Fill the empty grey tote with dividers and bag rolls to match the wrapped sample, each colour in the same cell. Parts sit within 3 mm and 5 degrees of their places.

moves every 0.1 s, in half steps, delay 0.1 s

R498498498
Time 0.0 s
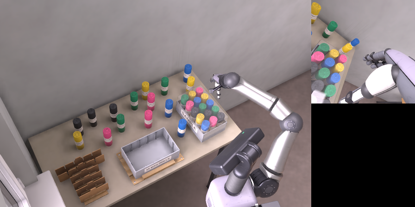C555 R573853526500600500477500597080t513490603i518589604m503590605r489590602e637818456

hold
Ri501500500r500491501
Rm501500500r500464495
Ri502500500m502500500r502446473
Rr502457456
Rr502480461
Rr501497479
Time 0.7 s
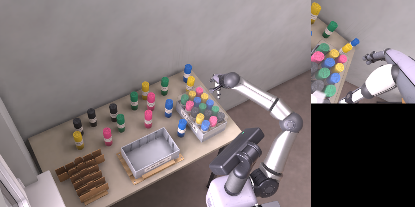C555 R573853526500600500477500597080t513490603i520589604m505590605r491536578e637817456

hold
Rr500500497
R498494498
R498484498e500484500
R498466498e500466500
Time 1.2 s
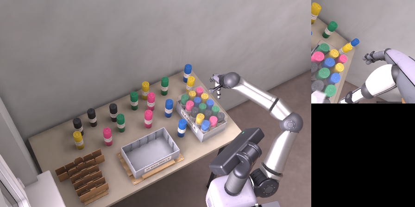C555 R573852526500600500477500597080t513489603i520589604m505590605r492533556e637817456

R498448498e500450500
R498434498e498442500
R498430498e496440498
R498434498e498442500
R498442498e500444500
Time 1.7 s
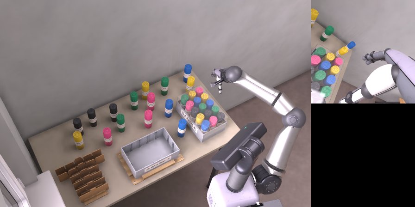C555 R573841526500600500477500597080t513489603i520589604m505590605r491533556e637808456

R498444498e500444500
R498444500e500444500
R498444500e500444500
R498446498e500444500
R498458498e504448502
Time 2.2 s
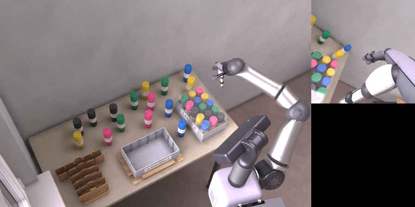C555 R573830526500600500477500597080t513489603i520589604m505590605r491533556e637797456

R498474498e504464502
hold
hold
hold
hold
B500501502
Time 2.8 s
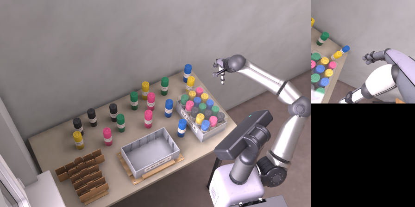C555 R573826526500600500477500597080t513489603i520589604m505590605r491533556e637790456

B499505509
B498511520
B498516532
B497522542
B495527551
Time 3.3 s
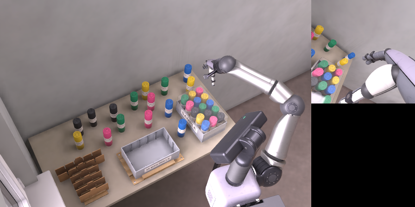C555 R558826523500600500469500595080t513489603i520589604m505590605r491533556e629790458

B494531559
B494534565
B493537570
B492538575
B492539577
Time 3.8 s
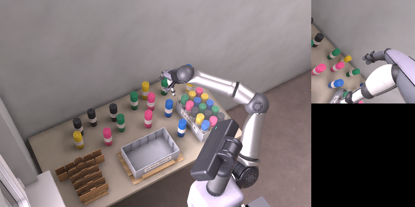C555 R509826504500600500447500585080t513489603i520589604m505590605r491533556e596790459

B492540577
B492540576
B492538573
B493535568
B494532562
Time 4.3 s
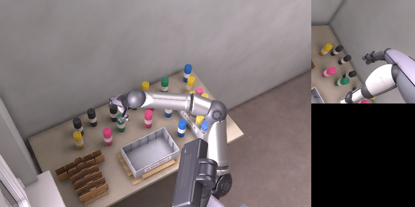C555 R459826468500600500425500566080t513489603i520589604m505590605r491533556e556790449

B495528555
B496523546
B497519536
B498514526
B499508515
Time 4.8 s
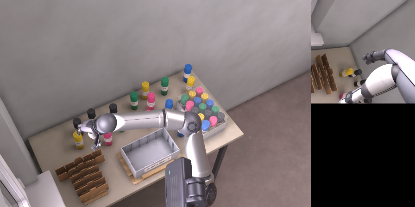C555 R435826438500600500414500552080t513489603i520589604m505590605r491533556e532790436

hold
hold
R488500518500508500500t500502501i500496501m500498500 B500500500
R469498531500520500500t500511501i500487501m500489500
R449500549500532500500t500511501i500486501m500488500
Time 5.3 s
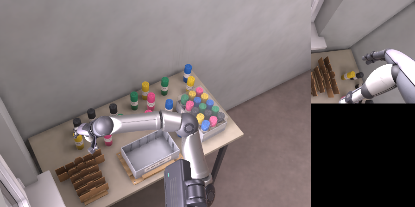C555 R433825437500600500415500552080t513491604i520586605m505588605r491533556e528790434

R434500564500540500500t500513500i500489500m500488500
R428500578502544500500t500511500i500490500m500488500
R424502582502548500500t500513500i500489500m500488500
R424514580502548500500t500514500i500489500m500488500
R428532572502544500500t500512500i500488500m500488500
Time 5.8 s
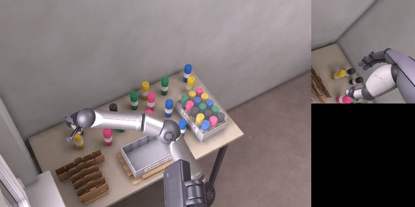C555 R419826452501600499433501574044t513510605i520566606m505568605r491533556e512793428

R445566557502534502500t500510500i500494500m500489500
R463598537502524502500t500503500i500494500m500495500e454554507
R483620522t500503500m500496500e487536526
R494632508t500502499i500497499m500498499e503526530
R500636502t500508498i500495498m500495498r500501498e505522528
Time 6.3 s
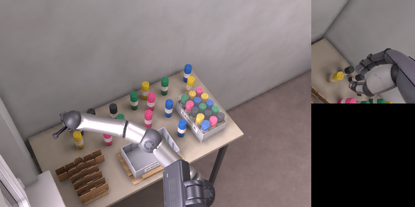C555 R410843461500600500449500586022t513521605i520556606m505556605r491533556e496805426

R502638498t500502500i500501500m500499500r500501500e499524524
R502638496i500502501m500501501e493530520
R502638496r500500501e488536516
R502638496e482542512
R502638496t500499500e476548507
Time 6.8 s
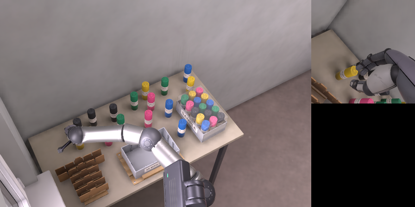C555 R410871462500600500450500586019t513524604i520556606m505555605r491534555e496810430

R502638496e474556505
R500632496
R502612498
R502586498
R502552498
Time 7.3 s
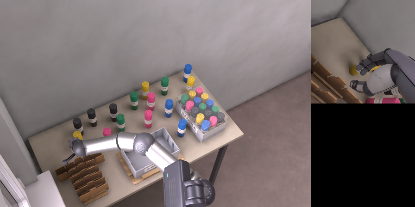C555 R410898462500600500450500586020t512523604i520556606m505556605r491534556e491821431

hold
hold
R500500496
hold
hold
hold
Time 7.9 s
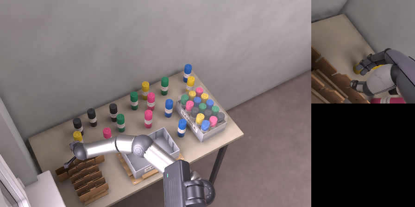C555 R410903462500600500450500586020t512523604i520556606m505556605r491534556e489825431

hold
R502496496
hold
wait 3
R500498496e508512516
Re515524530
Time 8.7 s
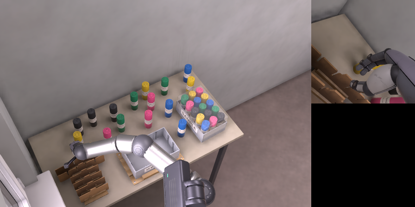C555 R410903461500600500450500586020t512523604i520556606m505556605r491534556e489824431

Re521536541
Re523542541
Re523548539
Re521548533
Re517552528
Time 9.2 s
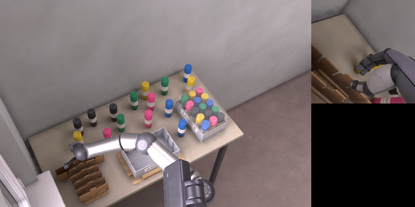C555 R410903461500600500449500586020t512523604i520556606m505556605r491534556e493831438

Re517554524
Re517560522
hold
hold
hold
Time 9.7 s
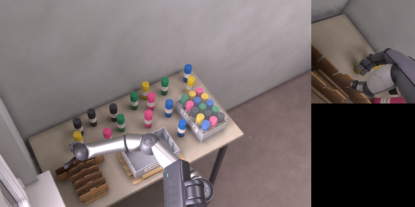C555 R410903461500600500449500586020t512523604i520556606m505556605r491534556e496842443

R500496498
hold
hold
hold
R500516496
R500534494500502500500
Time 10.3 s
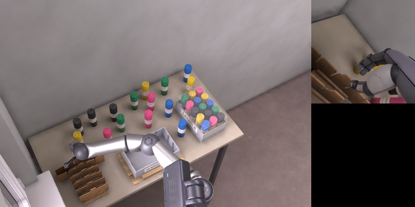C555 R410902461500600500450500586020t512523604i520556606m505556605r491534556e497843443

R500548494
R500548496
R502534498
R502518496
hold
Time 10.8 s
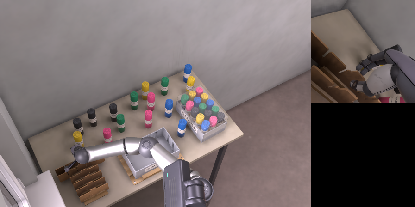C555 R410911461500600500450500587020t512523604i520556606m505556605r491534556e495846441

hold
hold
Rt501506500i498496500m498496500
R500498498t500507500i499497500
Rt500507500i499496500
Rt501508499i499495499m500496499
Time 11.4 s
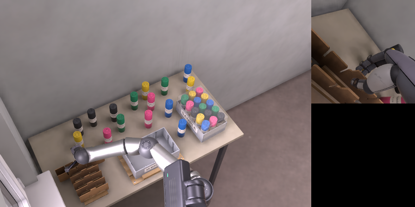C555 R410911461500600500450500587012t513528604i519553606m503552606r491534556e495847441

Rt501507499i499495499m500495499
Ri500495499
Ri500495499m500496499
Rt500503500i500495499m500496500
Rt500505499i499495498m500496499
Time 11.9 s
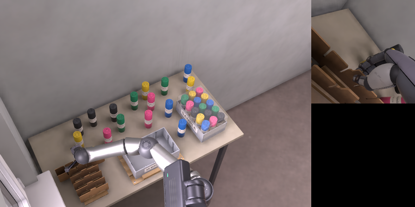C555 R410911461500600500450500587001t514534604i518547605m503547605r491534556e495847441

Rt500508498i499494498m500496499
Rt500510497i499493497m501495498
Rt500512495m501494497
Ri500493497m501493496
hold
R502484498
R502460498
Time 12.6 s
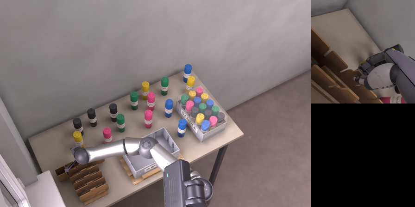C555 R410911461500600500450500587000t513534604i518545604m504545604r491534556e495847441

R506428498e514468514
R514400498e523452521
R534386501e541444533
R558388503e563440544
R586408506e585450554
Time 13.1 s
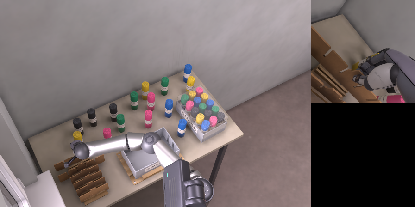C555 R412898461500600500450500587000t513534604i518545604m504545604r491534556e499840444

R610434511e603462559
R624460511e617476557
R634480511e625488551
R636492511e631500543
R638498511e633506533
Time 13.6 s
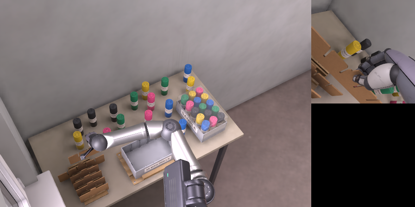C555 R433885463500600500450500587000t513534604i518545604m504545604r491534556e519832456

R638500511e633516523
R636500511
R636500511
R636500511
R636500511
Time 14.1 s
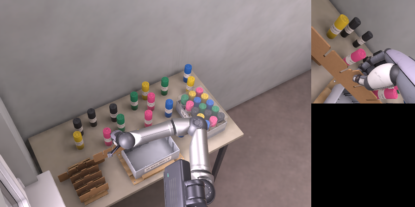C555 R460884466500600500450500587000t513534604i518545604m504545604r491534556e547835460

R636500511
R634500511
R632498511
R616504509
R588516506
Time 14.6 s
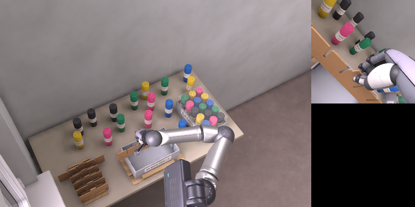C555 R488885469500600500450500587000t513534604i518545604m504545604r491534556e576844453

R554522501
R526516501
R510508500
hold
hold
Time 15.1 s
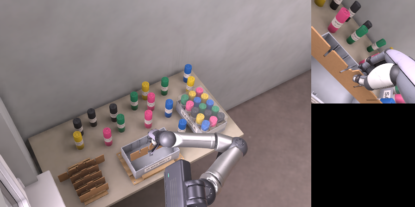C555 R500887470500600500450500587000t513534604i518545604m504545604r491534556e588850445

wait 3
R496500500
hold
R496500500
hold
hold
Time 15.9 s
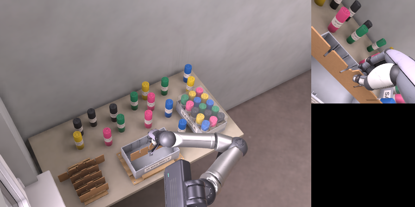C555 R500888470500600500450500587000t513534604i518545604m504545604r491534556e587850445

hold
R498502500500496502500
R498506500500494502500
R498512500500494502500
R500516498500496502500
R498514498
hold
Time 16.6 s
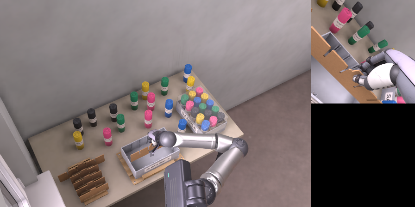C555 R500889470499600500448500585000t513534604i518545604m504545604r491534556e588851444

hold
hold
hold
R500502498
R500504498498498498500
R500510498
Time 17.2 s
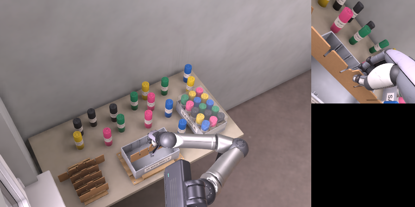C555 R500891470498600500447499585000t513534604i518545604m504545604r491534556e588851444

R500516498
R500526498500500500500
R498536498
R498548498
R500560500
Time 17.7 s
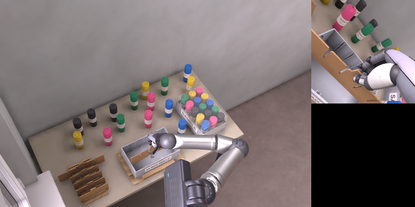C555 R500895470499600499447500585000t513534604i518545604m504545604r491534556e589851444

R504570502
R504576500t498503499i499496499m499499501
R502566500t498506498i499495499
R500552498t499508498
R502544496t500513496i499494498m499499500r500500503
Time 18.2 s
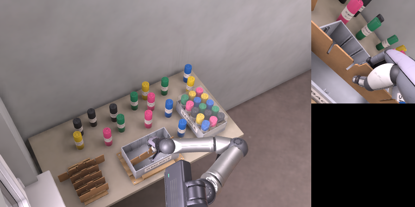C555 R500905470498600500447499585000t512532605i517544604m504544604r491535551e588850445

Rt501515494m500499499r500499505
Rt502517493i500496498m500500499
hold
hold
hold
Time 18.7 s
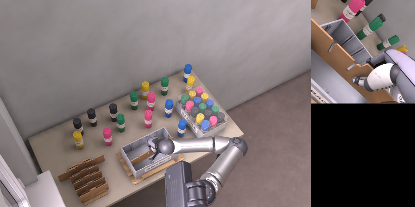C555 R499906470500600500446500584000t512531605i517542604m503543604r491536548e587850446

Rt501509497i500499500r500499503
Rt500499500i499500500r500500501
Rt500499500i500501500m500502500
R504532492t500499500i500503500m500503500
R502514488498506502500t500499499i500505500m499504500r500501504
R500498484498510502500t500496499i500509501m500508501r500500506
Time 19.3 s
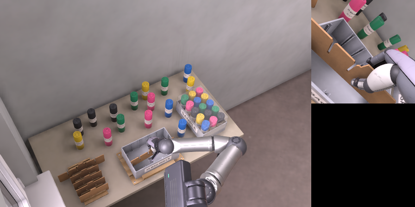C555 R499907471500600500446501584005t512526605i517543604m503545603r491536544e586850446

R498484484500512502500t500496499i501509501m501508501r500499506
R496474482500510504500i502507501m502507501r501498510
R496476486502508504500t501499500i502505501m502504501
Ri502503501r500499507
R498492498r500500502
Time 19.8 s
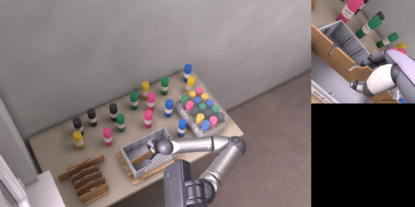C555 R499904468500600499451501587019t512522604i518554605m504555605r492534554e586850446

hold
Rr500500499
R498498498
Rt500507500i499497500m498496500
hold
Rt500507500i499497500
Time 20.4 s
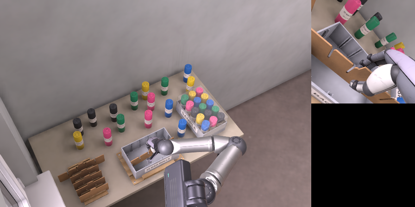C555 R499903468499600499452500588018t513524604i519555605m505555605r492534556e586850446

Rt501508499i499496500m500496500
Rt501507499i499496500m500496500
Ri499495499m500495499
Ri500494499m500495499
Rt500503499i500494498m500495498
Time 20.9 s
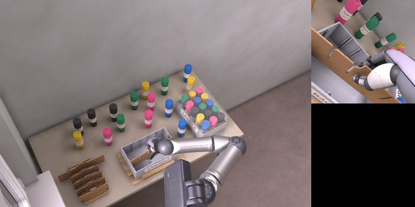C555 R499903468499600499452500588002t514534604i518549605m503548605r492534556e586850446

Rt500505499i500494498m501494498
Rt500508498i499493497m501494497
Rt500510497i499493497m501494497
Rt500513496i499493497m500493497
Rt500514494m500493496
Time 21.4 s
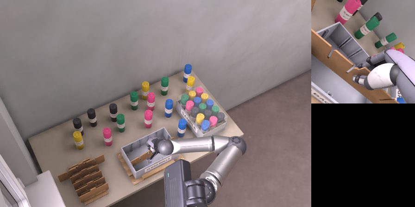C555 R499903468499600499452500587000t513534605i518545604m504545604r492534556e586850446

hold
R498496500
R500480498
R498460498
R498446498
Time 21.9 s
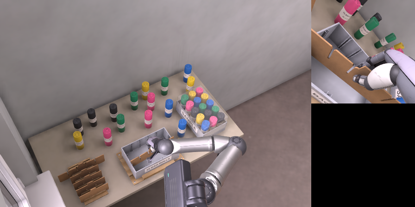C555 R499901468499600499452500588000t513534604i517545604m504545604r492534556e586850446

R498438500
R500446500498500502500
R502458500494498504500
R504478502492498508500e512500488
R504492504490498512500
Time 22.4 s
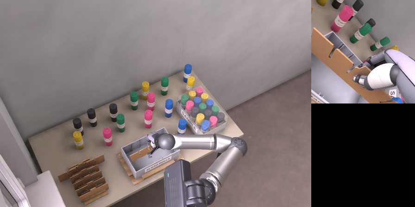C555 R499891469497600497451501587000t513534604i517545604m504545604r492534556e587851445

R504504506490498514500
R504508506488498514500
R504510504488498514500
R504510504490498512500
R502506502494500510500
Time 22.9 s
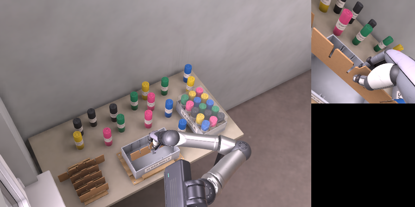C555 R500892469488599489450504586000t513534604i517545604m504545604r492534556e591852442

R500502500496500506500
hold
R498500498
hold
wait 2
R500502498502496502500
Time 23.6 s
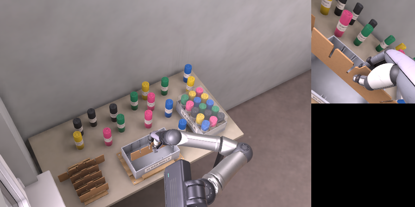C555 R500893470485598487449504586000t513534604i517545604m504545604r492534556e593853440

R500506496504490504500
R500512496504490506500
R500516496504492506500
R500514496
hold
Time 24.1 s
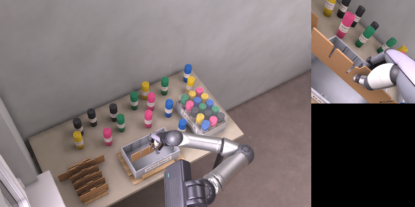C555 R500894469483598488445501584000t513534604i517545604m504545604r492534556e594853438

hold
hold
hold
R498502500
R498504502
R498510502
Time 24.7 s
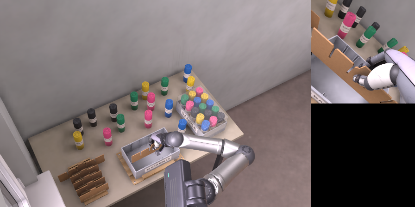C555 R500896469482598488445500583000t513534604i517545604m504545604r492534556e595854437

R498516500
R498526498
R498536498
R498550498
R500562500
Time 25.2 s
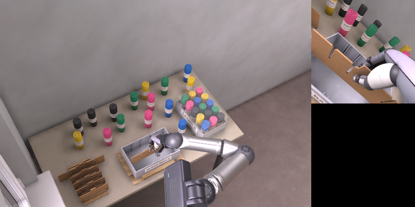C555 R500900469482598488445500583000t513534604i517545604m504545604r492534556e594854438

R504570502t498503499
R506576502t498505498
R508584500i500496498
R510584498i500497499
R498502506498500500500t498509498
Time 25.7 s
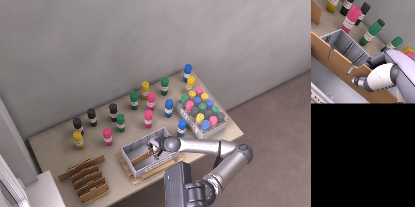C555 R498905470482598491443497582000t513528605i517540602m504540601r492535546e592853440

Rt498509498
hold
hold
Rt498507498r500500502
R500498500r500500499
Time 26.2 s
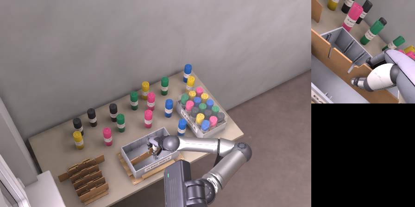C555 R498906471484598490443499582000t513527606i517540602m504539601r492534555e592853440

Rt498505499
Rt499502500r500499500
Rt500499500i500501500m500501500r500500501
Rt500499499i500502500m500502500
Rt500498499i500504500m500504500
R498494496502502498500t500496500i500505501m500505501
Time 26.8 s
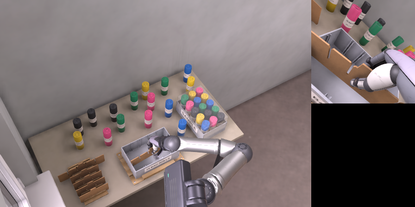C555 R498906471483598490443498582002t513526606i517541602m504540601r492535555e593853440

R498486494506506492500t500494500i501509502m500510503
R496478492508508488500t500497499i501509502m500510503r500499500
R498474492508508486500t500500499i502508502m501509503
R498472492508508486500i502505501
R498472492510508484500i501503501m501503501
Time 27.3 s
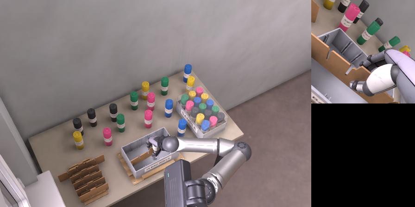C555 R498903470487599494446498584018t512521605i518552605m504552604r492534556e591852441

R498474492510510484500t500501500i501502500
R498476494508508486500m500501500
R498482494506506490500m500501500
hold
hold
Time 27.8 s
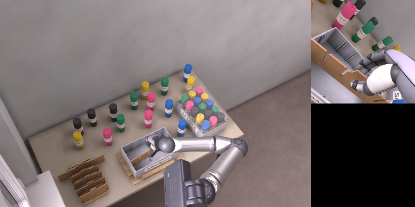C555 R499898469497600501451498587020t512523605i520555605m505555605r492534555e588851445

hold
hold
Rt500504500i498497500m498497500
Rt500508500m498496501
Rt501508500i499497500
Rt501509499i499497500m500496500
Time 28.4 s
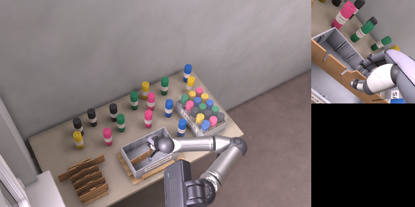C555 R499898469498600501451498587015t512526605i519553605m504553605r492534555e587850445

Rt501507499i500497500m500495499
Rt501505499i500497500m500495499
Ri500496499m500495498
Rt500503499i499495499m500495498
Rt500505498i499495499m500494498
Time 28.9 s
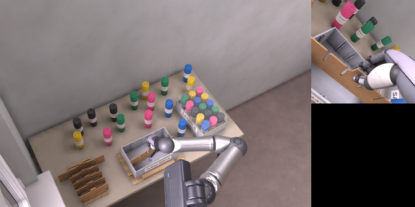C555 R499898469498600501451498587001t514534604i518549605m503548605r492534555e587850445

Rt500506498m501495498
Rt500508497i500495499m501495498
Rt500510496i500494498m501494497
Rt500512495i500493497
hold
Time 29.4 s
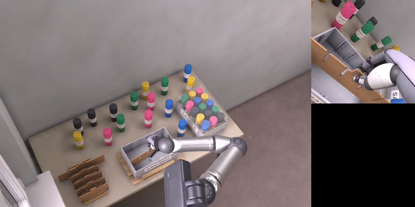C555 R499898469498600501451498587000t513534604i518546605m504546605r492534555e587850445

R498490498
R498472498
R498454498
R498444498t498502499i499495498m499497499
R500444498498500500500t498504499i498494497m499496498
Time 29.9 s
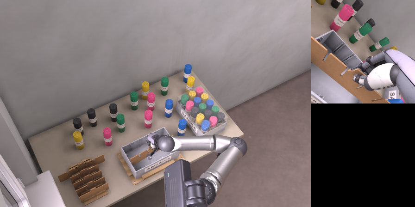C555 R499893469498600501451498587000t513535604i518546605m504546605r492534555e587850445

R502454500496500504500t499506498i499493497m500494497
R504470502494500506500t500509498m501494497
R504486504492500510500t500510497m501494497
R504500504490498512500t500511497
R506506504488498514500
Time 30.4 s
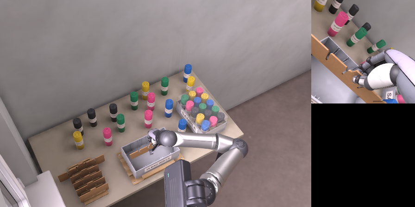C555 R499886470494600498451499587000t513533605i518544604m503544604r492534555e588851444

R506510504488498514500
R506510504488500512500
R504508502492500510500
R502504502
hold
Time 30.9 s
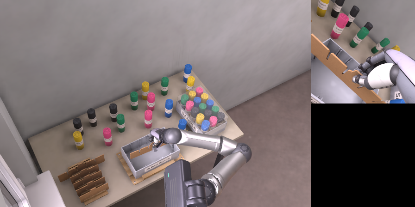C555 R500888470486598490450502587000t513533605i518544604m503544604r492534555e592854440

hold
hold
R500500500494496498500
R500502500490492498500
R498502502488488496500
R498504502486486496500
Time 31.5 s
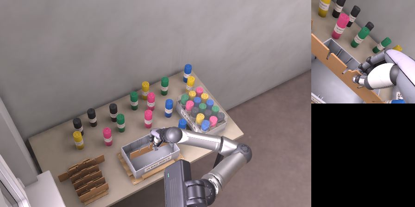C555 R500888471486598487449504586000t513533605i518544604m503544604r492534555e592854440

R498508502488490498500
R498514500492492498500
hold
hold
hold
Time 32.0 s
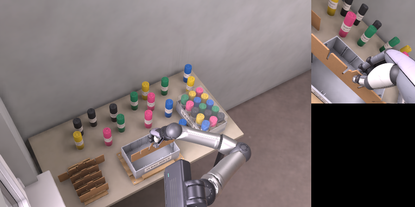C555 R500890471489597479443511582000t513533605i518544604m503544604r492534555e591854441

hold
R496504500
R496508500500502500500
R496512500
R498518498
R498526498
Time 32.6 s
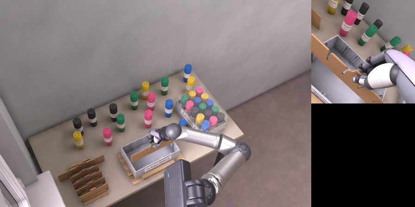C555 R500892471489597479444511582000t513533605i518544604m503544604r492534555e591854441

R498536498
R498548498
R498560498
R500566498
R500566498
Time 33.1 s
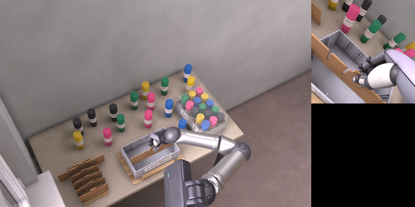C555 R500900471489597479444511582000t513533605i518544604m503544604r492534555e591853441

R500556498
R498542498
R498524498
hold
hold
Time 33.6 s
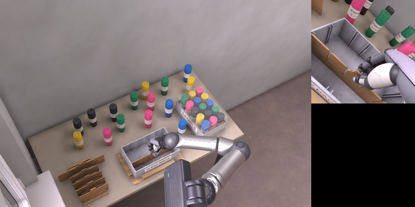C555 R500910471489597479444511582000t513533605i518544604m503544604r492534555e590853442

hold
Rt499503499i500498499m501500500
Rt500501500i500499500m500499500
Rt500499500i500501500m500501500
Rt500498500i500502500m499502500
Rt500497500i500504500m499504500
Rt500496499i500505500m499504500
Rt500496500i501505501m501504501
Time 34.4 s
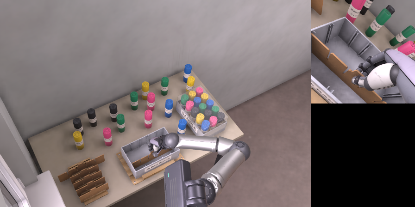C555 R500911471489597479444511582004t513530605i518547604m503546604r492534555e590853442

Ri501502501m502503501
Rt500498500i501501501m502503501
Ri501501500
Ri501501500
hold
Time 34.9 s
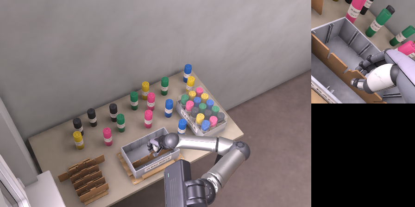C555 R500911471489597479444511582012t513526605i519551605m505551605r492534555e590853442

hold
hold
hold
R498474498t500497500i500504500m500504500
R494450498
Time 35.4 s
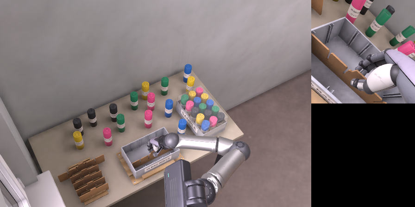C555 R500911471489597479444511582013t513526605i520552605m505552605r492534555e590853442

R470436493502500498500
R442440485504500496500
R409458478506502496500
R385476473508502496500
R373490471510502494500
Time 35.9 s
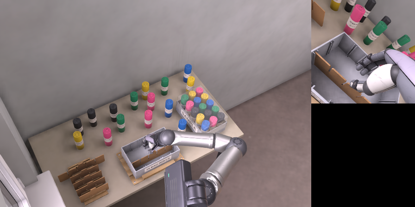C555 R493901469490598480444511582020t512523605i520556605m505556605r492534555e585850447

R367496469510502494500
R367498469510504494500
R365498467510504496500
R365498467510502496500
R365498467510502496500
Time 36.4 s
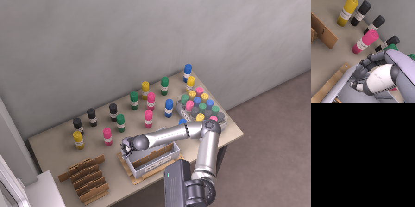C555 R466900464494599487446508584020t512523605i520556605m505556605r492534555e556837460

R367498467510502496500e344478486
R367498467510502496500e351490474
R367500465510502496500
R367500465508502496500
R367498465508502496500
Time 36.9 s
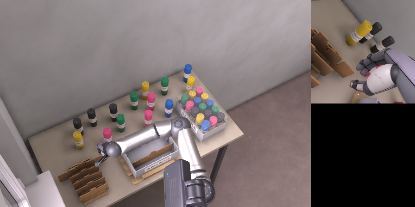C555 R439900459497600494448504585020t512523605i520556605m505556605r492534555e524832457

R373500467508502496500
R399508471508502496500
R430518480
R462516489
R484510494
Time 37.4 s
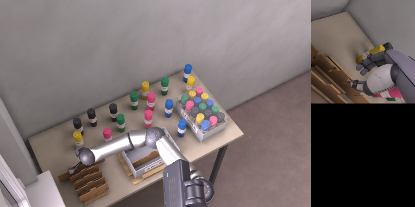C555 R416901454501600499449501586020t512523605i520556605m505556605r492534555e500834445

hold
hold
hold
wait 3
R504496498
hold
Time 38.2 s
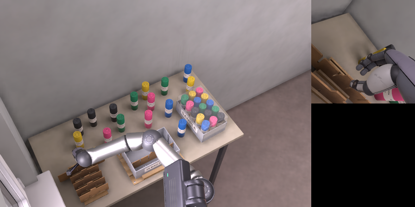C555 R414903453500600499449501586020t512523605i520556605m505556605r492534555e498835443

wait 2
R500498498
hold
R500502498
R500516496502500500500
R500534496e496522498
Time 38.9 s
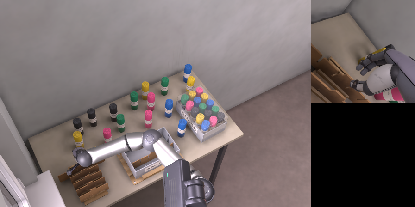C555 R414903453500600499449501586020t512523605i520556605m505556605r492534555e498835443

R500546496e492528496
R500548498e492530496
R500536498500500500500
hold
hold
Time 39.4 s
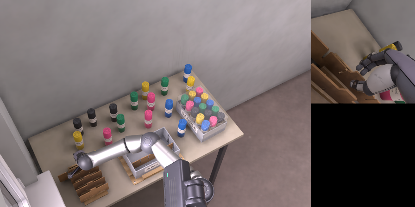C555 R414911453500600500450500586020t512523605i520556605m505556605r492534555e497840443

hold
hold
Rt501507500i498497500m498496500
Rt501508499
Rt501509499i499497500
Rt501509499i500497500m500496500
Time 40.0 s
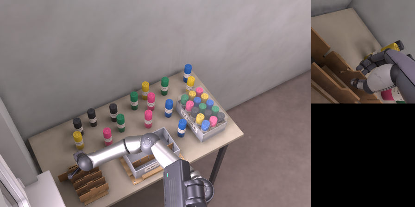C555 R414912453500600500450500586013t513528605i518554605m503553605r492534555e497840443

R502498498i500497500m500496500
Ri500497500m500495499
Ri500496500m500495499
Rt500502499i500495499m501495498
Rt499503498i499495498m501495498
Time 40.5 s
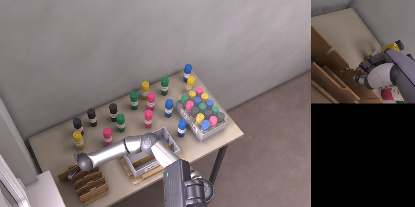C555 R414912453500600500450500586001t514535604i518549605m503548605r492534555e497840443

Ri499494498
Rt499505497i499494498
Rt499508497
Rt499510497
hold
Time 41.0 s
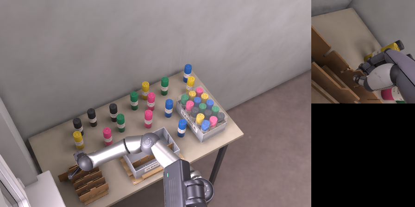C555 R414912453500600500450500586000t513534603i517545604m504546605r492534555e497840443

R500484496
R500458496
R506424500
R516394504e530448519
R538382511e551442531
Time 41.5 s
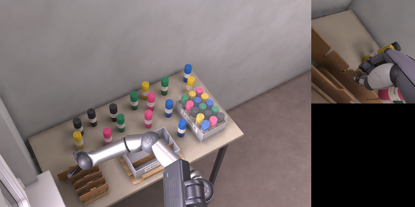C555 R414907453500600500450500586000t513535604i517546605m504546605r492534555e498837443

R564388520
R591410528
R613438535
R625464541
R631484543e631498547
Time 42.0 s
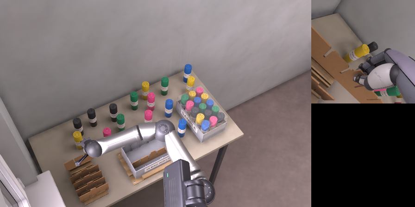C555 R427887458500600500450500586000t513535604i517546605m504546605r492534555e513826451

R633494543e639516542
R635498543
R635500543
R635498543
R633498543
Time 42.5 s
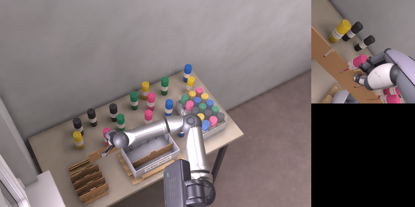C555 R454885467500600500450500586000t513535604i517546605m504546605r492534555e541828459

R635500543
R633500543
R633500543
R615506537
R589516528
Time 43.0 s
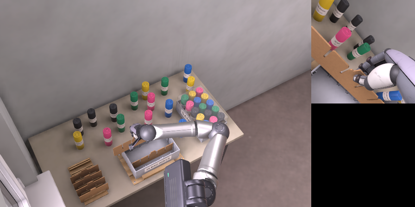C555 R482885477500600500449500586000t513535604i517546605m504546605r492534555e570841456

R556522517
R528516509
hold
hold
hold
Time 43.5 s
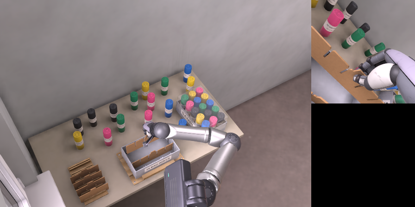C555 R494888480500600500449500586000t513535604i517546605m504546605r492534555e581849450

hold
hold
hold
R496500498
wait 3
R500500496502498504500
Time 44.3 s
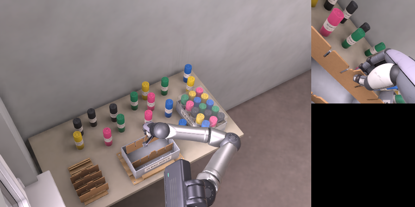C555 R494888480500600500450500586000t513535604i517546605m504546605r492534555e581849450

R502502494506498506500
R502508494
R500516496
R498518498
R498518498
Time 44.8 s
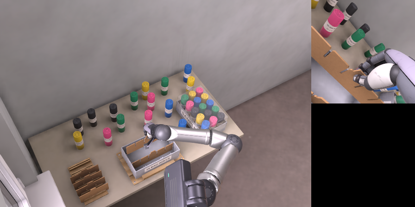C555 R494890480498600502449497586000t513535604i517546605m504546605r492534555e582850449

R500512500
R500506498
hold
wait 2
R498502498
R498504498502500500500
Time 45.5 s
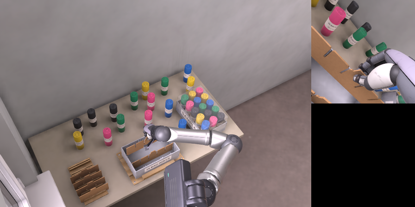C555 R494892480498600502449497586000t513535604i517546605m504546605r492534555e583851448

R498508498
R498510498
R498516498
R498526498
R500542498
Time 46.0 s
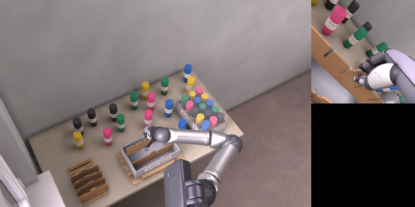C555 R494894480497600503449496586000t513535604i517546605m504546605r492534555e583851448

R500558498
R498568498
R498570498
R498560498
R500544498
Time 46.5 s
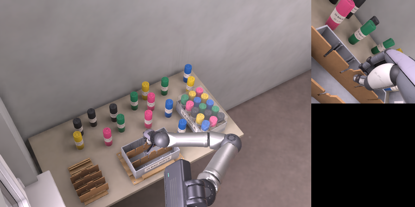C555 R494905480498600503449496586000t513535604i517546605m504546605r492534555e582850449

R500526498
hold
hold
hold
Rt499501500i500496499m500498499
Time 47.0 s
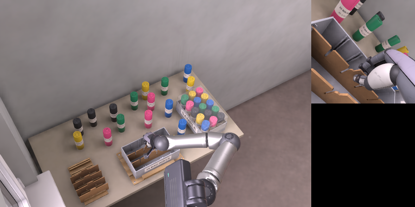C555 R494911480497600503449496586000t513534604i518546605m504547605r492534555e580849450

Ri500499500m500499500
Rt500499500i500501500m500501500
Rt500499500i500502500m500502500
Rt500497500i500503500m500504500
Ri499503500
Rt500496500i500503500
Rt500496500i501501500m501501500
Ri502501500m501501500
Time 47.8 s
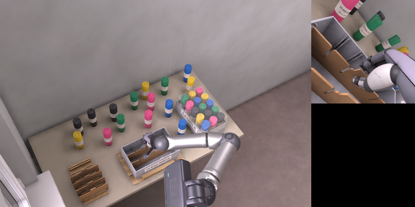C555 R494911480498600503449496586008t512530604i517551605m504551605r492534555e580850450

Rt500497500m501501500
Ri501501500
Ri501501500
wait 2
R498494498t500499500i500502500m500502500
R496474498t500497500i500504500m500504500
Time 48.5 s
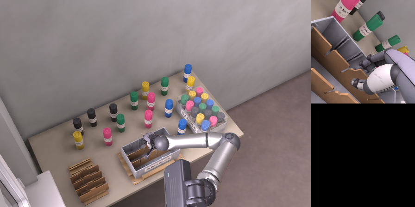C555 R494911480497600503449496586013t512526604i520552605m505552605r492534555e580849450

R488452494
R458448481
R425458464
R397474449
R381488443498500498500
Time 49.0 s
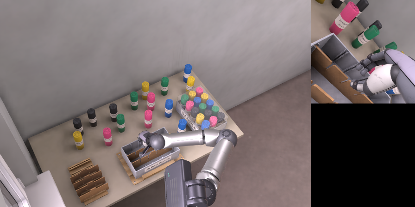C555 R487903477497600503449496586019t512524604i520556605m505556605r492534555e576847452

R377496441e353434538
R375498439
R376500437498500500500
R374500437498500500500
R374498437
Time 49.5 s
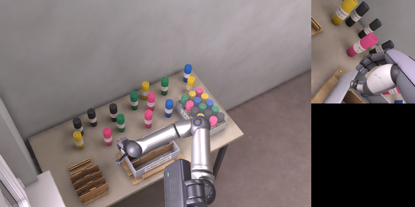C555 R462903466499600502449497586019t512524604i520556605m505556605r492534555e547834460

R374498437498500500500
R376498437
R375498439498500498500
R377498439e377512447
R381498441
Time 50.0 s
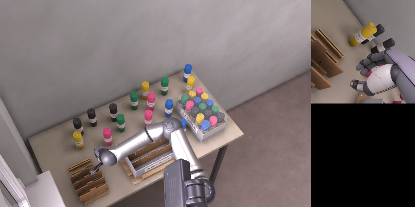C555 R436903454500600501449499586019t512524604i520556605m505556605r492534555e518830455

R399498447
R423498458
R453498473
R476498485500500500500
hold
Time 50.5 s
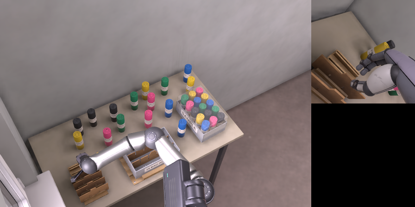C555 R419903446500600500449500586019t512524604i520556605m505556605r492534555e500832445

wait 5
R502496498
hold
hold
R502498498
hold
hold
R502518496500502500500
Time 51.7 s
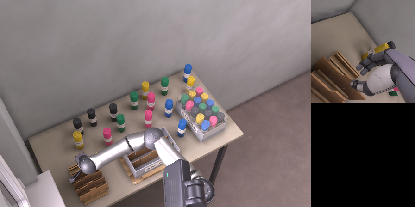C555 R419902445500600500449500586019t512524604i520556605m505556605r492534555e499832444

R502536496
R502550496
R500550498
R500536498
R500520498
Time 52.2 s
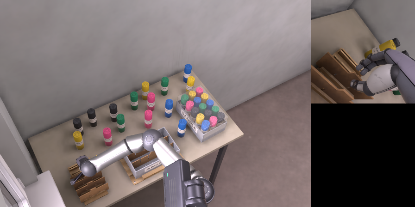C555 R419909445501600500450500587019t512524604i520556605m505556605r492534555e498835443

hold
hold
hold
hold
Rt501506500i499497500m498496500
hold
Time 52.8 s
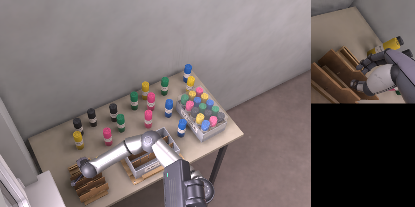C555 R419912445501600500450500587019t512524604i520556605m505556605r492534555e497837443

Rt501507500i499497500
Rt501508499i499497500m500496500
Rt501507499i499497500m500496500
Ri500497500m500496500
Ri500496500m500495499
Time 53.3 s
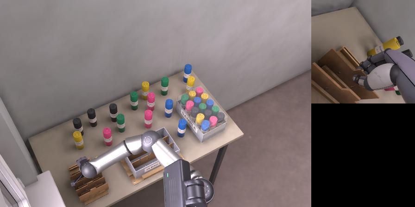C555 R419912445501600500450500587003t514535604i518551605m503549605r492534555e497837443

Rt500502500i500496500m501495499
Rt500504499i499495499m501494498
Rt499505499i499494498m501494497
Rt499507497i499493497m500493496
Rt499509496i500493497
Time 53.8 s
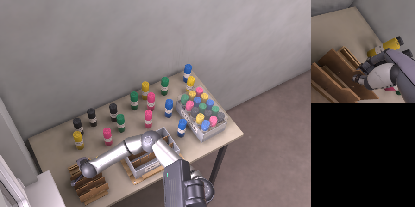C555 R419912445501600500450500587000t513534604i517546605m504546605r492534555e497837443

Rt500511496i500493497m500493496
hold
R502482498e504498504
R502458498e512486508
R504424500500498502500
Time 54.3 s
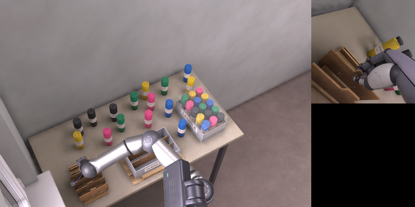C555 R419911445501600500450500587000t513534604i518545604m503545604r492534555e498837443

R510394502500496500500
R526378507500488500500
R548378515500478500500e575442538
R569402526500468500500
R587436534500460500500
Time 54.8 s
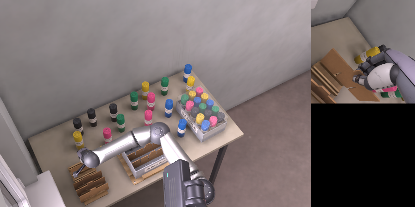C555 R423890447500600500444500583000t513534604i518545604m503545604r492534555e505827447

R595466538500454500500
R601484541500450500500
R601494539500450500500
R601498539500450500500
R601500539500452500500
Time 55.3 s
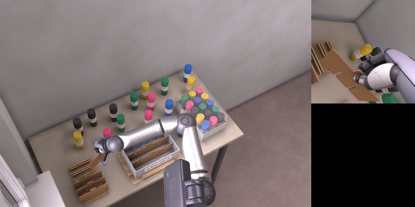C555 R443884456500600500420500560000t513534604i518545604m503545604r492534555e532825457

R601498539500450500500
R601498539500450500500
R601498541502450500500
R601500541502450498500
R601500541502450498500
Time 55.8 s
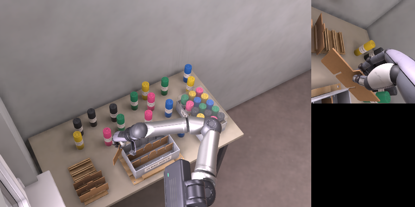C555 R464884464500600500404499529000t513534604i518545604m503545604r492534555e559834459

R601498541500450498500
R601498541500450500500
R601500541500450500500
R601500541500448500500
R599498541500448500500
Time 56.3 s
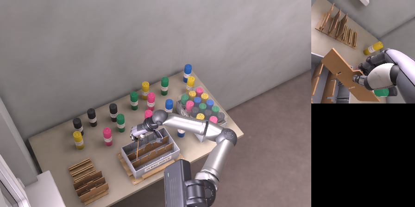C555 R485884473500600500400500496000t513534604i518545604m503545604r492534555e576845453

R601498541500450500500
R601498541502450500500
R599498541502450500500e516508488
R587506536502456498500
R565516528500466498500
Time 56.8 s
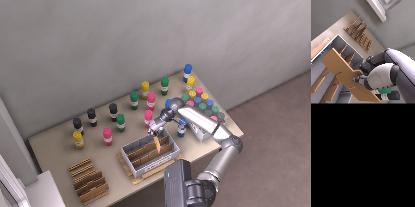C555 R505884481499600500408500462000t513534604i518545604m503545604r492534555e583852448

R544520517500478498500
R522514509
hold
hold
hold
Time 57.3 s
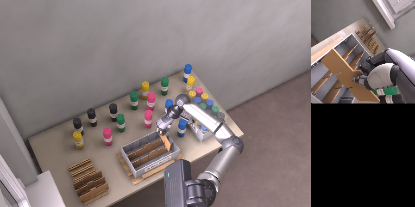C555 R513887484500600500413500450000t513534604i518545604m503545604r492534555e584851447

R498500498
hold
hold
R498500498
R496500498
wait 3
R498500498500496496500
R498500498498492494500
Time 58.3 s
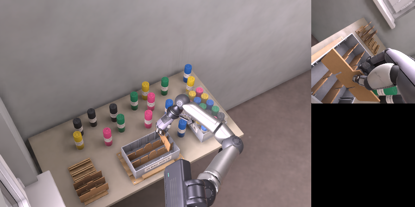C555 R512887484500600500413500450000t513534604i518545604m503545604r492534555e584851448

R498502498498488492500
R498504498496490492500
R498512496498492494500
R498522496
R500524498
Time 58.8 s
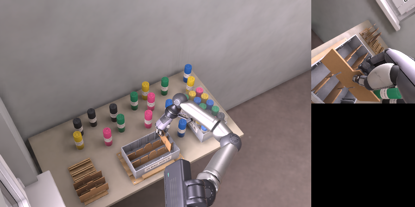C555 R512888484505600499417503445000t513534604i518545604m503545604r492534555e581849449

R500522498
hold
hold
R498502498
hold
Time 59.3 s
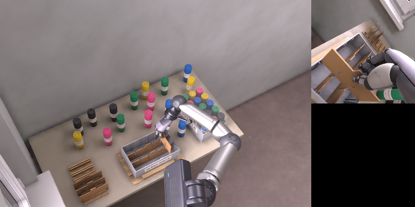C555 R512892484505600499417504444000t513534604i518545604m503545604r492534555e581849449

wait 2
R500500500
R500502500500502500500
R500506500
R500510498
R500518498
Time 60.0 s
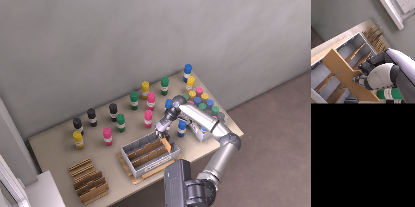C555 R512893484505600499417504445000t513534604i518545604m503545604r492534555e581849449

R500526498
R498542498
R498556498
R498568498
R500570498
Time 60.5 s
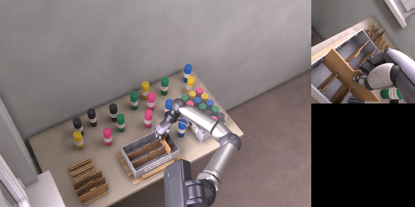C555 R512899484505600499417504445000t513534604i518545604m503545604r492534555e581849449

R500560498500500500500
R500544498
R500526498
hold
hold
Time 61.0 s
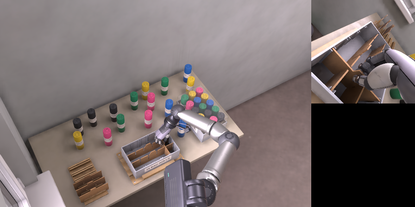C555 R512911484505600499417504445000t513534604i518545604m503544604r492534555e580849450

hold
Rt499502499i499497499m500499500
Rt500501500i500499500m500499500
Rt500499500i500501500m500501500
Rt500499500i500502500m500502500
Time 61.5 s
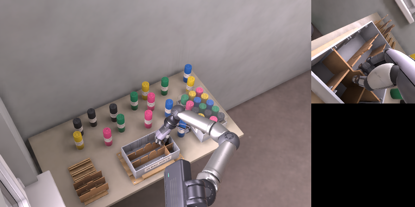C555 R512911484505600499417504445000t513532605i518545604m503545604r492534555e580849451

Rt500498500i500504500m500504500
Rt500497500i500504500m500504500
Rt500496500m500502500
Ri501502501m501502501
Rm501502501
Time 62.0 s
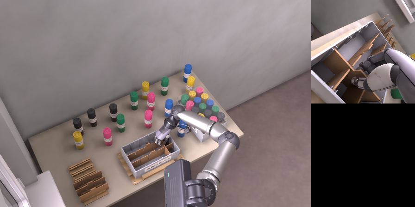C555 R512911484505600499417504445008t513529605i518550604m503549604r492534555e580849451

Rt500498500i502501501m501503501
Rt500499500i501501500
Rm501501500
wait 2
R498470498t500496500i500504500m500504500
R496440498
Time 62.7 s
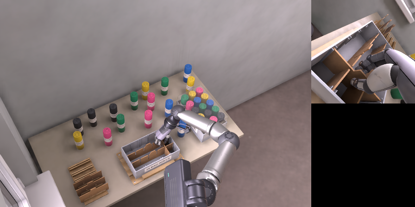C555 R512911484505600499417504445012t513527605i520552605m505552605r492534555e580849451

R486406492500506500500
R474392485500514500500
R451412473500526500500
R429444460502538500500
R413474452502546502500
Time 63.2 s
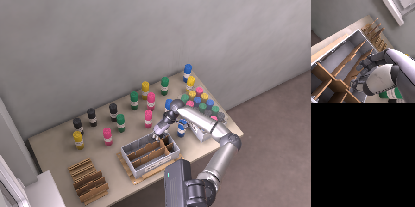C555 R509896482505600499413504450020t513523605i520555605m505555605r492534555e581849449

R405490448502548502500
R403496446500550502500
R403498446500550502500
R403498446502552502500
R403498446502552504500
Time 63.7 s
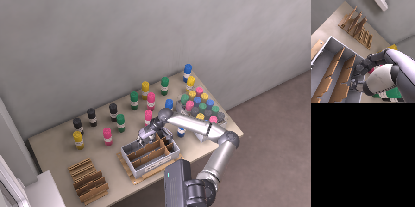C555 R490893473505600498402504482020t513523605i520555605m505556605r492534555e579847451

R401498446502550504500
R401498446500550504500
R403498446500550502500
R403498446500552502500
R403498446502552502500
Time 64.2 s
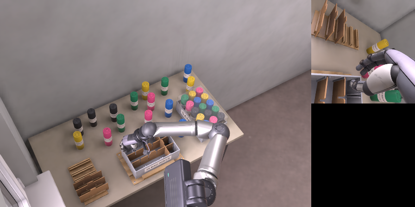C555 R471892462503600498402503517020t513523605i520555605m505556605r492534555e566839457

R403500446502552504500
R403500444502552504500
R403498446502552504500e364466493
R403498446502552502500e362472483
R401498446502552502500e361480472
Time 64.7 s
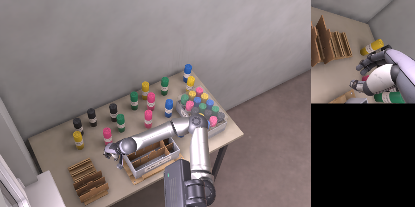C555 R451893452502600499414502551020t513523605i520555605m505556605r492534555e541829459

R403498446502552502500
R403500446502552502500
R407514446502550502500
R415530450502546504500
R439550460502532502500
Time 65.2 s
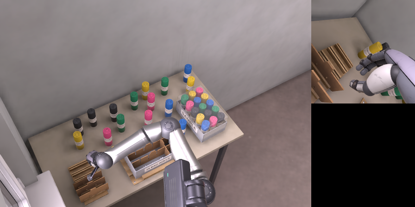C555 R431893442501600500437501578020t513523605i520555605m505556605r492534555e513826451

R465556475500520502500
R484544488
R496524496
hold
hold
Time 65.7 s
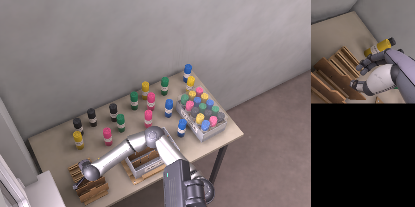C555 R423902437500600499450501587020t513523605i520555605m505556605r492534555e500830444

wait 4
R502496498
hold
hold
hold
R502516498502500500500e498518502
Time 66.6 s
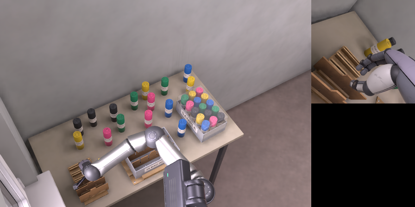C555 R423902437500600499450500587020t513523605i520555605m505556605r492534555e501830445

R502536498e494526500
R502550498
R500552498
R500538498
hold
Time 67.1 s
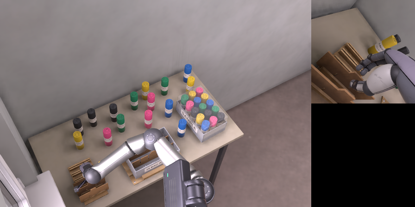C555 R423910437500600500450500587020t513523605i520555605m505556605r492534555e499835444

hold
hold
hold
Rt500506500i498497500m498496501
Rt500507500i499497500
Rt500508499i499497500
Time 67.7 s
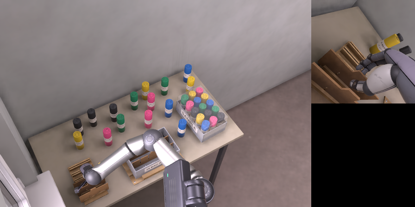C555 R423912437500600500450500587018t513524605i519555605m505555605r492534555e499836444

Rt501509499i500497500m500495499
Ri500497500m500495499
Ri500496500m500495499
Ri499496500m500495499
Rt500503499i499495499m500494498
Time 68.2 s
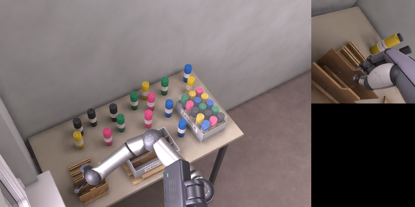C555 R423912437500600500450500587002t514535604i518550605m503548605r492534555e499836444

Rt500505498i499494498m501494497
Rt500507497i500493497m501493496
Rt500509496i500493497
Rt500512495i500493497m500493496
Rt500513496
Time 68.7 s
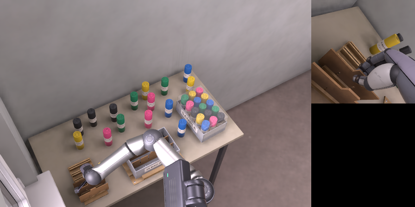C555 R423912437500600500450500587000t513534604i518545604m504545604r492534555e499836444

hold
R500484498
R502456498
R504422500500498500500
R508390502500496500500e532450515
R520372507500490500500
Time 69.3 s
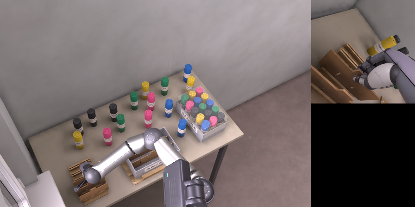C555 R423906438500600500450500586000t513534604i518545604m503545604r492534555e500833445

R538368515500480500500
R555388527500468500500
R571420536500460500500
R581452540500454500500
R587476542500452500500e629516547
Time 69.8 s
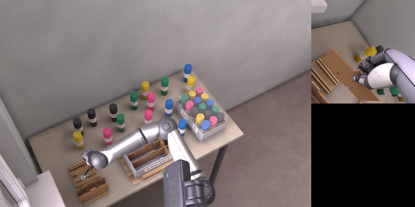C555 R431883442500600500437500578000t513534604i518545604m503545604r492534555e515822451

R587490540500450500500
R587496542500450500500
R587498542500450500500
R587498542502450500500
R587500542502450500500
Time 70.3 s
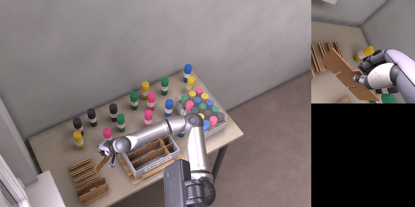C555 R449881451500600500414500552000t513534604i518545604m503545604r492534555e542826459

R587498542502448500500
R587500544500448500500
R587498544500448500500
R587498544500448500500
R587498544502450500500
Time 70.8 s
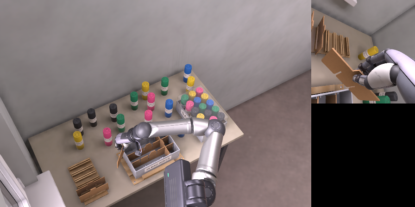C555 R467881460499600500402499519000t513534604i518545604m503545604r492534555e565837457

R585500542502448500500
R585500544502448500500
R585500544500448500500
R587498544500448500500
R587500542500448500500
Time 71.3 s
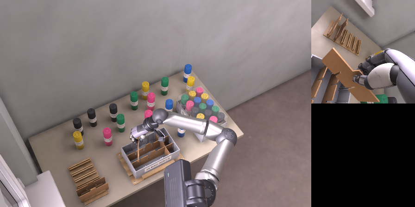C555 R485881469499600500401499483000t513534605i518545604m503544603r492534555e577846452

R585502542502450500500
R573516536502456498500
R551534525502468498500
R530540515
R514530506
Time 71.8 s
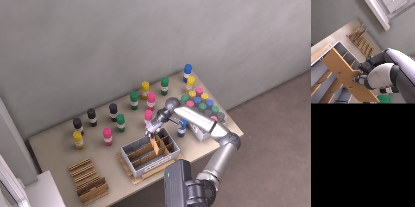C555 R501883477499600500412499453000t513534605i518545604m503544603r492534555e581849450

hold
hold
R498500498500500500500
hold
R498498498500498500500
R498500500498494496500
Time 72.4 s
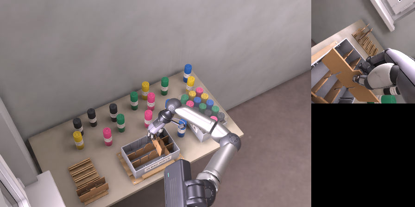C555 R502887478500600500413500450000t513534605i518545604m503544603r492534555e581849450

R500500500498490492500
R498500500496486490500
R496502498496486490500
R498512498498490492500
R498522498
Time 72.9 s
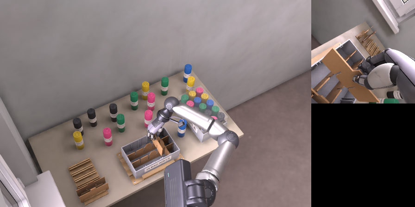C555 R502887478504600499417503444000t513534605i518545604m503544603r492534555e578847452

R500526498
R500522498
R500514498
hold
hold
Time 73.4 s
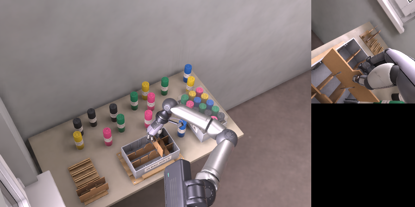C555 R502892478506600499418504442000t513534605i518545604m503544603r492534555e577846452

hold
hold
hold
R498498500
R496498498
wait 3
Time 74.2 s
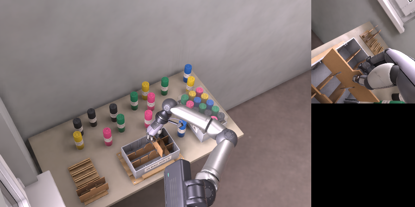C555 R502892478506600499418504442000t513534605i518545604m503544603r492534555e577846452

hold
R500502500
R500504500500500502500
R498508498
R498510498
R498516498
R500526498
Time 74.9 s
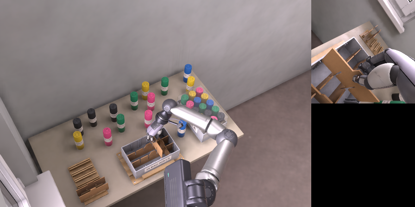C555 R502893478505600499418504442000t513534605i518545604m503544603r492534555e577846452

R500542498
R500556498
R500568498
R500570498
R500560498
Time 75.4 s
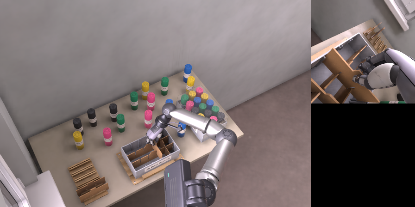C555 R502902478505600498418503442000t513534605i518545604m503544603r492534555e576846453

R500544498
R500526498
hold
hold
hold
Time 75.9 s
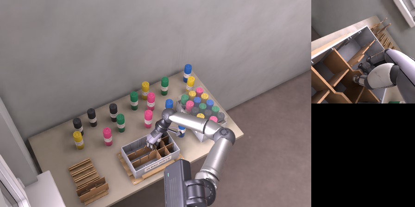C555 R502911478505600498418503442000t513534605i518545604m503544603r492534555e575846453

Rt499502499i499497499m500500501
Rt500501500i500499500m500500501
Rt500499500i500501500m500501500
Rt500499500i500502500m500502499
Rt500498499i500504500m500503499
Rt500497500i500504500m499504500
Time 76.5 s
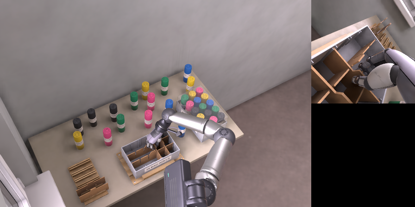C555 R502911478505600499418504442002t513532605i518547604m503546604r492534555e575846453

Rt500495500m500503500
Ri501501500m501503501
Ri501501501
Ri501501501m502502502
Ri501501501m501502501
hold
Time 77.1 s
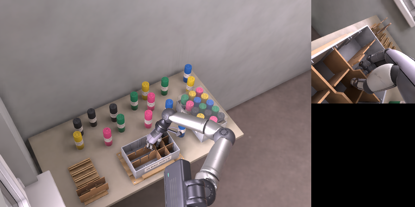C555 R502911478505600498418504442012t513527605i519551605m505551605r492534555e575846453

Ri500501500
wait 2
R498470498t500496500i500504500m501504500
R496440498500502500500
R488406492500508500500
R476394481500516500500m500501500
R457416469502528500500
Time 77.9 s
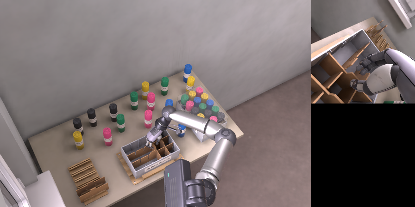C555 R502904478505600498418503443020t513523605i520556605m506556605r492534555e576846453

R439450456502540500500
R427478450502546500500
R421490446500550502500
R419496446500550502500
R419498444500550502500
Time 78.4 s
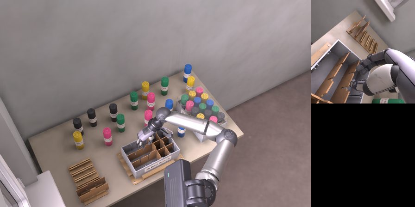C555 R490893470505600499406504467020t513523605i520556605m505556605r492534555e576846453

R419498444502550502500
R419498444502552504500
R419498444502552504500
R419498444502552504500
R419498444500552502500e419464522
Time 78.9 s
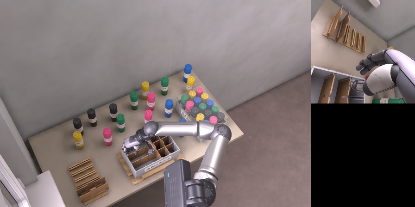C555 R474893460504600498400504502020t513523605i520556605m505556605r492534555e569841456

R419498444500552502500e406458518
R419500442500552502500e396460513
R419498444502552504500
R419498444502552504500
R419498444502552504500
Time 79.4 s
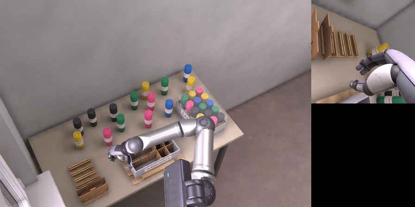C555 R457893449503600498407503537020t513523605i520556605m505556605r492534555e550832460

R419498444502552502500
R419498444502552502500
R419498446502552502500
R421502444502552502500e375496453
R423514446502550502500
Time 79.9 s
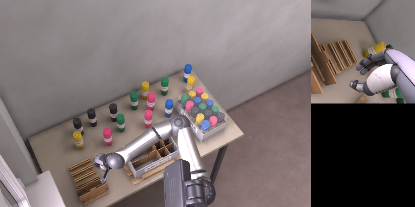C555 R441893439501600499426502567020t513523605i520556605m505556605r492534555e523826455

R429532448502546502500
R449548461502534502500
R469556473
R488544488500510502500
hold
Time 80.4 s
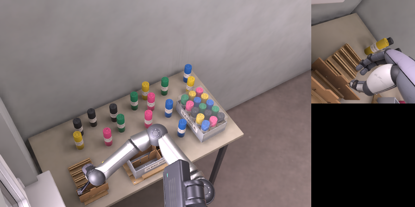C555 R428900430500600500448500585020t513523605i520556605m505556605r492534555e502829446

hold
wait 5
R502498498
hold
hold
R502518498
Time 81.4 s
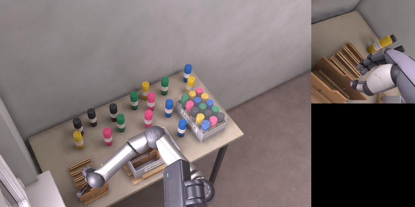C555 R428903430499600500450500586020t513523605i520556605m505556605r492534555e501830445

R502536498502500498500
R502550498
R500550498
R500536498e496522500
hold
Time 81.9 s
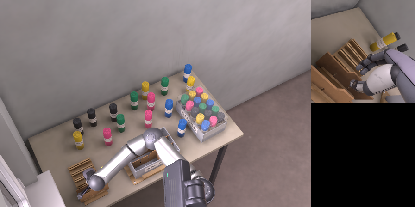C555 R428909430500600500450500586020t513523605i520556605m505556605r492534555e499833444

hold
hold
hold
Rt500508500i499497500m498496501
hold
Rt500508499i499497500
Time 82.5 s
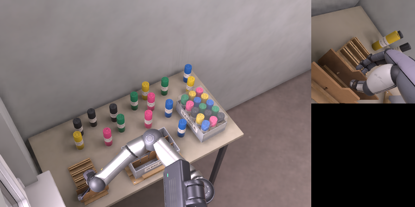C555 R428912430500600500450500586018t513524605i519555605m505555605r492534555e499835444

Rt501508499i499497500m499495499
Rt501506499i499496500m500495499
Ri500496499m500495498
Ri500495499m500495498
Rt500503499i500495499m500494498
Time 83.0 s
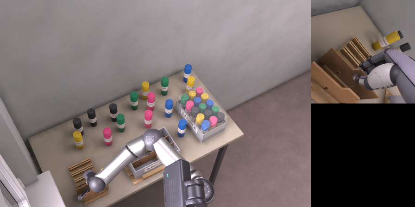C555 R428912430500600500450500586002t514535604i518550605m503549605r492534555e499835444

Rt500504498i499496499
Rt500506498i499495499
Rt500509497i499494498m501494498
Rt500511496m501494497
Rt500513495i500493497m501493496
hold
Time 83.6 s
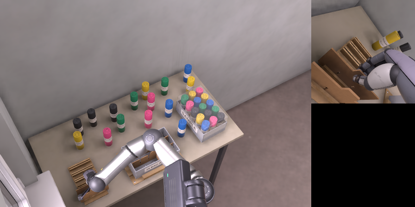C555 R428912430500600500450500586000t513534604i517546605m504545605r492534555e499835444

R500484498
R500460498t499503499i499495498m499498499
R502426500t499505498i499493497
R508396502500496502500t499507498m499496498e532452515
R522386511500486502500t500511496m500495497
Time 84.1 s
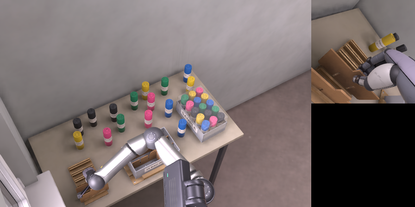C555 R428905430500600500450500586000t513533604i517544604m503545604r492534555e500832444

R539392523500474500500t500513496i499493497m501494497
R553418533500464500500t501514495m501494497
R561450538500458500500
R565476542500454500500
R567490542500452500500e615516543
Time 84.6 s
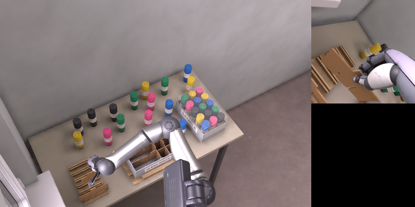C555 R437888436500600500433499574000t512534604i516545604m503544604r492534555e515823452

R567496542500452500500e615526537
R569498542500452500500
R567498542500452500500
R567498544500452500500
R567498544500452500500
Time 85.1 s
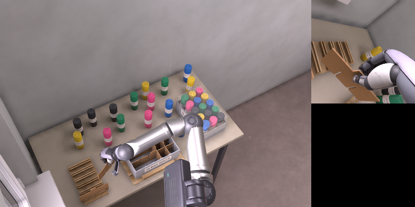C555 R450887445499600500412500548000t512534604i516545604m503544604r492534555e539827459

R567500544500452500500
R567500544502452500500
R567498544502450500500
R567498544502450500500
R567498544500450500500
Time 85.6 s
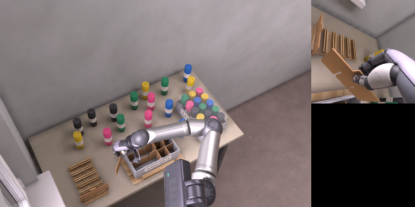C555 R464887454500600500401500516000t512534604i516545604m503544604r492534555e560835458

R567498544500452500500
R567500544500452500500
R567498544502450500500
R565498544502450500500
R565498544502450500500
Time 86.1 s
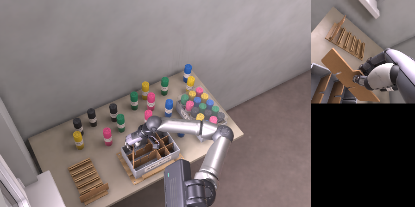C555 R478887463500600500402500482000t512534604i516545604m503544604r492534555e572842455

R565500542500452500500
R559500537500456500500
R549498531500464500500
R533498521502474500500
R518498512
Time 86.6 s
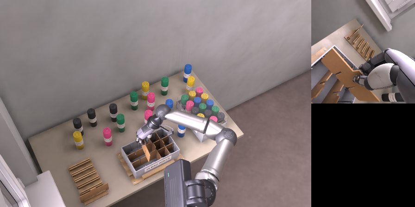C555 R490887471499600500412499453000t512534604i516545604m503544604r492534555e576845453

hold
R502498500500498498500
hold
hold
R500500498500496496500
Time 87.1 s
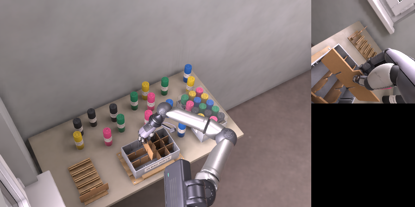C555 R492887472500600500414500450000t512534604i516545604m503544604r492534555e576845453

R500502498500492492500
R500502498498490490500
R498504498498492490500
R498512498498494492500
R500522498500496496500
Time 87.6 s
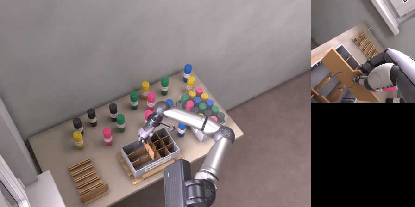C555 R492888472505600499416504445000t512534604i516545604m503544604r492534555e574843454

R500526498
R500522498
R500514498
hold
hold
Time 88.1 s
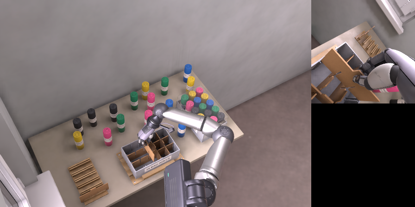C555 R492892472506600499417505444000t512534604i516545604m503544604r492534555e573843454

hold
hold
hold
R498498498
R496498498
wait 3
R498502498
R498504498
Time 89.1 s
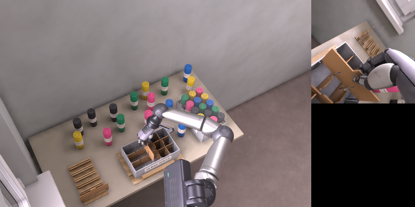C555 R492892472506600499417505444000t512534604i516545604m503544604r492534555e573843455

R498506498
R498510498
R498516498
R500526498500502500500
R500542498
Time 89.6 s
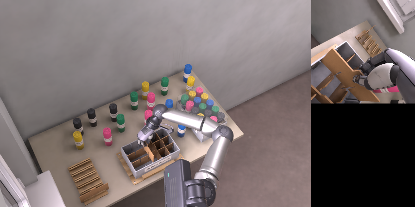C555 R492894472506600499417505444000t512534604i516545604m503544604r492534555e572843455

R500556498
R500568498
R500570498
R500560498
R500544498
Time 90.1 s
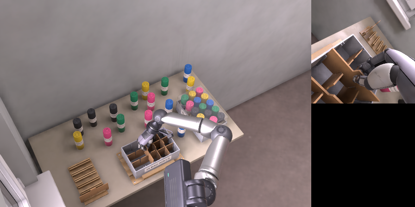C555 R492905472506600499417505445000t512534604i516545604m503544604r492534555e571843455

R500526498
hold
hold
hold
Rt499502499i500498499m500499500
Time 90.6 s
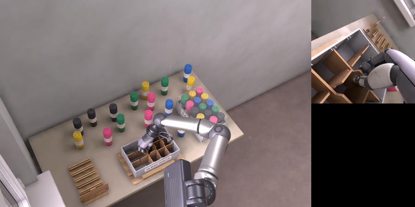C555 R492911472506600499417505445000t512533604i516545604m503544604r492534555e569843456

Rt500501500i500499500m500499500
Rt500499500i500501500m500501500
Rt500499500i500502500m500502500
Rt500498500i499503500m500504500
Rt500497500i499504500m499504500
R498498498t500496500i500503500m500503500
Ri502502501m501503501
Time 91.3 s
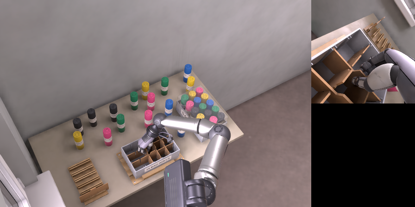C555 R492911472506600499417505445006t512530605i516549604m503549604r492534555e569843456

Ri503502501
Rm502502501
Ri502501500
Rm501501500
Rt500499500i501501500
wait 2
R500470498t500496500i500504500m500504500
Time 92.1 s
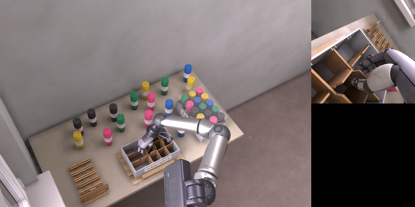C555 R492911472506600499417505445012t512527605i520552605m505552605r492534555e569843456

R498438498
R494404494500502502500
R490390490502508500500
R473412475502522500500
R457448461502536500500
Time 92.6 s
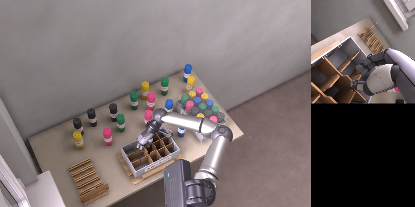C555 R491899472505600499416504446020t512523605i520556605m505556605r492534555e572843455

R443478449500544502500
R437492444500548502500
R435498442502550502500
R433500442502552502500
R433500440502552504500
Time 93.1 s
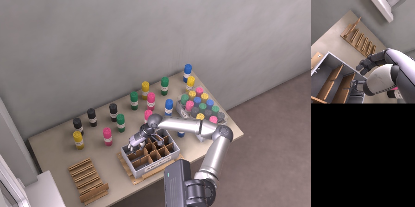C555 R481893463505600499404505472020t512523605i520556605m505556605r492534555e571842455

R433498440500552504500
R435498440500552504500e448472515
R435498440500552502500e436470516
R433498442500552502500
R433498442500552504500
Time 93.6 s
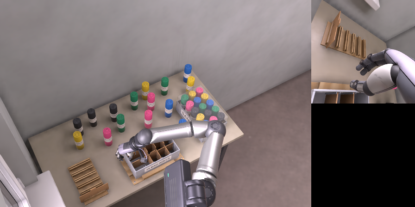C555 R467893452504600499400504508020t512523605i520556605m505556605r492534555e562837458

R433498440502552504500
R433498440502552504500
R433498440502552502500
R433498442502552502500
R435498442500554502500
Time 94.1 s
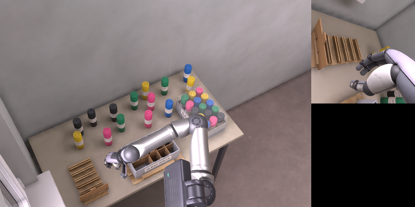C555 R454893440502600499410503543020t512523605i520556605m505556605r492534555e542829459

R435498442502554504500e377484467
R435498440502552504500
R435502440502552502500
R435514440502550502500
R441532445502546502500
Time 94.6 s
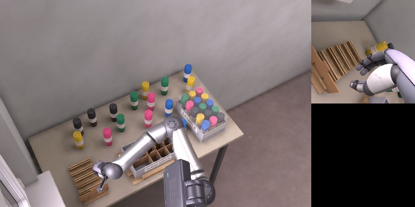C555 R440893429501600499431501573020t512523605i520556605m505556605r492534555e516825453

R457548459500534502500
R475556475500522502500
R490544488e472532487
Re488520496
R500508498
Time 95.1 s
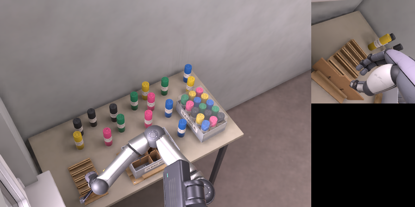C555 R432901422500600500450500586020t512523605i520556605m505556605r492534555e500829444

hold
hold
hold
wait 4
R502518498
R502536498
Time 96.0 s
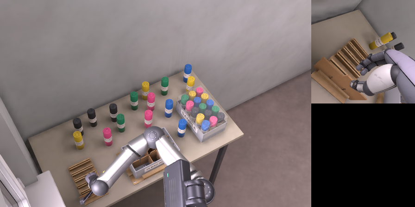C555 R432903422500600500450500587020t512523605i520556605m505556605r492534555e500830444

R502550498
R500550498
R500538498
hold
hold
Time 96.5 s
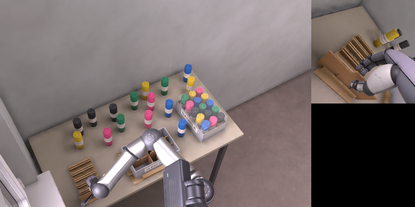C555 R432911422500600500450500587020t512523605i520556605m505556605r492534555e498834443

hold
hold
Rt501507500i498497500m498496500
Rt501508500i499497500
Rt501508499i499497500
Rt501509499i500497500m500496500
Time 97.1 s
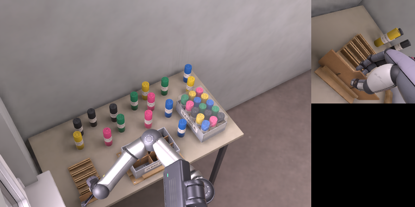C555 R432912422500600500450500587013t513527605i518554605m503553605r492534555e498834443

Ri500497500m500496500
Ri500496500m500496500
Ri500496500m500495499
Rt500502499i499495499m500494498
Rt500503498i499494498
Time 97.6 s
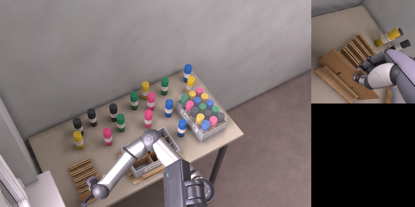C555 R432912422500600500450500587001t514535604i518549605m503548606r492534555e498834443

Ri499493497
Rt500505497i499493497
Rt500508497i500493497
Rt500511497
hold
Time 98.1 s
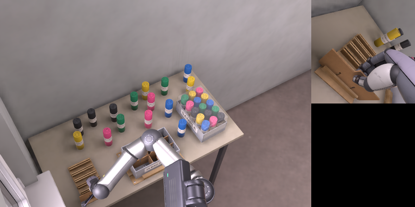C555 R432912422500600500450500587000t513533604i517545604m503545605r492534555e498834443

R502482498
R502454498
R504420500500498500500e522462511
R508388506500492500500e538448517
R520382514500482500500e559446529
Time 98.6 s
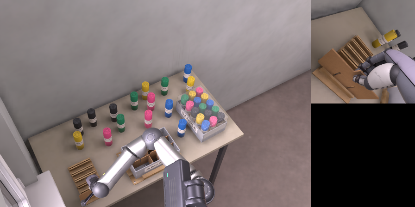C555 R432906422500600500450500587000t513534604i518545604m503546605r492534555e499831444

R535394529502468500500
R547426539502458500500
R555456545500452500500
R557480547500450500500
R557492549500450500500
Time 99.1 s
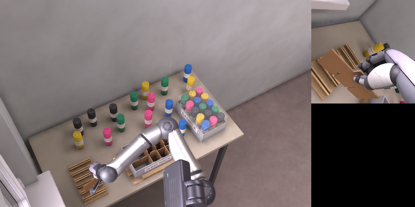C555 R439888428500600500432500574000t513534604i518545604m503546605r492534555e516823452

R555498547500448500500
R557500547500448498500
R557498547500448500500e616536521
R557500547500448500500e608542513
R555498547500448500500
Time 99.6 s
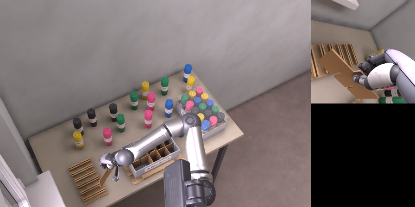C555 R451887438500600500411500545000t513534604i518545604m503546605r492534555e539826459

R555498549502448500500
R555498549502448500500
R555498549502448500500
R555498549500448500500
R555500549500448500500
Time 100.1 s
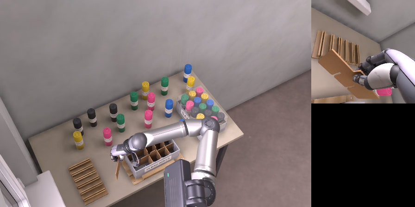C555 R462887448500600500401500510000t513534604i518545604m503546605r492534555e558834459

R555500549500448500500
R555498549500448500500
R555498547500448500500
R555498547500446500500
R551498543500452500500
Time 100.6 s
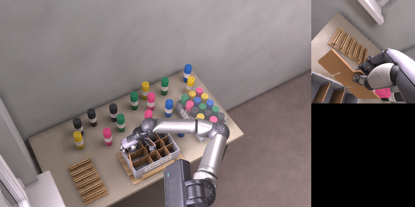C555 R474887459501600499403501475000t513534604i518545604m503546605r492534555e568840456

R541498537502460500500
R529498525502472500500
R516498512502482500500
R506498504500492500500
hold
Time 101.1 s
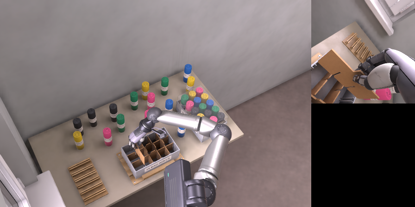C555 R482887466501600500413500451000t513534604i518545604m503546605r492534555e570841456

hold
R500500498
hold
hold
hold
R498500498
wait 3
R502500498502502502500
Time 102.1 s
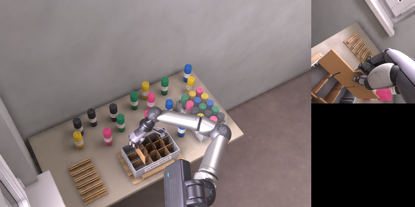C555 R482887466501600500413500450000t513534604i518545604m503546605r492534555e570841456

R502504498504504504500
R502514498
R502522498
R500526498
R500522498
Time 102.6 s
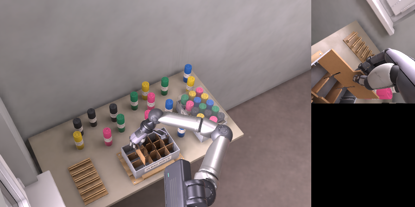C555 R482890466499600501413500451000t513534604i518545604m503546605r492534555e571842455

R500514498
hold
hold
hold
R498502498
R496504498502502500500
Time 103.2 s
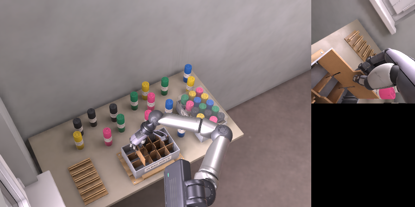C555 R482892466499600501413500451000t513534604i518545604m503546605r492534555e571842455

R496506498
R498510498
R500516498
R500526500
R500542500
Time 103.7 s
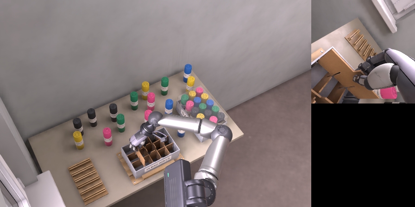C555 R482895466499600502412500452000t513534604i518545604m503546605r492534555e571842455

R500556498
R498568498
R498570498
R500560498
R500546498
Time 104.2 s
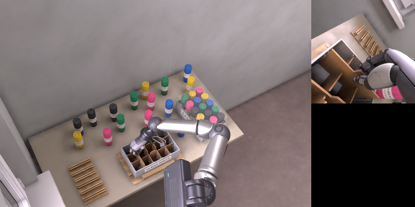C555 R482907466499600502412500452000t513534604i518545604m503546605r492534555e569842456

Rt499503499i499495499
R500512498t499505498i499496499
Rt500507497i499495499
Rt500510496i499493497
Rt501512495
Rt501514494
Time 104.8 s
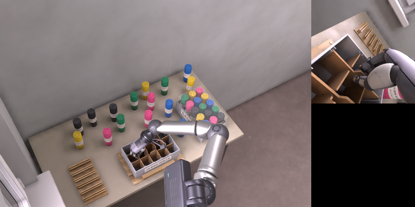C555 R482911466499600502412500452000t512534604i517545605m503546605r492534555e568842457

Rt501507498i500497499m500499500
Rt500499500i501500500m500499500
Rt500498500i500501500m500501500
Rt500497500i500503500m500503500
Rt500496500i500504500m499504500
Ri499503500
Rt500497500i500503500m501502500
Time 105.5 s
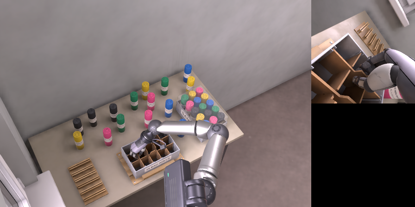C555 R482911466499600502412500452005t512531604i518548605m503549605r492534555e568843457

Rt500498500i501502500m502502500
Rt500498500i502502500m502502500
Rm502501500
hold
hold
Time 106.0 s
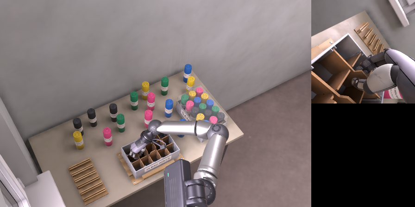C555 R482911466499600502412500452012t512527604i519551605m504552605r492534555e568843457

Ri501501500
R498494498t500495500i501506500m500505500
R498474498t500486500i501514500m500514500
R500446498t500482500i500517500m500518500
R502414500m500513500
R510394504500504500500i500506500
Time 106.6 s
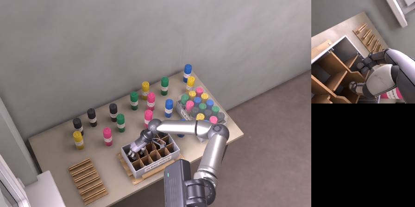C555 R482908466499600502412500452035t512516604i520564605m505564605r492534555e568842456

R535406525500514500500
R565434548500526498500
R588464568498534498500
R602484579498540498500
R606494581498542500500e563538456
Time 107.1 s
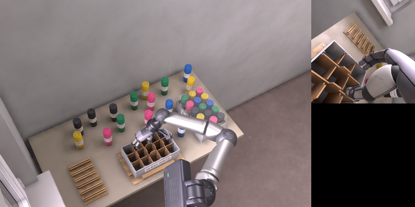C555 R490892473499600502407500462049t512508604i520570605m505570605r492534555e578847452

R608498581500542500500e555532457
R608498581500544498500e545528461
R608498583500544498500
R608500583498544498500
R608500583498542500500
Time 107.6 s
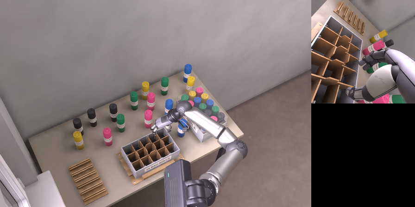C555 R512891489500600501400500492049t512508604i520570605m505570605r492534555e589854443

R606500583500542500500
R602500579500540500500
R582510562500532498500
R557520541500524498500
R529520523
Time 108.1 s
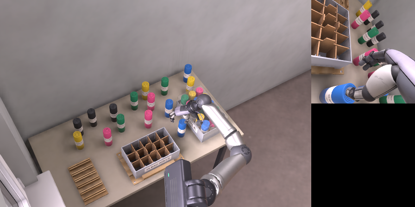C555 R533892506499600500402499520049t512508604i520570605m505570605r492534555e592856439

hold
R504504502
hold
hold
hold
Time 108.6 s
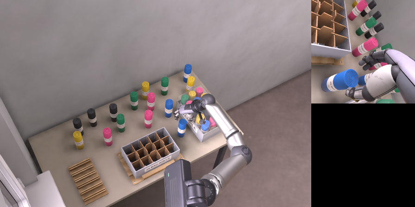C555 R538895509500600500403500526049t512508604i520570605m505570605r492534555e593856439

hold
hold
R496496500
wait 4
R498516498
R496532498
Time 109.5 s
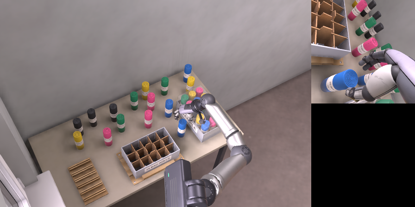C555 R537894509500600500403500526049t512508604i520570605m505570605r492534555e593856439

R498544498
R498544498
R498530498
R498516498
hold
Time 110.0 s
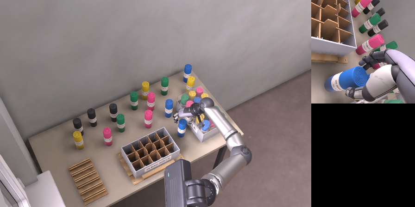C555 R537902509500600500403500526049t512508604i520570605m505570605r492534555e593857439

hold
hold
Rt502509500i498496500m498495500
Rt502510500
Ri498496500m499495500
Ri499496500m500496500
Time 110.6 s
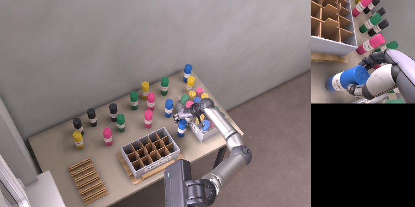C555 R537902509500600500403500526038t514515604i518566605m503566605r492534555e593857439

Rt500504501i499496501m500496500
Rt500507501m500495500
Rt501510500i500497501m500494500
Rt501511499i500494500m500494499
Rt500509499i500493499m500493498
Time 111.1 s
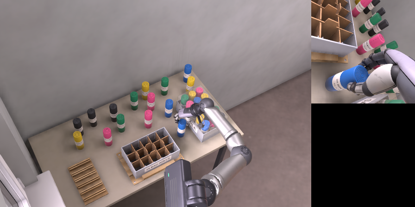C555 R537902509500600500403500526034t514517606i518565606m503563606r492534555e593857439

Rt499507498i500494499m500494498
Rt499505498i500496499
hold
hold
hold
R498474498t499505500i500499500m501501500
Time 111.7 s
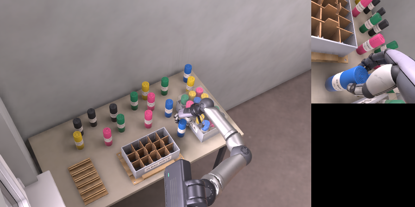C555 R537902509500600500403500526034t514515605i518563606m503562605r492534555e593857439

R498448498t499508499i500499499
R498414498t500512498m501501499
R498392496t501514498i499498499m501499499
R494378490t501515497i499496499m500496498e492488512
R491374480t501514497i499494499m500493498
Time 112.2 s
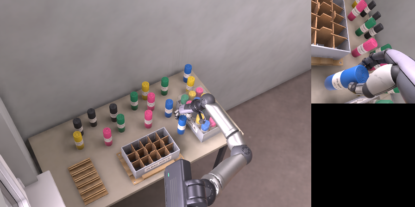C555 R537891509500600500403500526034t513518605i518565605m504565605r492534555e593855439

R481382458
R472398435
R462422413
R457448397
R453470387
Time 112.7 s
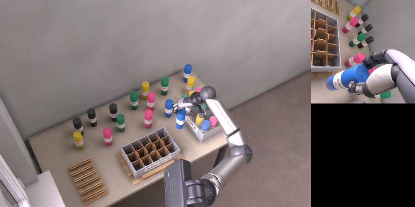C555 R533869500500600501403500526034t513519605i517566605m504565605r492534555e593854439

R453486387
R458494403500500500500
R466498423
R479500453
R489500476
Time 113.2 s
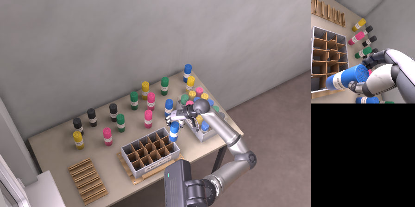C555 R524866480501600501403500526034t513519605i517566605m504565605r492534555e597857434

hold
hold
hold
R500518498
R502540496498500500500
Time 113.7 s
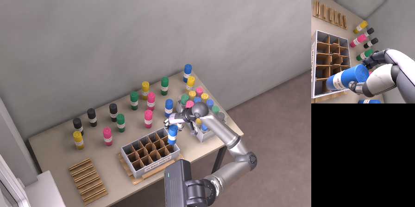C555 R523866477500600501403500526034t513519605i517566605m504565605r492534555e597857433

R502562496
R502572498e515522472
R500570498e511522476
R498566498
R498564498
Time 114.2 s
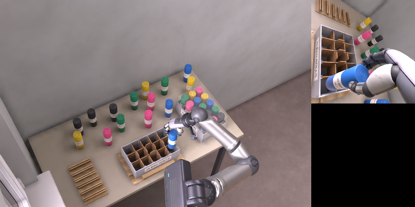C555 R524877476500600500403500526034t513519605i517566605m504565605r492534555e600860429

R498570498
R498580498
R498586498
R498574498
R500554498
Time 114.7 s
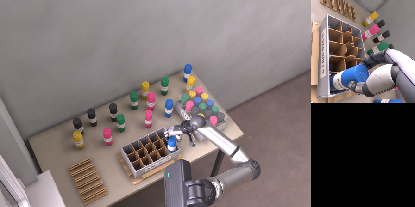C555 R524893476500600500403501526034t513519605i517566605m504565605r492534555e601863425

R500532498
hold
hold
hold
hold
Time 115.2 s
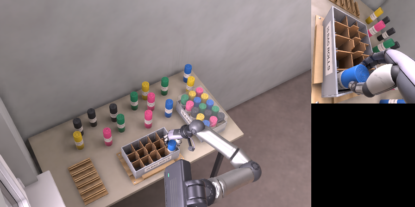C555 R524900476500600500403500526034t513519605i517566605m504565605r492534555e602863424

hold
Rt499500500i500495500m500494499
Ri500498500m500498500
Rt500501500i500501500m500501500
Rt500501500i500503500m500503500
Rt500499500i500504500m500504500
Rt500497500i499505500m500504500
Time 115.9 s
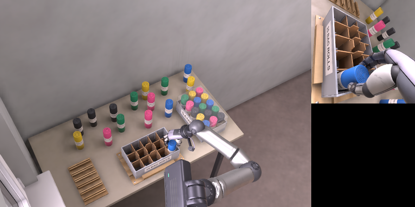C555 R524900476500600500403500526037t513517605i518567605m503566605r492534555e602863424

Rt500491500i500505500m501505500
Ri502502500m501502500
Rt500495499i502499500m501500500
R496482500i502498500m501499500
R496456500e496502506
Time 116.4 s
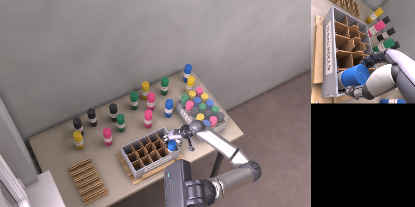C555 R524900476500600500403500526049t513509605i519571605m504571605r492534555e602863424

R486432516500506500500
R471420539500516500500
R450434569500530500500
R434458594500540500500
R423480608502546500500
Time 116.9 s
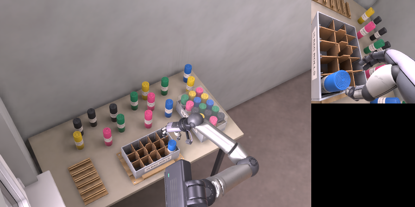C555 R520888482500600500406500533049t513509604i520570605m505570605r492534555e598861431

R419492614502548500500
R417498616502550500500
R417500618502550500500
R419506616502548500500
R421516612502546502500
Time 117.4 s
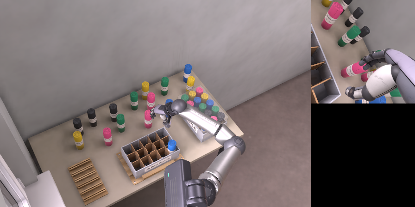C555 R505886505500600499421501562049t513509604i520570605m505570605r492534555e584849448

R438532588502538502500
R459546557504526500500
R481546530
R494530512502506500500
hold
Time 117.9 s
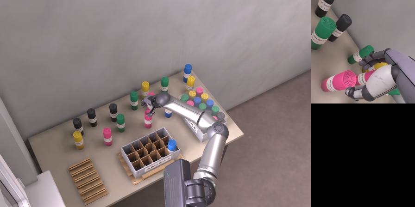C555 R493892521500600500438500579049t513509604i520570605m505570605r492534555e567841457

hold
hold
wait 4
R502498496
hold
hold
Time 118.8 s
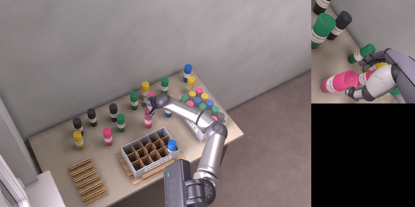C555 R493894522500600500439500579049t513509604i520570605m505570605r492534555e566841457

R500498498
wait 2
R498514498
R498530498
R500542498
R500544498
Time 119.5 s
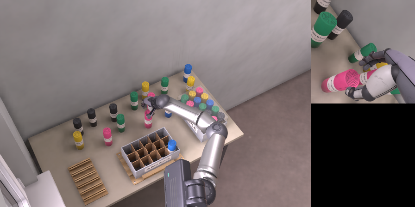C555 R493896522500600500439500579049t513509604i520570605m505570605r492534555e566841457

R500532498
hold
hold
hold
hold
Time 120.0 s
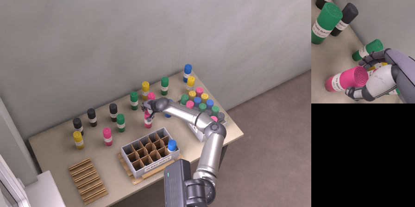C555 R493902522500600500439500579049t513509604i520570605m505570605r492534555e565841457

Rt501509500i498495500m498495500
Rt501510500
Ri498495500m499495500
Ri499496500m500495500
Rt500503501i500495500
Rt500506500m500495500
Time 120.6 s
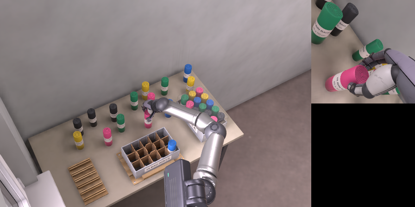C555 R493902522500600500439500579036t514516604i518565605m503565605r492534555e565841457

Rt500509500i500495500m500495500
Rt501511499i500495500m500495500
Rt500512499i500494500m500494499
Rt500510498i499493499
hold
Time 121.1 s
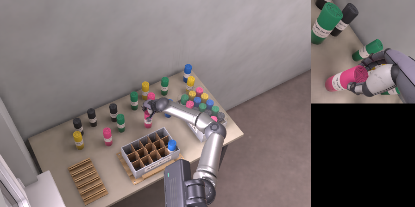C555 R493902522500600500439500579034t514517605i518563606m503563606r492534555e565841457

hold
R500472498
R500442498
R498402498
R500376494
R506364488500496500500
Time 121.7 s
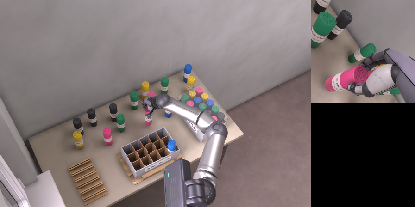C555 R493893522500600500439500579034t514516605i517563606m503562606r492534555e566841457

R515362478500490500500
R529378457500478500500
R544402437500466500500
R554436419500458500500
R560466411500452500500
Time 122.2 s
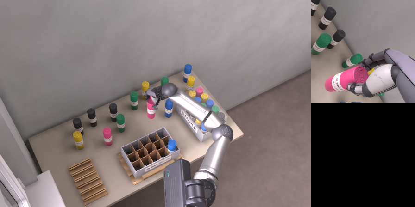C555 R498869515499600500429500571034t514516605i517562606m503562606r492534555e572840455

R562486408500450498500
R562494406500450500500
R562498406500450500500
R560500407500452500500
R552500421500458498500
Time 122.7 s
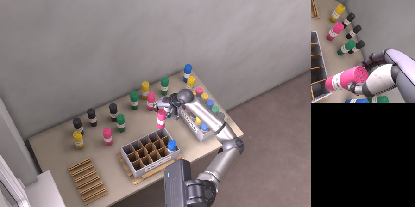C555 R511866497499600501410499543034t514516605i517562606m503562606r492534555e584852447

R540500437500466498500
R523500461
R511500478498488500500
R502500492498496500500
hold
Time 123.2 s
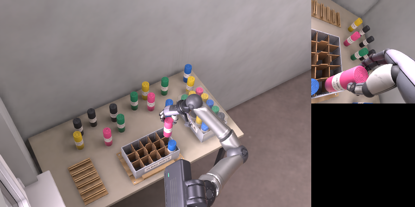C555 R517866487500600500403500526034t514516605i517562606m503562606r492534555e589858441

hold
R498498498
hold
R498510498
R496530498
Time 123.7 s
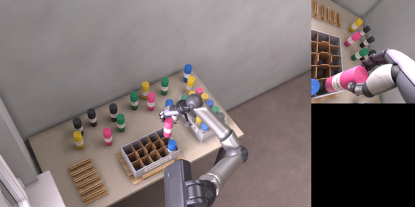C555 R517866487500600500403500526034t514516605i517562606m503562606r492534555e589858441

R496552500
R496568500
R498572498
R500566498
R500562498
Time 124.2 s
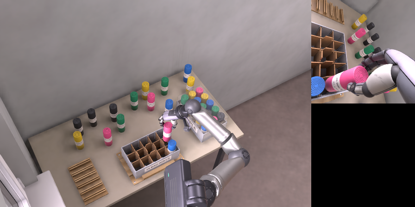C555 R517877487500600500403500526034t514516605i517562606m503562606r492534555e591861439

R498566498
R498574498
R498584498
R500578498
R500564498
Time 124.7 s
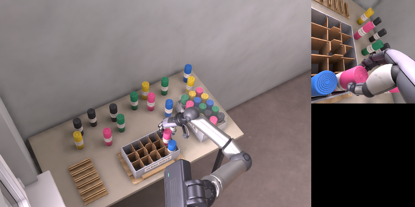C555 R517892487500600500403500526034t514516605i517562606m503562606r492534555e594863435

R500542498
hold
R498508498
hold
hold
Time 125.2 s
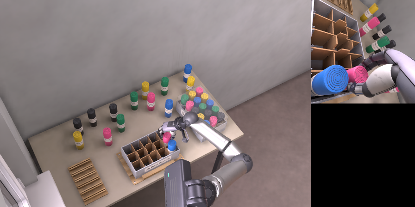C555 R517899487500600500403500526034t514516605i517562606m503562606r492534555e595865434

hold
Rt499502500i501500500m500500499
Rt500501500i501500500m500500499
Rt500499500i500501500m500501500
Rt500498500i499502500m500502501
Rt500497500i499503500m500503501
Rt500495500i499504500m500504500
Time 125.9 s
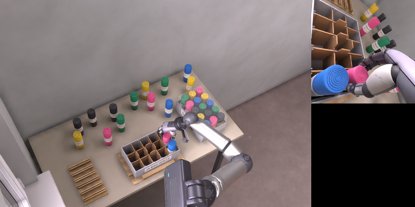C555 R517900487500600500403500526038t514514605i517565606m503565606r492534555e594864434

Rt499494499i501505499m501506499
Ri502504499m502504499
hold
R498486498t499500500i502501500
R500466498
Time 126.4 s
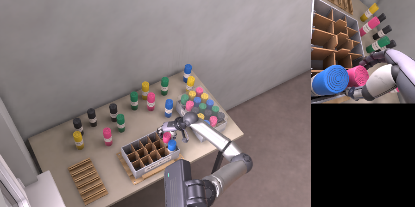C555 R517900487500600500403500526050t513508604i519570605m505570605r492534555e594865434

R500452498
R500448498
R498460498
hold
hold
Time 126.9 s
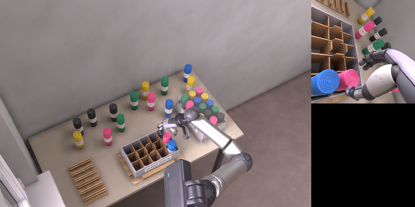C555 R517891487500600500403500526049t513508605i520570605m505570605r492534555e594863435

hold
hold
hold
B506499500
B519495500
B534491500
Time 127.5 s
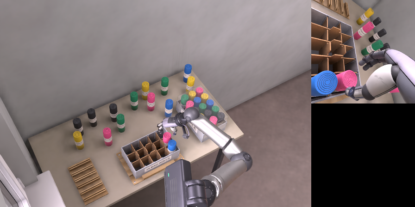C555 R517890487499600500403499526049t513508605i520570605m505570605r492534555e593863435

B544489500
B546488500
R498498498 B539490500
B525494500
hold
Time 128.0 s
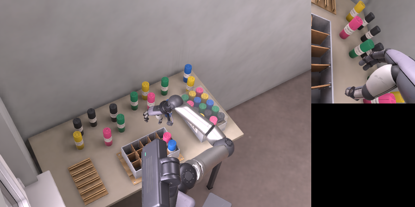C555 R499892505500600499403500526049t513508605i520570605m505570605r492534555e578863451

hold
hold
hold
hold
hold
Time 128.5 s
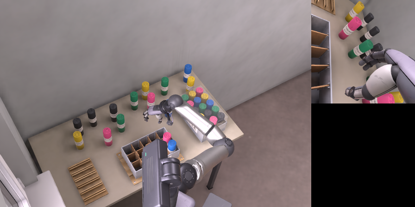C555 R500891504500600500403500526049t513508605i520570605m505570605r492534555e576863452

hold
hold
R494472498
R482450496
R446448489500502500500
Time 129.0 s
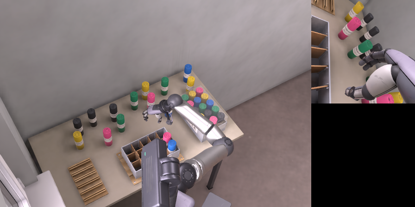C555 R499889504500600500403500526049t513508605i520570605m505570605r492534555e576863453

R406466482500504500500
R377484475500506500500
R361494472500506500500
R357498470
R357498470500506500500
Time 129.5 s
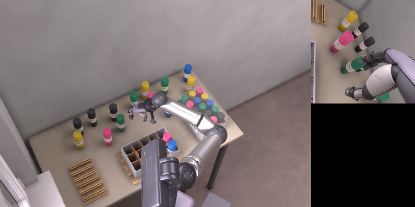C555 R479883501500600500404500529049t513508605i520570605m505570605r492534555e568854463

R357498470502506500500
R357498470502506500500
R357500470502506502500
R357500470500506502500
R357500470500506502500
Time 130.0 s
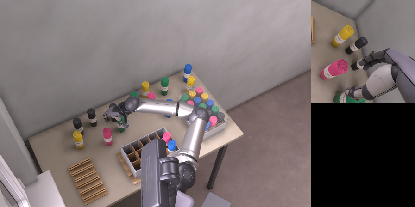C555 R450883496501600500405501533049t513508605i520570605m505570605r492534555e548838475

R357498470500506502500
R357498470
R359502470502506502500
R367518473
R381538473502506500500e375508473
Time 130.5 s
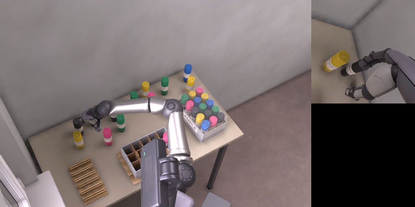C555 R421884491500600500407500536049t513508605i520570605m505570605r492534555e519826476

R412554480e407522478
R448560487e440530486
R478544493500500502500
hold
hold
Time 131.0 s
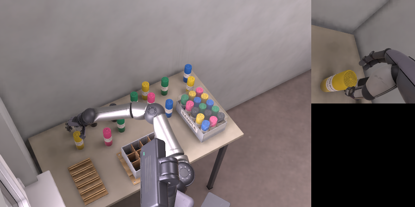C555 R407894488501600500408501538049t513508605i520570605m505570605r492534555e501829472

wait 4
R502498498
R502498498
hold
R502498498
hold
hold
R500514498
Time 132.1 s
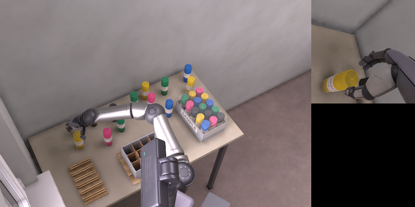C555 R407894488500600500407500538049t513508605i520570605m505570605r492534555e501830472

R500530498
R500542498
R500542498
R502530498
R502516498
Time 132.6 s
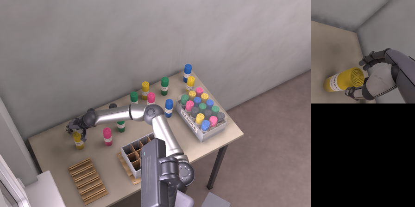C555 R407900488500600500407500538049t513508605i520570605m505570605r492534555e499832472

hold
hold
hold
Rt501506500i498495500m499494500
Rt501510500
Rt501509500i498495500
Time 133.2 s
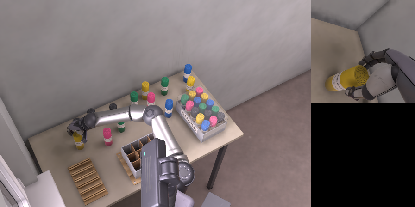C555 R407902488500600500407500538047t513509605i519569605m505569605r492534555e499833472

Ri499495500m499496500
Rt501504500m499496500
Rt501506499i500495500m499494499
Rm500494499
Rt500507499i501495500m501493498
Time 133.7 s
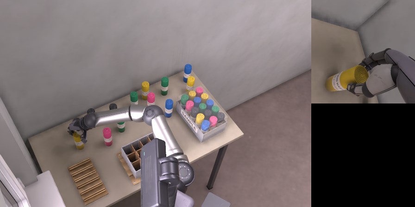C555 R407902488500600500407500538035t514516605i517564605m503563606r492534555e499833472

Rt500508499
Rt499509499i500495500
hold
hold
hold
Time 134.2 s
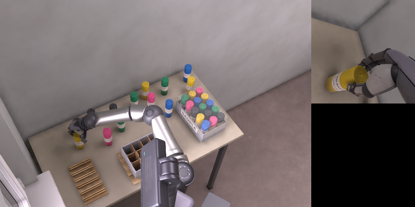C555 R407902488500600500407500538034t514515605i518562606m503562605r492534555e499833472

R500470498
R500440498
R506400496
R516376492e536454503
R536366491e554454507
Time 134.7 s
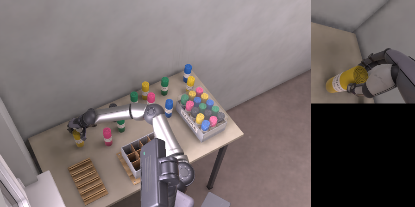C555 R407895488500600500408500538034t513515605i518562606m503562605r492534555e501829472

R556368487500498500500e572458510
R582386486e594464512
R605408481500496500500e612482515
R625436477500496500500
R637460475500494498500
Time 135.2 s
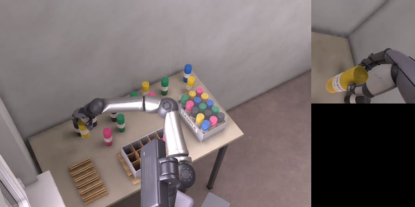C555 R419871486500600500407500537034t513515605i518562606m503562605r492534555e516821474

R643478476500494498500
R645490474500494498500
R645498474
R645500474498494500500
R645502474498494498500
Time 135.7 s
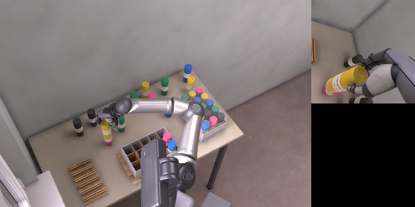C555 R448865482500600501406499534034t513515605i518562606m503562605r492534555e544830475

R645500474498494498500
R645500474500494498500e596628436
R645502476
R647502476500496498500
R647502476500496498500
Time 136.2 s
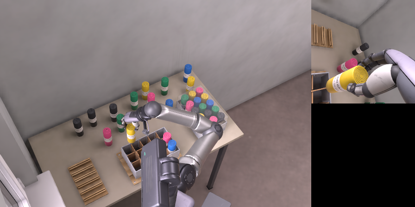C555 R477865477499600500405499530034t513515605i518562606m503562605r492534555e566856464

R647500476500494498500
R641502478
R621502479498494496500e538550417
R594500482e538526431
R560500490e531506453
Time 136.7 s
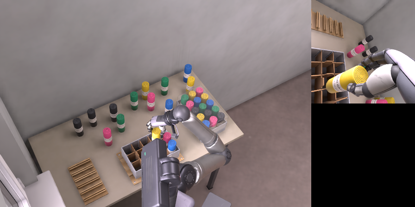C555 R505866472499600500404499527034t513515605i518562606m503562605r492534555e576875446

hold
hold
hold
hold
R498498498
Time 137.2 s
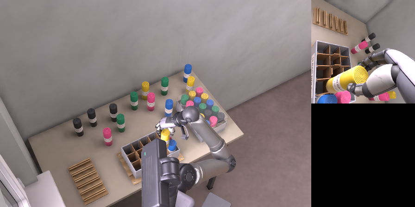C555 R513866471500600500403500526034t513515605i518562606m503562605r492534555e579875440

R498500498498500500500
R498506500494500502500e506496492
R496522500492500502500e517494478
R496544502e521500463
R498560500496500502500
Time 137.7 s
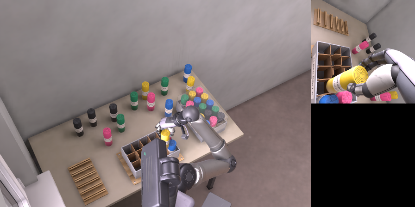C555 R513867471500600497403500526034t513515605i518562606m503562605r492534555e580875439

R498566500
R498564498
R498558498
R498560498
R498566498e527478457
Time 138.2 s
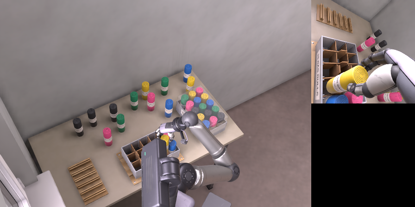C555 R513880471499600495403500526034t513515605i518562606m503562605r492534555e583877430

R498574498e547432455
R498580498e553408463
R500574498e539418475
R500560500e520450487
R498540500e510472494
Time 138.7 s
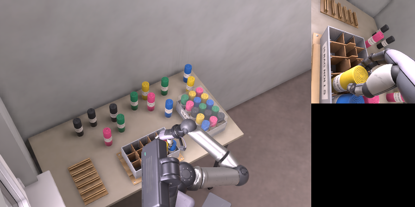C555 R513894471499600495403500526034t513515605i518562606m503562605r492534555e590867422

hold
hold
hold
hold
hold
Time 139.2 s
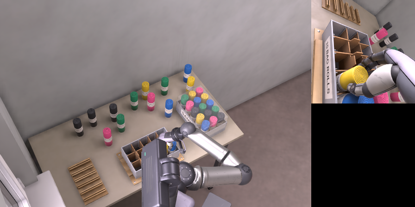C555 R513900471499600495403500526034t513515605i518562606m503562605r492534555e592863421

Rt499503500i500500499m500501500
Rt500501500i500500499m500501500
Rt500499500i500501500
Rt501498500i500502501m500501500
Rt500496500i500503501m500503500
Rt500495500i500506500m500505500
Rt500494499i501506499m501506500
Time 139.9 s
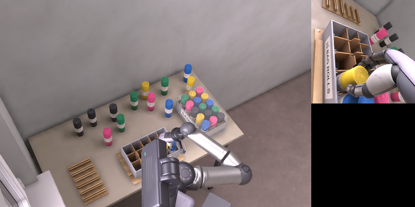C555 R513900471499600495403500526041t513512605i518565606m503565605r492534555e592863421

Rt500497499
Rm501502500
Ri501500500m501501500
R496500500
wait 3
R498472498e504474508
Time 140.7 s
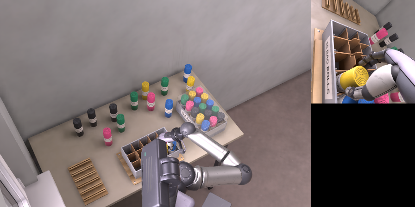C555 R513900471499600495403500526049t513508604i520570605m505570605r492534555e592863421

R496444498e506464514
R490412502
R476398505500502500500
R442418517500506500500
R405452528500510498500
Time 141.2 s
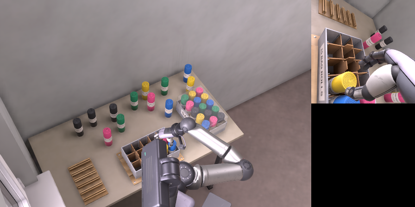C555 R512888471499600495403500526049t513508604i520570605m505570605r492534555e592858425

R379480537502512498500e443468635
R365494541502514500500e427474636
R363498543502514500500
R363498541502514500500
R363498541504514500500
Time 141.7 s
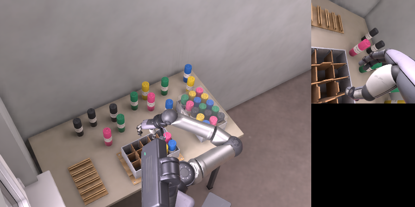C555 R490882479500600496406501534049t513508604i520570605m505570605r492534555e581852450

R361498543504514500500
R361500543504514500500
R363500543504514500500
R363500543504514500500
R365500543504514500500
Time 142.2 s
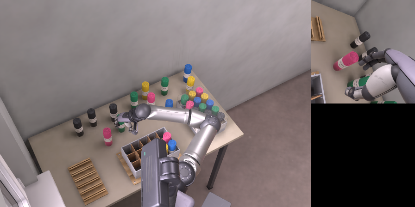C555 R462882488500600497410501543049t513508604i520570605m505570605r492534555e558843470

R365500543504514502500
R365500543502514502500e365478523
R365500543502514500500e358486512
R365500543502516500500e354488500
R365500543504516500500e352492488
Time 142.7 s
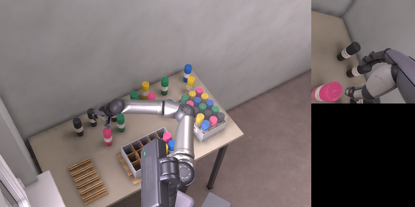C555 R435882497500600498414501551049t513508604i520570605m505570605r492534555e530837478

R367504543504514500500
R377524539504512500500
R393548533504512502500
R427564524
R460564515
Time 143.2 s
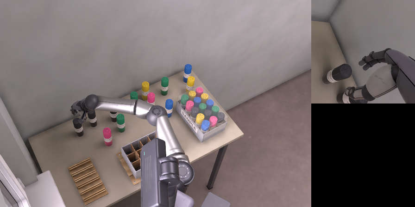C555 R409886505500600499419501559049t513508604i520570605m505570605r492534555e500837473

R486544510
R496524504
R500508500
hold
hold
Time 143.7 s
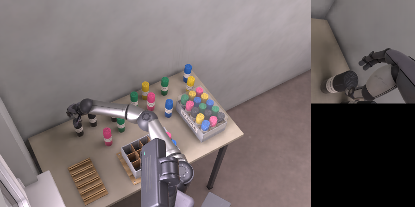C555 R403894508500600500420500561049t513508604i520570605m505570605r492534555e493841470

hold
hold
R504496498
hold
R504496498
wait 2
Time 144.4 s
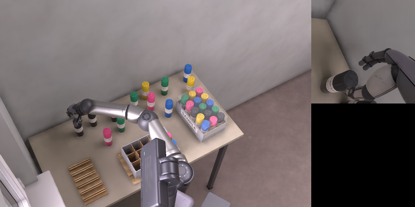C555 R404894508499600500421499561049t513508604i520570605m505570605r492534555e494841471

hold
R500512496
R502528496500500498500
R502542496
R500542498
R500530498
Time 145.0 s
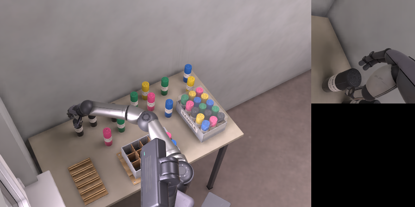C555 R404898508500600500421500561049t513508604i520570605m505570605r492534555e493842470

R500516498
hold
hold
hold
hold
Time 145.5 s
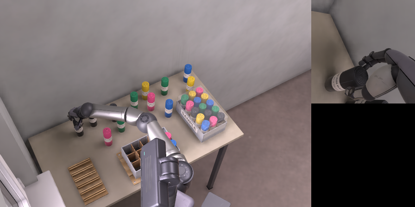C555 R404902508500600500421500561049t513508604i520570605m505570605r492534555e492844470

Rt501510500i498494500m498495500
hold
Ri498494500m499495500
Ri499496500m500495500
Rt500505500i499494499
Rt500506500i499493499
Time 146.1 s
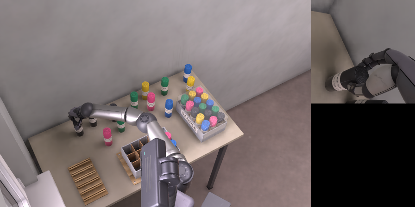C555 R404902508500600500421500561036t514516605i518564606m503564605r492534555e492844470

Ri500493499m500496499
Ri500493499m500495499
Rm500495499
Ri500493499m500495499
hold
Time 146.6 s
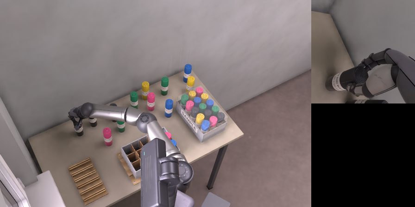C555 R404902508500600500421500561035t514515605i518562605m503562605r492534555e492844470

hold
R500470496e508492504
R502438496e514484506
R506400496e518464508
R514374494e524452511
R532366489500498500500
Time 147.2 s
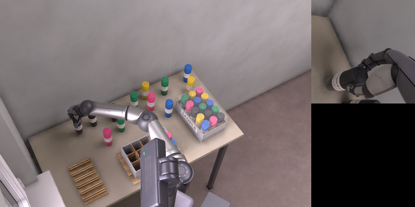C555 R404895508500600500421500561034t514514605i518561605m503561605r492534555e494841471

R552368483500494500500
R581386478500490500500
R603406473500488500500
R623436467500486500500
R633460463500486498500
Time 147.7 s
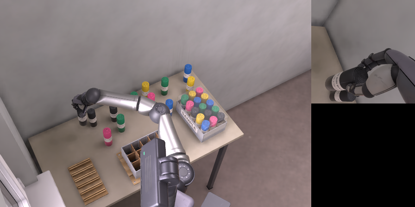C555 R415871505500600500418500557034t514514605i518561605m503561605r492534555e508831475

R639480461500486498500e644520510
R641490460498484498500e642534500
R643496460498484498500
R643498462498484498500
R643500462500484498500
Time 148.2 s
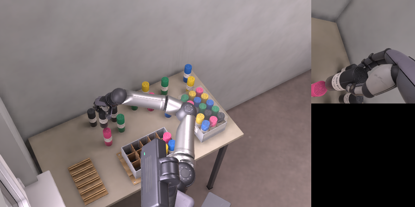C555 R443865498500600501413500549034t514514605i518561605m503561605r492534555e537834477

R643500462500484498500
R643500460500484498500
R641500460498484498500
R641500462498484498500
R641500462498484498500e598560416
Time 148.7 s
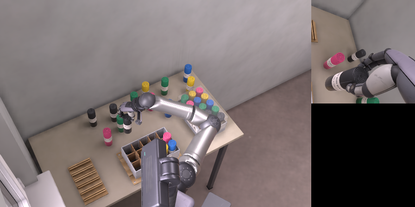C555 R472865490501600501408500539034t514514605i518561605m503561605r492534555e563845468

R641500462500484498500
R637500463500484498500
R617500467500486498500
R593500474498490498500
R556500483
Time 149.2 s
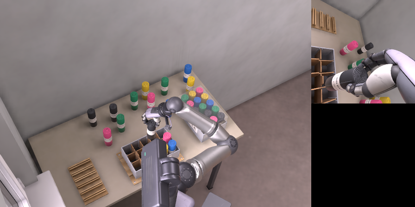C555 R500865483501600501404500529034t514514605i518561605m503561605r492534555e580857450

R528500493498496498500
hold
hold
hold
hold
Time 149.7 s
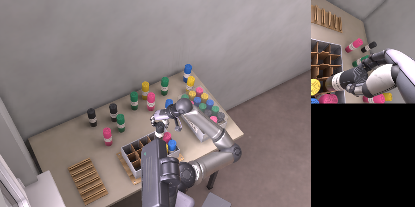C555 R507866481502600500403501526034t514514605i518561605m503561605r492534555e583860444

hold
hold
R494500500
hold
hold
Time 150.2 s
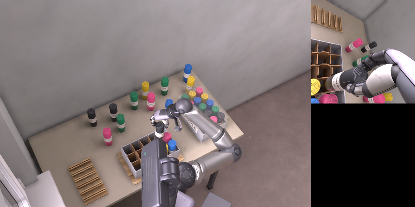C555 R507866481502600500403502526034t514514605i518561605m503561605r492534555e583860445

hold
hold
R496518500500500498500
R494540500500500496500
R496562500
R496572498
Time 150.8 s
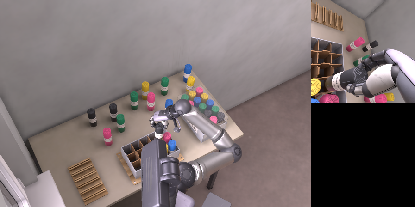C555 R506870481503600500403503526034t514514605i518561605m503561605r492534555e583860444

R498570498
R498566498
R498566498
R498570498e507514476
R498578498e505516476
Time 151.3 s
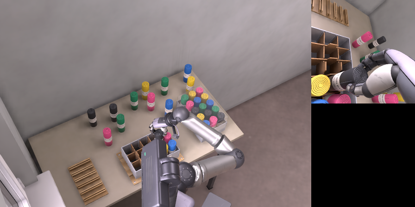C555 R506884481503600500403503526034t514514605i518561605m503561605r492534555e586862439

R498584498
R498574498
R498556498
R498532498
hold
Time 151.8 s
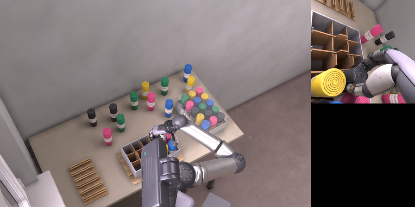C555 R506899481503600500403503526034t514514605i518561605m503561605r492534555e587865434

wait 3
Rt500504500i500501500m500501500
Rt500499500i500499500m500499500
Rt500498500i500501500m500501500
Rt500497500i500502500m500502500
Rt500497500i500504500m500504500
Rt500494499i500507500m500508500
Rt499496499i501506500m501506500
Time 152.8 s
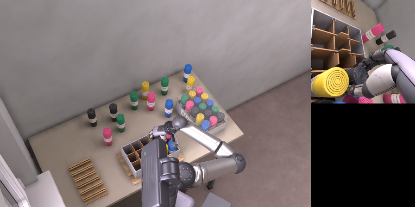C555 R506900481503600500403503526042t514510605i518565605m503564605r492534555e587865434

Rt499498499m502504500
R498484500t499501500i501502500
R498458500i501501500m501501500
R490428502i501500500
R478402507500504500500e481488546
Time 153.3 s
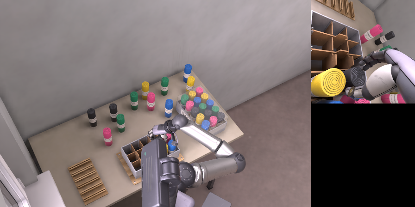C555 R506896481503600500403503526049t513508605i519570605m505570605r492534555e587864434

R451406521500508500500
R419436536500514500500
R391468549500518500500
R373488557500522502500
R366494559502522502500
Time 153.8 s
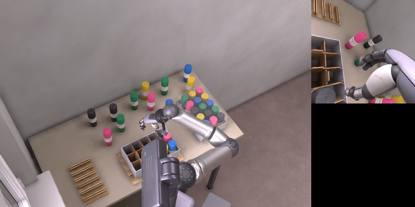C555 R493883488503600499406503533049t513508605i520570605m505570605r492534555e580859449

R366498559502524502500
R366500559502524502500
R366500561502524502500
R366500561502522502500
R366500561502522502500
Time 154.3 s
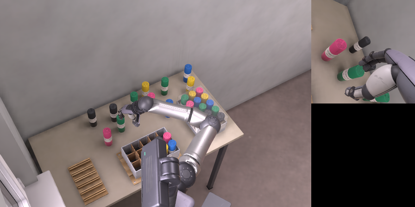C555 R467882500503600499412503548049t513508605i520570605m505570605r492534555e560845469

R368500561502522504500
R368500561504524504500
R368500561504524504500
R368500561504524502500
R373514557502522502500e348492492
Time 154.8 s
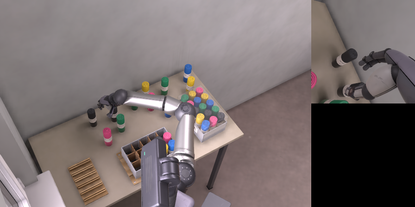C555 R440882513501600499421501562049t513508605i520570605m505570605r492534555e533834477

R383536551502520502500
R409556540502516502500
R443568527
R472558513
R492536506
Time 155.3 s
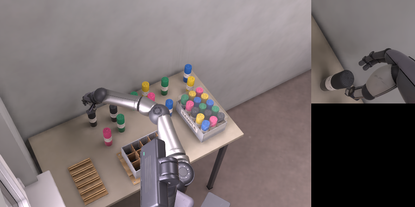C555 R420891522501600500429501570049t513508605i520570605m505570605r492534555e506835475

hold
R500504498
hold
hold
hold
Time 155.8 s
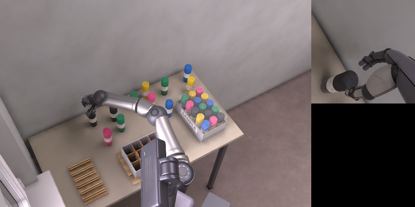C555 R420895523500600500429500570049t513508605i520570605m505570605r492534555e503837474

hold
hold
R504496496
hold
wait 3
R500514498
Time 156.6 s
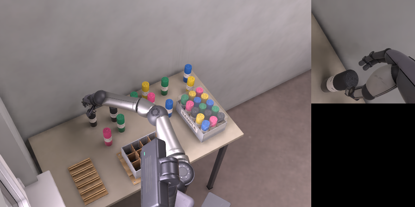C555 R420894522500600500429500570049t513508605i520570605m505570605r492534555e504837474

R502528498
R502542498
R502542498
R500530498
hold
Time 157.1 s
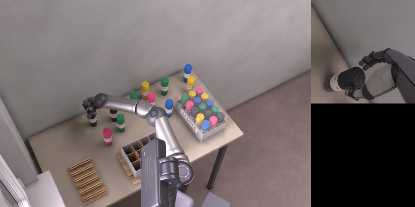C555 R420901523500600500429500570049t513508605i520570605m505570605r492534555e503839474

hold
hold
hold
Rt501505500i498494500m498495500
Rt501510500
Ri498494500m499495500
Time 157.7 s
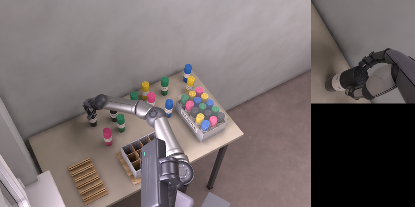C555 R420902523500600500429500570044t513511605i519567605m504568605r492534555e503840474

Ri499496500m500495500
Rt500504500m500497500
Rt501506499i500495500m500496500
Ri500494499m500496499
Rt500506499i500493499m500494499
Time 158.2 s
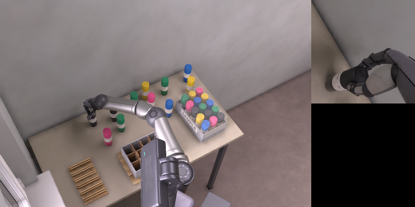C555 R420902523500600500429500570035t514516605i518563606m503563606r492534555e503840474

Rt500507499m500494498
Rt500509499
Rt499510498m501495498
hold
hold
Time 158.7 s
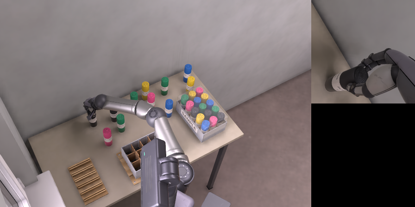C555 R420902523500600500429500570034t514515605i518562605m503561605r492534555e503840474

R500468496
R502438496e512482504
R506400496
R514376492
R532364489500496500500
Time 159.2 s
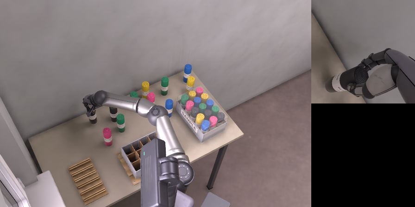C555 R421892523500600500429500570034t513515605i518562605m504562605r492534555e504837475

R550366483500492500500
R579384476500486500500e598468512
R601406469500484500500e622486511
R621436465500480500500e638506507
R633460461500478500500e644524500
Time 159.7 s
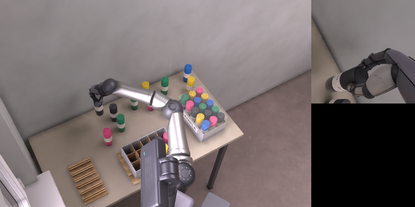C555 R434869519500600501424500565034t513515605i518562605m504562605r492534555e519829477

R639480457500476500500e642544492
R641490456500476498500
R641496458500476498500
R641498458500476498500
R641500458498476500500
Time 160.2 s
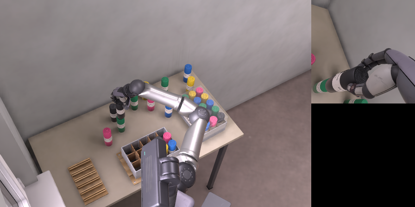C555 R462865511500600501415499552034t513515605i518562605m504562605r492534555e548837474

R641500458498476500500
R641500458498476498500
R641500458500476498500
R641500460500476498500
R637500459500478498500
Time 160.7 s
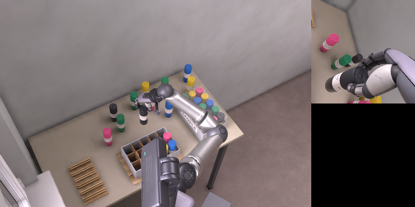C555 R491865503500600501407499537034t513515605i518562605m504562605r492534555e569852463

R619500465498480498500
R593500472498484498500
R556500483
R528500491
hold
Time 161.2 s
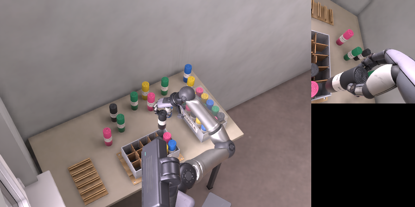C555 R511865497500600501404500527034t513515605i518562605m504562605r492534555e577863451

hold
hold
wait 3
R496498500
R494500502
hold
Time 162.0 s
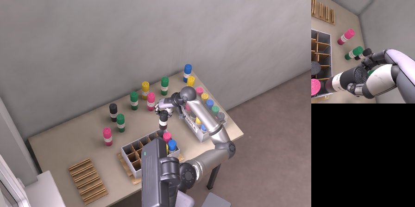C555 R512866497500600500404500526034t513515605i518562605m504562605r492534555e578863450

R496498500
R498498498
hold
hold
R498518500498500500500
R498540500496498502500
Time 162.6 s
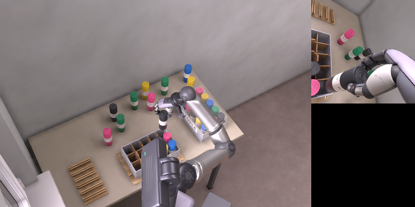C555 R511866497500600500404500526034t513515605i518562605m504562605r492534555e578863450

R498562500
R498572498
R498570498
R498564498
R498566498e507522476
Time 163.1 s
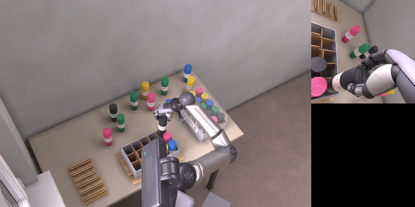C555 R511878497499600498403500525034t513515605i518562605m504562605r492534555e580866446

R498570498e505522478
R498580498e505522476
R498584498e505520476
R498574498e505516480
R498554498e502512486
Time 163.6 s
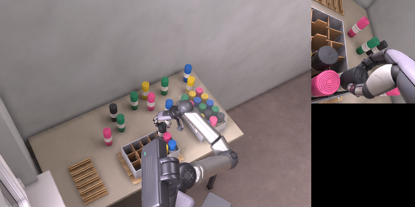C555 R511894497499600498403500525034t513515605i518562605m504562605r492534555e581870441

R498532498
hold
hold
hold
hold
Rt499502500i500501500m500501500
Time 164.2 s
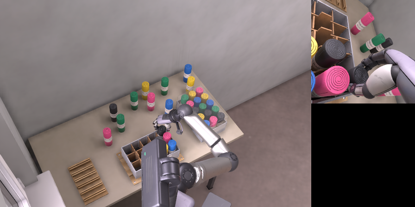C555 R511900497499600498403500525034t513515605i518562605m504562605r492534555e581872439

Rt500499500i500499500m500499500
Rt500498500i500501500m500501500
Rt500497500i500502500m500502500
Rt500497500i500504500m500504500
Rt500495500i500507500m500506500
Ri501506500m501505500
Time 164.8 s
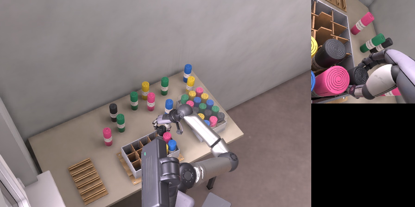C555 R511900497499600498403500525041t513511605i518565606m504565605r492534555e581872439

Rt500498500
Ri501501500m501502500
R498486500i501500500m501501500
R498468498
R498454498
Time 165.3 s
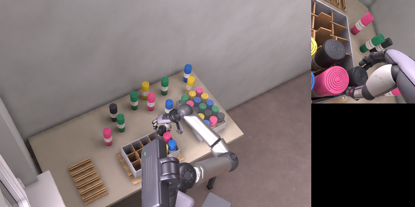C555 R511899497499600499403500525049t513508605i519570606m505570605r492534555e581872440

R498450498
R498460498
R498476498
hold
hold
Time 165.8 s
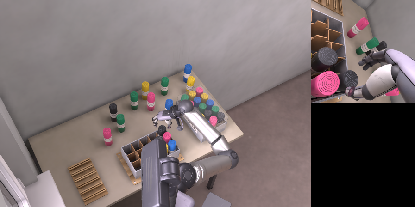C555 R511891497499600498403500526049t513508605i520570606m505570605r492534555e581869441

hold
hold
B498497500
B495489500
B491478500
B487468500
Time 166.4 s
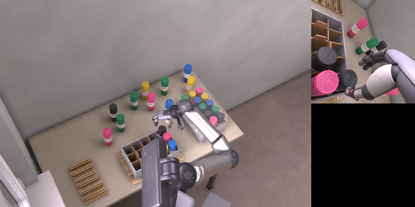C555 R512891497500600499403500525049t513508605i520570606m505570605r492534555e583869443

B484459501
B481452501
B478447500
B476443500
B475440500
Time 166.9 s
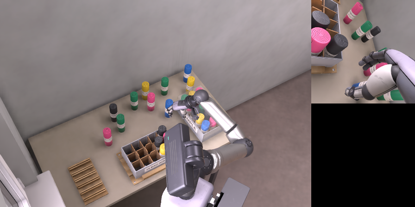C555 R532891513500600498403500525049t513508605i520570606m505570605r492534555e603869458

B475439501
B476440501
B477444500
B479449500
B482455500
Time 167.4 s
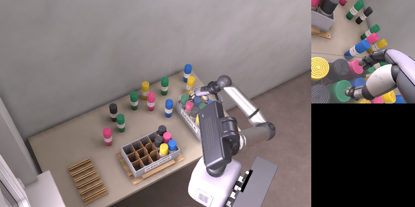C555 R560891535499600498403500525049t513508605i520570606m505570605r492534555e631869480

B485462501
B488471501
B492480500
B496491500
hold
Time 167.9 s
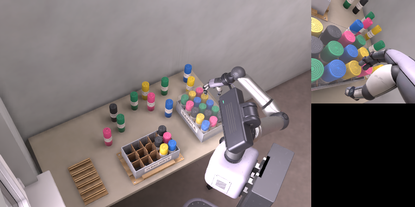C555 R577891548499600498403500525049t513508605i520570606m505570605r492534555e647869493

hold
hold
hold
hold
hold
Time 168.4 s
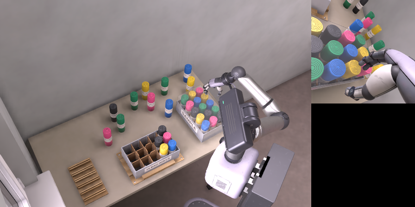C555 R577891548499600498403500525049t513508605i520570606m505570605r492534555e647869493

hold
R494472498
R482450498
R444450493500504500500
R404466486500506500500
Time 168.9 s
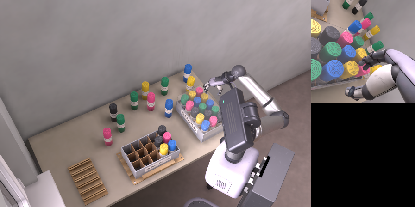C555 R576888548499600499403500525049t513508605i520570606m505570605r492534555e647868494

R374484481500508500500
R360492478500508500500
R357498476500508500500
R355498476502508500500
R355500476502508500500
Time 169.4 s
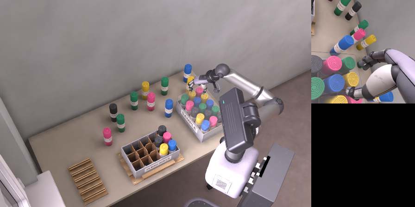C555 R553883545500600498405500530049t513508605i520570606m505570605r492534555e639859508

R355500476502510500500
R354500478500510502500
R354500478500510502500
R354500478500508502500
R355500476502508500500
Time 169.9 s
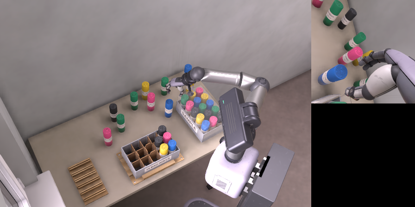C555 R524883541500600499407501536049t513508605i520570606m505570605r492534555e620842524

R355498476502508500500
R353498476502510502500
R353498476502510502500
R353498476502508502500
R355498476502508502500
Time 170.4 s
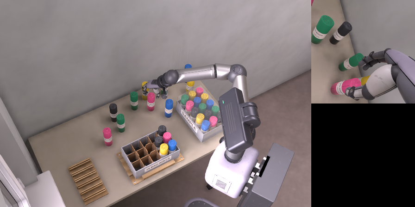C555 R494884537500600499409501541049t513508605i520570606m505570605r492534555e590827528

R354498478500508502500
R354498478500510500500
R356500478502510500500e356526436
R363518477502508502500
R378538479502508502500
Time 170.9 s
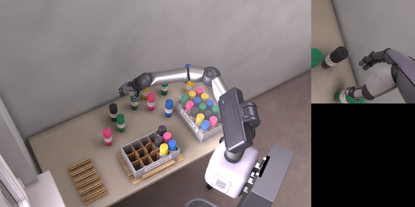C555 R465884534501600500412501547049t513508605i520570606m505570605r492534555e559825519

R412556484
R448560491
R478544495
hold
hold
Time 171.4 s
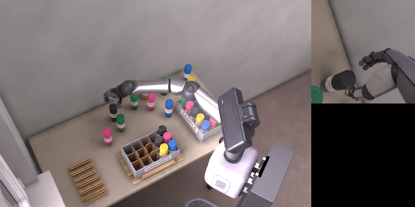C555 R448893531500600500413500550049t513508605i520570606m505570605r492534555e541836508

hold
R500498498500500500500
hold
hold
hold
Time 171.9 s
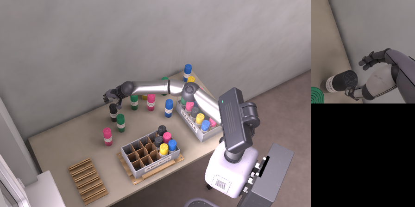C555 R447894531500600500413500550049t513508605i520570606m505570605r492534555e541836507

hold
hold
R504498496
hold
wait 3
R500512498
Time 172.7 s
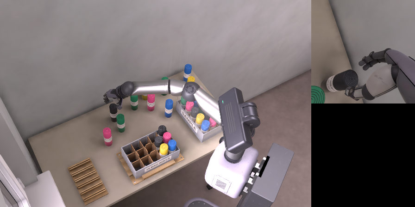C555 R448894531500600500413500550049t513508605i520570606m505570605r492534555e541836508

R502528498
R502540496
R502542496
R502530496
R500516496
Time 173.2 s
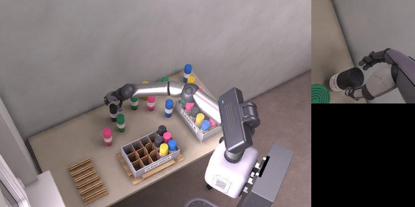C555 R448900531500600500413500550049t513508605i520570606m505570605r492534555e541839507

hold
hold
hold
hold
Rt501510500i498493500m498495501
hold
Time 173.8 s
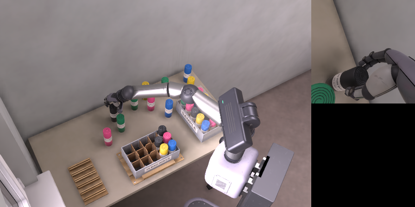C555 R448902531500600500413500550049t513508605i520570606m505570605r492534555e540840507

Ri498494500m498495500
Rm500496500
Rt501505499i500495499
Rt501506499m500496499
Ri500494499m500495498
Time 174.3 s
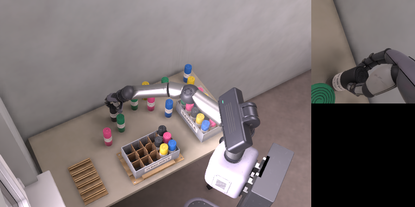C555 R448902531500600500413500550035t514516605i517564606m503564606r492534555e540840507

Ri500493499m500494498
Rm500494498
Rm500494499
hold
hold
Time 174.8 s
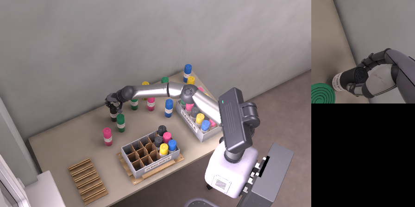C555 R448902531500600500413500550034t514514605i518561605m503561605r492534555e540840507

R502470498
R502438498
R502400498e510458508
R502376498
R502360496
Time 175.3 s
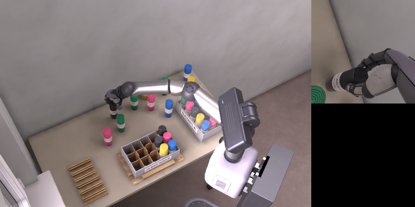C555 R448892531500600500413500550034t515514605i518561605m503561605r492534555e541836508

R506358488
R525376467500496500500
R548400439500494500500e557430527
R572438416500490500500
R587466400500488500500
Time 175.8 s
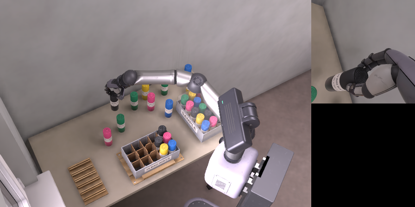C555 R452868525500600500412500548034t515514605i518561605m503561605r492534555e547823509

R593486390500488500500
R595496386500488498500e573462526
R595500384498488498500e567472522
R597500386498488498500e560476518
R597500386498486500500e554476511
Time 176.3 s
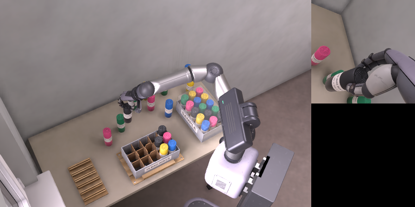C555 R470865504500600501409500541034t515514605i518561605m503561605r492534555e563813516

R597500386500486500500e546478507
R595500384500486498500e536478501
R595500384500488498500e530478499
R593500386500488498500
R591500390500488498500
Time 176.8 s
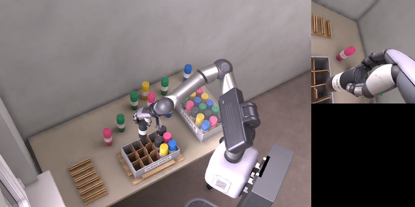C555 R489865481500600501405500532034t515514605i518561605m503561605r492534555e572808517

R578500406500490498500
R562500428498492498500
R539500455
R519500476
R506500490500498500500
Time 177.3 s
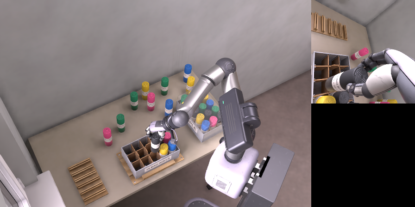C555 R503865465500600500404500527034t515514605i518561605m503561605r492534555e574803514

hold
hold
hold
R496516498498500498500
R494536498498500496500e480518505
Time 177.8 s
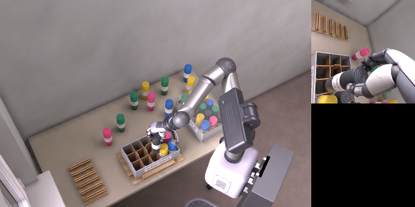C555 R503866465500600500403500526034t515514605i518561605m503561605r492534555e574803514

R494560498498500496500
R496574500
R500574498
R500568498
R502566496
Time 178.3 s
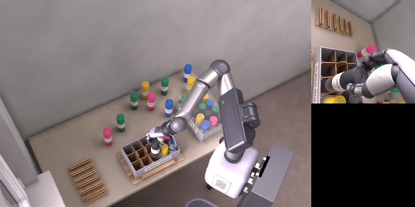C555 R502878465502600499403502526034t515514605i518561605m503561605r492534555e569807515

R500570498
R500580498e462542505
R500586498e460550505
R500576498
R502556498
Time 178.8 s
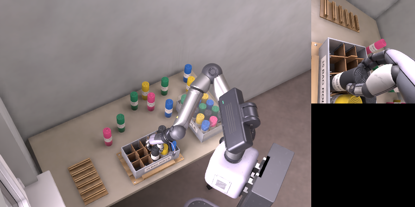C555 R502894465502600499403503526034t515514605i518561605m503561605r492534555e562814516

R502532498
hold
hold
hold
hold
hold
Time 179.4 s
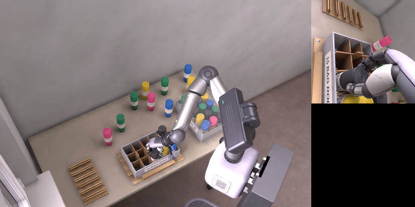C555 R502899465502600499403502526034t515514605i518561605m503561605r492534555e559818516

hold
R498500498
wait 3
Rt500506499i500501500m500501500
Rt500502500
Rt500499500
Rt500497500i500501500m500501500
Rt500496500i500502500m500502500
Rt500495500i500504500m500504500
R500500498t499496500i501506500m501507500
Ri501505500
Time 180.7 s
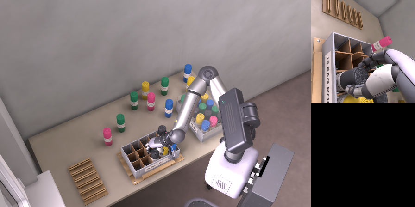C555 R502900465502600499403502526041t515510605i518564605m503564605r492534555e558818516

Rt499499500m502504500
R500482498i501502500
R500456498t499500500
R500424512
R497402530
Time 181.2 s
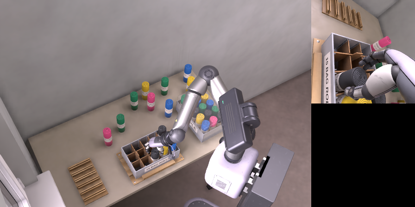C555 R502897465502600499403502526050t513508605i520570605m505570605r492534555e559817516

R496410564
R494438598e599500537
R491468622e599526543
R491486636
R490494640502500502500
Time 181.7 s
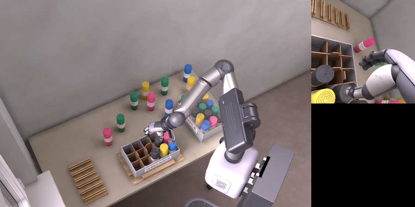C555 R501883479502600499403502526050t513508605i520570605m505570605r492534555e576812521

R490498642
R490500642
R490500642
R490500642
R490500642502500502500e526530511
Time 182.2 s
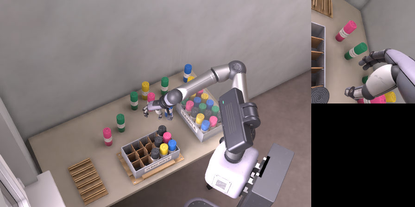C555 R499882508501600499403502526050t513508605i520570605m505570605r492534555e591819525

R490498642e514528508
R490500642e502526508
R493516636
R493538624
R494558596
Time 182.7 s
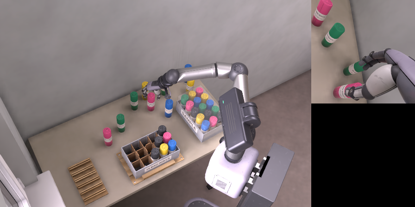C555 R498883537501600499403501526050t513508605i520570605m505570605r492534555e593825527

R494566560
R497554528
R500532508
R500512500502500502500
hold
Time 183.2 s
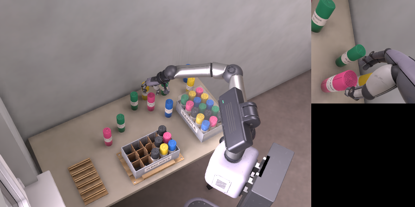C555 R497894550501600500403501526050t513508605i520570605m505570605r492534555e589829528

hold
hold
R502514498
R502530498
R500542498
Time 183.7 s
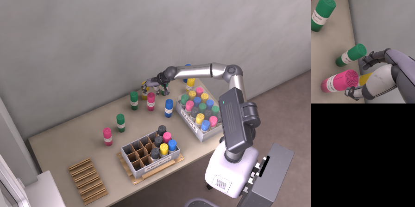C555 R497896550500600500403500526050t513508605i520570605m505570605r492534555e589829528

R500542498
R498530496
R500516496
hold
hold
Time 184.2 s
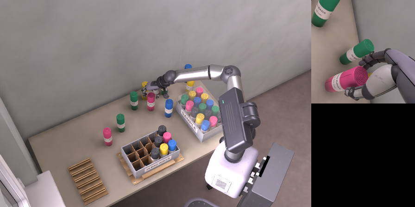C555 R497902550500600500403500526050t513508605i520570605m505570605r492534555e587831528

hold
Rt500505500i498494500m498495500
Rt501511500
Ri498494500m499495500
Ri499496500m500495500
Ri500497500
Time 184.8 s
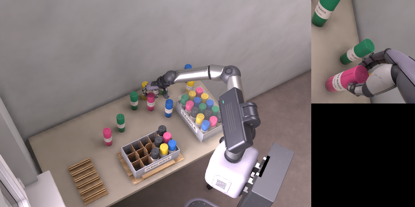C555 R497902550500600500403500526036t514516605i518565605m504565605r492534555e587831528

Rt500504499i500495500m500495500
Ri500494499m500494499
Ri500493499m499493499
Rt500506499m499494498
R500498498t500509499
Rt500512498i500497499m500497498
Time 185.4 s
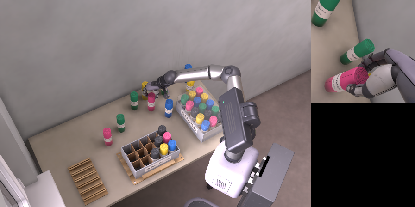C555 R497902550500600500403500526034t514514605i518560605m502561605r492534555e587831528

hold
R500498498
hold
R500482498
R500454498
R500420496e518484498
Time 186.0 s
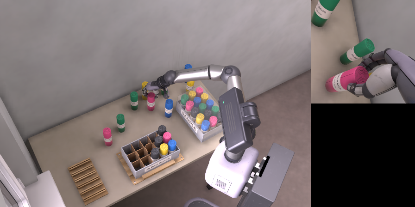C555 R497902550500600500403500526034t514515605i518562605m502562605r492534555e587831528

R500386492e524476497
R501368480
R499360464
R498368440
R496384414
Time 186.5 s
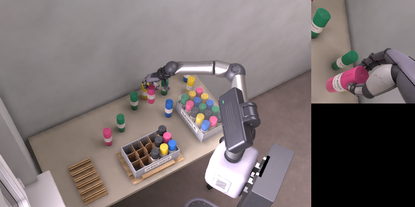C555 R497881548500600500403500526034t514515605i518562605m502562605r492534555e591825527

R497410390
R495436372e502466488
R496460360
R496478354
R496490352
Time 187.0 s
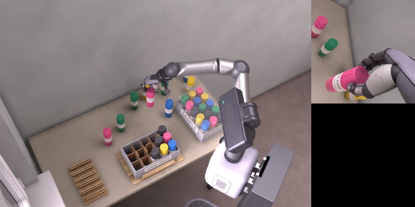C555 R495864526500600500403500526034t514515605i518562605m502562605r492534555e593817525

R496496352
R494498352e455456475
R494498350e445454469
R494498350e437452462
R496500350e431448452
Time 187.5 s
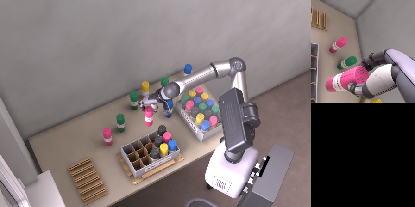C555 R494862497500600501403500526034t514515605i518562605m502562605r492534555e586808520

R496500350e425448444
R496500352e422450434
R495506368500500500500e426460436
R497516398
R498520432
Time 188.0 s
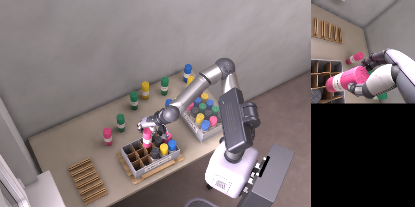C555 R493863467500600501403500526034t514515605i518562605m502562605r492534555e571797509

hold
R500508486
hold
hold
hold
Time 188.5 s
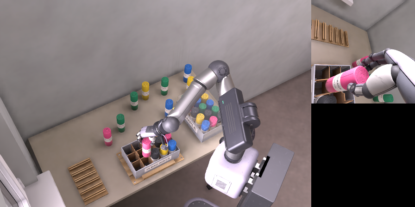C555 R492866459500600501403500526034t514515605i518562605m502562605r492534555e565796504

R500518498498500500500
R502538498496500500500
R502562498
R500574498
R500574498e464528501
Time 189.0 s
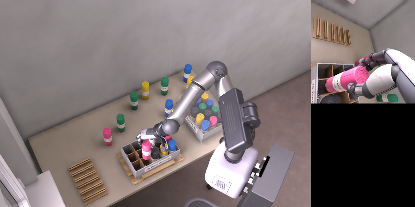C555 R492872459500600499403500526034t514515605i518562605m502562605r492534555e563797504

R500566498e466530503
R502566498
R502570498
R502580498
R500586498
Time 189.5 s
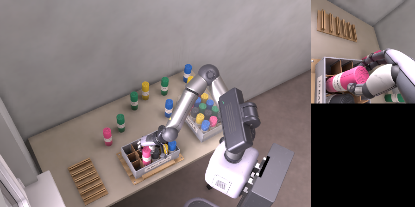C555 R492887459500600499403500526034t514515605i518562605m502562605r492534555e556803505

R500574498
R500556496
R502532498
hold
R500504498
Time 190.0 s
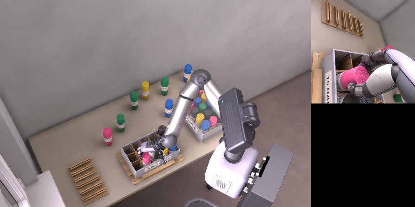C555 R492900459500600499403500526034t514515605i518562605m502562605r492534555e549811505

hold
R500500498
hold
Rt499502500i500501500m501500500
Rt501500500i500500501m500499500
Rt500498500i500501500m500501500
Rt500497500i500502500m499502500
Rt500496500i500504500m499504500
Rt500495500i500506500m500506500
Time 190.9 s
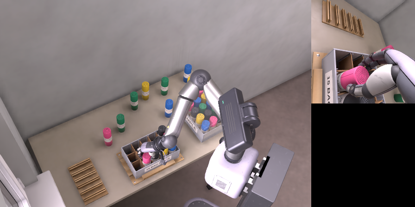C555 R492900459500600499403500526039t514513605i518564605m502564605r492534555e548811505

Rt499496500i501505500m502505500
Rm503503500
R500494498i502501500
R500474498i501501500
R498448500
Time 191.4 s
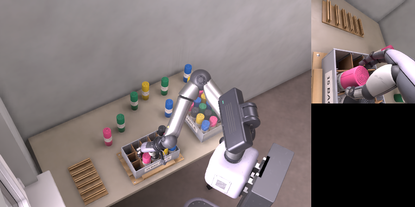C555 R492900459500600499403500526048t513508605i519569605m505570605r492534555e548811505

R496416506
R488400518e556450507
R471418547e554470519
R452448577e543494527
R437476600e529514531
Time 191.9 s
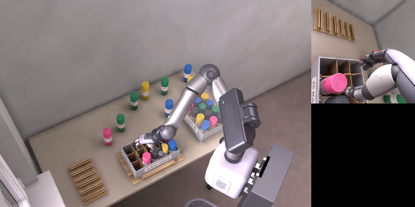C555 R490884463500600499403500526049t513508605i520570605m505570605r492534555e557803506

R431490610502500500500e517524528
R429496614
R429498614
R429498614502500500500
R429500614
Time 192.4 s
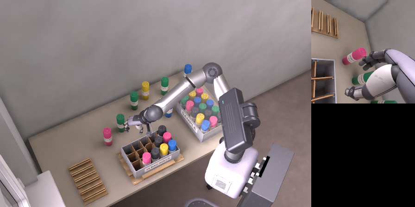C555 R476882486500600499403501526049t513508605i520570605m505570605r492534555e560807511

R429500614e480544513
R431506612e474552513
R435526602e466560509
R446548589e462562503
R463562559e466556499
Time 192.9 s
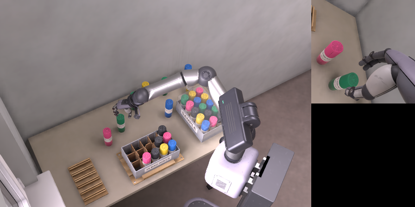C555 R462885509501600499403501526049t513508605i520570605m505570605r492534555e556816513

R479560533e476544499
R492542512e486528500
hold
hold
hold
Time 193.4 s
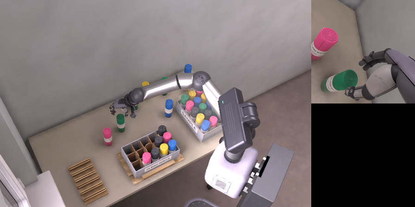C555 R458894515500600500403500526049t513508605i520570605m505570605r492534555e551825514

R500500498
hold
hold
R500514496502500500500
R502530496
R502542496
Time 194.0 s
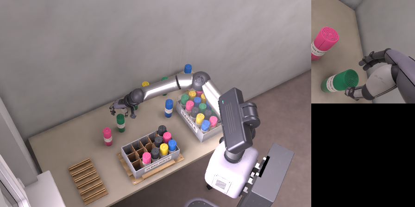C555 R458896515500600500403500526049t513508605i520570605m505570605r492534555e551825513

R500542498
R500528498
hold
hold
hold
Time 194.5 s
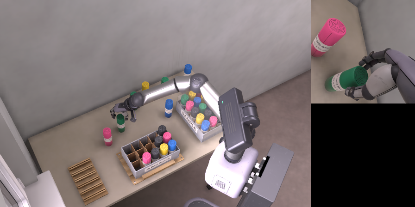C555 R458902515500600501403500526049t513508605i520570605m505570605r492534555e549828513

hold
Rt501510500i498494500m499495501
hold
Ri499494500m499495500
Ri500496500m499496500
Rt500504500i500495500
Rt500506499i499494499m500495499
Ri499493499m500494498
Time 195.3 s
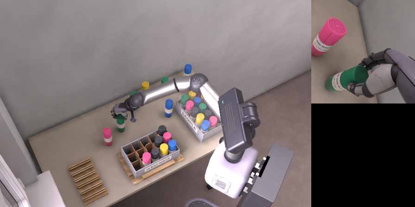C555 R458902515500600501403500526036t514516605i518564606m503564606r492534555e549828513

Ri499493499m500493498
hold
hold
hold
hold
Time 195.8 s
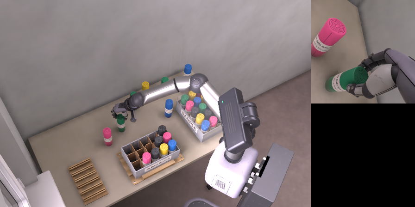C555 R458902515500600501403500526034t514514605i517561605m503561605r492534555e549828513

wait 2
R502470496
R502442496
R502406492e522462505
R506382486e528452503
R513372470e532444501
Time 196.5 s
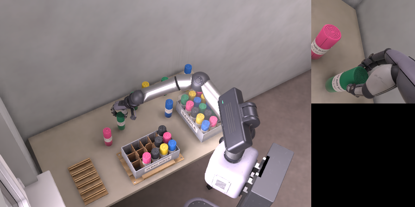C555 R458895515500600501403500526034t514514605i517561605m503561605r492534555e551824513

R519372452
R528386429
R536404409
R543430391
R547452379e521444477
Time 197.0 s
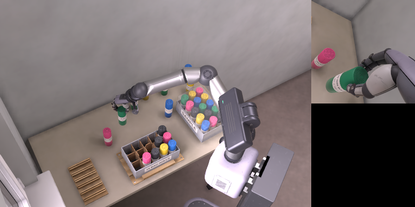C555 R462872505500600501403500526034t514514605i517561605m503561605r492534555e557811512

R551474373498500498500
R553486369
R553494369
R553498369e495460458
R553500369e491464454
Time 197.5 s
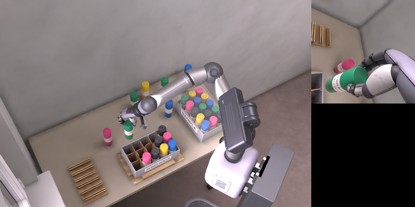C555 R472865480500600500403500526034t514514605i517561605m503561605r492534555e560800506

R551498373
R543500393
R534498415
R521500449
hold
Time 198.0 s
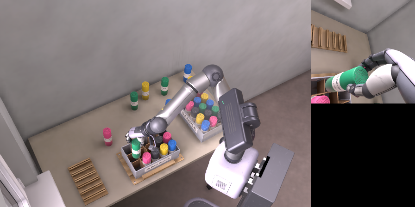C555 R481865456501600500403501526034t514514605i517561605m503561605r492534555e557794496

R504500490
hold
R500498498
hold
R500508498498500500500
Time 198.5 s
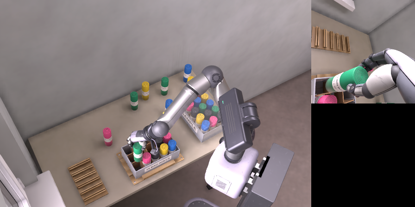C555 R482866453501600500403501526034t514514605i517561605m503561605r492534555e557793494

R500526500496500500500
R500550500e480520507
R500570498496500498500
R500574498
R500570498
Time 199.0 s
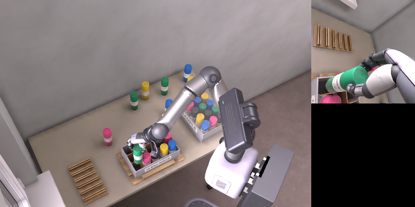C555 R482872453501600498403502526034t514514605i517561605m503561605r492534555e554795495

R500564498
R500568498
R500574498
R500586498e458544499
R502582498
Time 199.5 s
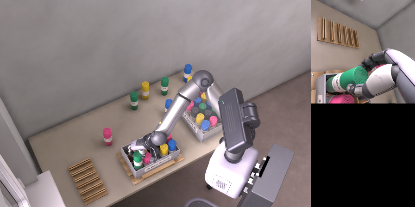C555 R482887453502600497403502526034t514514605i517561605m503561605r492534555e548800494

R502566498
R502544498
hold
hold
hold
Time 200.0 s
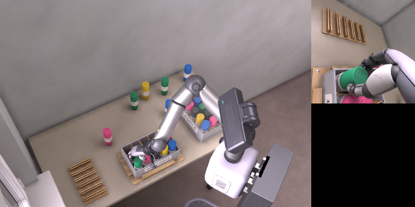C555 R482899453502600497403503526034t514514605i517561605m503561605r492534555e542807494

hold
hold
hold
R500500500
R498500502
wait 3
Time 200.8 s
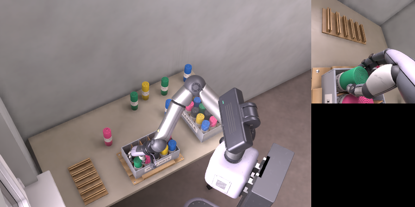C555 R482900453502600497403502526034t514514605i517561605m503560605r492534555e542808494

hold
R500502498t500504500i500501500m500501500
Rt500501500i500500501m500499500
Rt500498500i500501500m500501500
Rt500497500i500502500m500502500
Rt500496500i500504500m500504500
Rt500495500i500507500m500507500
Ri501506499m501507500
Rt499499499i502504499m502505500
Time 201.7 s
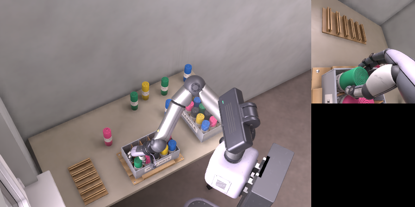C555 R482900453502600497403502526044t514509605i517566606m503565605r492534555e541808494

R500482498i502502500
R500456498
R500424506i501501500
R500400516
R499406546500504500500
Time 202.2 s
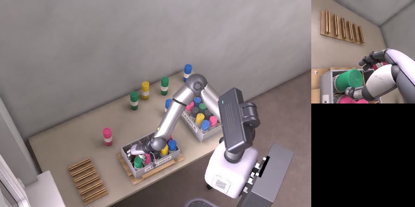C555 R482894453502600497403502526049t513508604i519570605m505570605r492534555e544804494

R494436584502506500500e561480546
R491468618502510500500
R489490638502510500500
R488498646502512502500
R488500646502512502500
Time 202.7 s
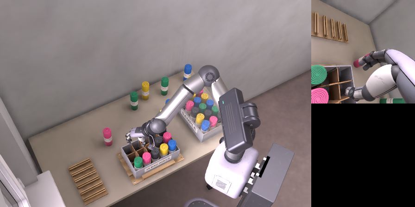C555 R480882470501600498405502530049t513508604i520570605m505570605r492534555e556800502

R488498646502512502500e543526551
R488500646502512500500e537530547
R488500646502512500500e533534543
R488500646502512500500
R488498646502510500500
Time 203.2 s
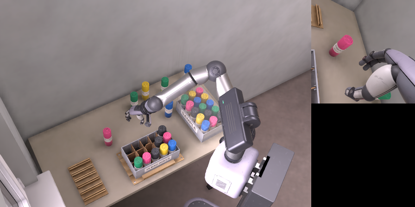C555 R478882501501600498407501538049t513508604i520570605m505570605r492534555e565805512

R488498646502510500500
R486498646502512500500
R488500646502512502500e497546524
R489512638504512502500e491554522
R489532630504510502500
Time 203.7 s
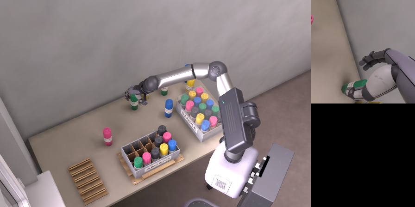C555 R475883531500600499411501545049t513508604i520570605m505570605r492534555e567813518

R491552604502508500500
R494564568
R497556534
R500534512
hold
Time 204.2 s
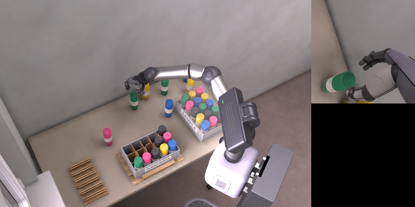C555 R474892550500600499413501549049t513508604i520570605m505570605r492534555e563824520

R502504498
hold
hold
R500498496
hold
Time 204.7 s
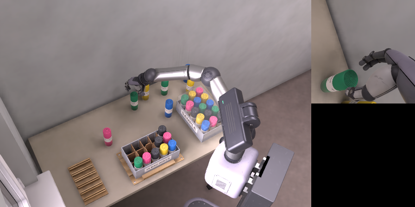C555 R474894551500600500413500550049t513508604i520570605m505570605r492534555e562825520

R500506496502500500500
R500520496
R500534496
R502542498
R502538498
hold
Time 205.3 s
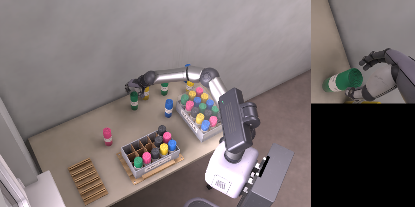C555 R474899551500600500413500550049t513508604i520570605m505570605r492534555e561827520

hold
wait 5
R500496496
hold
hold
hold
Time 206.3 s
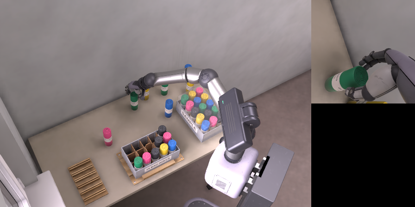C555 R474902551500600500413500550049t513508604i520570605m505570605r492534555e560828520

Rt501508500i498495500m499495500
Rt501510500
Ri499495500m499495500
Ri499495500m499496500
Rt500504500m500496500
Rt500506500i500496500m500495500
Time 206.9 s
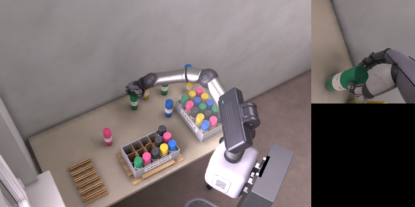C555 R474902551500600500413500550036t514516604i518565605m504565605r492534555e560828520

Rt501510500i500496500
Rt501512499m500495500
Rt501514498m500494499
Rt500512498i500495500
Rt499510498m500493498
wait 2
R502472498
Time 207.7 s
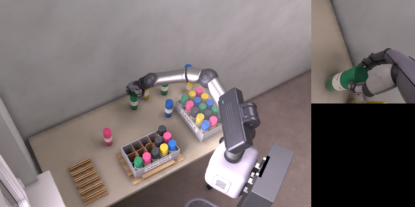C555 R474902551500600500413500550034t514517605i518564606m503564606r492534555e560828520

R502440496e518478504
R502400494e528462503
R504372486e532452501
R509360472500498500500
R513362454500496500500
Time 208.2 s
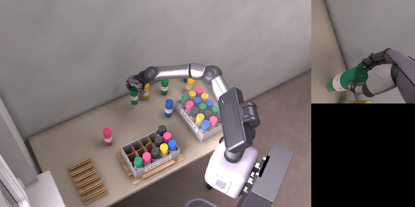C555 R474887550500600500413500550034t514517605i518564606m503563606r492534555e564823520

R522376429500494500500
R530396407500490500500
R537424385500488500500
R541448371500488500500e552452489
R545470363500488500500
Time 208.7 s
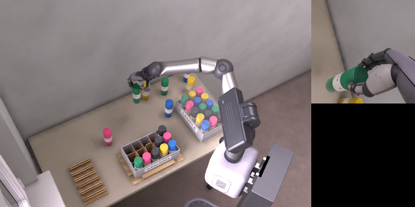C555 R479865533500600501410499545034t514517605i518564606m503563606r492534555e573809518

R546486359500486500500
R546494357500486500500
R546498357500486498500
R546498357500486498500e515468478
R546500357500486500500e507470476
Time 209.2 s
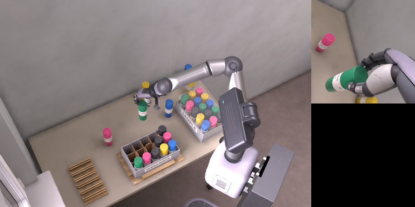C555 R488862505499600501407499536034t514517605i518564606m503563606r492534555e581801515

R546500357500486500500e501468472
R543500363500486500500
R535510387500488498500
R526520419
R515520452498494500500
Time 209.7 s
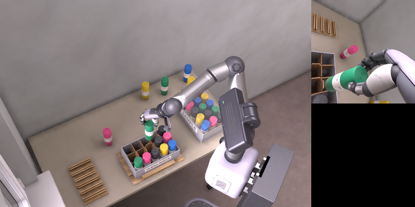C555 R496863479499600501404499527034t514517605i518564606m503563606r492534555e581794509

hold
hold
hold
hold
hold
hold
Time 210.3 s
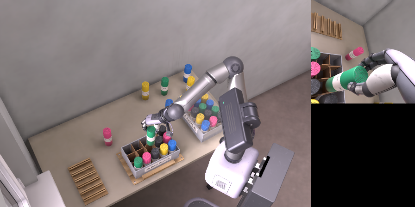C555 R497866475499600500403499525034t514517605i518564606m503563606r492534555e579793507

hold
R498500498
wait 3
R498518500498500498500
R496540500496500498500
R496562500
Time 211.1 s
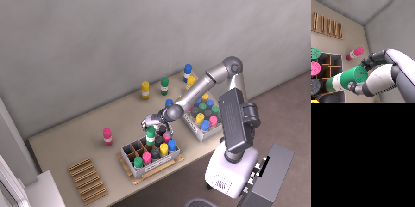C555 R497867475500600500403500526034t514517605i518564606m503563606r492534555e579793507

R498572498e462524511
R500570498e462526511
R500566496e464528511
R500564498
R500570498
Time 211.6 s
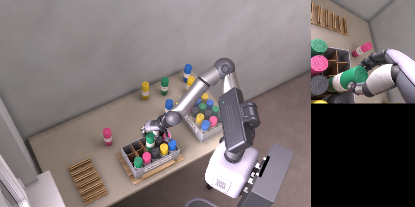C555 R497881475500600499403501526034t514517605i518564606m503563606r492534555e572797509

R500580498
R500584498
R500572498
R502554498
R502532496
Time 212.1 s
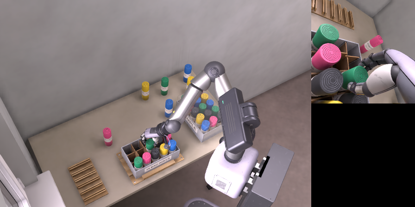C555 R497897475500600498403501525034t514517605i518564606m503563606r492534555e563806512

hold
hold
R500502498
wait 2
Rt499501500i500499500m500499500
Rt500501500i500501500m500500501
Rt500499500i500502500m500502500
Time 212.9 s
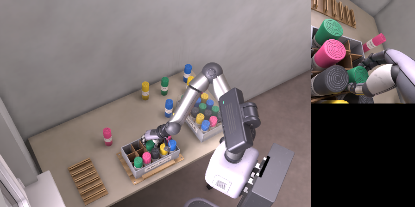C555 R497899475500600499403500526035t513516605i518563606m503563606r492534555e561809512

Rt500498500i500503500m500503500
Rt500496500i500504500m500504500
Rt500492499i500507499m500507499
Ri501505499m501504499
Rt500496499i501502499m502502499
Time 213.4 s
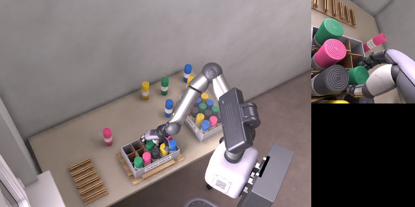C555 R497900475500600499403501525047t513510605i518570606m503570606r492534555e561809512

R500484498i501500500
R500460498t500501500
R502430504i501500500m501500500
R506402514
R517406540
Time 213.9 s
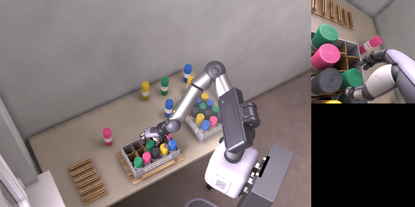C555 R497893475500600499403500526049t513508604i520570605m505570605r492534555e564805512

R530432575
R539466605
R545486621
R547496627502500500500e611538539
R547498627e607544533
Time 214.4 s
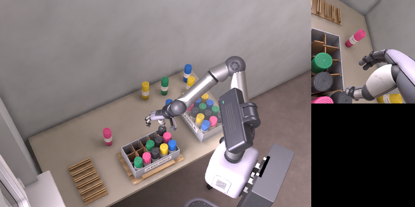C555 R504882493500600498403500526049t513509604i520570605m505570605r492534555e584801515

R547500627e601548527
R547500627e594552520
R549502627e586556516
R549502627e578562514
R545516621e562564514
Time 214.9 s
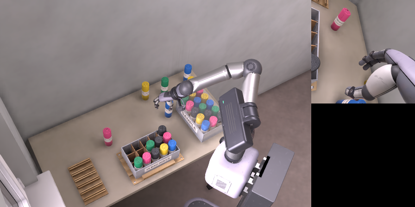C555 R513882520500600499403500526049t513509604i520570605m505570605r492534555e605811520

R541540611504500500500e544566513
R532560587e524556513
R521566555e506538510
R509556526e496522508
R504534508e494514506
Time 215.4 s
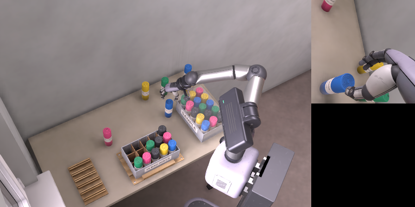C555 R521891539499600500403499526049t513509604i520570605m505570605r492534555e613823523

hold
hold
hold
R500500498
R500502498
R498516498
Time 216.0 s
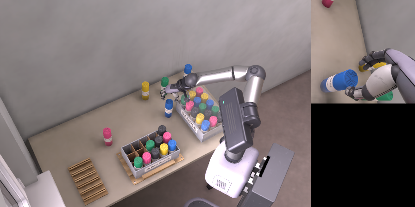C555 R521894539500600501403499526049t513509604i520570605m505570605r492534555e613824524

R498530498500500498500
R498542498
R498542498
R500532498
hold
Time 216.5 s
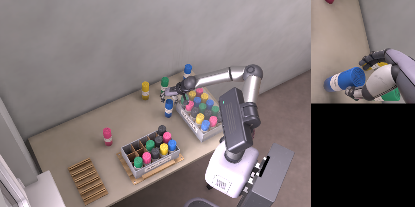C555 R521901539500600500403500526049t513509604i520570605m505570605r492534555e610824524

R500506498
hold
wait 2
Rt501510500i498495500m498495500
hold
Ri498495500m499495500
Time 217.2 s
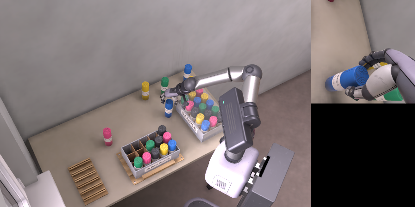C555 R521902539500600500403500526046t513510605i520570605m505570605r492534555e609824525

Ri499495500m500495500
Rt500503500m500495500
Ri500496500
Rt500504500i500496500m500495500
hold
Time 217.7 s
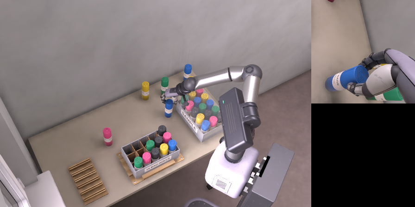C555 R521902539500600501403500526035t514515605i518563605m503563606r492534555e609824525

Ri500496500m500495499
Ri500496500m500495499
Rm500495498
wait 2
R500474498
R500446498
R498410498e530492489
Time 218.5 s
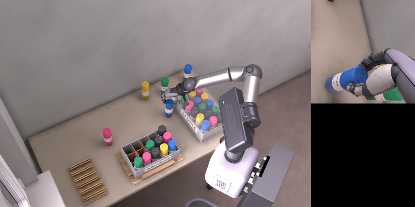C555 R521902540501600500403500526034t514514605i518562606m503561605r492534555e609824525

R498386496
R496372490e536516493
R492370482e530532499
R485376464e510528504
R475388443e488500504
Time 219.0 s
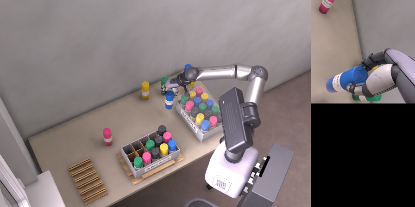C555 R520880539500600501403500526034t514514605i518562606m503561605r492534555e616825523

R464412419e470476503
R453438399e458458501
R445464385e444446499
R441482376
R441494374
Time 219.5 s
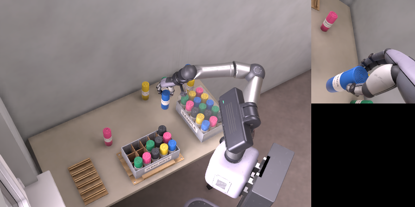C555 R513864523501600501403500526034t514514605i518562606m503561605r492534555e610820523

R441498372
R441500372
R441500372e403432462
R441500374500500502500e399440453
R441500374e397446447
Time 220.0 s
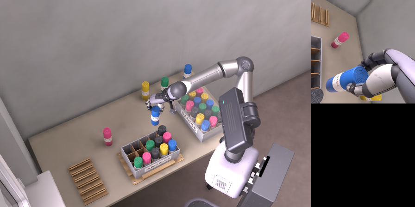C555 R500863498501600501403500526034t514514605i518562606m503561605r492534555e592804518

R441500374
R443500379
R455510399
R468520427
R483520458
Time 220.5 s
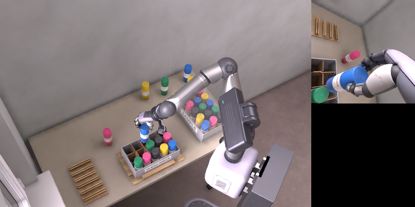C555 R489863474500600501403500526034t514514605i518562606m503561605r492534555e572794506

hold
hold
hold
hold
R500504500496500498500
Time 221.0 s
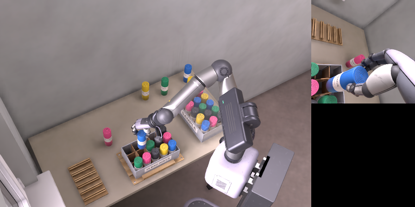C555 R486866469500600501403500526034t514514605i518562606m503561605r492534555e567793503

R498512500492500498500
R498530500490500498500
R498548500
R500562500
R500568498
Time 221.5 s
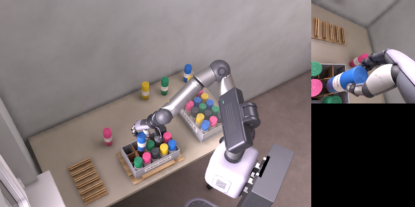C555 R486871469501600496403502526034t514514605i518562606m503561605r492534555e566795504

R500564498
R500560498
R500562498
R502570498
R502578498
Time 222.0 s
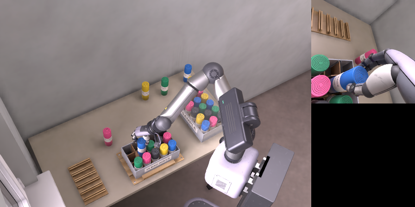C555 R486885470501600496403502526034t514514605i518562606m503561605r492534555e560799504

R500582498
R500570498
R500552496
R502530496
hold
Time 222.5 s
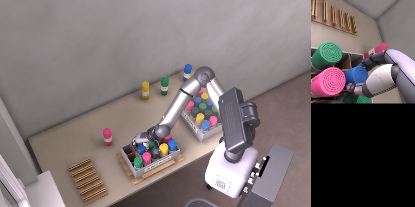C555 R486899469501600496403502526034t514514605i518562606m503561605r492534555e552807505

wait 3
Rt500505500i500501500m500501501
Rt500502500i500501500m500501500
Rt500499500
Rt500497500i500501500m500501500
Rt500496500i500503500m500502500
Rt500495500i500504500m500504500
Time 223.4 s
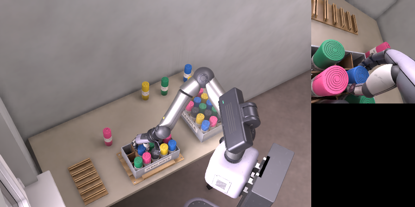C555 R486900469501600496403502526038t514512605i518563606m503563605r492534555e551808506

Rt499495499i501507500m501506500
Rt499497499
Rt499499499m502504500
R500482498i501501500
R500456500m501501500
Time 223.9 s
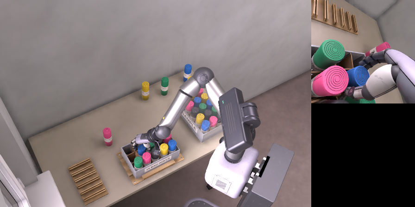C555 R486900469501600496403502526049t513508605i519570606m505570605r492534555e551808506

R502422504
R508398510e560444498
R523406535
R542438569
R560470598
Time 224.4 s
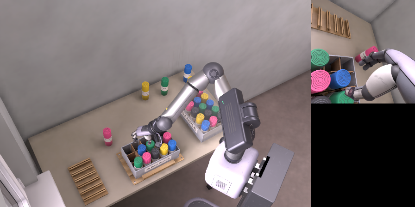C555 R488885473501600496403502526049t513508604i520570606m505570605r492534555e560800505

R567490614
R571496620502500500500
R573500618e623534549
R573500618e625544543
R573500618e623550533
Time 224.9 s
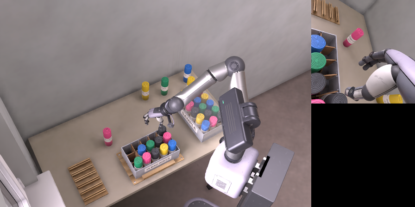C555 R502882496500600497403501526049t513508604i520570606m505570605r492534555e584802516

R571500620502500500500e621560525
R571500620e618568519
R565500606e602572513
R554500587e586586512
R542500571504498498500e574640520
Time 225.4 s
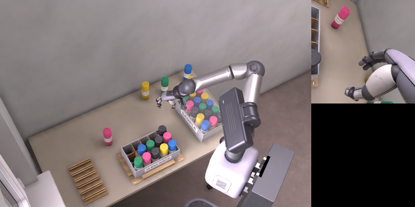C555 R517882521500600497404501526049t513508604i520570606m505570605r492534555e609814521

R538500567e562676518
R548500581
R561502602e544662485
R569502612e533614479
R573502618e531560479
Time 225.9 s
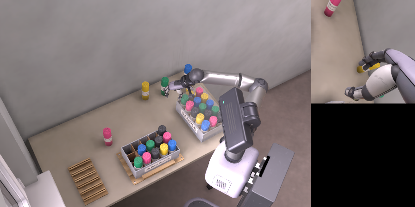C555 R526882537500600498403500525049t513508604i520570606m505570605r492534555e621846523

R575502620e524522485
R573500622502502500500e518500490
R573498622504500500500
R571500620
R565520612
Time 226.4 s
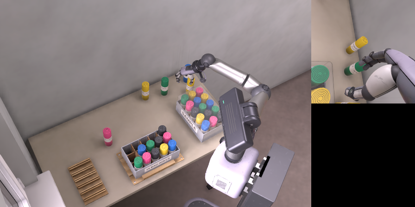C555 R541883562500600499403500526049t513508604i520570606m505570605r492534555e626853520

R558542599
R542560573
R527562543
R512546518502502500500
R504526506
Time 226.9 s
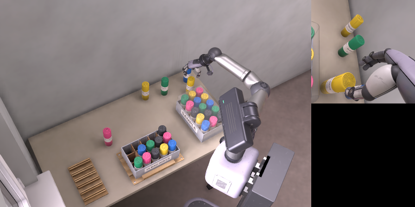C555 R551892578500600499403500525049t513508604i520570606m505570605r492534555e625850521

hold
hold
hold
hold
R498514496
R498530496
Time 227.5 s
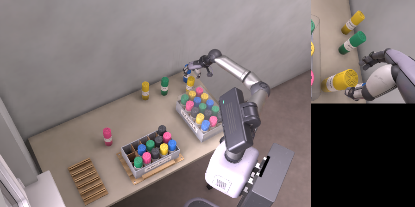C555 R552894579500600500403500526049t513508604i520570606m505570605r492534555e625850521

R498542498
R500542498
R500530498
R500516498
hold
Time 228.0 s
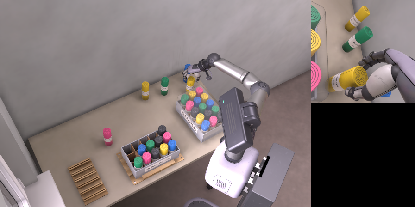C555 R551902579500600500403500526049t513508604i520570606m505570605r492534555e624850521

hold
hold
Rt500507500i498494499m498495500
Rt501510500i498493499
Ri499493500m499495500
Rm500495500
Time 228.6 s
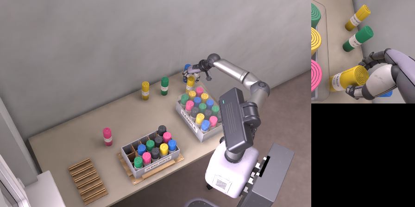C555 R551902579500600500403500526040t513513604i518566605m504567605r492534555e624850521

Rt500505500i500497500
Rt500508500i499495500
Rt501511499i499494499m500496500
Rt501512499i499493499m499495499
Ri499494499m499494499
Rt500510499m500493498
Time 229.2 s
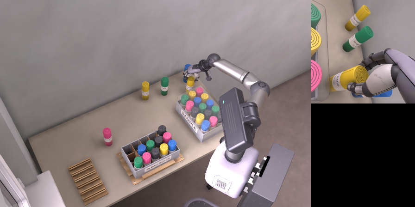C555 R551902579500600500403500526034t514517605i517563606m503563606r492534555e624850521

hold
hold
R498474498
R498444498
R498406498
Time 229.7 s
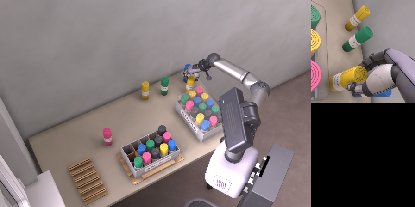C555 R551901579500600500403500526034t514516606i517563606m503562605r492534555e624850521

R498378494
R492364486
R485364474
R473372455
R462384437
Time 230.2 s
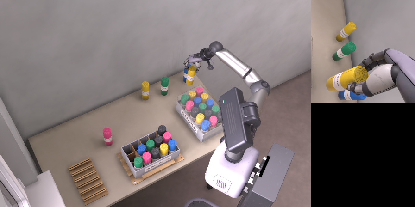C555 R550877577500600500403500526034t514516606i517563606m503562605r492534555e624848521

R448406417
R438428400
R431454388
R427472382
R425486380
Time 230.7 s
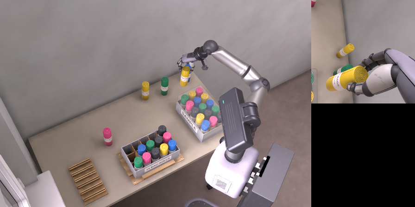C555 R538860559500600500404500526034t514516606i517563606m503562605r492534555e622843522

R425494378
R425498378
R425500378
R425500378
R425500378
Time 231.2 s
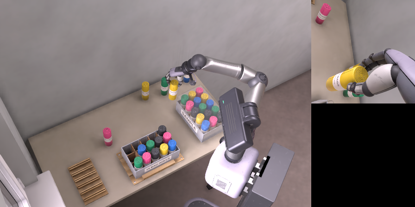C555 R523859535500600500404500526034t514516606i517563606m503562605r492534555e618836524

R423500378
R425500378
R425500378e412418490
R425498376
R423498376
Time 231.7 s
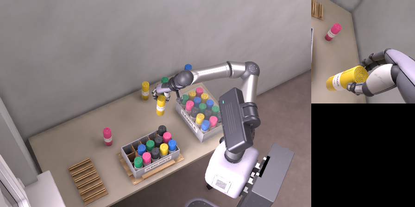C555 R507860511500600500404500526034t514516606i517563606m503562605r492534555e605819524

R423500376
R425500378
R425500378
R425498378
R425500378
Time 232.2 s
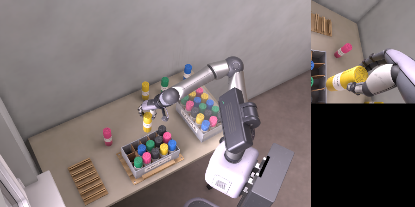C555 R492860487500600500404500526034t514516606i517563606m503562605r492534555e583803516

R427504378e390472429
R431512384
R448526411
R467538443
R485534472
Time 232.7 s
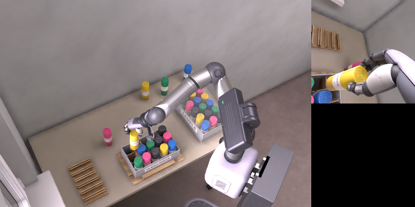C555 R478862465500600500403500526034t514516606i517563606m503562605r492534555e561797503

hold
hold
hold
hold
R500508500498498496500
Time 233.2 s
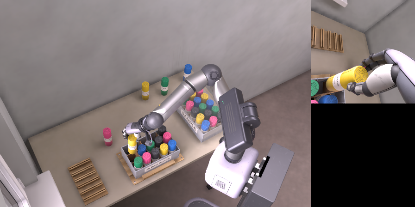C555 R476866463500600500403500526034t514516606i517563606m503562605r492534555e557797500

R498520500496498494500
R498544502
R498562500e478524505
R500568498498500498500
R502564498
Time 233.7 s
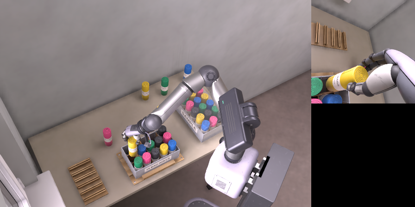C555 R476873464503600498403503525034t514516606i517563606m503562605r492534555e555800501

R502556498
R502552498
R500558498
R500568498
R500576498e470538501
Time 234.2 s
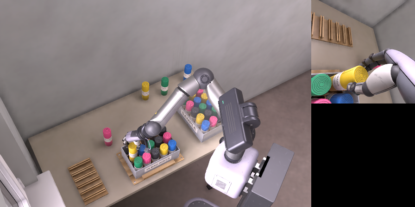C555 R476886463503600498403504525034t514516606i517563606m503562605r492534555e550804501

R500578498
R502564498
R502546498
R502526498
hold
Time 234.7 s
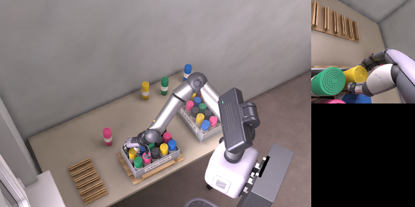C555 R476899463503600497403504525034t514516606i517563606m503562605r492534555e545811501

hold
hold
hold
Rt499502499i501500500m501500500
Rt500501500i500501500m500500501
Rt500499500i500502500m500502500
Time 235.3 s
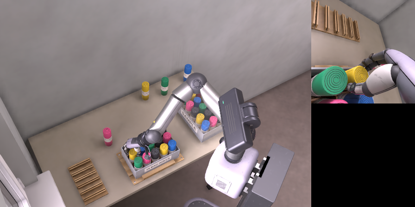C555 R476900463503600498403503525035t514515606i517563606m503562605r492534555e544812501

Rt500498500i499503500m499502500
Rt500497500i499504500m499504500
Rt500491499i500507500m500508500
Rt499493499i502505500m502505500
Rt499496499i503502500
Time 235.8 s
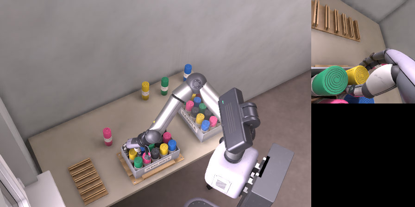C555 R476900463503600497403504525047t514509605i517569606m502569606r492534555e544812501

R500484498t499500500m502500500
R500458498
R502426504t500501500i501500500
R506400514500502500500m501500500
R515404542500504500500e563456526
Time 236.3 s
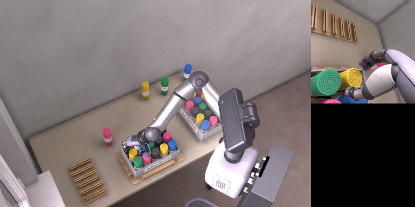C555 R476893464503600497403504525050t513508605i520570606m505570606r492534555e546809500

R528436579502508500500e575476546
R539468611502512500500e583494560
R545490629502514502500e586506564
R547498635500514502500e590512562
R549498635502514500500e591518556
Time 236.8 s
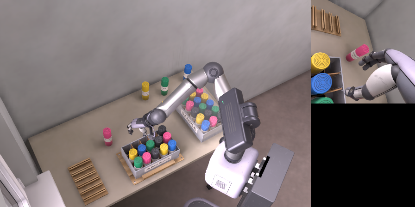C555 R483882483502600498405503532049t513508605i520570606m505570606r492534555e561804509

R549500635502514500500
R547498635502514500500
R547500635502514500500
R547500635502514500500
R549500635502514500500e577536530
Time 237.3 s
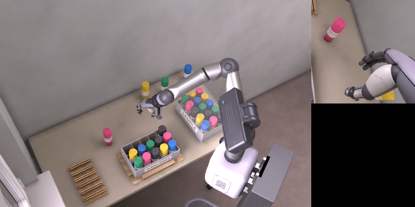C555 R492882511501600498409502541049t513508605i520570606m505570606r492534555e579808519

R547500635502514500500e569538526
R547498635502514500500e565540522
R547498635502514500500
R547500637502514500500
R547498637502514502500
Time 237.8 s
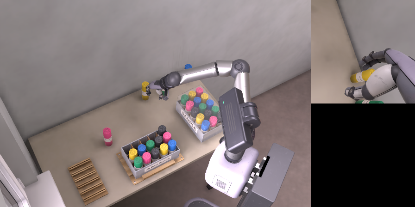C555 R502882539501600499413501550049t513508605i520570606m505570606r492534555e593816524

R547500637502514502500
R547498637502514500500
R547512631502514500500e508532510
R543534621502512500500e496536512
R536554595502510500500
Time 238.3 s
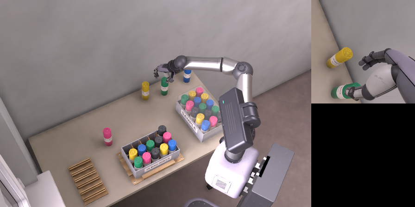C555 R512883566500600499418501558049t513508605i520570606m505570606r492534555e598821526

R522566563
R511556530
R504534510
hold
hold
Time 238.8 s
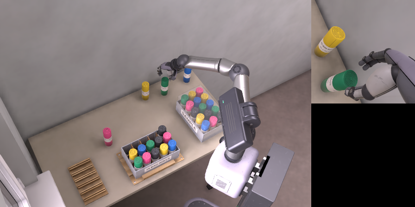C555 R515894577500600500420500560049t513508605i520570606m505570606r492534555e596827528

hold
hold
R500514498
R498530496
R500542498
R500544498
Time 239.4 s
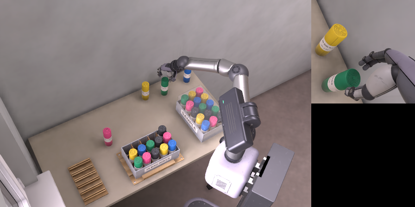C555 R515897577500600500420500560049t513508605i520570606m505570606r492534555e595827528

R500530498
R500516498
hold
hold
hold
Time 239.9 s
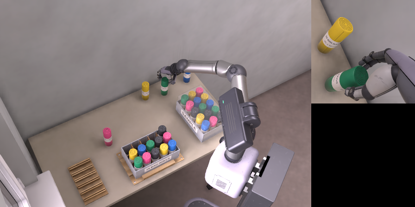C555 R515902577500600500420500560049t513508605i520570606m505570606r492534555e593829528

Rt500505500i498494500m498494500
Rt501511500
Rt501510500i498494500m498494500
Ri499496500m499496500
Rt500504500
Rt500506499i500495499m500496499
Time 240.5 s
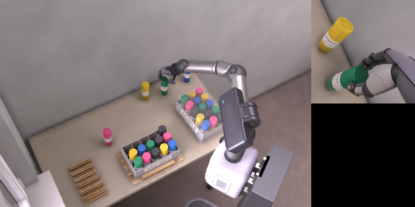C555 R515902577500600500420500560036t514516605i518564606m503564606r492534555e593829528

Rt500507499i500495499m501495498
Ri500495499
Rt500508499i499494499m501495498
Rt500509499i499494499
Rt500510499i499493499
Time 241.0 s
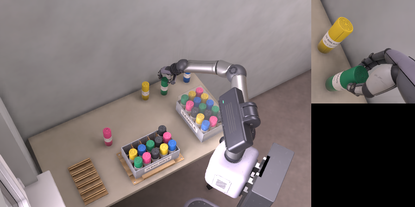C555 R515902577500600500420500560034t514515605i518562605m504562605r492534555e593829528

hold
hold
hold
R500470496
R500440496
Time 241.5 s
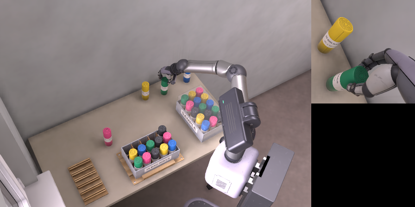C555 R515902577500600500420500560034t514515605i517562605m504562605r492534555e593829528

R500404494e526478495
R498378490e532474491
R497366476500498500500
R495364460500494500500
R490376434500492500500
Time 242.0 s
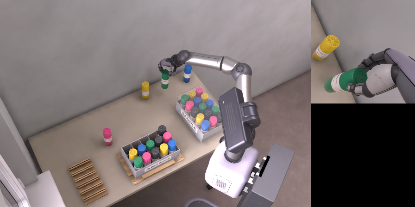C555 R515882575500600500420500560034t514515605i517561605m504562605r492534555e598824527

R486394410500488500500
R483420388500486498500
R481444373500484498500e524484491
R479466363500482500500
R480482359500482500500
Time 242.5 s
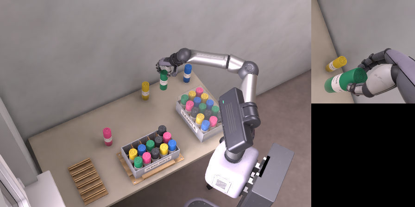C555 R512864556500600500415500553034t514515605i517561605m504562605r492534555e603818524

R480492357500482500500
R480496355500482500500
R478500355500480500500
R478500355500480500500e476466487
R478500355498480500500e466464485
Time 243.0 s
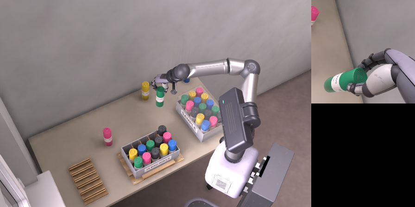C555 R507863527500600501409500541034t514515605i517561605m504562605r492534555e604814522

R478498355498482500500e458460483
R478498357498482500500
R479502363500482498500
R485512388500484498500
R490520418
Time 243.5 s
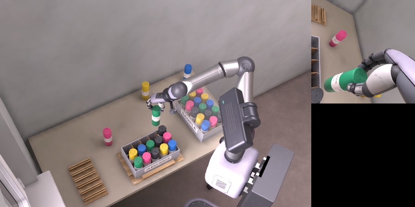C555 R502863499500600501404500529033t514515605i517561605m504562605r492534555e595805518

R493518454498494500500
R497512478
hold
hold
hold
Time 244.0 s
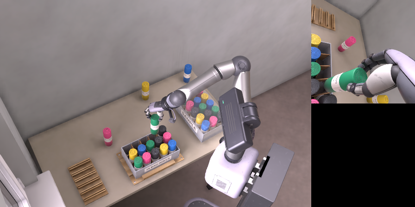C555 R501866491501600500403501526033t514515605i517561605m504562605r492534555e590801516

R496518496502500500500
R494538496504500498500
R494560496e468512505
R496572498
R498572498
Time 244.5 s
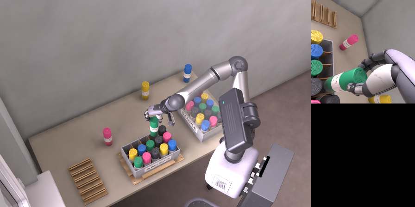C555 R500872491501600502403501526033t514515605i517561605m504562605r492534555e587801516

R500566498
R500566498
R500570496
R500580498
R500584498
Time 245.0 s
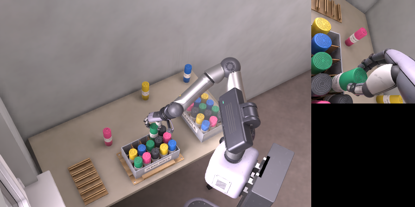C555 R500887491501600502403501526033t514515605i517561605m504562605r492534555e580806518

R500574498
R500556496
R500532496
hold
hold
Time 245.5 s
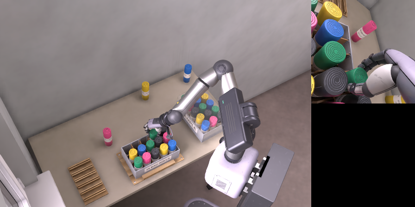C555 R500899491501600502403501526033t514515605i517560605m504562604r492534555e574813520

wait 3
R500502498
R500500498
R502498498
hold
R502502498
R500506496
hold
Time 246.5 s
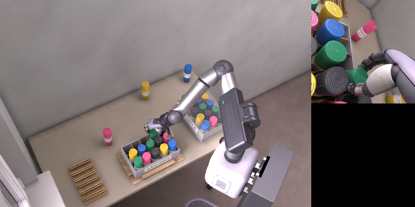C555 R500899491501600502403501526033t514515605i517560605m504562604r492534555e574813520

R500506498
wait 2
Rt500503499i501501500m500500501
Rt500501500i500501500
Rt500499500m500501500
Rt500498500i499501500m500501499
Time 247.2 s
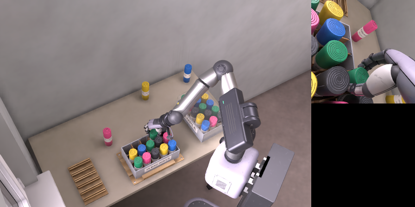C555 R500900491501600502403501526035t513515605i517562605m504563605r492534555e574813520

Rt500497500i499503500m500503499
Rt500496500i500504500m500504500
Rt500493499i501507500m500507500
Rt499496499i502505500m501504500
Ri502504500m501502500
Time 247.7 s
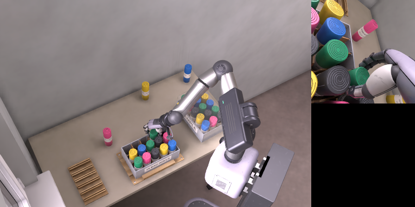C555 R500900491501600502403501526047t513509605i517567605m504569604r492534555e574814520

R500482498i502502500m501500501
R500454498t500501500
R502422504500502500500
R508398512500504500500e560454488
R521408541500510500500
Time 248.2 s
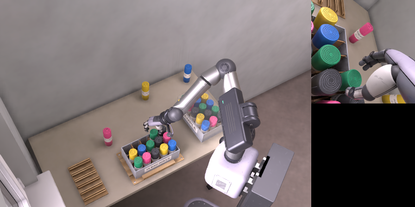C555 R501892491501600502404501526049t513508604i519570605m505570605r492534555e576810519

R536438579500518500500
R547472609500526500500m500501500
R553490627500530500500
R557498631500532500500
R557500631500532500500e594564518
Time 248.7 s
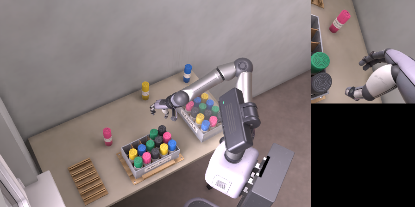C555 R509882510501600501409500540049t513509604i519570605m505570605r492534555e595810521

R557500631500532500500e590584518
R557500631500532500500e584606516
R557500631500532500500e572620512
R559502632500532500500e556616505
R559502634502532498500e544590499
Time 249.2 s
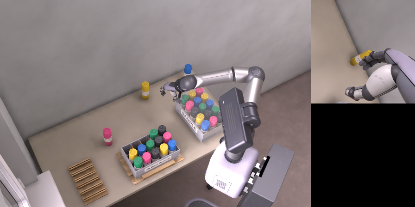C555 R520882537500600500420500560049t513509604i519570605m505570605r492534555e613827524

R561502636502534498500
R561500634502534500500
R559498634500534500500
R559498634500532500500
R557498633502532500500
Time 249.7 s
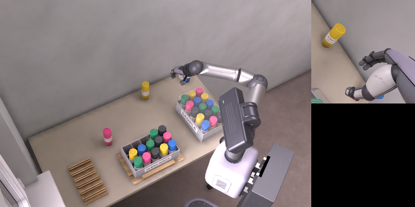C555 R532883565501600500436501577049t513509604i519570605m505570605r492534555e619840524

R557498633502532500500
R557498633502532500500
R555512627500532500500
R549534617502528500500
R538554589502522500500
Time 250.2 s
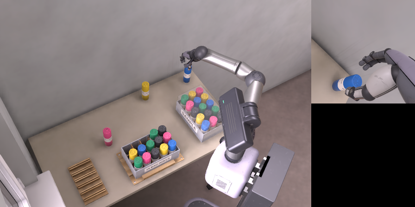C555 R544884592500600499454501589049t513509604i519570605m505570605r492534555e615836525

R525564557502514500500
R511554526
hold
hold
R500502498
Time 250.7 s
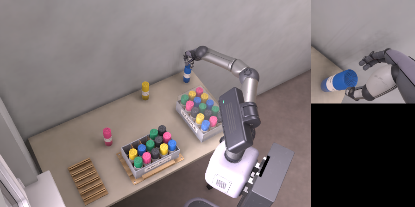C555 R548894601500600500461501592049t513509604i519570605m505570605r492534555e608833527

hold
hold
R500514498502500500500
R498530498
R498542498
R498544498
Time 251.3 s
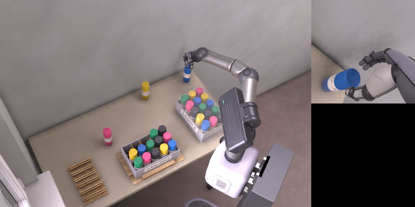C555 R548897602500600500461500592049t513509604i519570605m505570605r492534555e608833527

R500532498
hold
hold
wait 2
Rt501510500i498495500m498494500
hold
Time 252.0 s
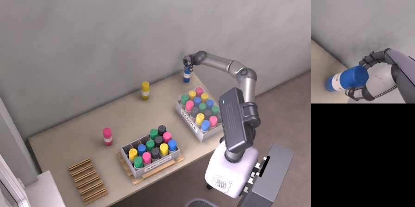C555 R548902602500600500461500592049t513509604i519570605m505570605r492534555e606834527

Ri499495500
Ri500495500m500496500
Rt500504500i500495500m500495500
Rt500505500i500495500m501494499
Ri499495500m501494499
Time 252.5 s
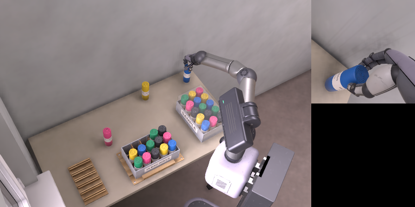C555 R548902602500600500461500592036t514516605i518564605m503564606r492534555e606834527

Ri499494499m501494498
Ri499494499m500494498
Ri500494499
hold
hold
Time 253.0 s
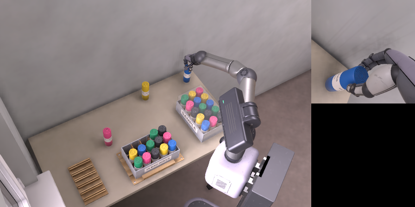C555 R548902602500600500461500592034t514514605i517562605m504561605r492534555e606834527

R500470498
R500440498
R498402496
R498376492
R494362484500498500500
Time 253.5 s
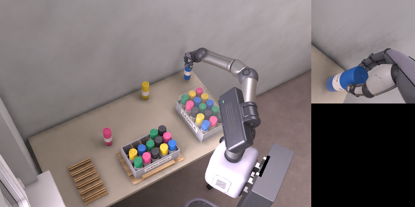C555 R548895602500600501461500592034t514514605i518561605m504561605r492534555e608833527

R489360472500494500500
R479368451500490500500
R468382431500486500500
R456406409500480500500e520502495
R449430391500476498500e516516498
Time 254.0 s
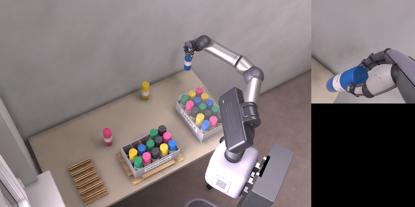C555 R545869595500600501457499590034t514514605i518561605m504561605r492534555e612828525

R443458379500474498500e516522498
R441476372500472500500e514518498
R439490368500470500500e504508500
R437494368498470500500
R437498366498470500500
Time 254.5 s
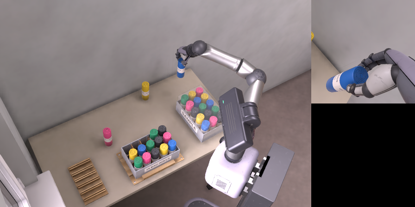C555 R533860572500600501442499581034t514514605i518561605m504561605r492534555e616831524

R437498366498470500500
R437498366498470500500
R437498368500470500500
R437500368498470500500
R437500368498470500500
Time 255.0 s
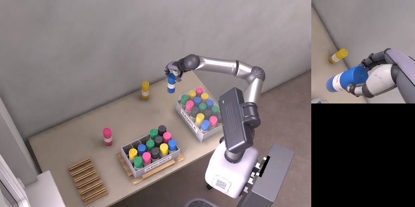C555 R520859546500600501426500567034t514514605i518561605m504561605r492534555e612826524

R437500366498470500500e448448495
R437498366500470500500e440448492
R437498366500470500500
R437500366498472500500
R437500366498472500500
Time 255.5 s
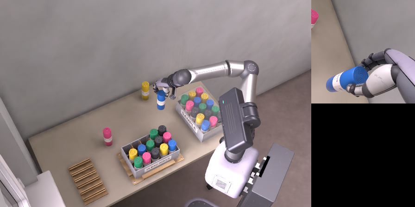C555 R507859519501600501414500550034t514514605i518561605m504561605r492534555e602815523

R437500368498470500500
R437504368498470500500
R441510376498472500500
R456526405500478500500
R472538437
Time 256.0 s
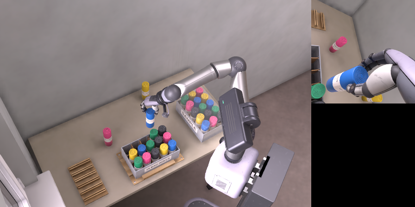C555 R494860493501600500405501532034t514514605i518561605m504561605r492534555e584804517

R487534468
hold
hold
hold
hold
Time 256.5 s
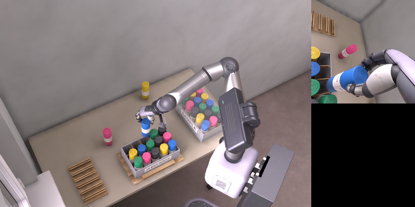C555 R491866485501600500404501526034t514514605i518561605m504561605r492534555e577802515

R500506500496500500500
R498516500494500498500
R498536500492500498500
R498554500
R498566498e480526511
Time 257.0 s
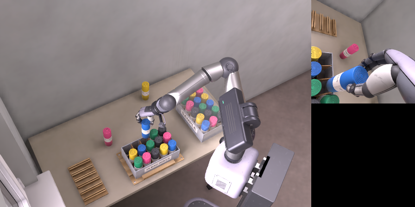C555 R491868486501600497404502526034t514514605i518561605m504561605r492534555e577803515

R500568498
R500562498
R500558498
R500562498
R500568496
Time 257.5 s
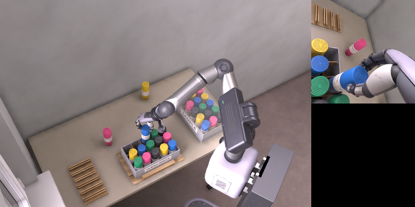C555 R490881486502600496404503526034t514514605i518561605m504561605r492534555e572808517

R500578496
R500580498
R500568498
R502550498
R502528496
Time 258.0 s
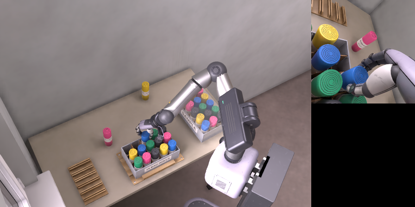C555 R490896486502600496404503526034t514514605i518561605m504561605r492534555e566814518

hold
hold
R500502498
hold
hold
Rt500504500i500501500m500501500
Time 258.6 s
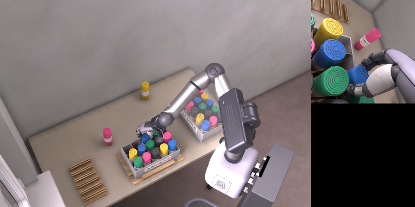C555 R490900486502600496404503526034t513514605i518561605m504560605r492534555e565816519

Rt500501500i500501500m500500501
Rt500498500i500501500m500501500
Rt500497500i500502500m500502500
Rt500496500i500504500m500504500
Rt500494499i500507500m500507500
Rt500496499i501506500m501506500
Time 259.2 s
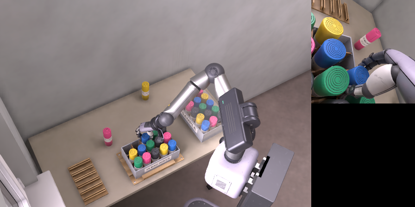C555 R490900486502600496404503526042t513510605i518565605m504565605r492534555e565816519

Rt499498499i502504500
R500484498t499501500m501502500
R500458498m501501500
R500426504t500501500e532466497
R500402516500502500500e546458497
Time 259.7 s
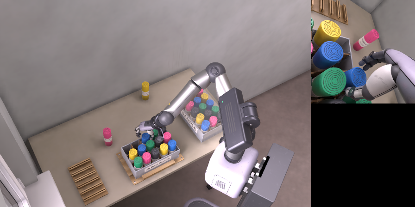C555 R490897486502600496404503526049t513508605i520570605m505570605r492534555e566815518

R499406546502508500500e554466503
R498434584502516500500e554486511
R497466614502522500500
R497488632502524500500
R497496638502526500500
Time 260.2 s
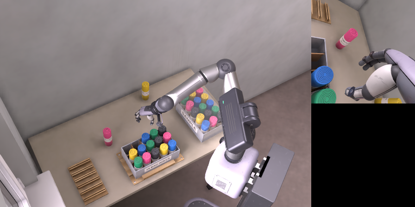C555 R490883500501600497406502535049t513508605i520570605m505570605r492534555e576810519

R496498640502526500500
R496498640504526500500e520524514
R496500640504526500500
R498500642504526500500
R498498642504526500500
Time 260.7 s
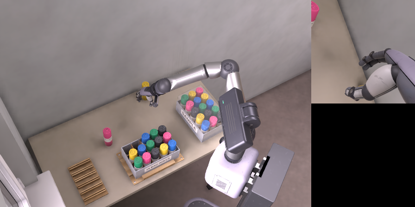C555 R489883529501600498414502551049t513508605i520570605m505570605r492534555e581814522

R496498640504526500500
R496498640504526500500
R497510634504524502500
R497532624504524502500e462544507
R498552596502518502500
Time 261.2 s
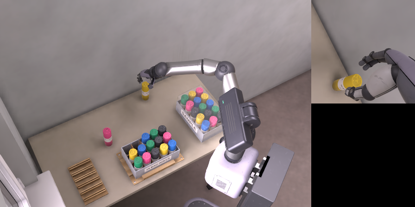C555 R489884557500600499424501565049t513508605i520570605m505570605r492534555e577818523

R500564562502512500500
R499554530
R502534510
hold
hold
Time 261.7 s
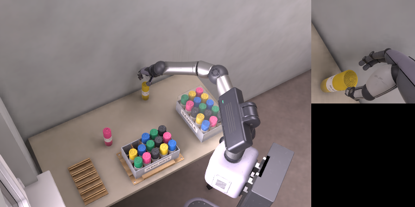C555 R489894568500600500429500570049t513508605i520570605m505570605r492534555e572826524

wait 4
R500496496
hold
hold
hold
R500512498
R500528498
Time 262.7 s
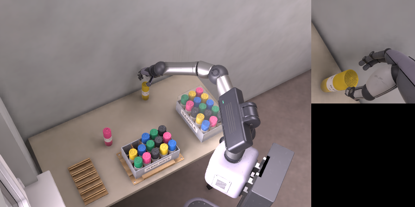C555 R489894568500600500429500570049t513508605i520570605m505570605r492534555e571826524

R500542498
R500542496
R500530496
hold
hold
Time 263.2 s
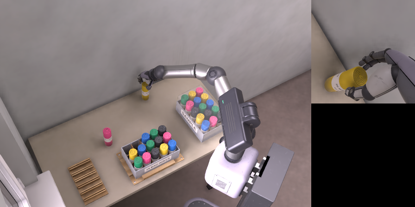C555 R489902568500600500429500570049t513508605i520570605m505570605r492534555e570829524

hold
hold
Rt501507500i498494500m498495500
Rt501510500
Ri498494500m499495500
Ri499496500m500496500
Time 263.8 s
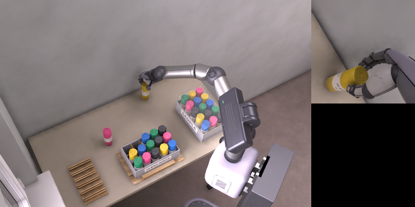C555 R489902568500600500429500570038t513515605i518565605m503566605r492534555e569829524

Rt501504500i500496500
Rt501507499i500494499m500495500
Rt501509499i500493499
Ri500493499m499495500
Rt500510499m500494499
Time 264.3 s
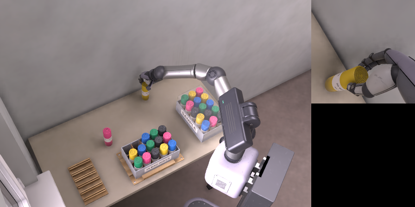C555 R489902568500600500429500570034t514516605i518563605m503563606r492534555e569829524

Rt500511499
hold
hold
hold
R500470498
R500440498
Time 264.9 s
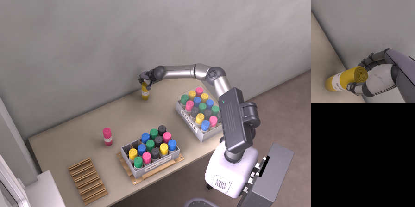C555 R489902568500600500429500570034t514516605i518562605m503562606r492534555e569829524

R500400494e526464499
R500376488e530456497
R499362474500496500500e532450493
R497362456500494500500e530448491
R496376430500488500500
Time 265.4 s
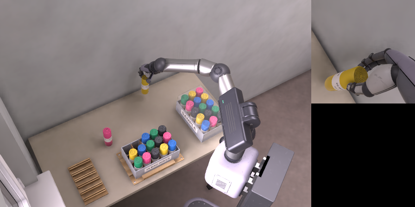C555 R489884567500600500429500570034t514516606i518562605m503562606r492534555e574822524

R494394406500484500500
R493422384500480500500
R489446368500478498500
R490470360500476498500e512468486
R488484354500476498500e506474486
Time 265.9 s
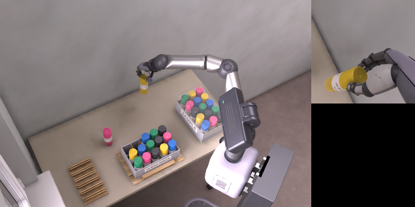C555 R487864548500600500422500562034t514516606i518562605m503562606r492534555e579812521

R490494354500476500500
R490496352500476500500
R490498352498476500500
R490498352498476498500e475474477
R488500352498474498500e469476475
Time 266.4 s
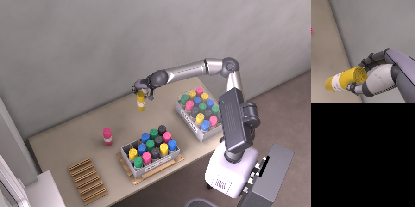C555 R484862519500600501412500548034t514516606i518562605m503562606r492534555e579806517

R488498352500474500500e463476471
R490500354500474500500e459474467
R490500358500476500500e455474463
R493510384498482500500e457482469
R494520416498486500500
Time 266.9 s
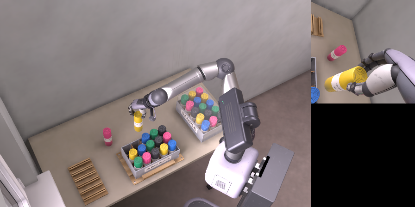C555 R481862490501600501405500532033t514516606i518562605m503562606r492534555e571800511

R497518452
hold
R500504490
hold
hold
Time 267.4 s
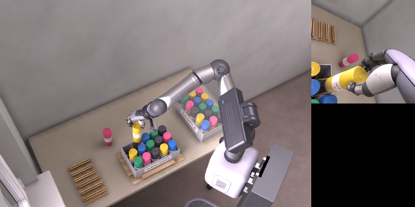C555 R481865479501600500403501526033t514516606i518562605m503562606r492534555e566799508

hold
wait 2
R500498500
hold
hold
R500500498
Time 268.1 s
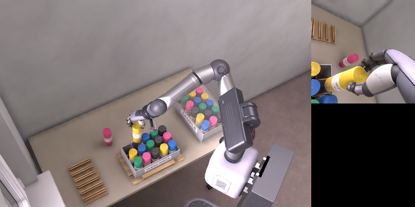C555 R481866479501600500403501526033t514516606i518562605m503562606r492534555e566799508

hold
hold
R500520498
R498542500
R498562500
R498572500
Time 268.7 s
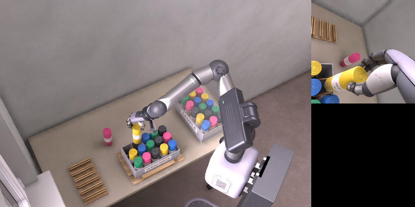C555 R480870479501600500403501526033t514516606i518562605m503562606r492534555e565800509

R500570498e474526503
R502564496e476526505
R502564496e474528505
R502570498e472532505
R500580498e468538505
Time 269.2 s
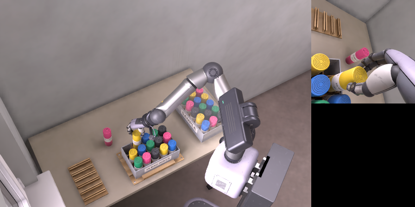C555 R480884480501600500403501526033t514516606i518562605m503562606r492534555e560805509

R500584498e466544505
R500572498
R502554498
R502530498
hold
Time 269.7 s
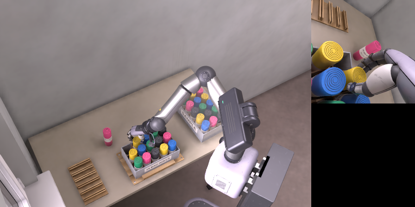C555 R480898480501600500403501526033t514516606i518562605m503562606r492534555e554812510

R502510498
hold
R500508500
hold
Rt499502500i499500500m501500500
Rt499500500i500499500m500499500
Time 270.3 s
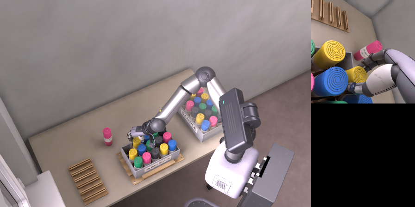C555 R480899479500600500403500526033t514516606i518562605m503562606r492534555e554813510

Rt500499500i500501500m500501500
Rt500498500i500503500m499503500
Rt500497500i500504500m500504500
Rt500492499i500508500m500508500
Rt499494499i501505500m501505500
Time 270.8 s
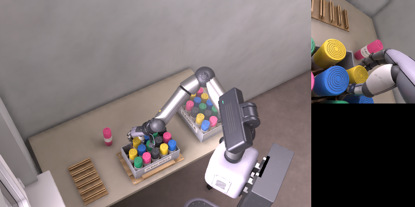C555 R480900479501600500403501526039t514513606i518565605m503565606r492534555e554813510

Rt499497499m502503500
R500494498i501501500
R500476498i501500500
R500450498
R494420500
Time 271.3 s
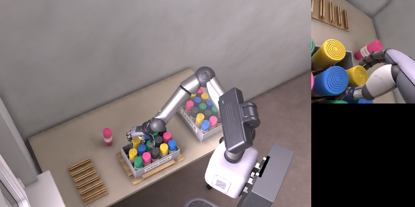C555 R480899479501600500403501526049t513508605i519570605m505570606r492534555e554813510

R484402504
R454416515e506474486
R421444528t499500500e478500483
R395472537e452526481
R383488541e437540476
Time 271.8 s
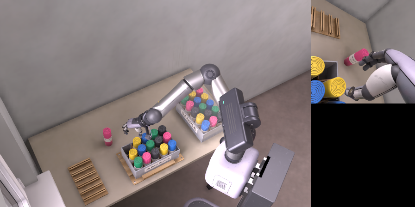C555 R474883482501600500403501526049t513508605i520570606m505570606r492534555e557806508

R379498543e431554474
R383506541502500502500e429564470
R395530537
R411554532
R439564520
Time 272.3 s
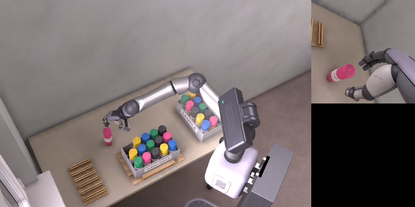C555 R451884491501600500403501526049t512508605i520570605m505570606r492534555e543817503

R466562511
R486542504
hold
hold
hold
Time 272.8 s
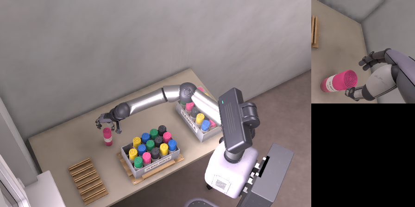C555 R443894494501600501403500526049t512508605i520570606m505570606r492534555e536827499

hold
hold
R504514498
R504530498500498502500
R504544498
R502544498
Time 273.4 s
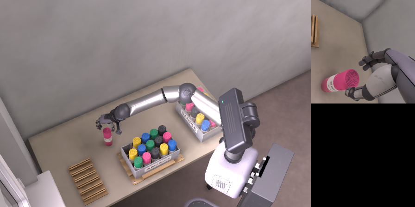C555 R443896494500600501403500526049t512508605i520570606m505570606r492534555e536828499

R500530498
hold
hold
R502500498
hold
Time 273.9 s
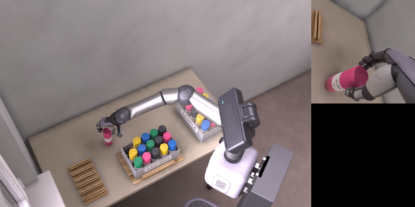C555 R443902494500600500403499525049t512508605i520570605m505570606r492534555e535830498

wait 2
Rt501506500i498494500m498495500
Rt502511500m498494500
Ri498494500m499494500
Rt501506500i499496500m500496500
Rt500505500i500496500
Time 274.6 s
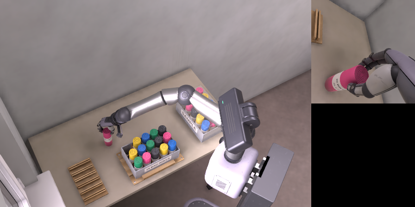C555 R443902494500600501403499525036t514516605i518565606m503564606r492534555e535830498

Rt500507499i500494499m500496499
Rt500508499i500494499m500496498
Rt500509499i500493499m500495498
Ri500493499m501495498
Rt500510499
hold
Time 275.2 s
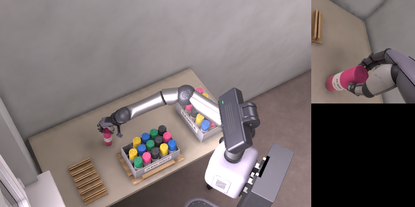C555 R443902494500600501403499525034t514516605i518563605m503562605r492534555e535830498

hold
R502476498
R502450498e510480508
R500414498e516464508
R502392498e520456509
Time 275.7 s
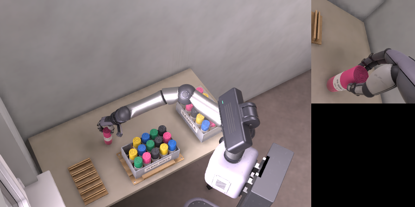C555 R443900494500600501403500525034t514516605i518562605m504562605r492534555e535829499

R508376492e524444507
R518374484e528440507
R537382473
R555396459498500498500
R575422444
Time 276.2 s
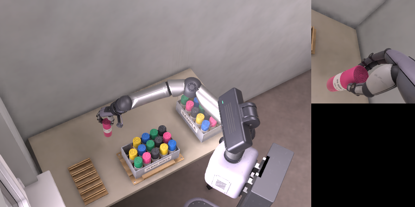C555 R445877492499600501403499525034t514516605i518562605m504562605r492534555e541818501

R590446434
R600470428e562438512
R600484428e558448509
R586494438
R565498454498500498500
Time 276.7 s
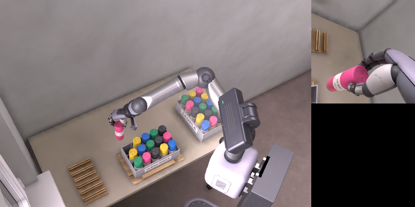C555 R462866480500600500403500525034t514516605i518562605m504562605r492534555e553804503

R541500471
hold
hold
hold
hold
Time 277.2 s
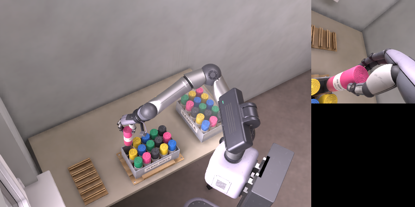C555 R471866474501600499403501525034t514516605i518562605m504562605r492534555e557800503

R500508498496500498500
R500520500494500498500
R500542500
R500560500
R500568498498500500500e480524505
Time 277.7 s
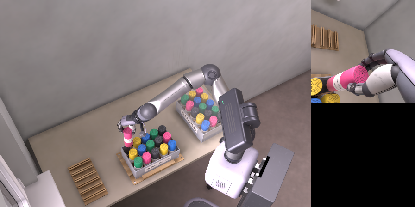C555 R471869474502600497403502525034t514516605i518562605m504562605r492534555e556801503

R500564498
R500556498
R502554498
R502560498
R502568498
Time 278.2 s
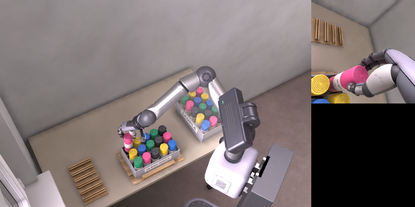C555 R471882474502600496403503525034t514516605i518562605m504562605r492534555e552806504

R500576498e472536501
R500576496e472540503
R500564498
R502546498
R502526498
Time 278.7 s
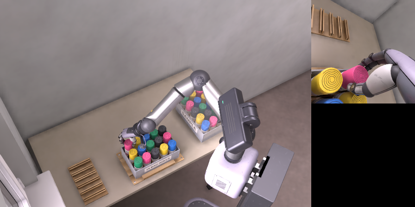C555 R471896474502600496403503525034t514516605i518562605m504562605r492534555e547812504

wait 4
Rt500502499i499500500m500500501
Rt499500500i500500501m500500501
Rt500499500i500501500m500501500
Rt500497500i500502500m500502499
Rt500496500i500504499m500504499
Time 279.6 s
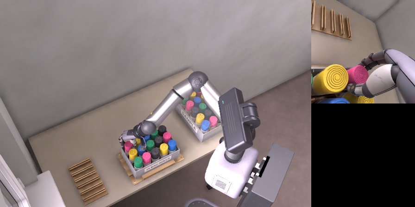C555 R471900474502600496403503525037t513514605i518564606m504563605r492534555e546814504

R500500498t500492500i500508500m500508500
Rt500494499i501505499m501506500
Rt500497499i501502500m501503500
R500486498t500500499i501500500
R500462498i501500500
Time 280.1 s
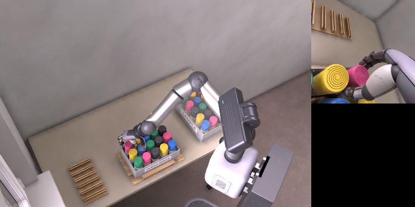C555 R471900474502600496403503525050t513507605i519570605m505570605r492534555e546814504

R506430500t499501500
R514402504
R536398517e568448520
R563414536e587458536
R589442550e605472551
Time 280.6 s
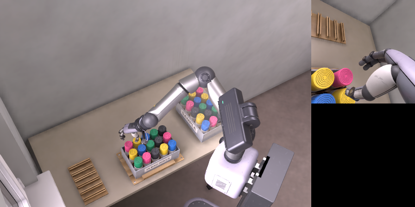C555 R474885476501600496403502525049t512508604i520570605m505570605r492534555e552807505

R607468561e619486557
R614484565e627500557
R616492565e633514553
R616494565e641528550
R616496565e649546544
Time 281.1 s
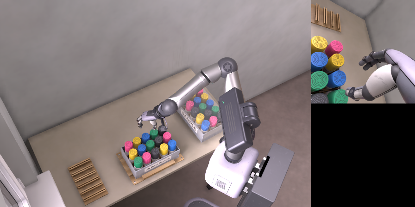C555 R495879489501600496403502525049t512508604i520570605m505570605r492534555e576804516

R616496565e657566538
R616496563e661610534
R615496561e661660526
R609496559e644708510
R603498555e616734485
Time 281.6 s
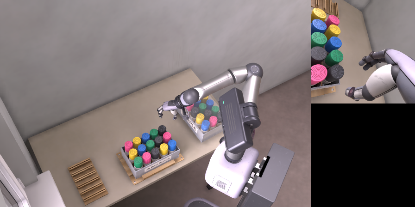C555 R519878502501600496403502526049t512508604i520570605m505570605r492534555e609821524

R603498555500498498500e595724454
R605500559e580678434
R595500554
R575502544
R545500527
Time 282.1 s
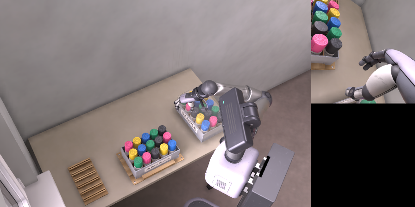C555 R539877513500600495403501524049t512508604i520570605m505570605r492534555e629861516

hold
hold
hold
R500500500
hold
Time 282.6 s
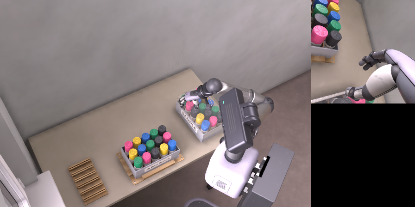C555 R543877516501600496403502525049t512508604i520570605m505570605r492534555e632866512

hold
hold
hold
hold
hold
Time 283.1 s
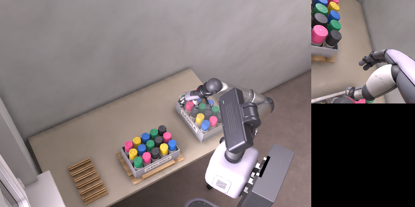C555 R543878516501600496403502525049t512508604i520570605m505570605r492534555e632866512

done
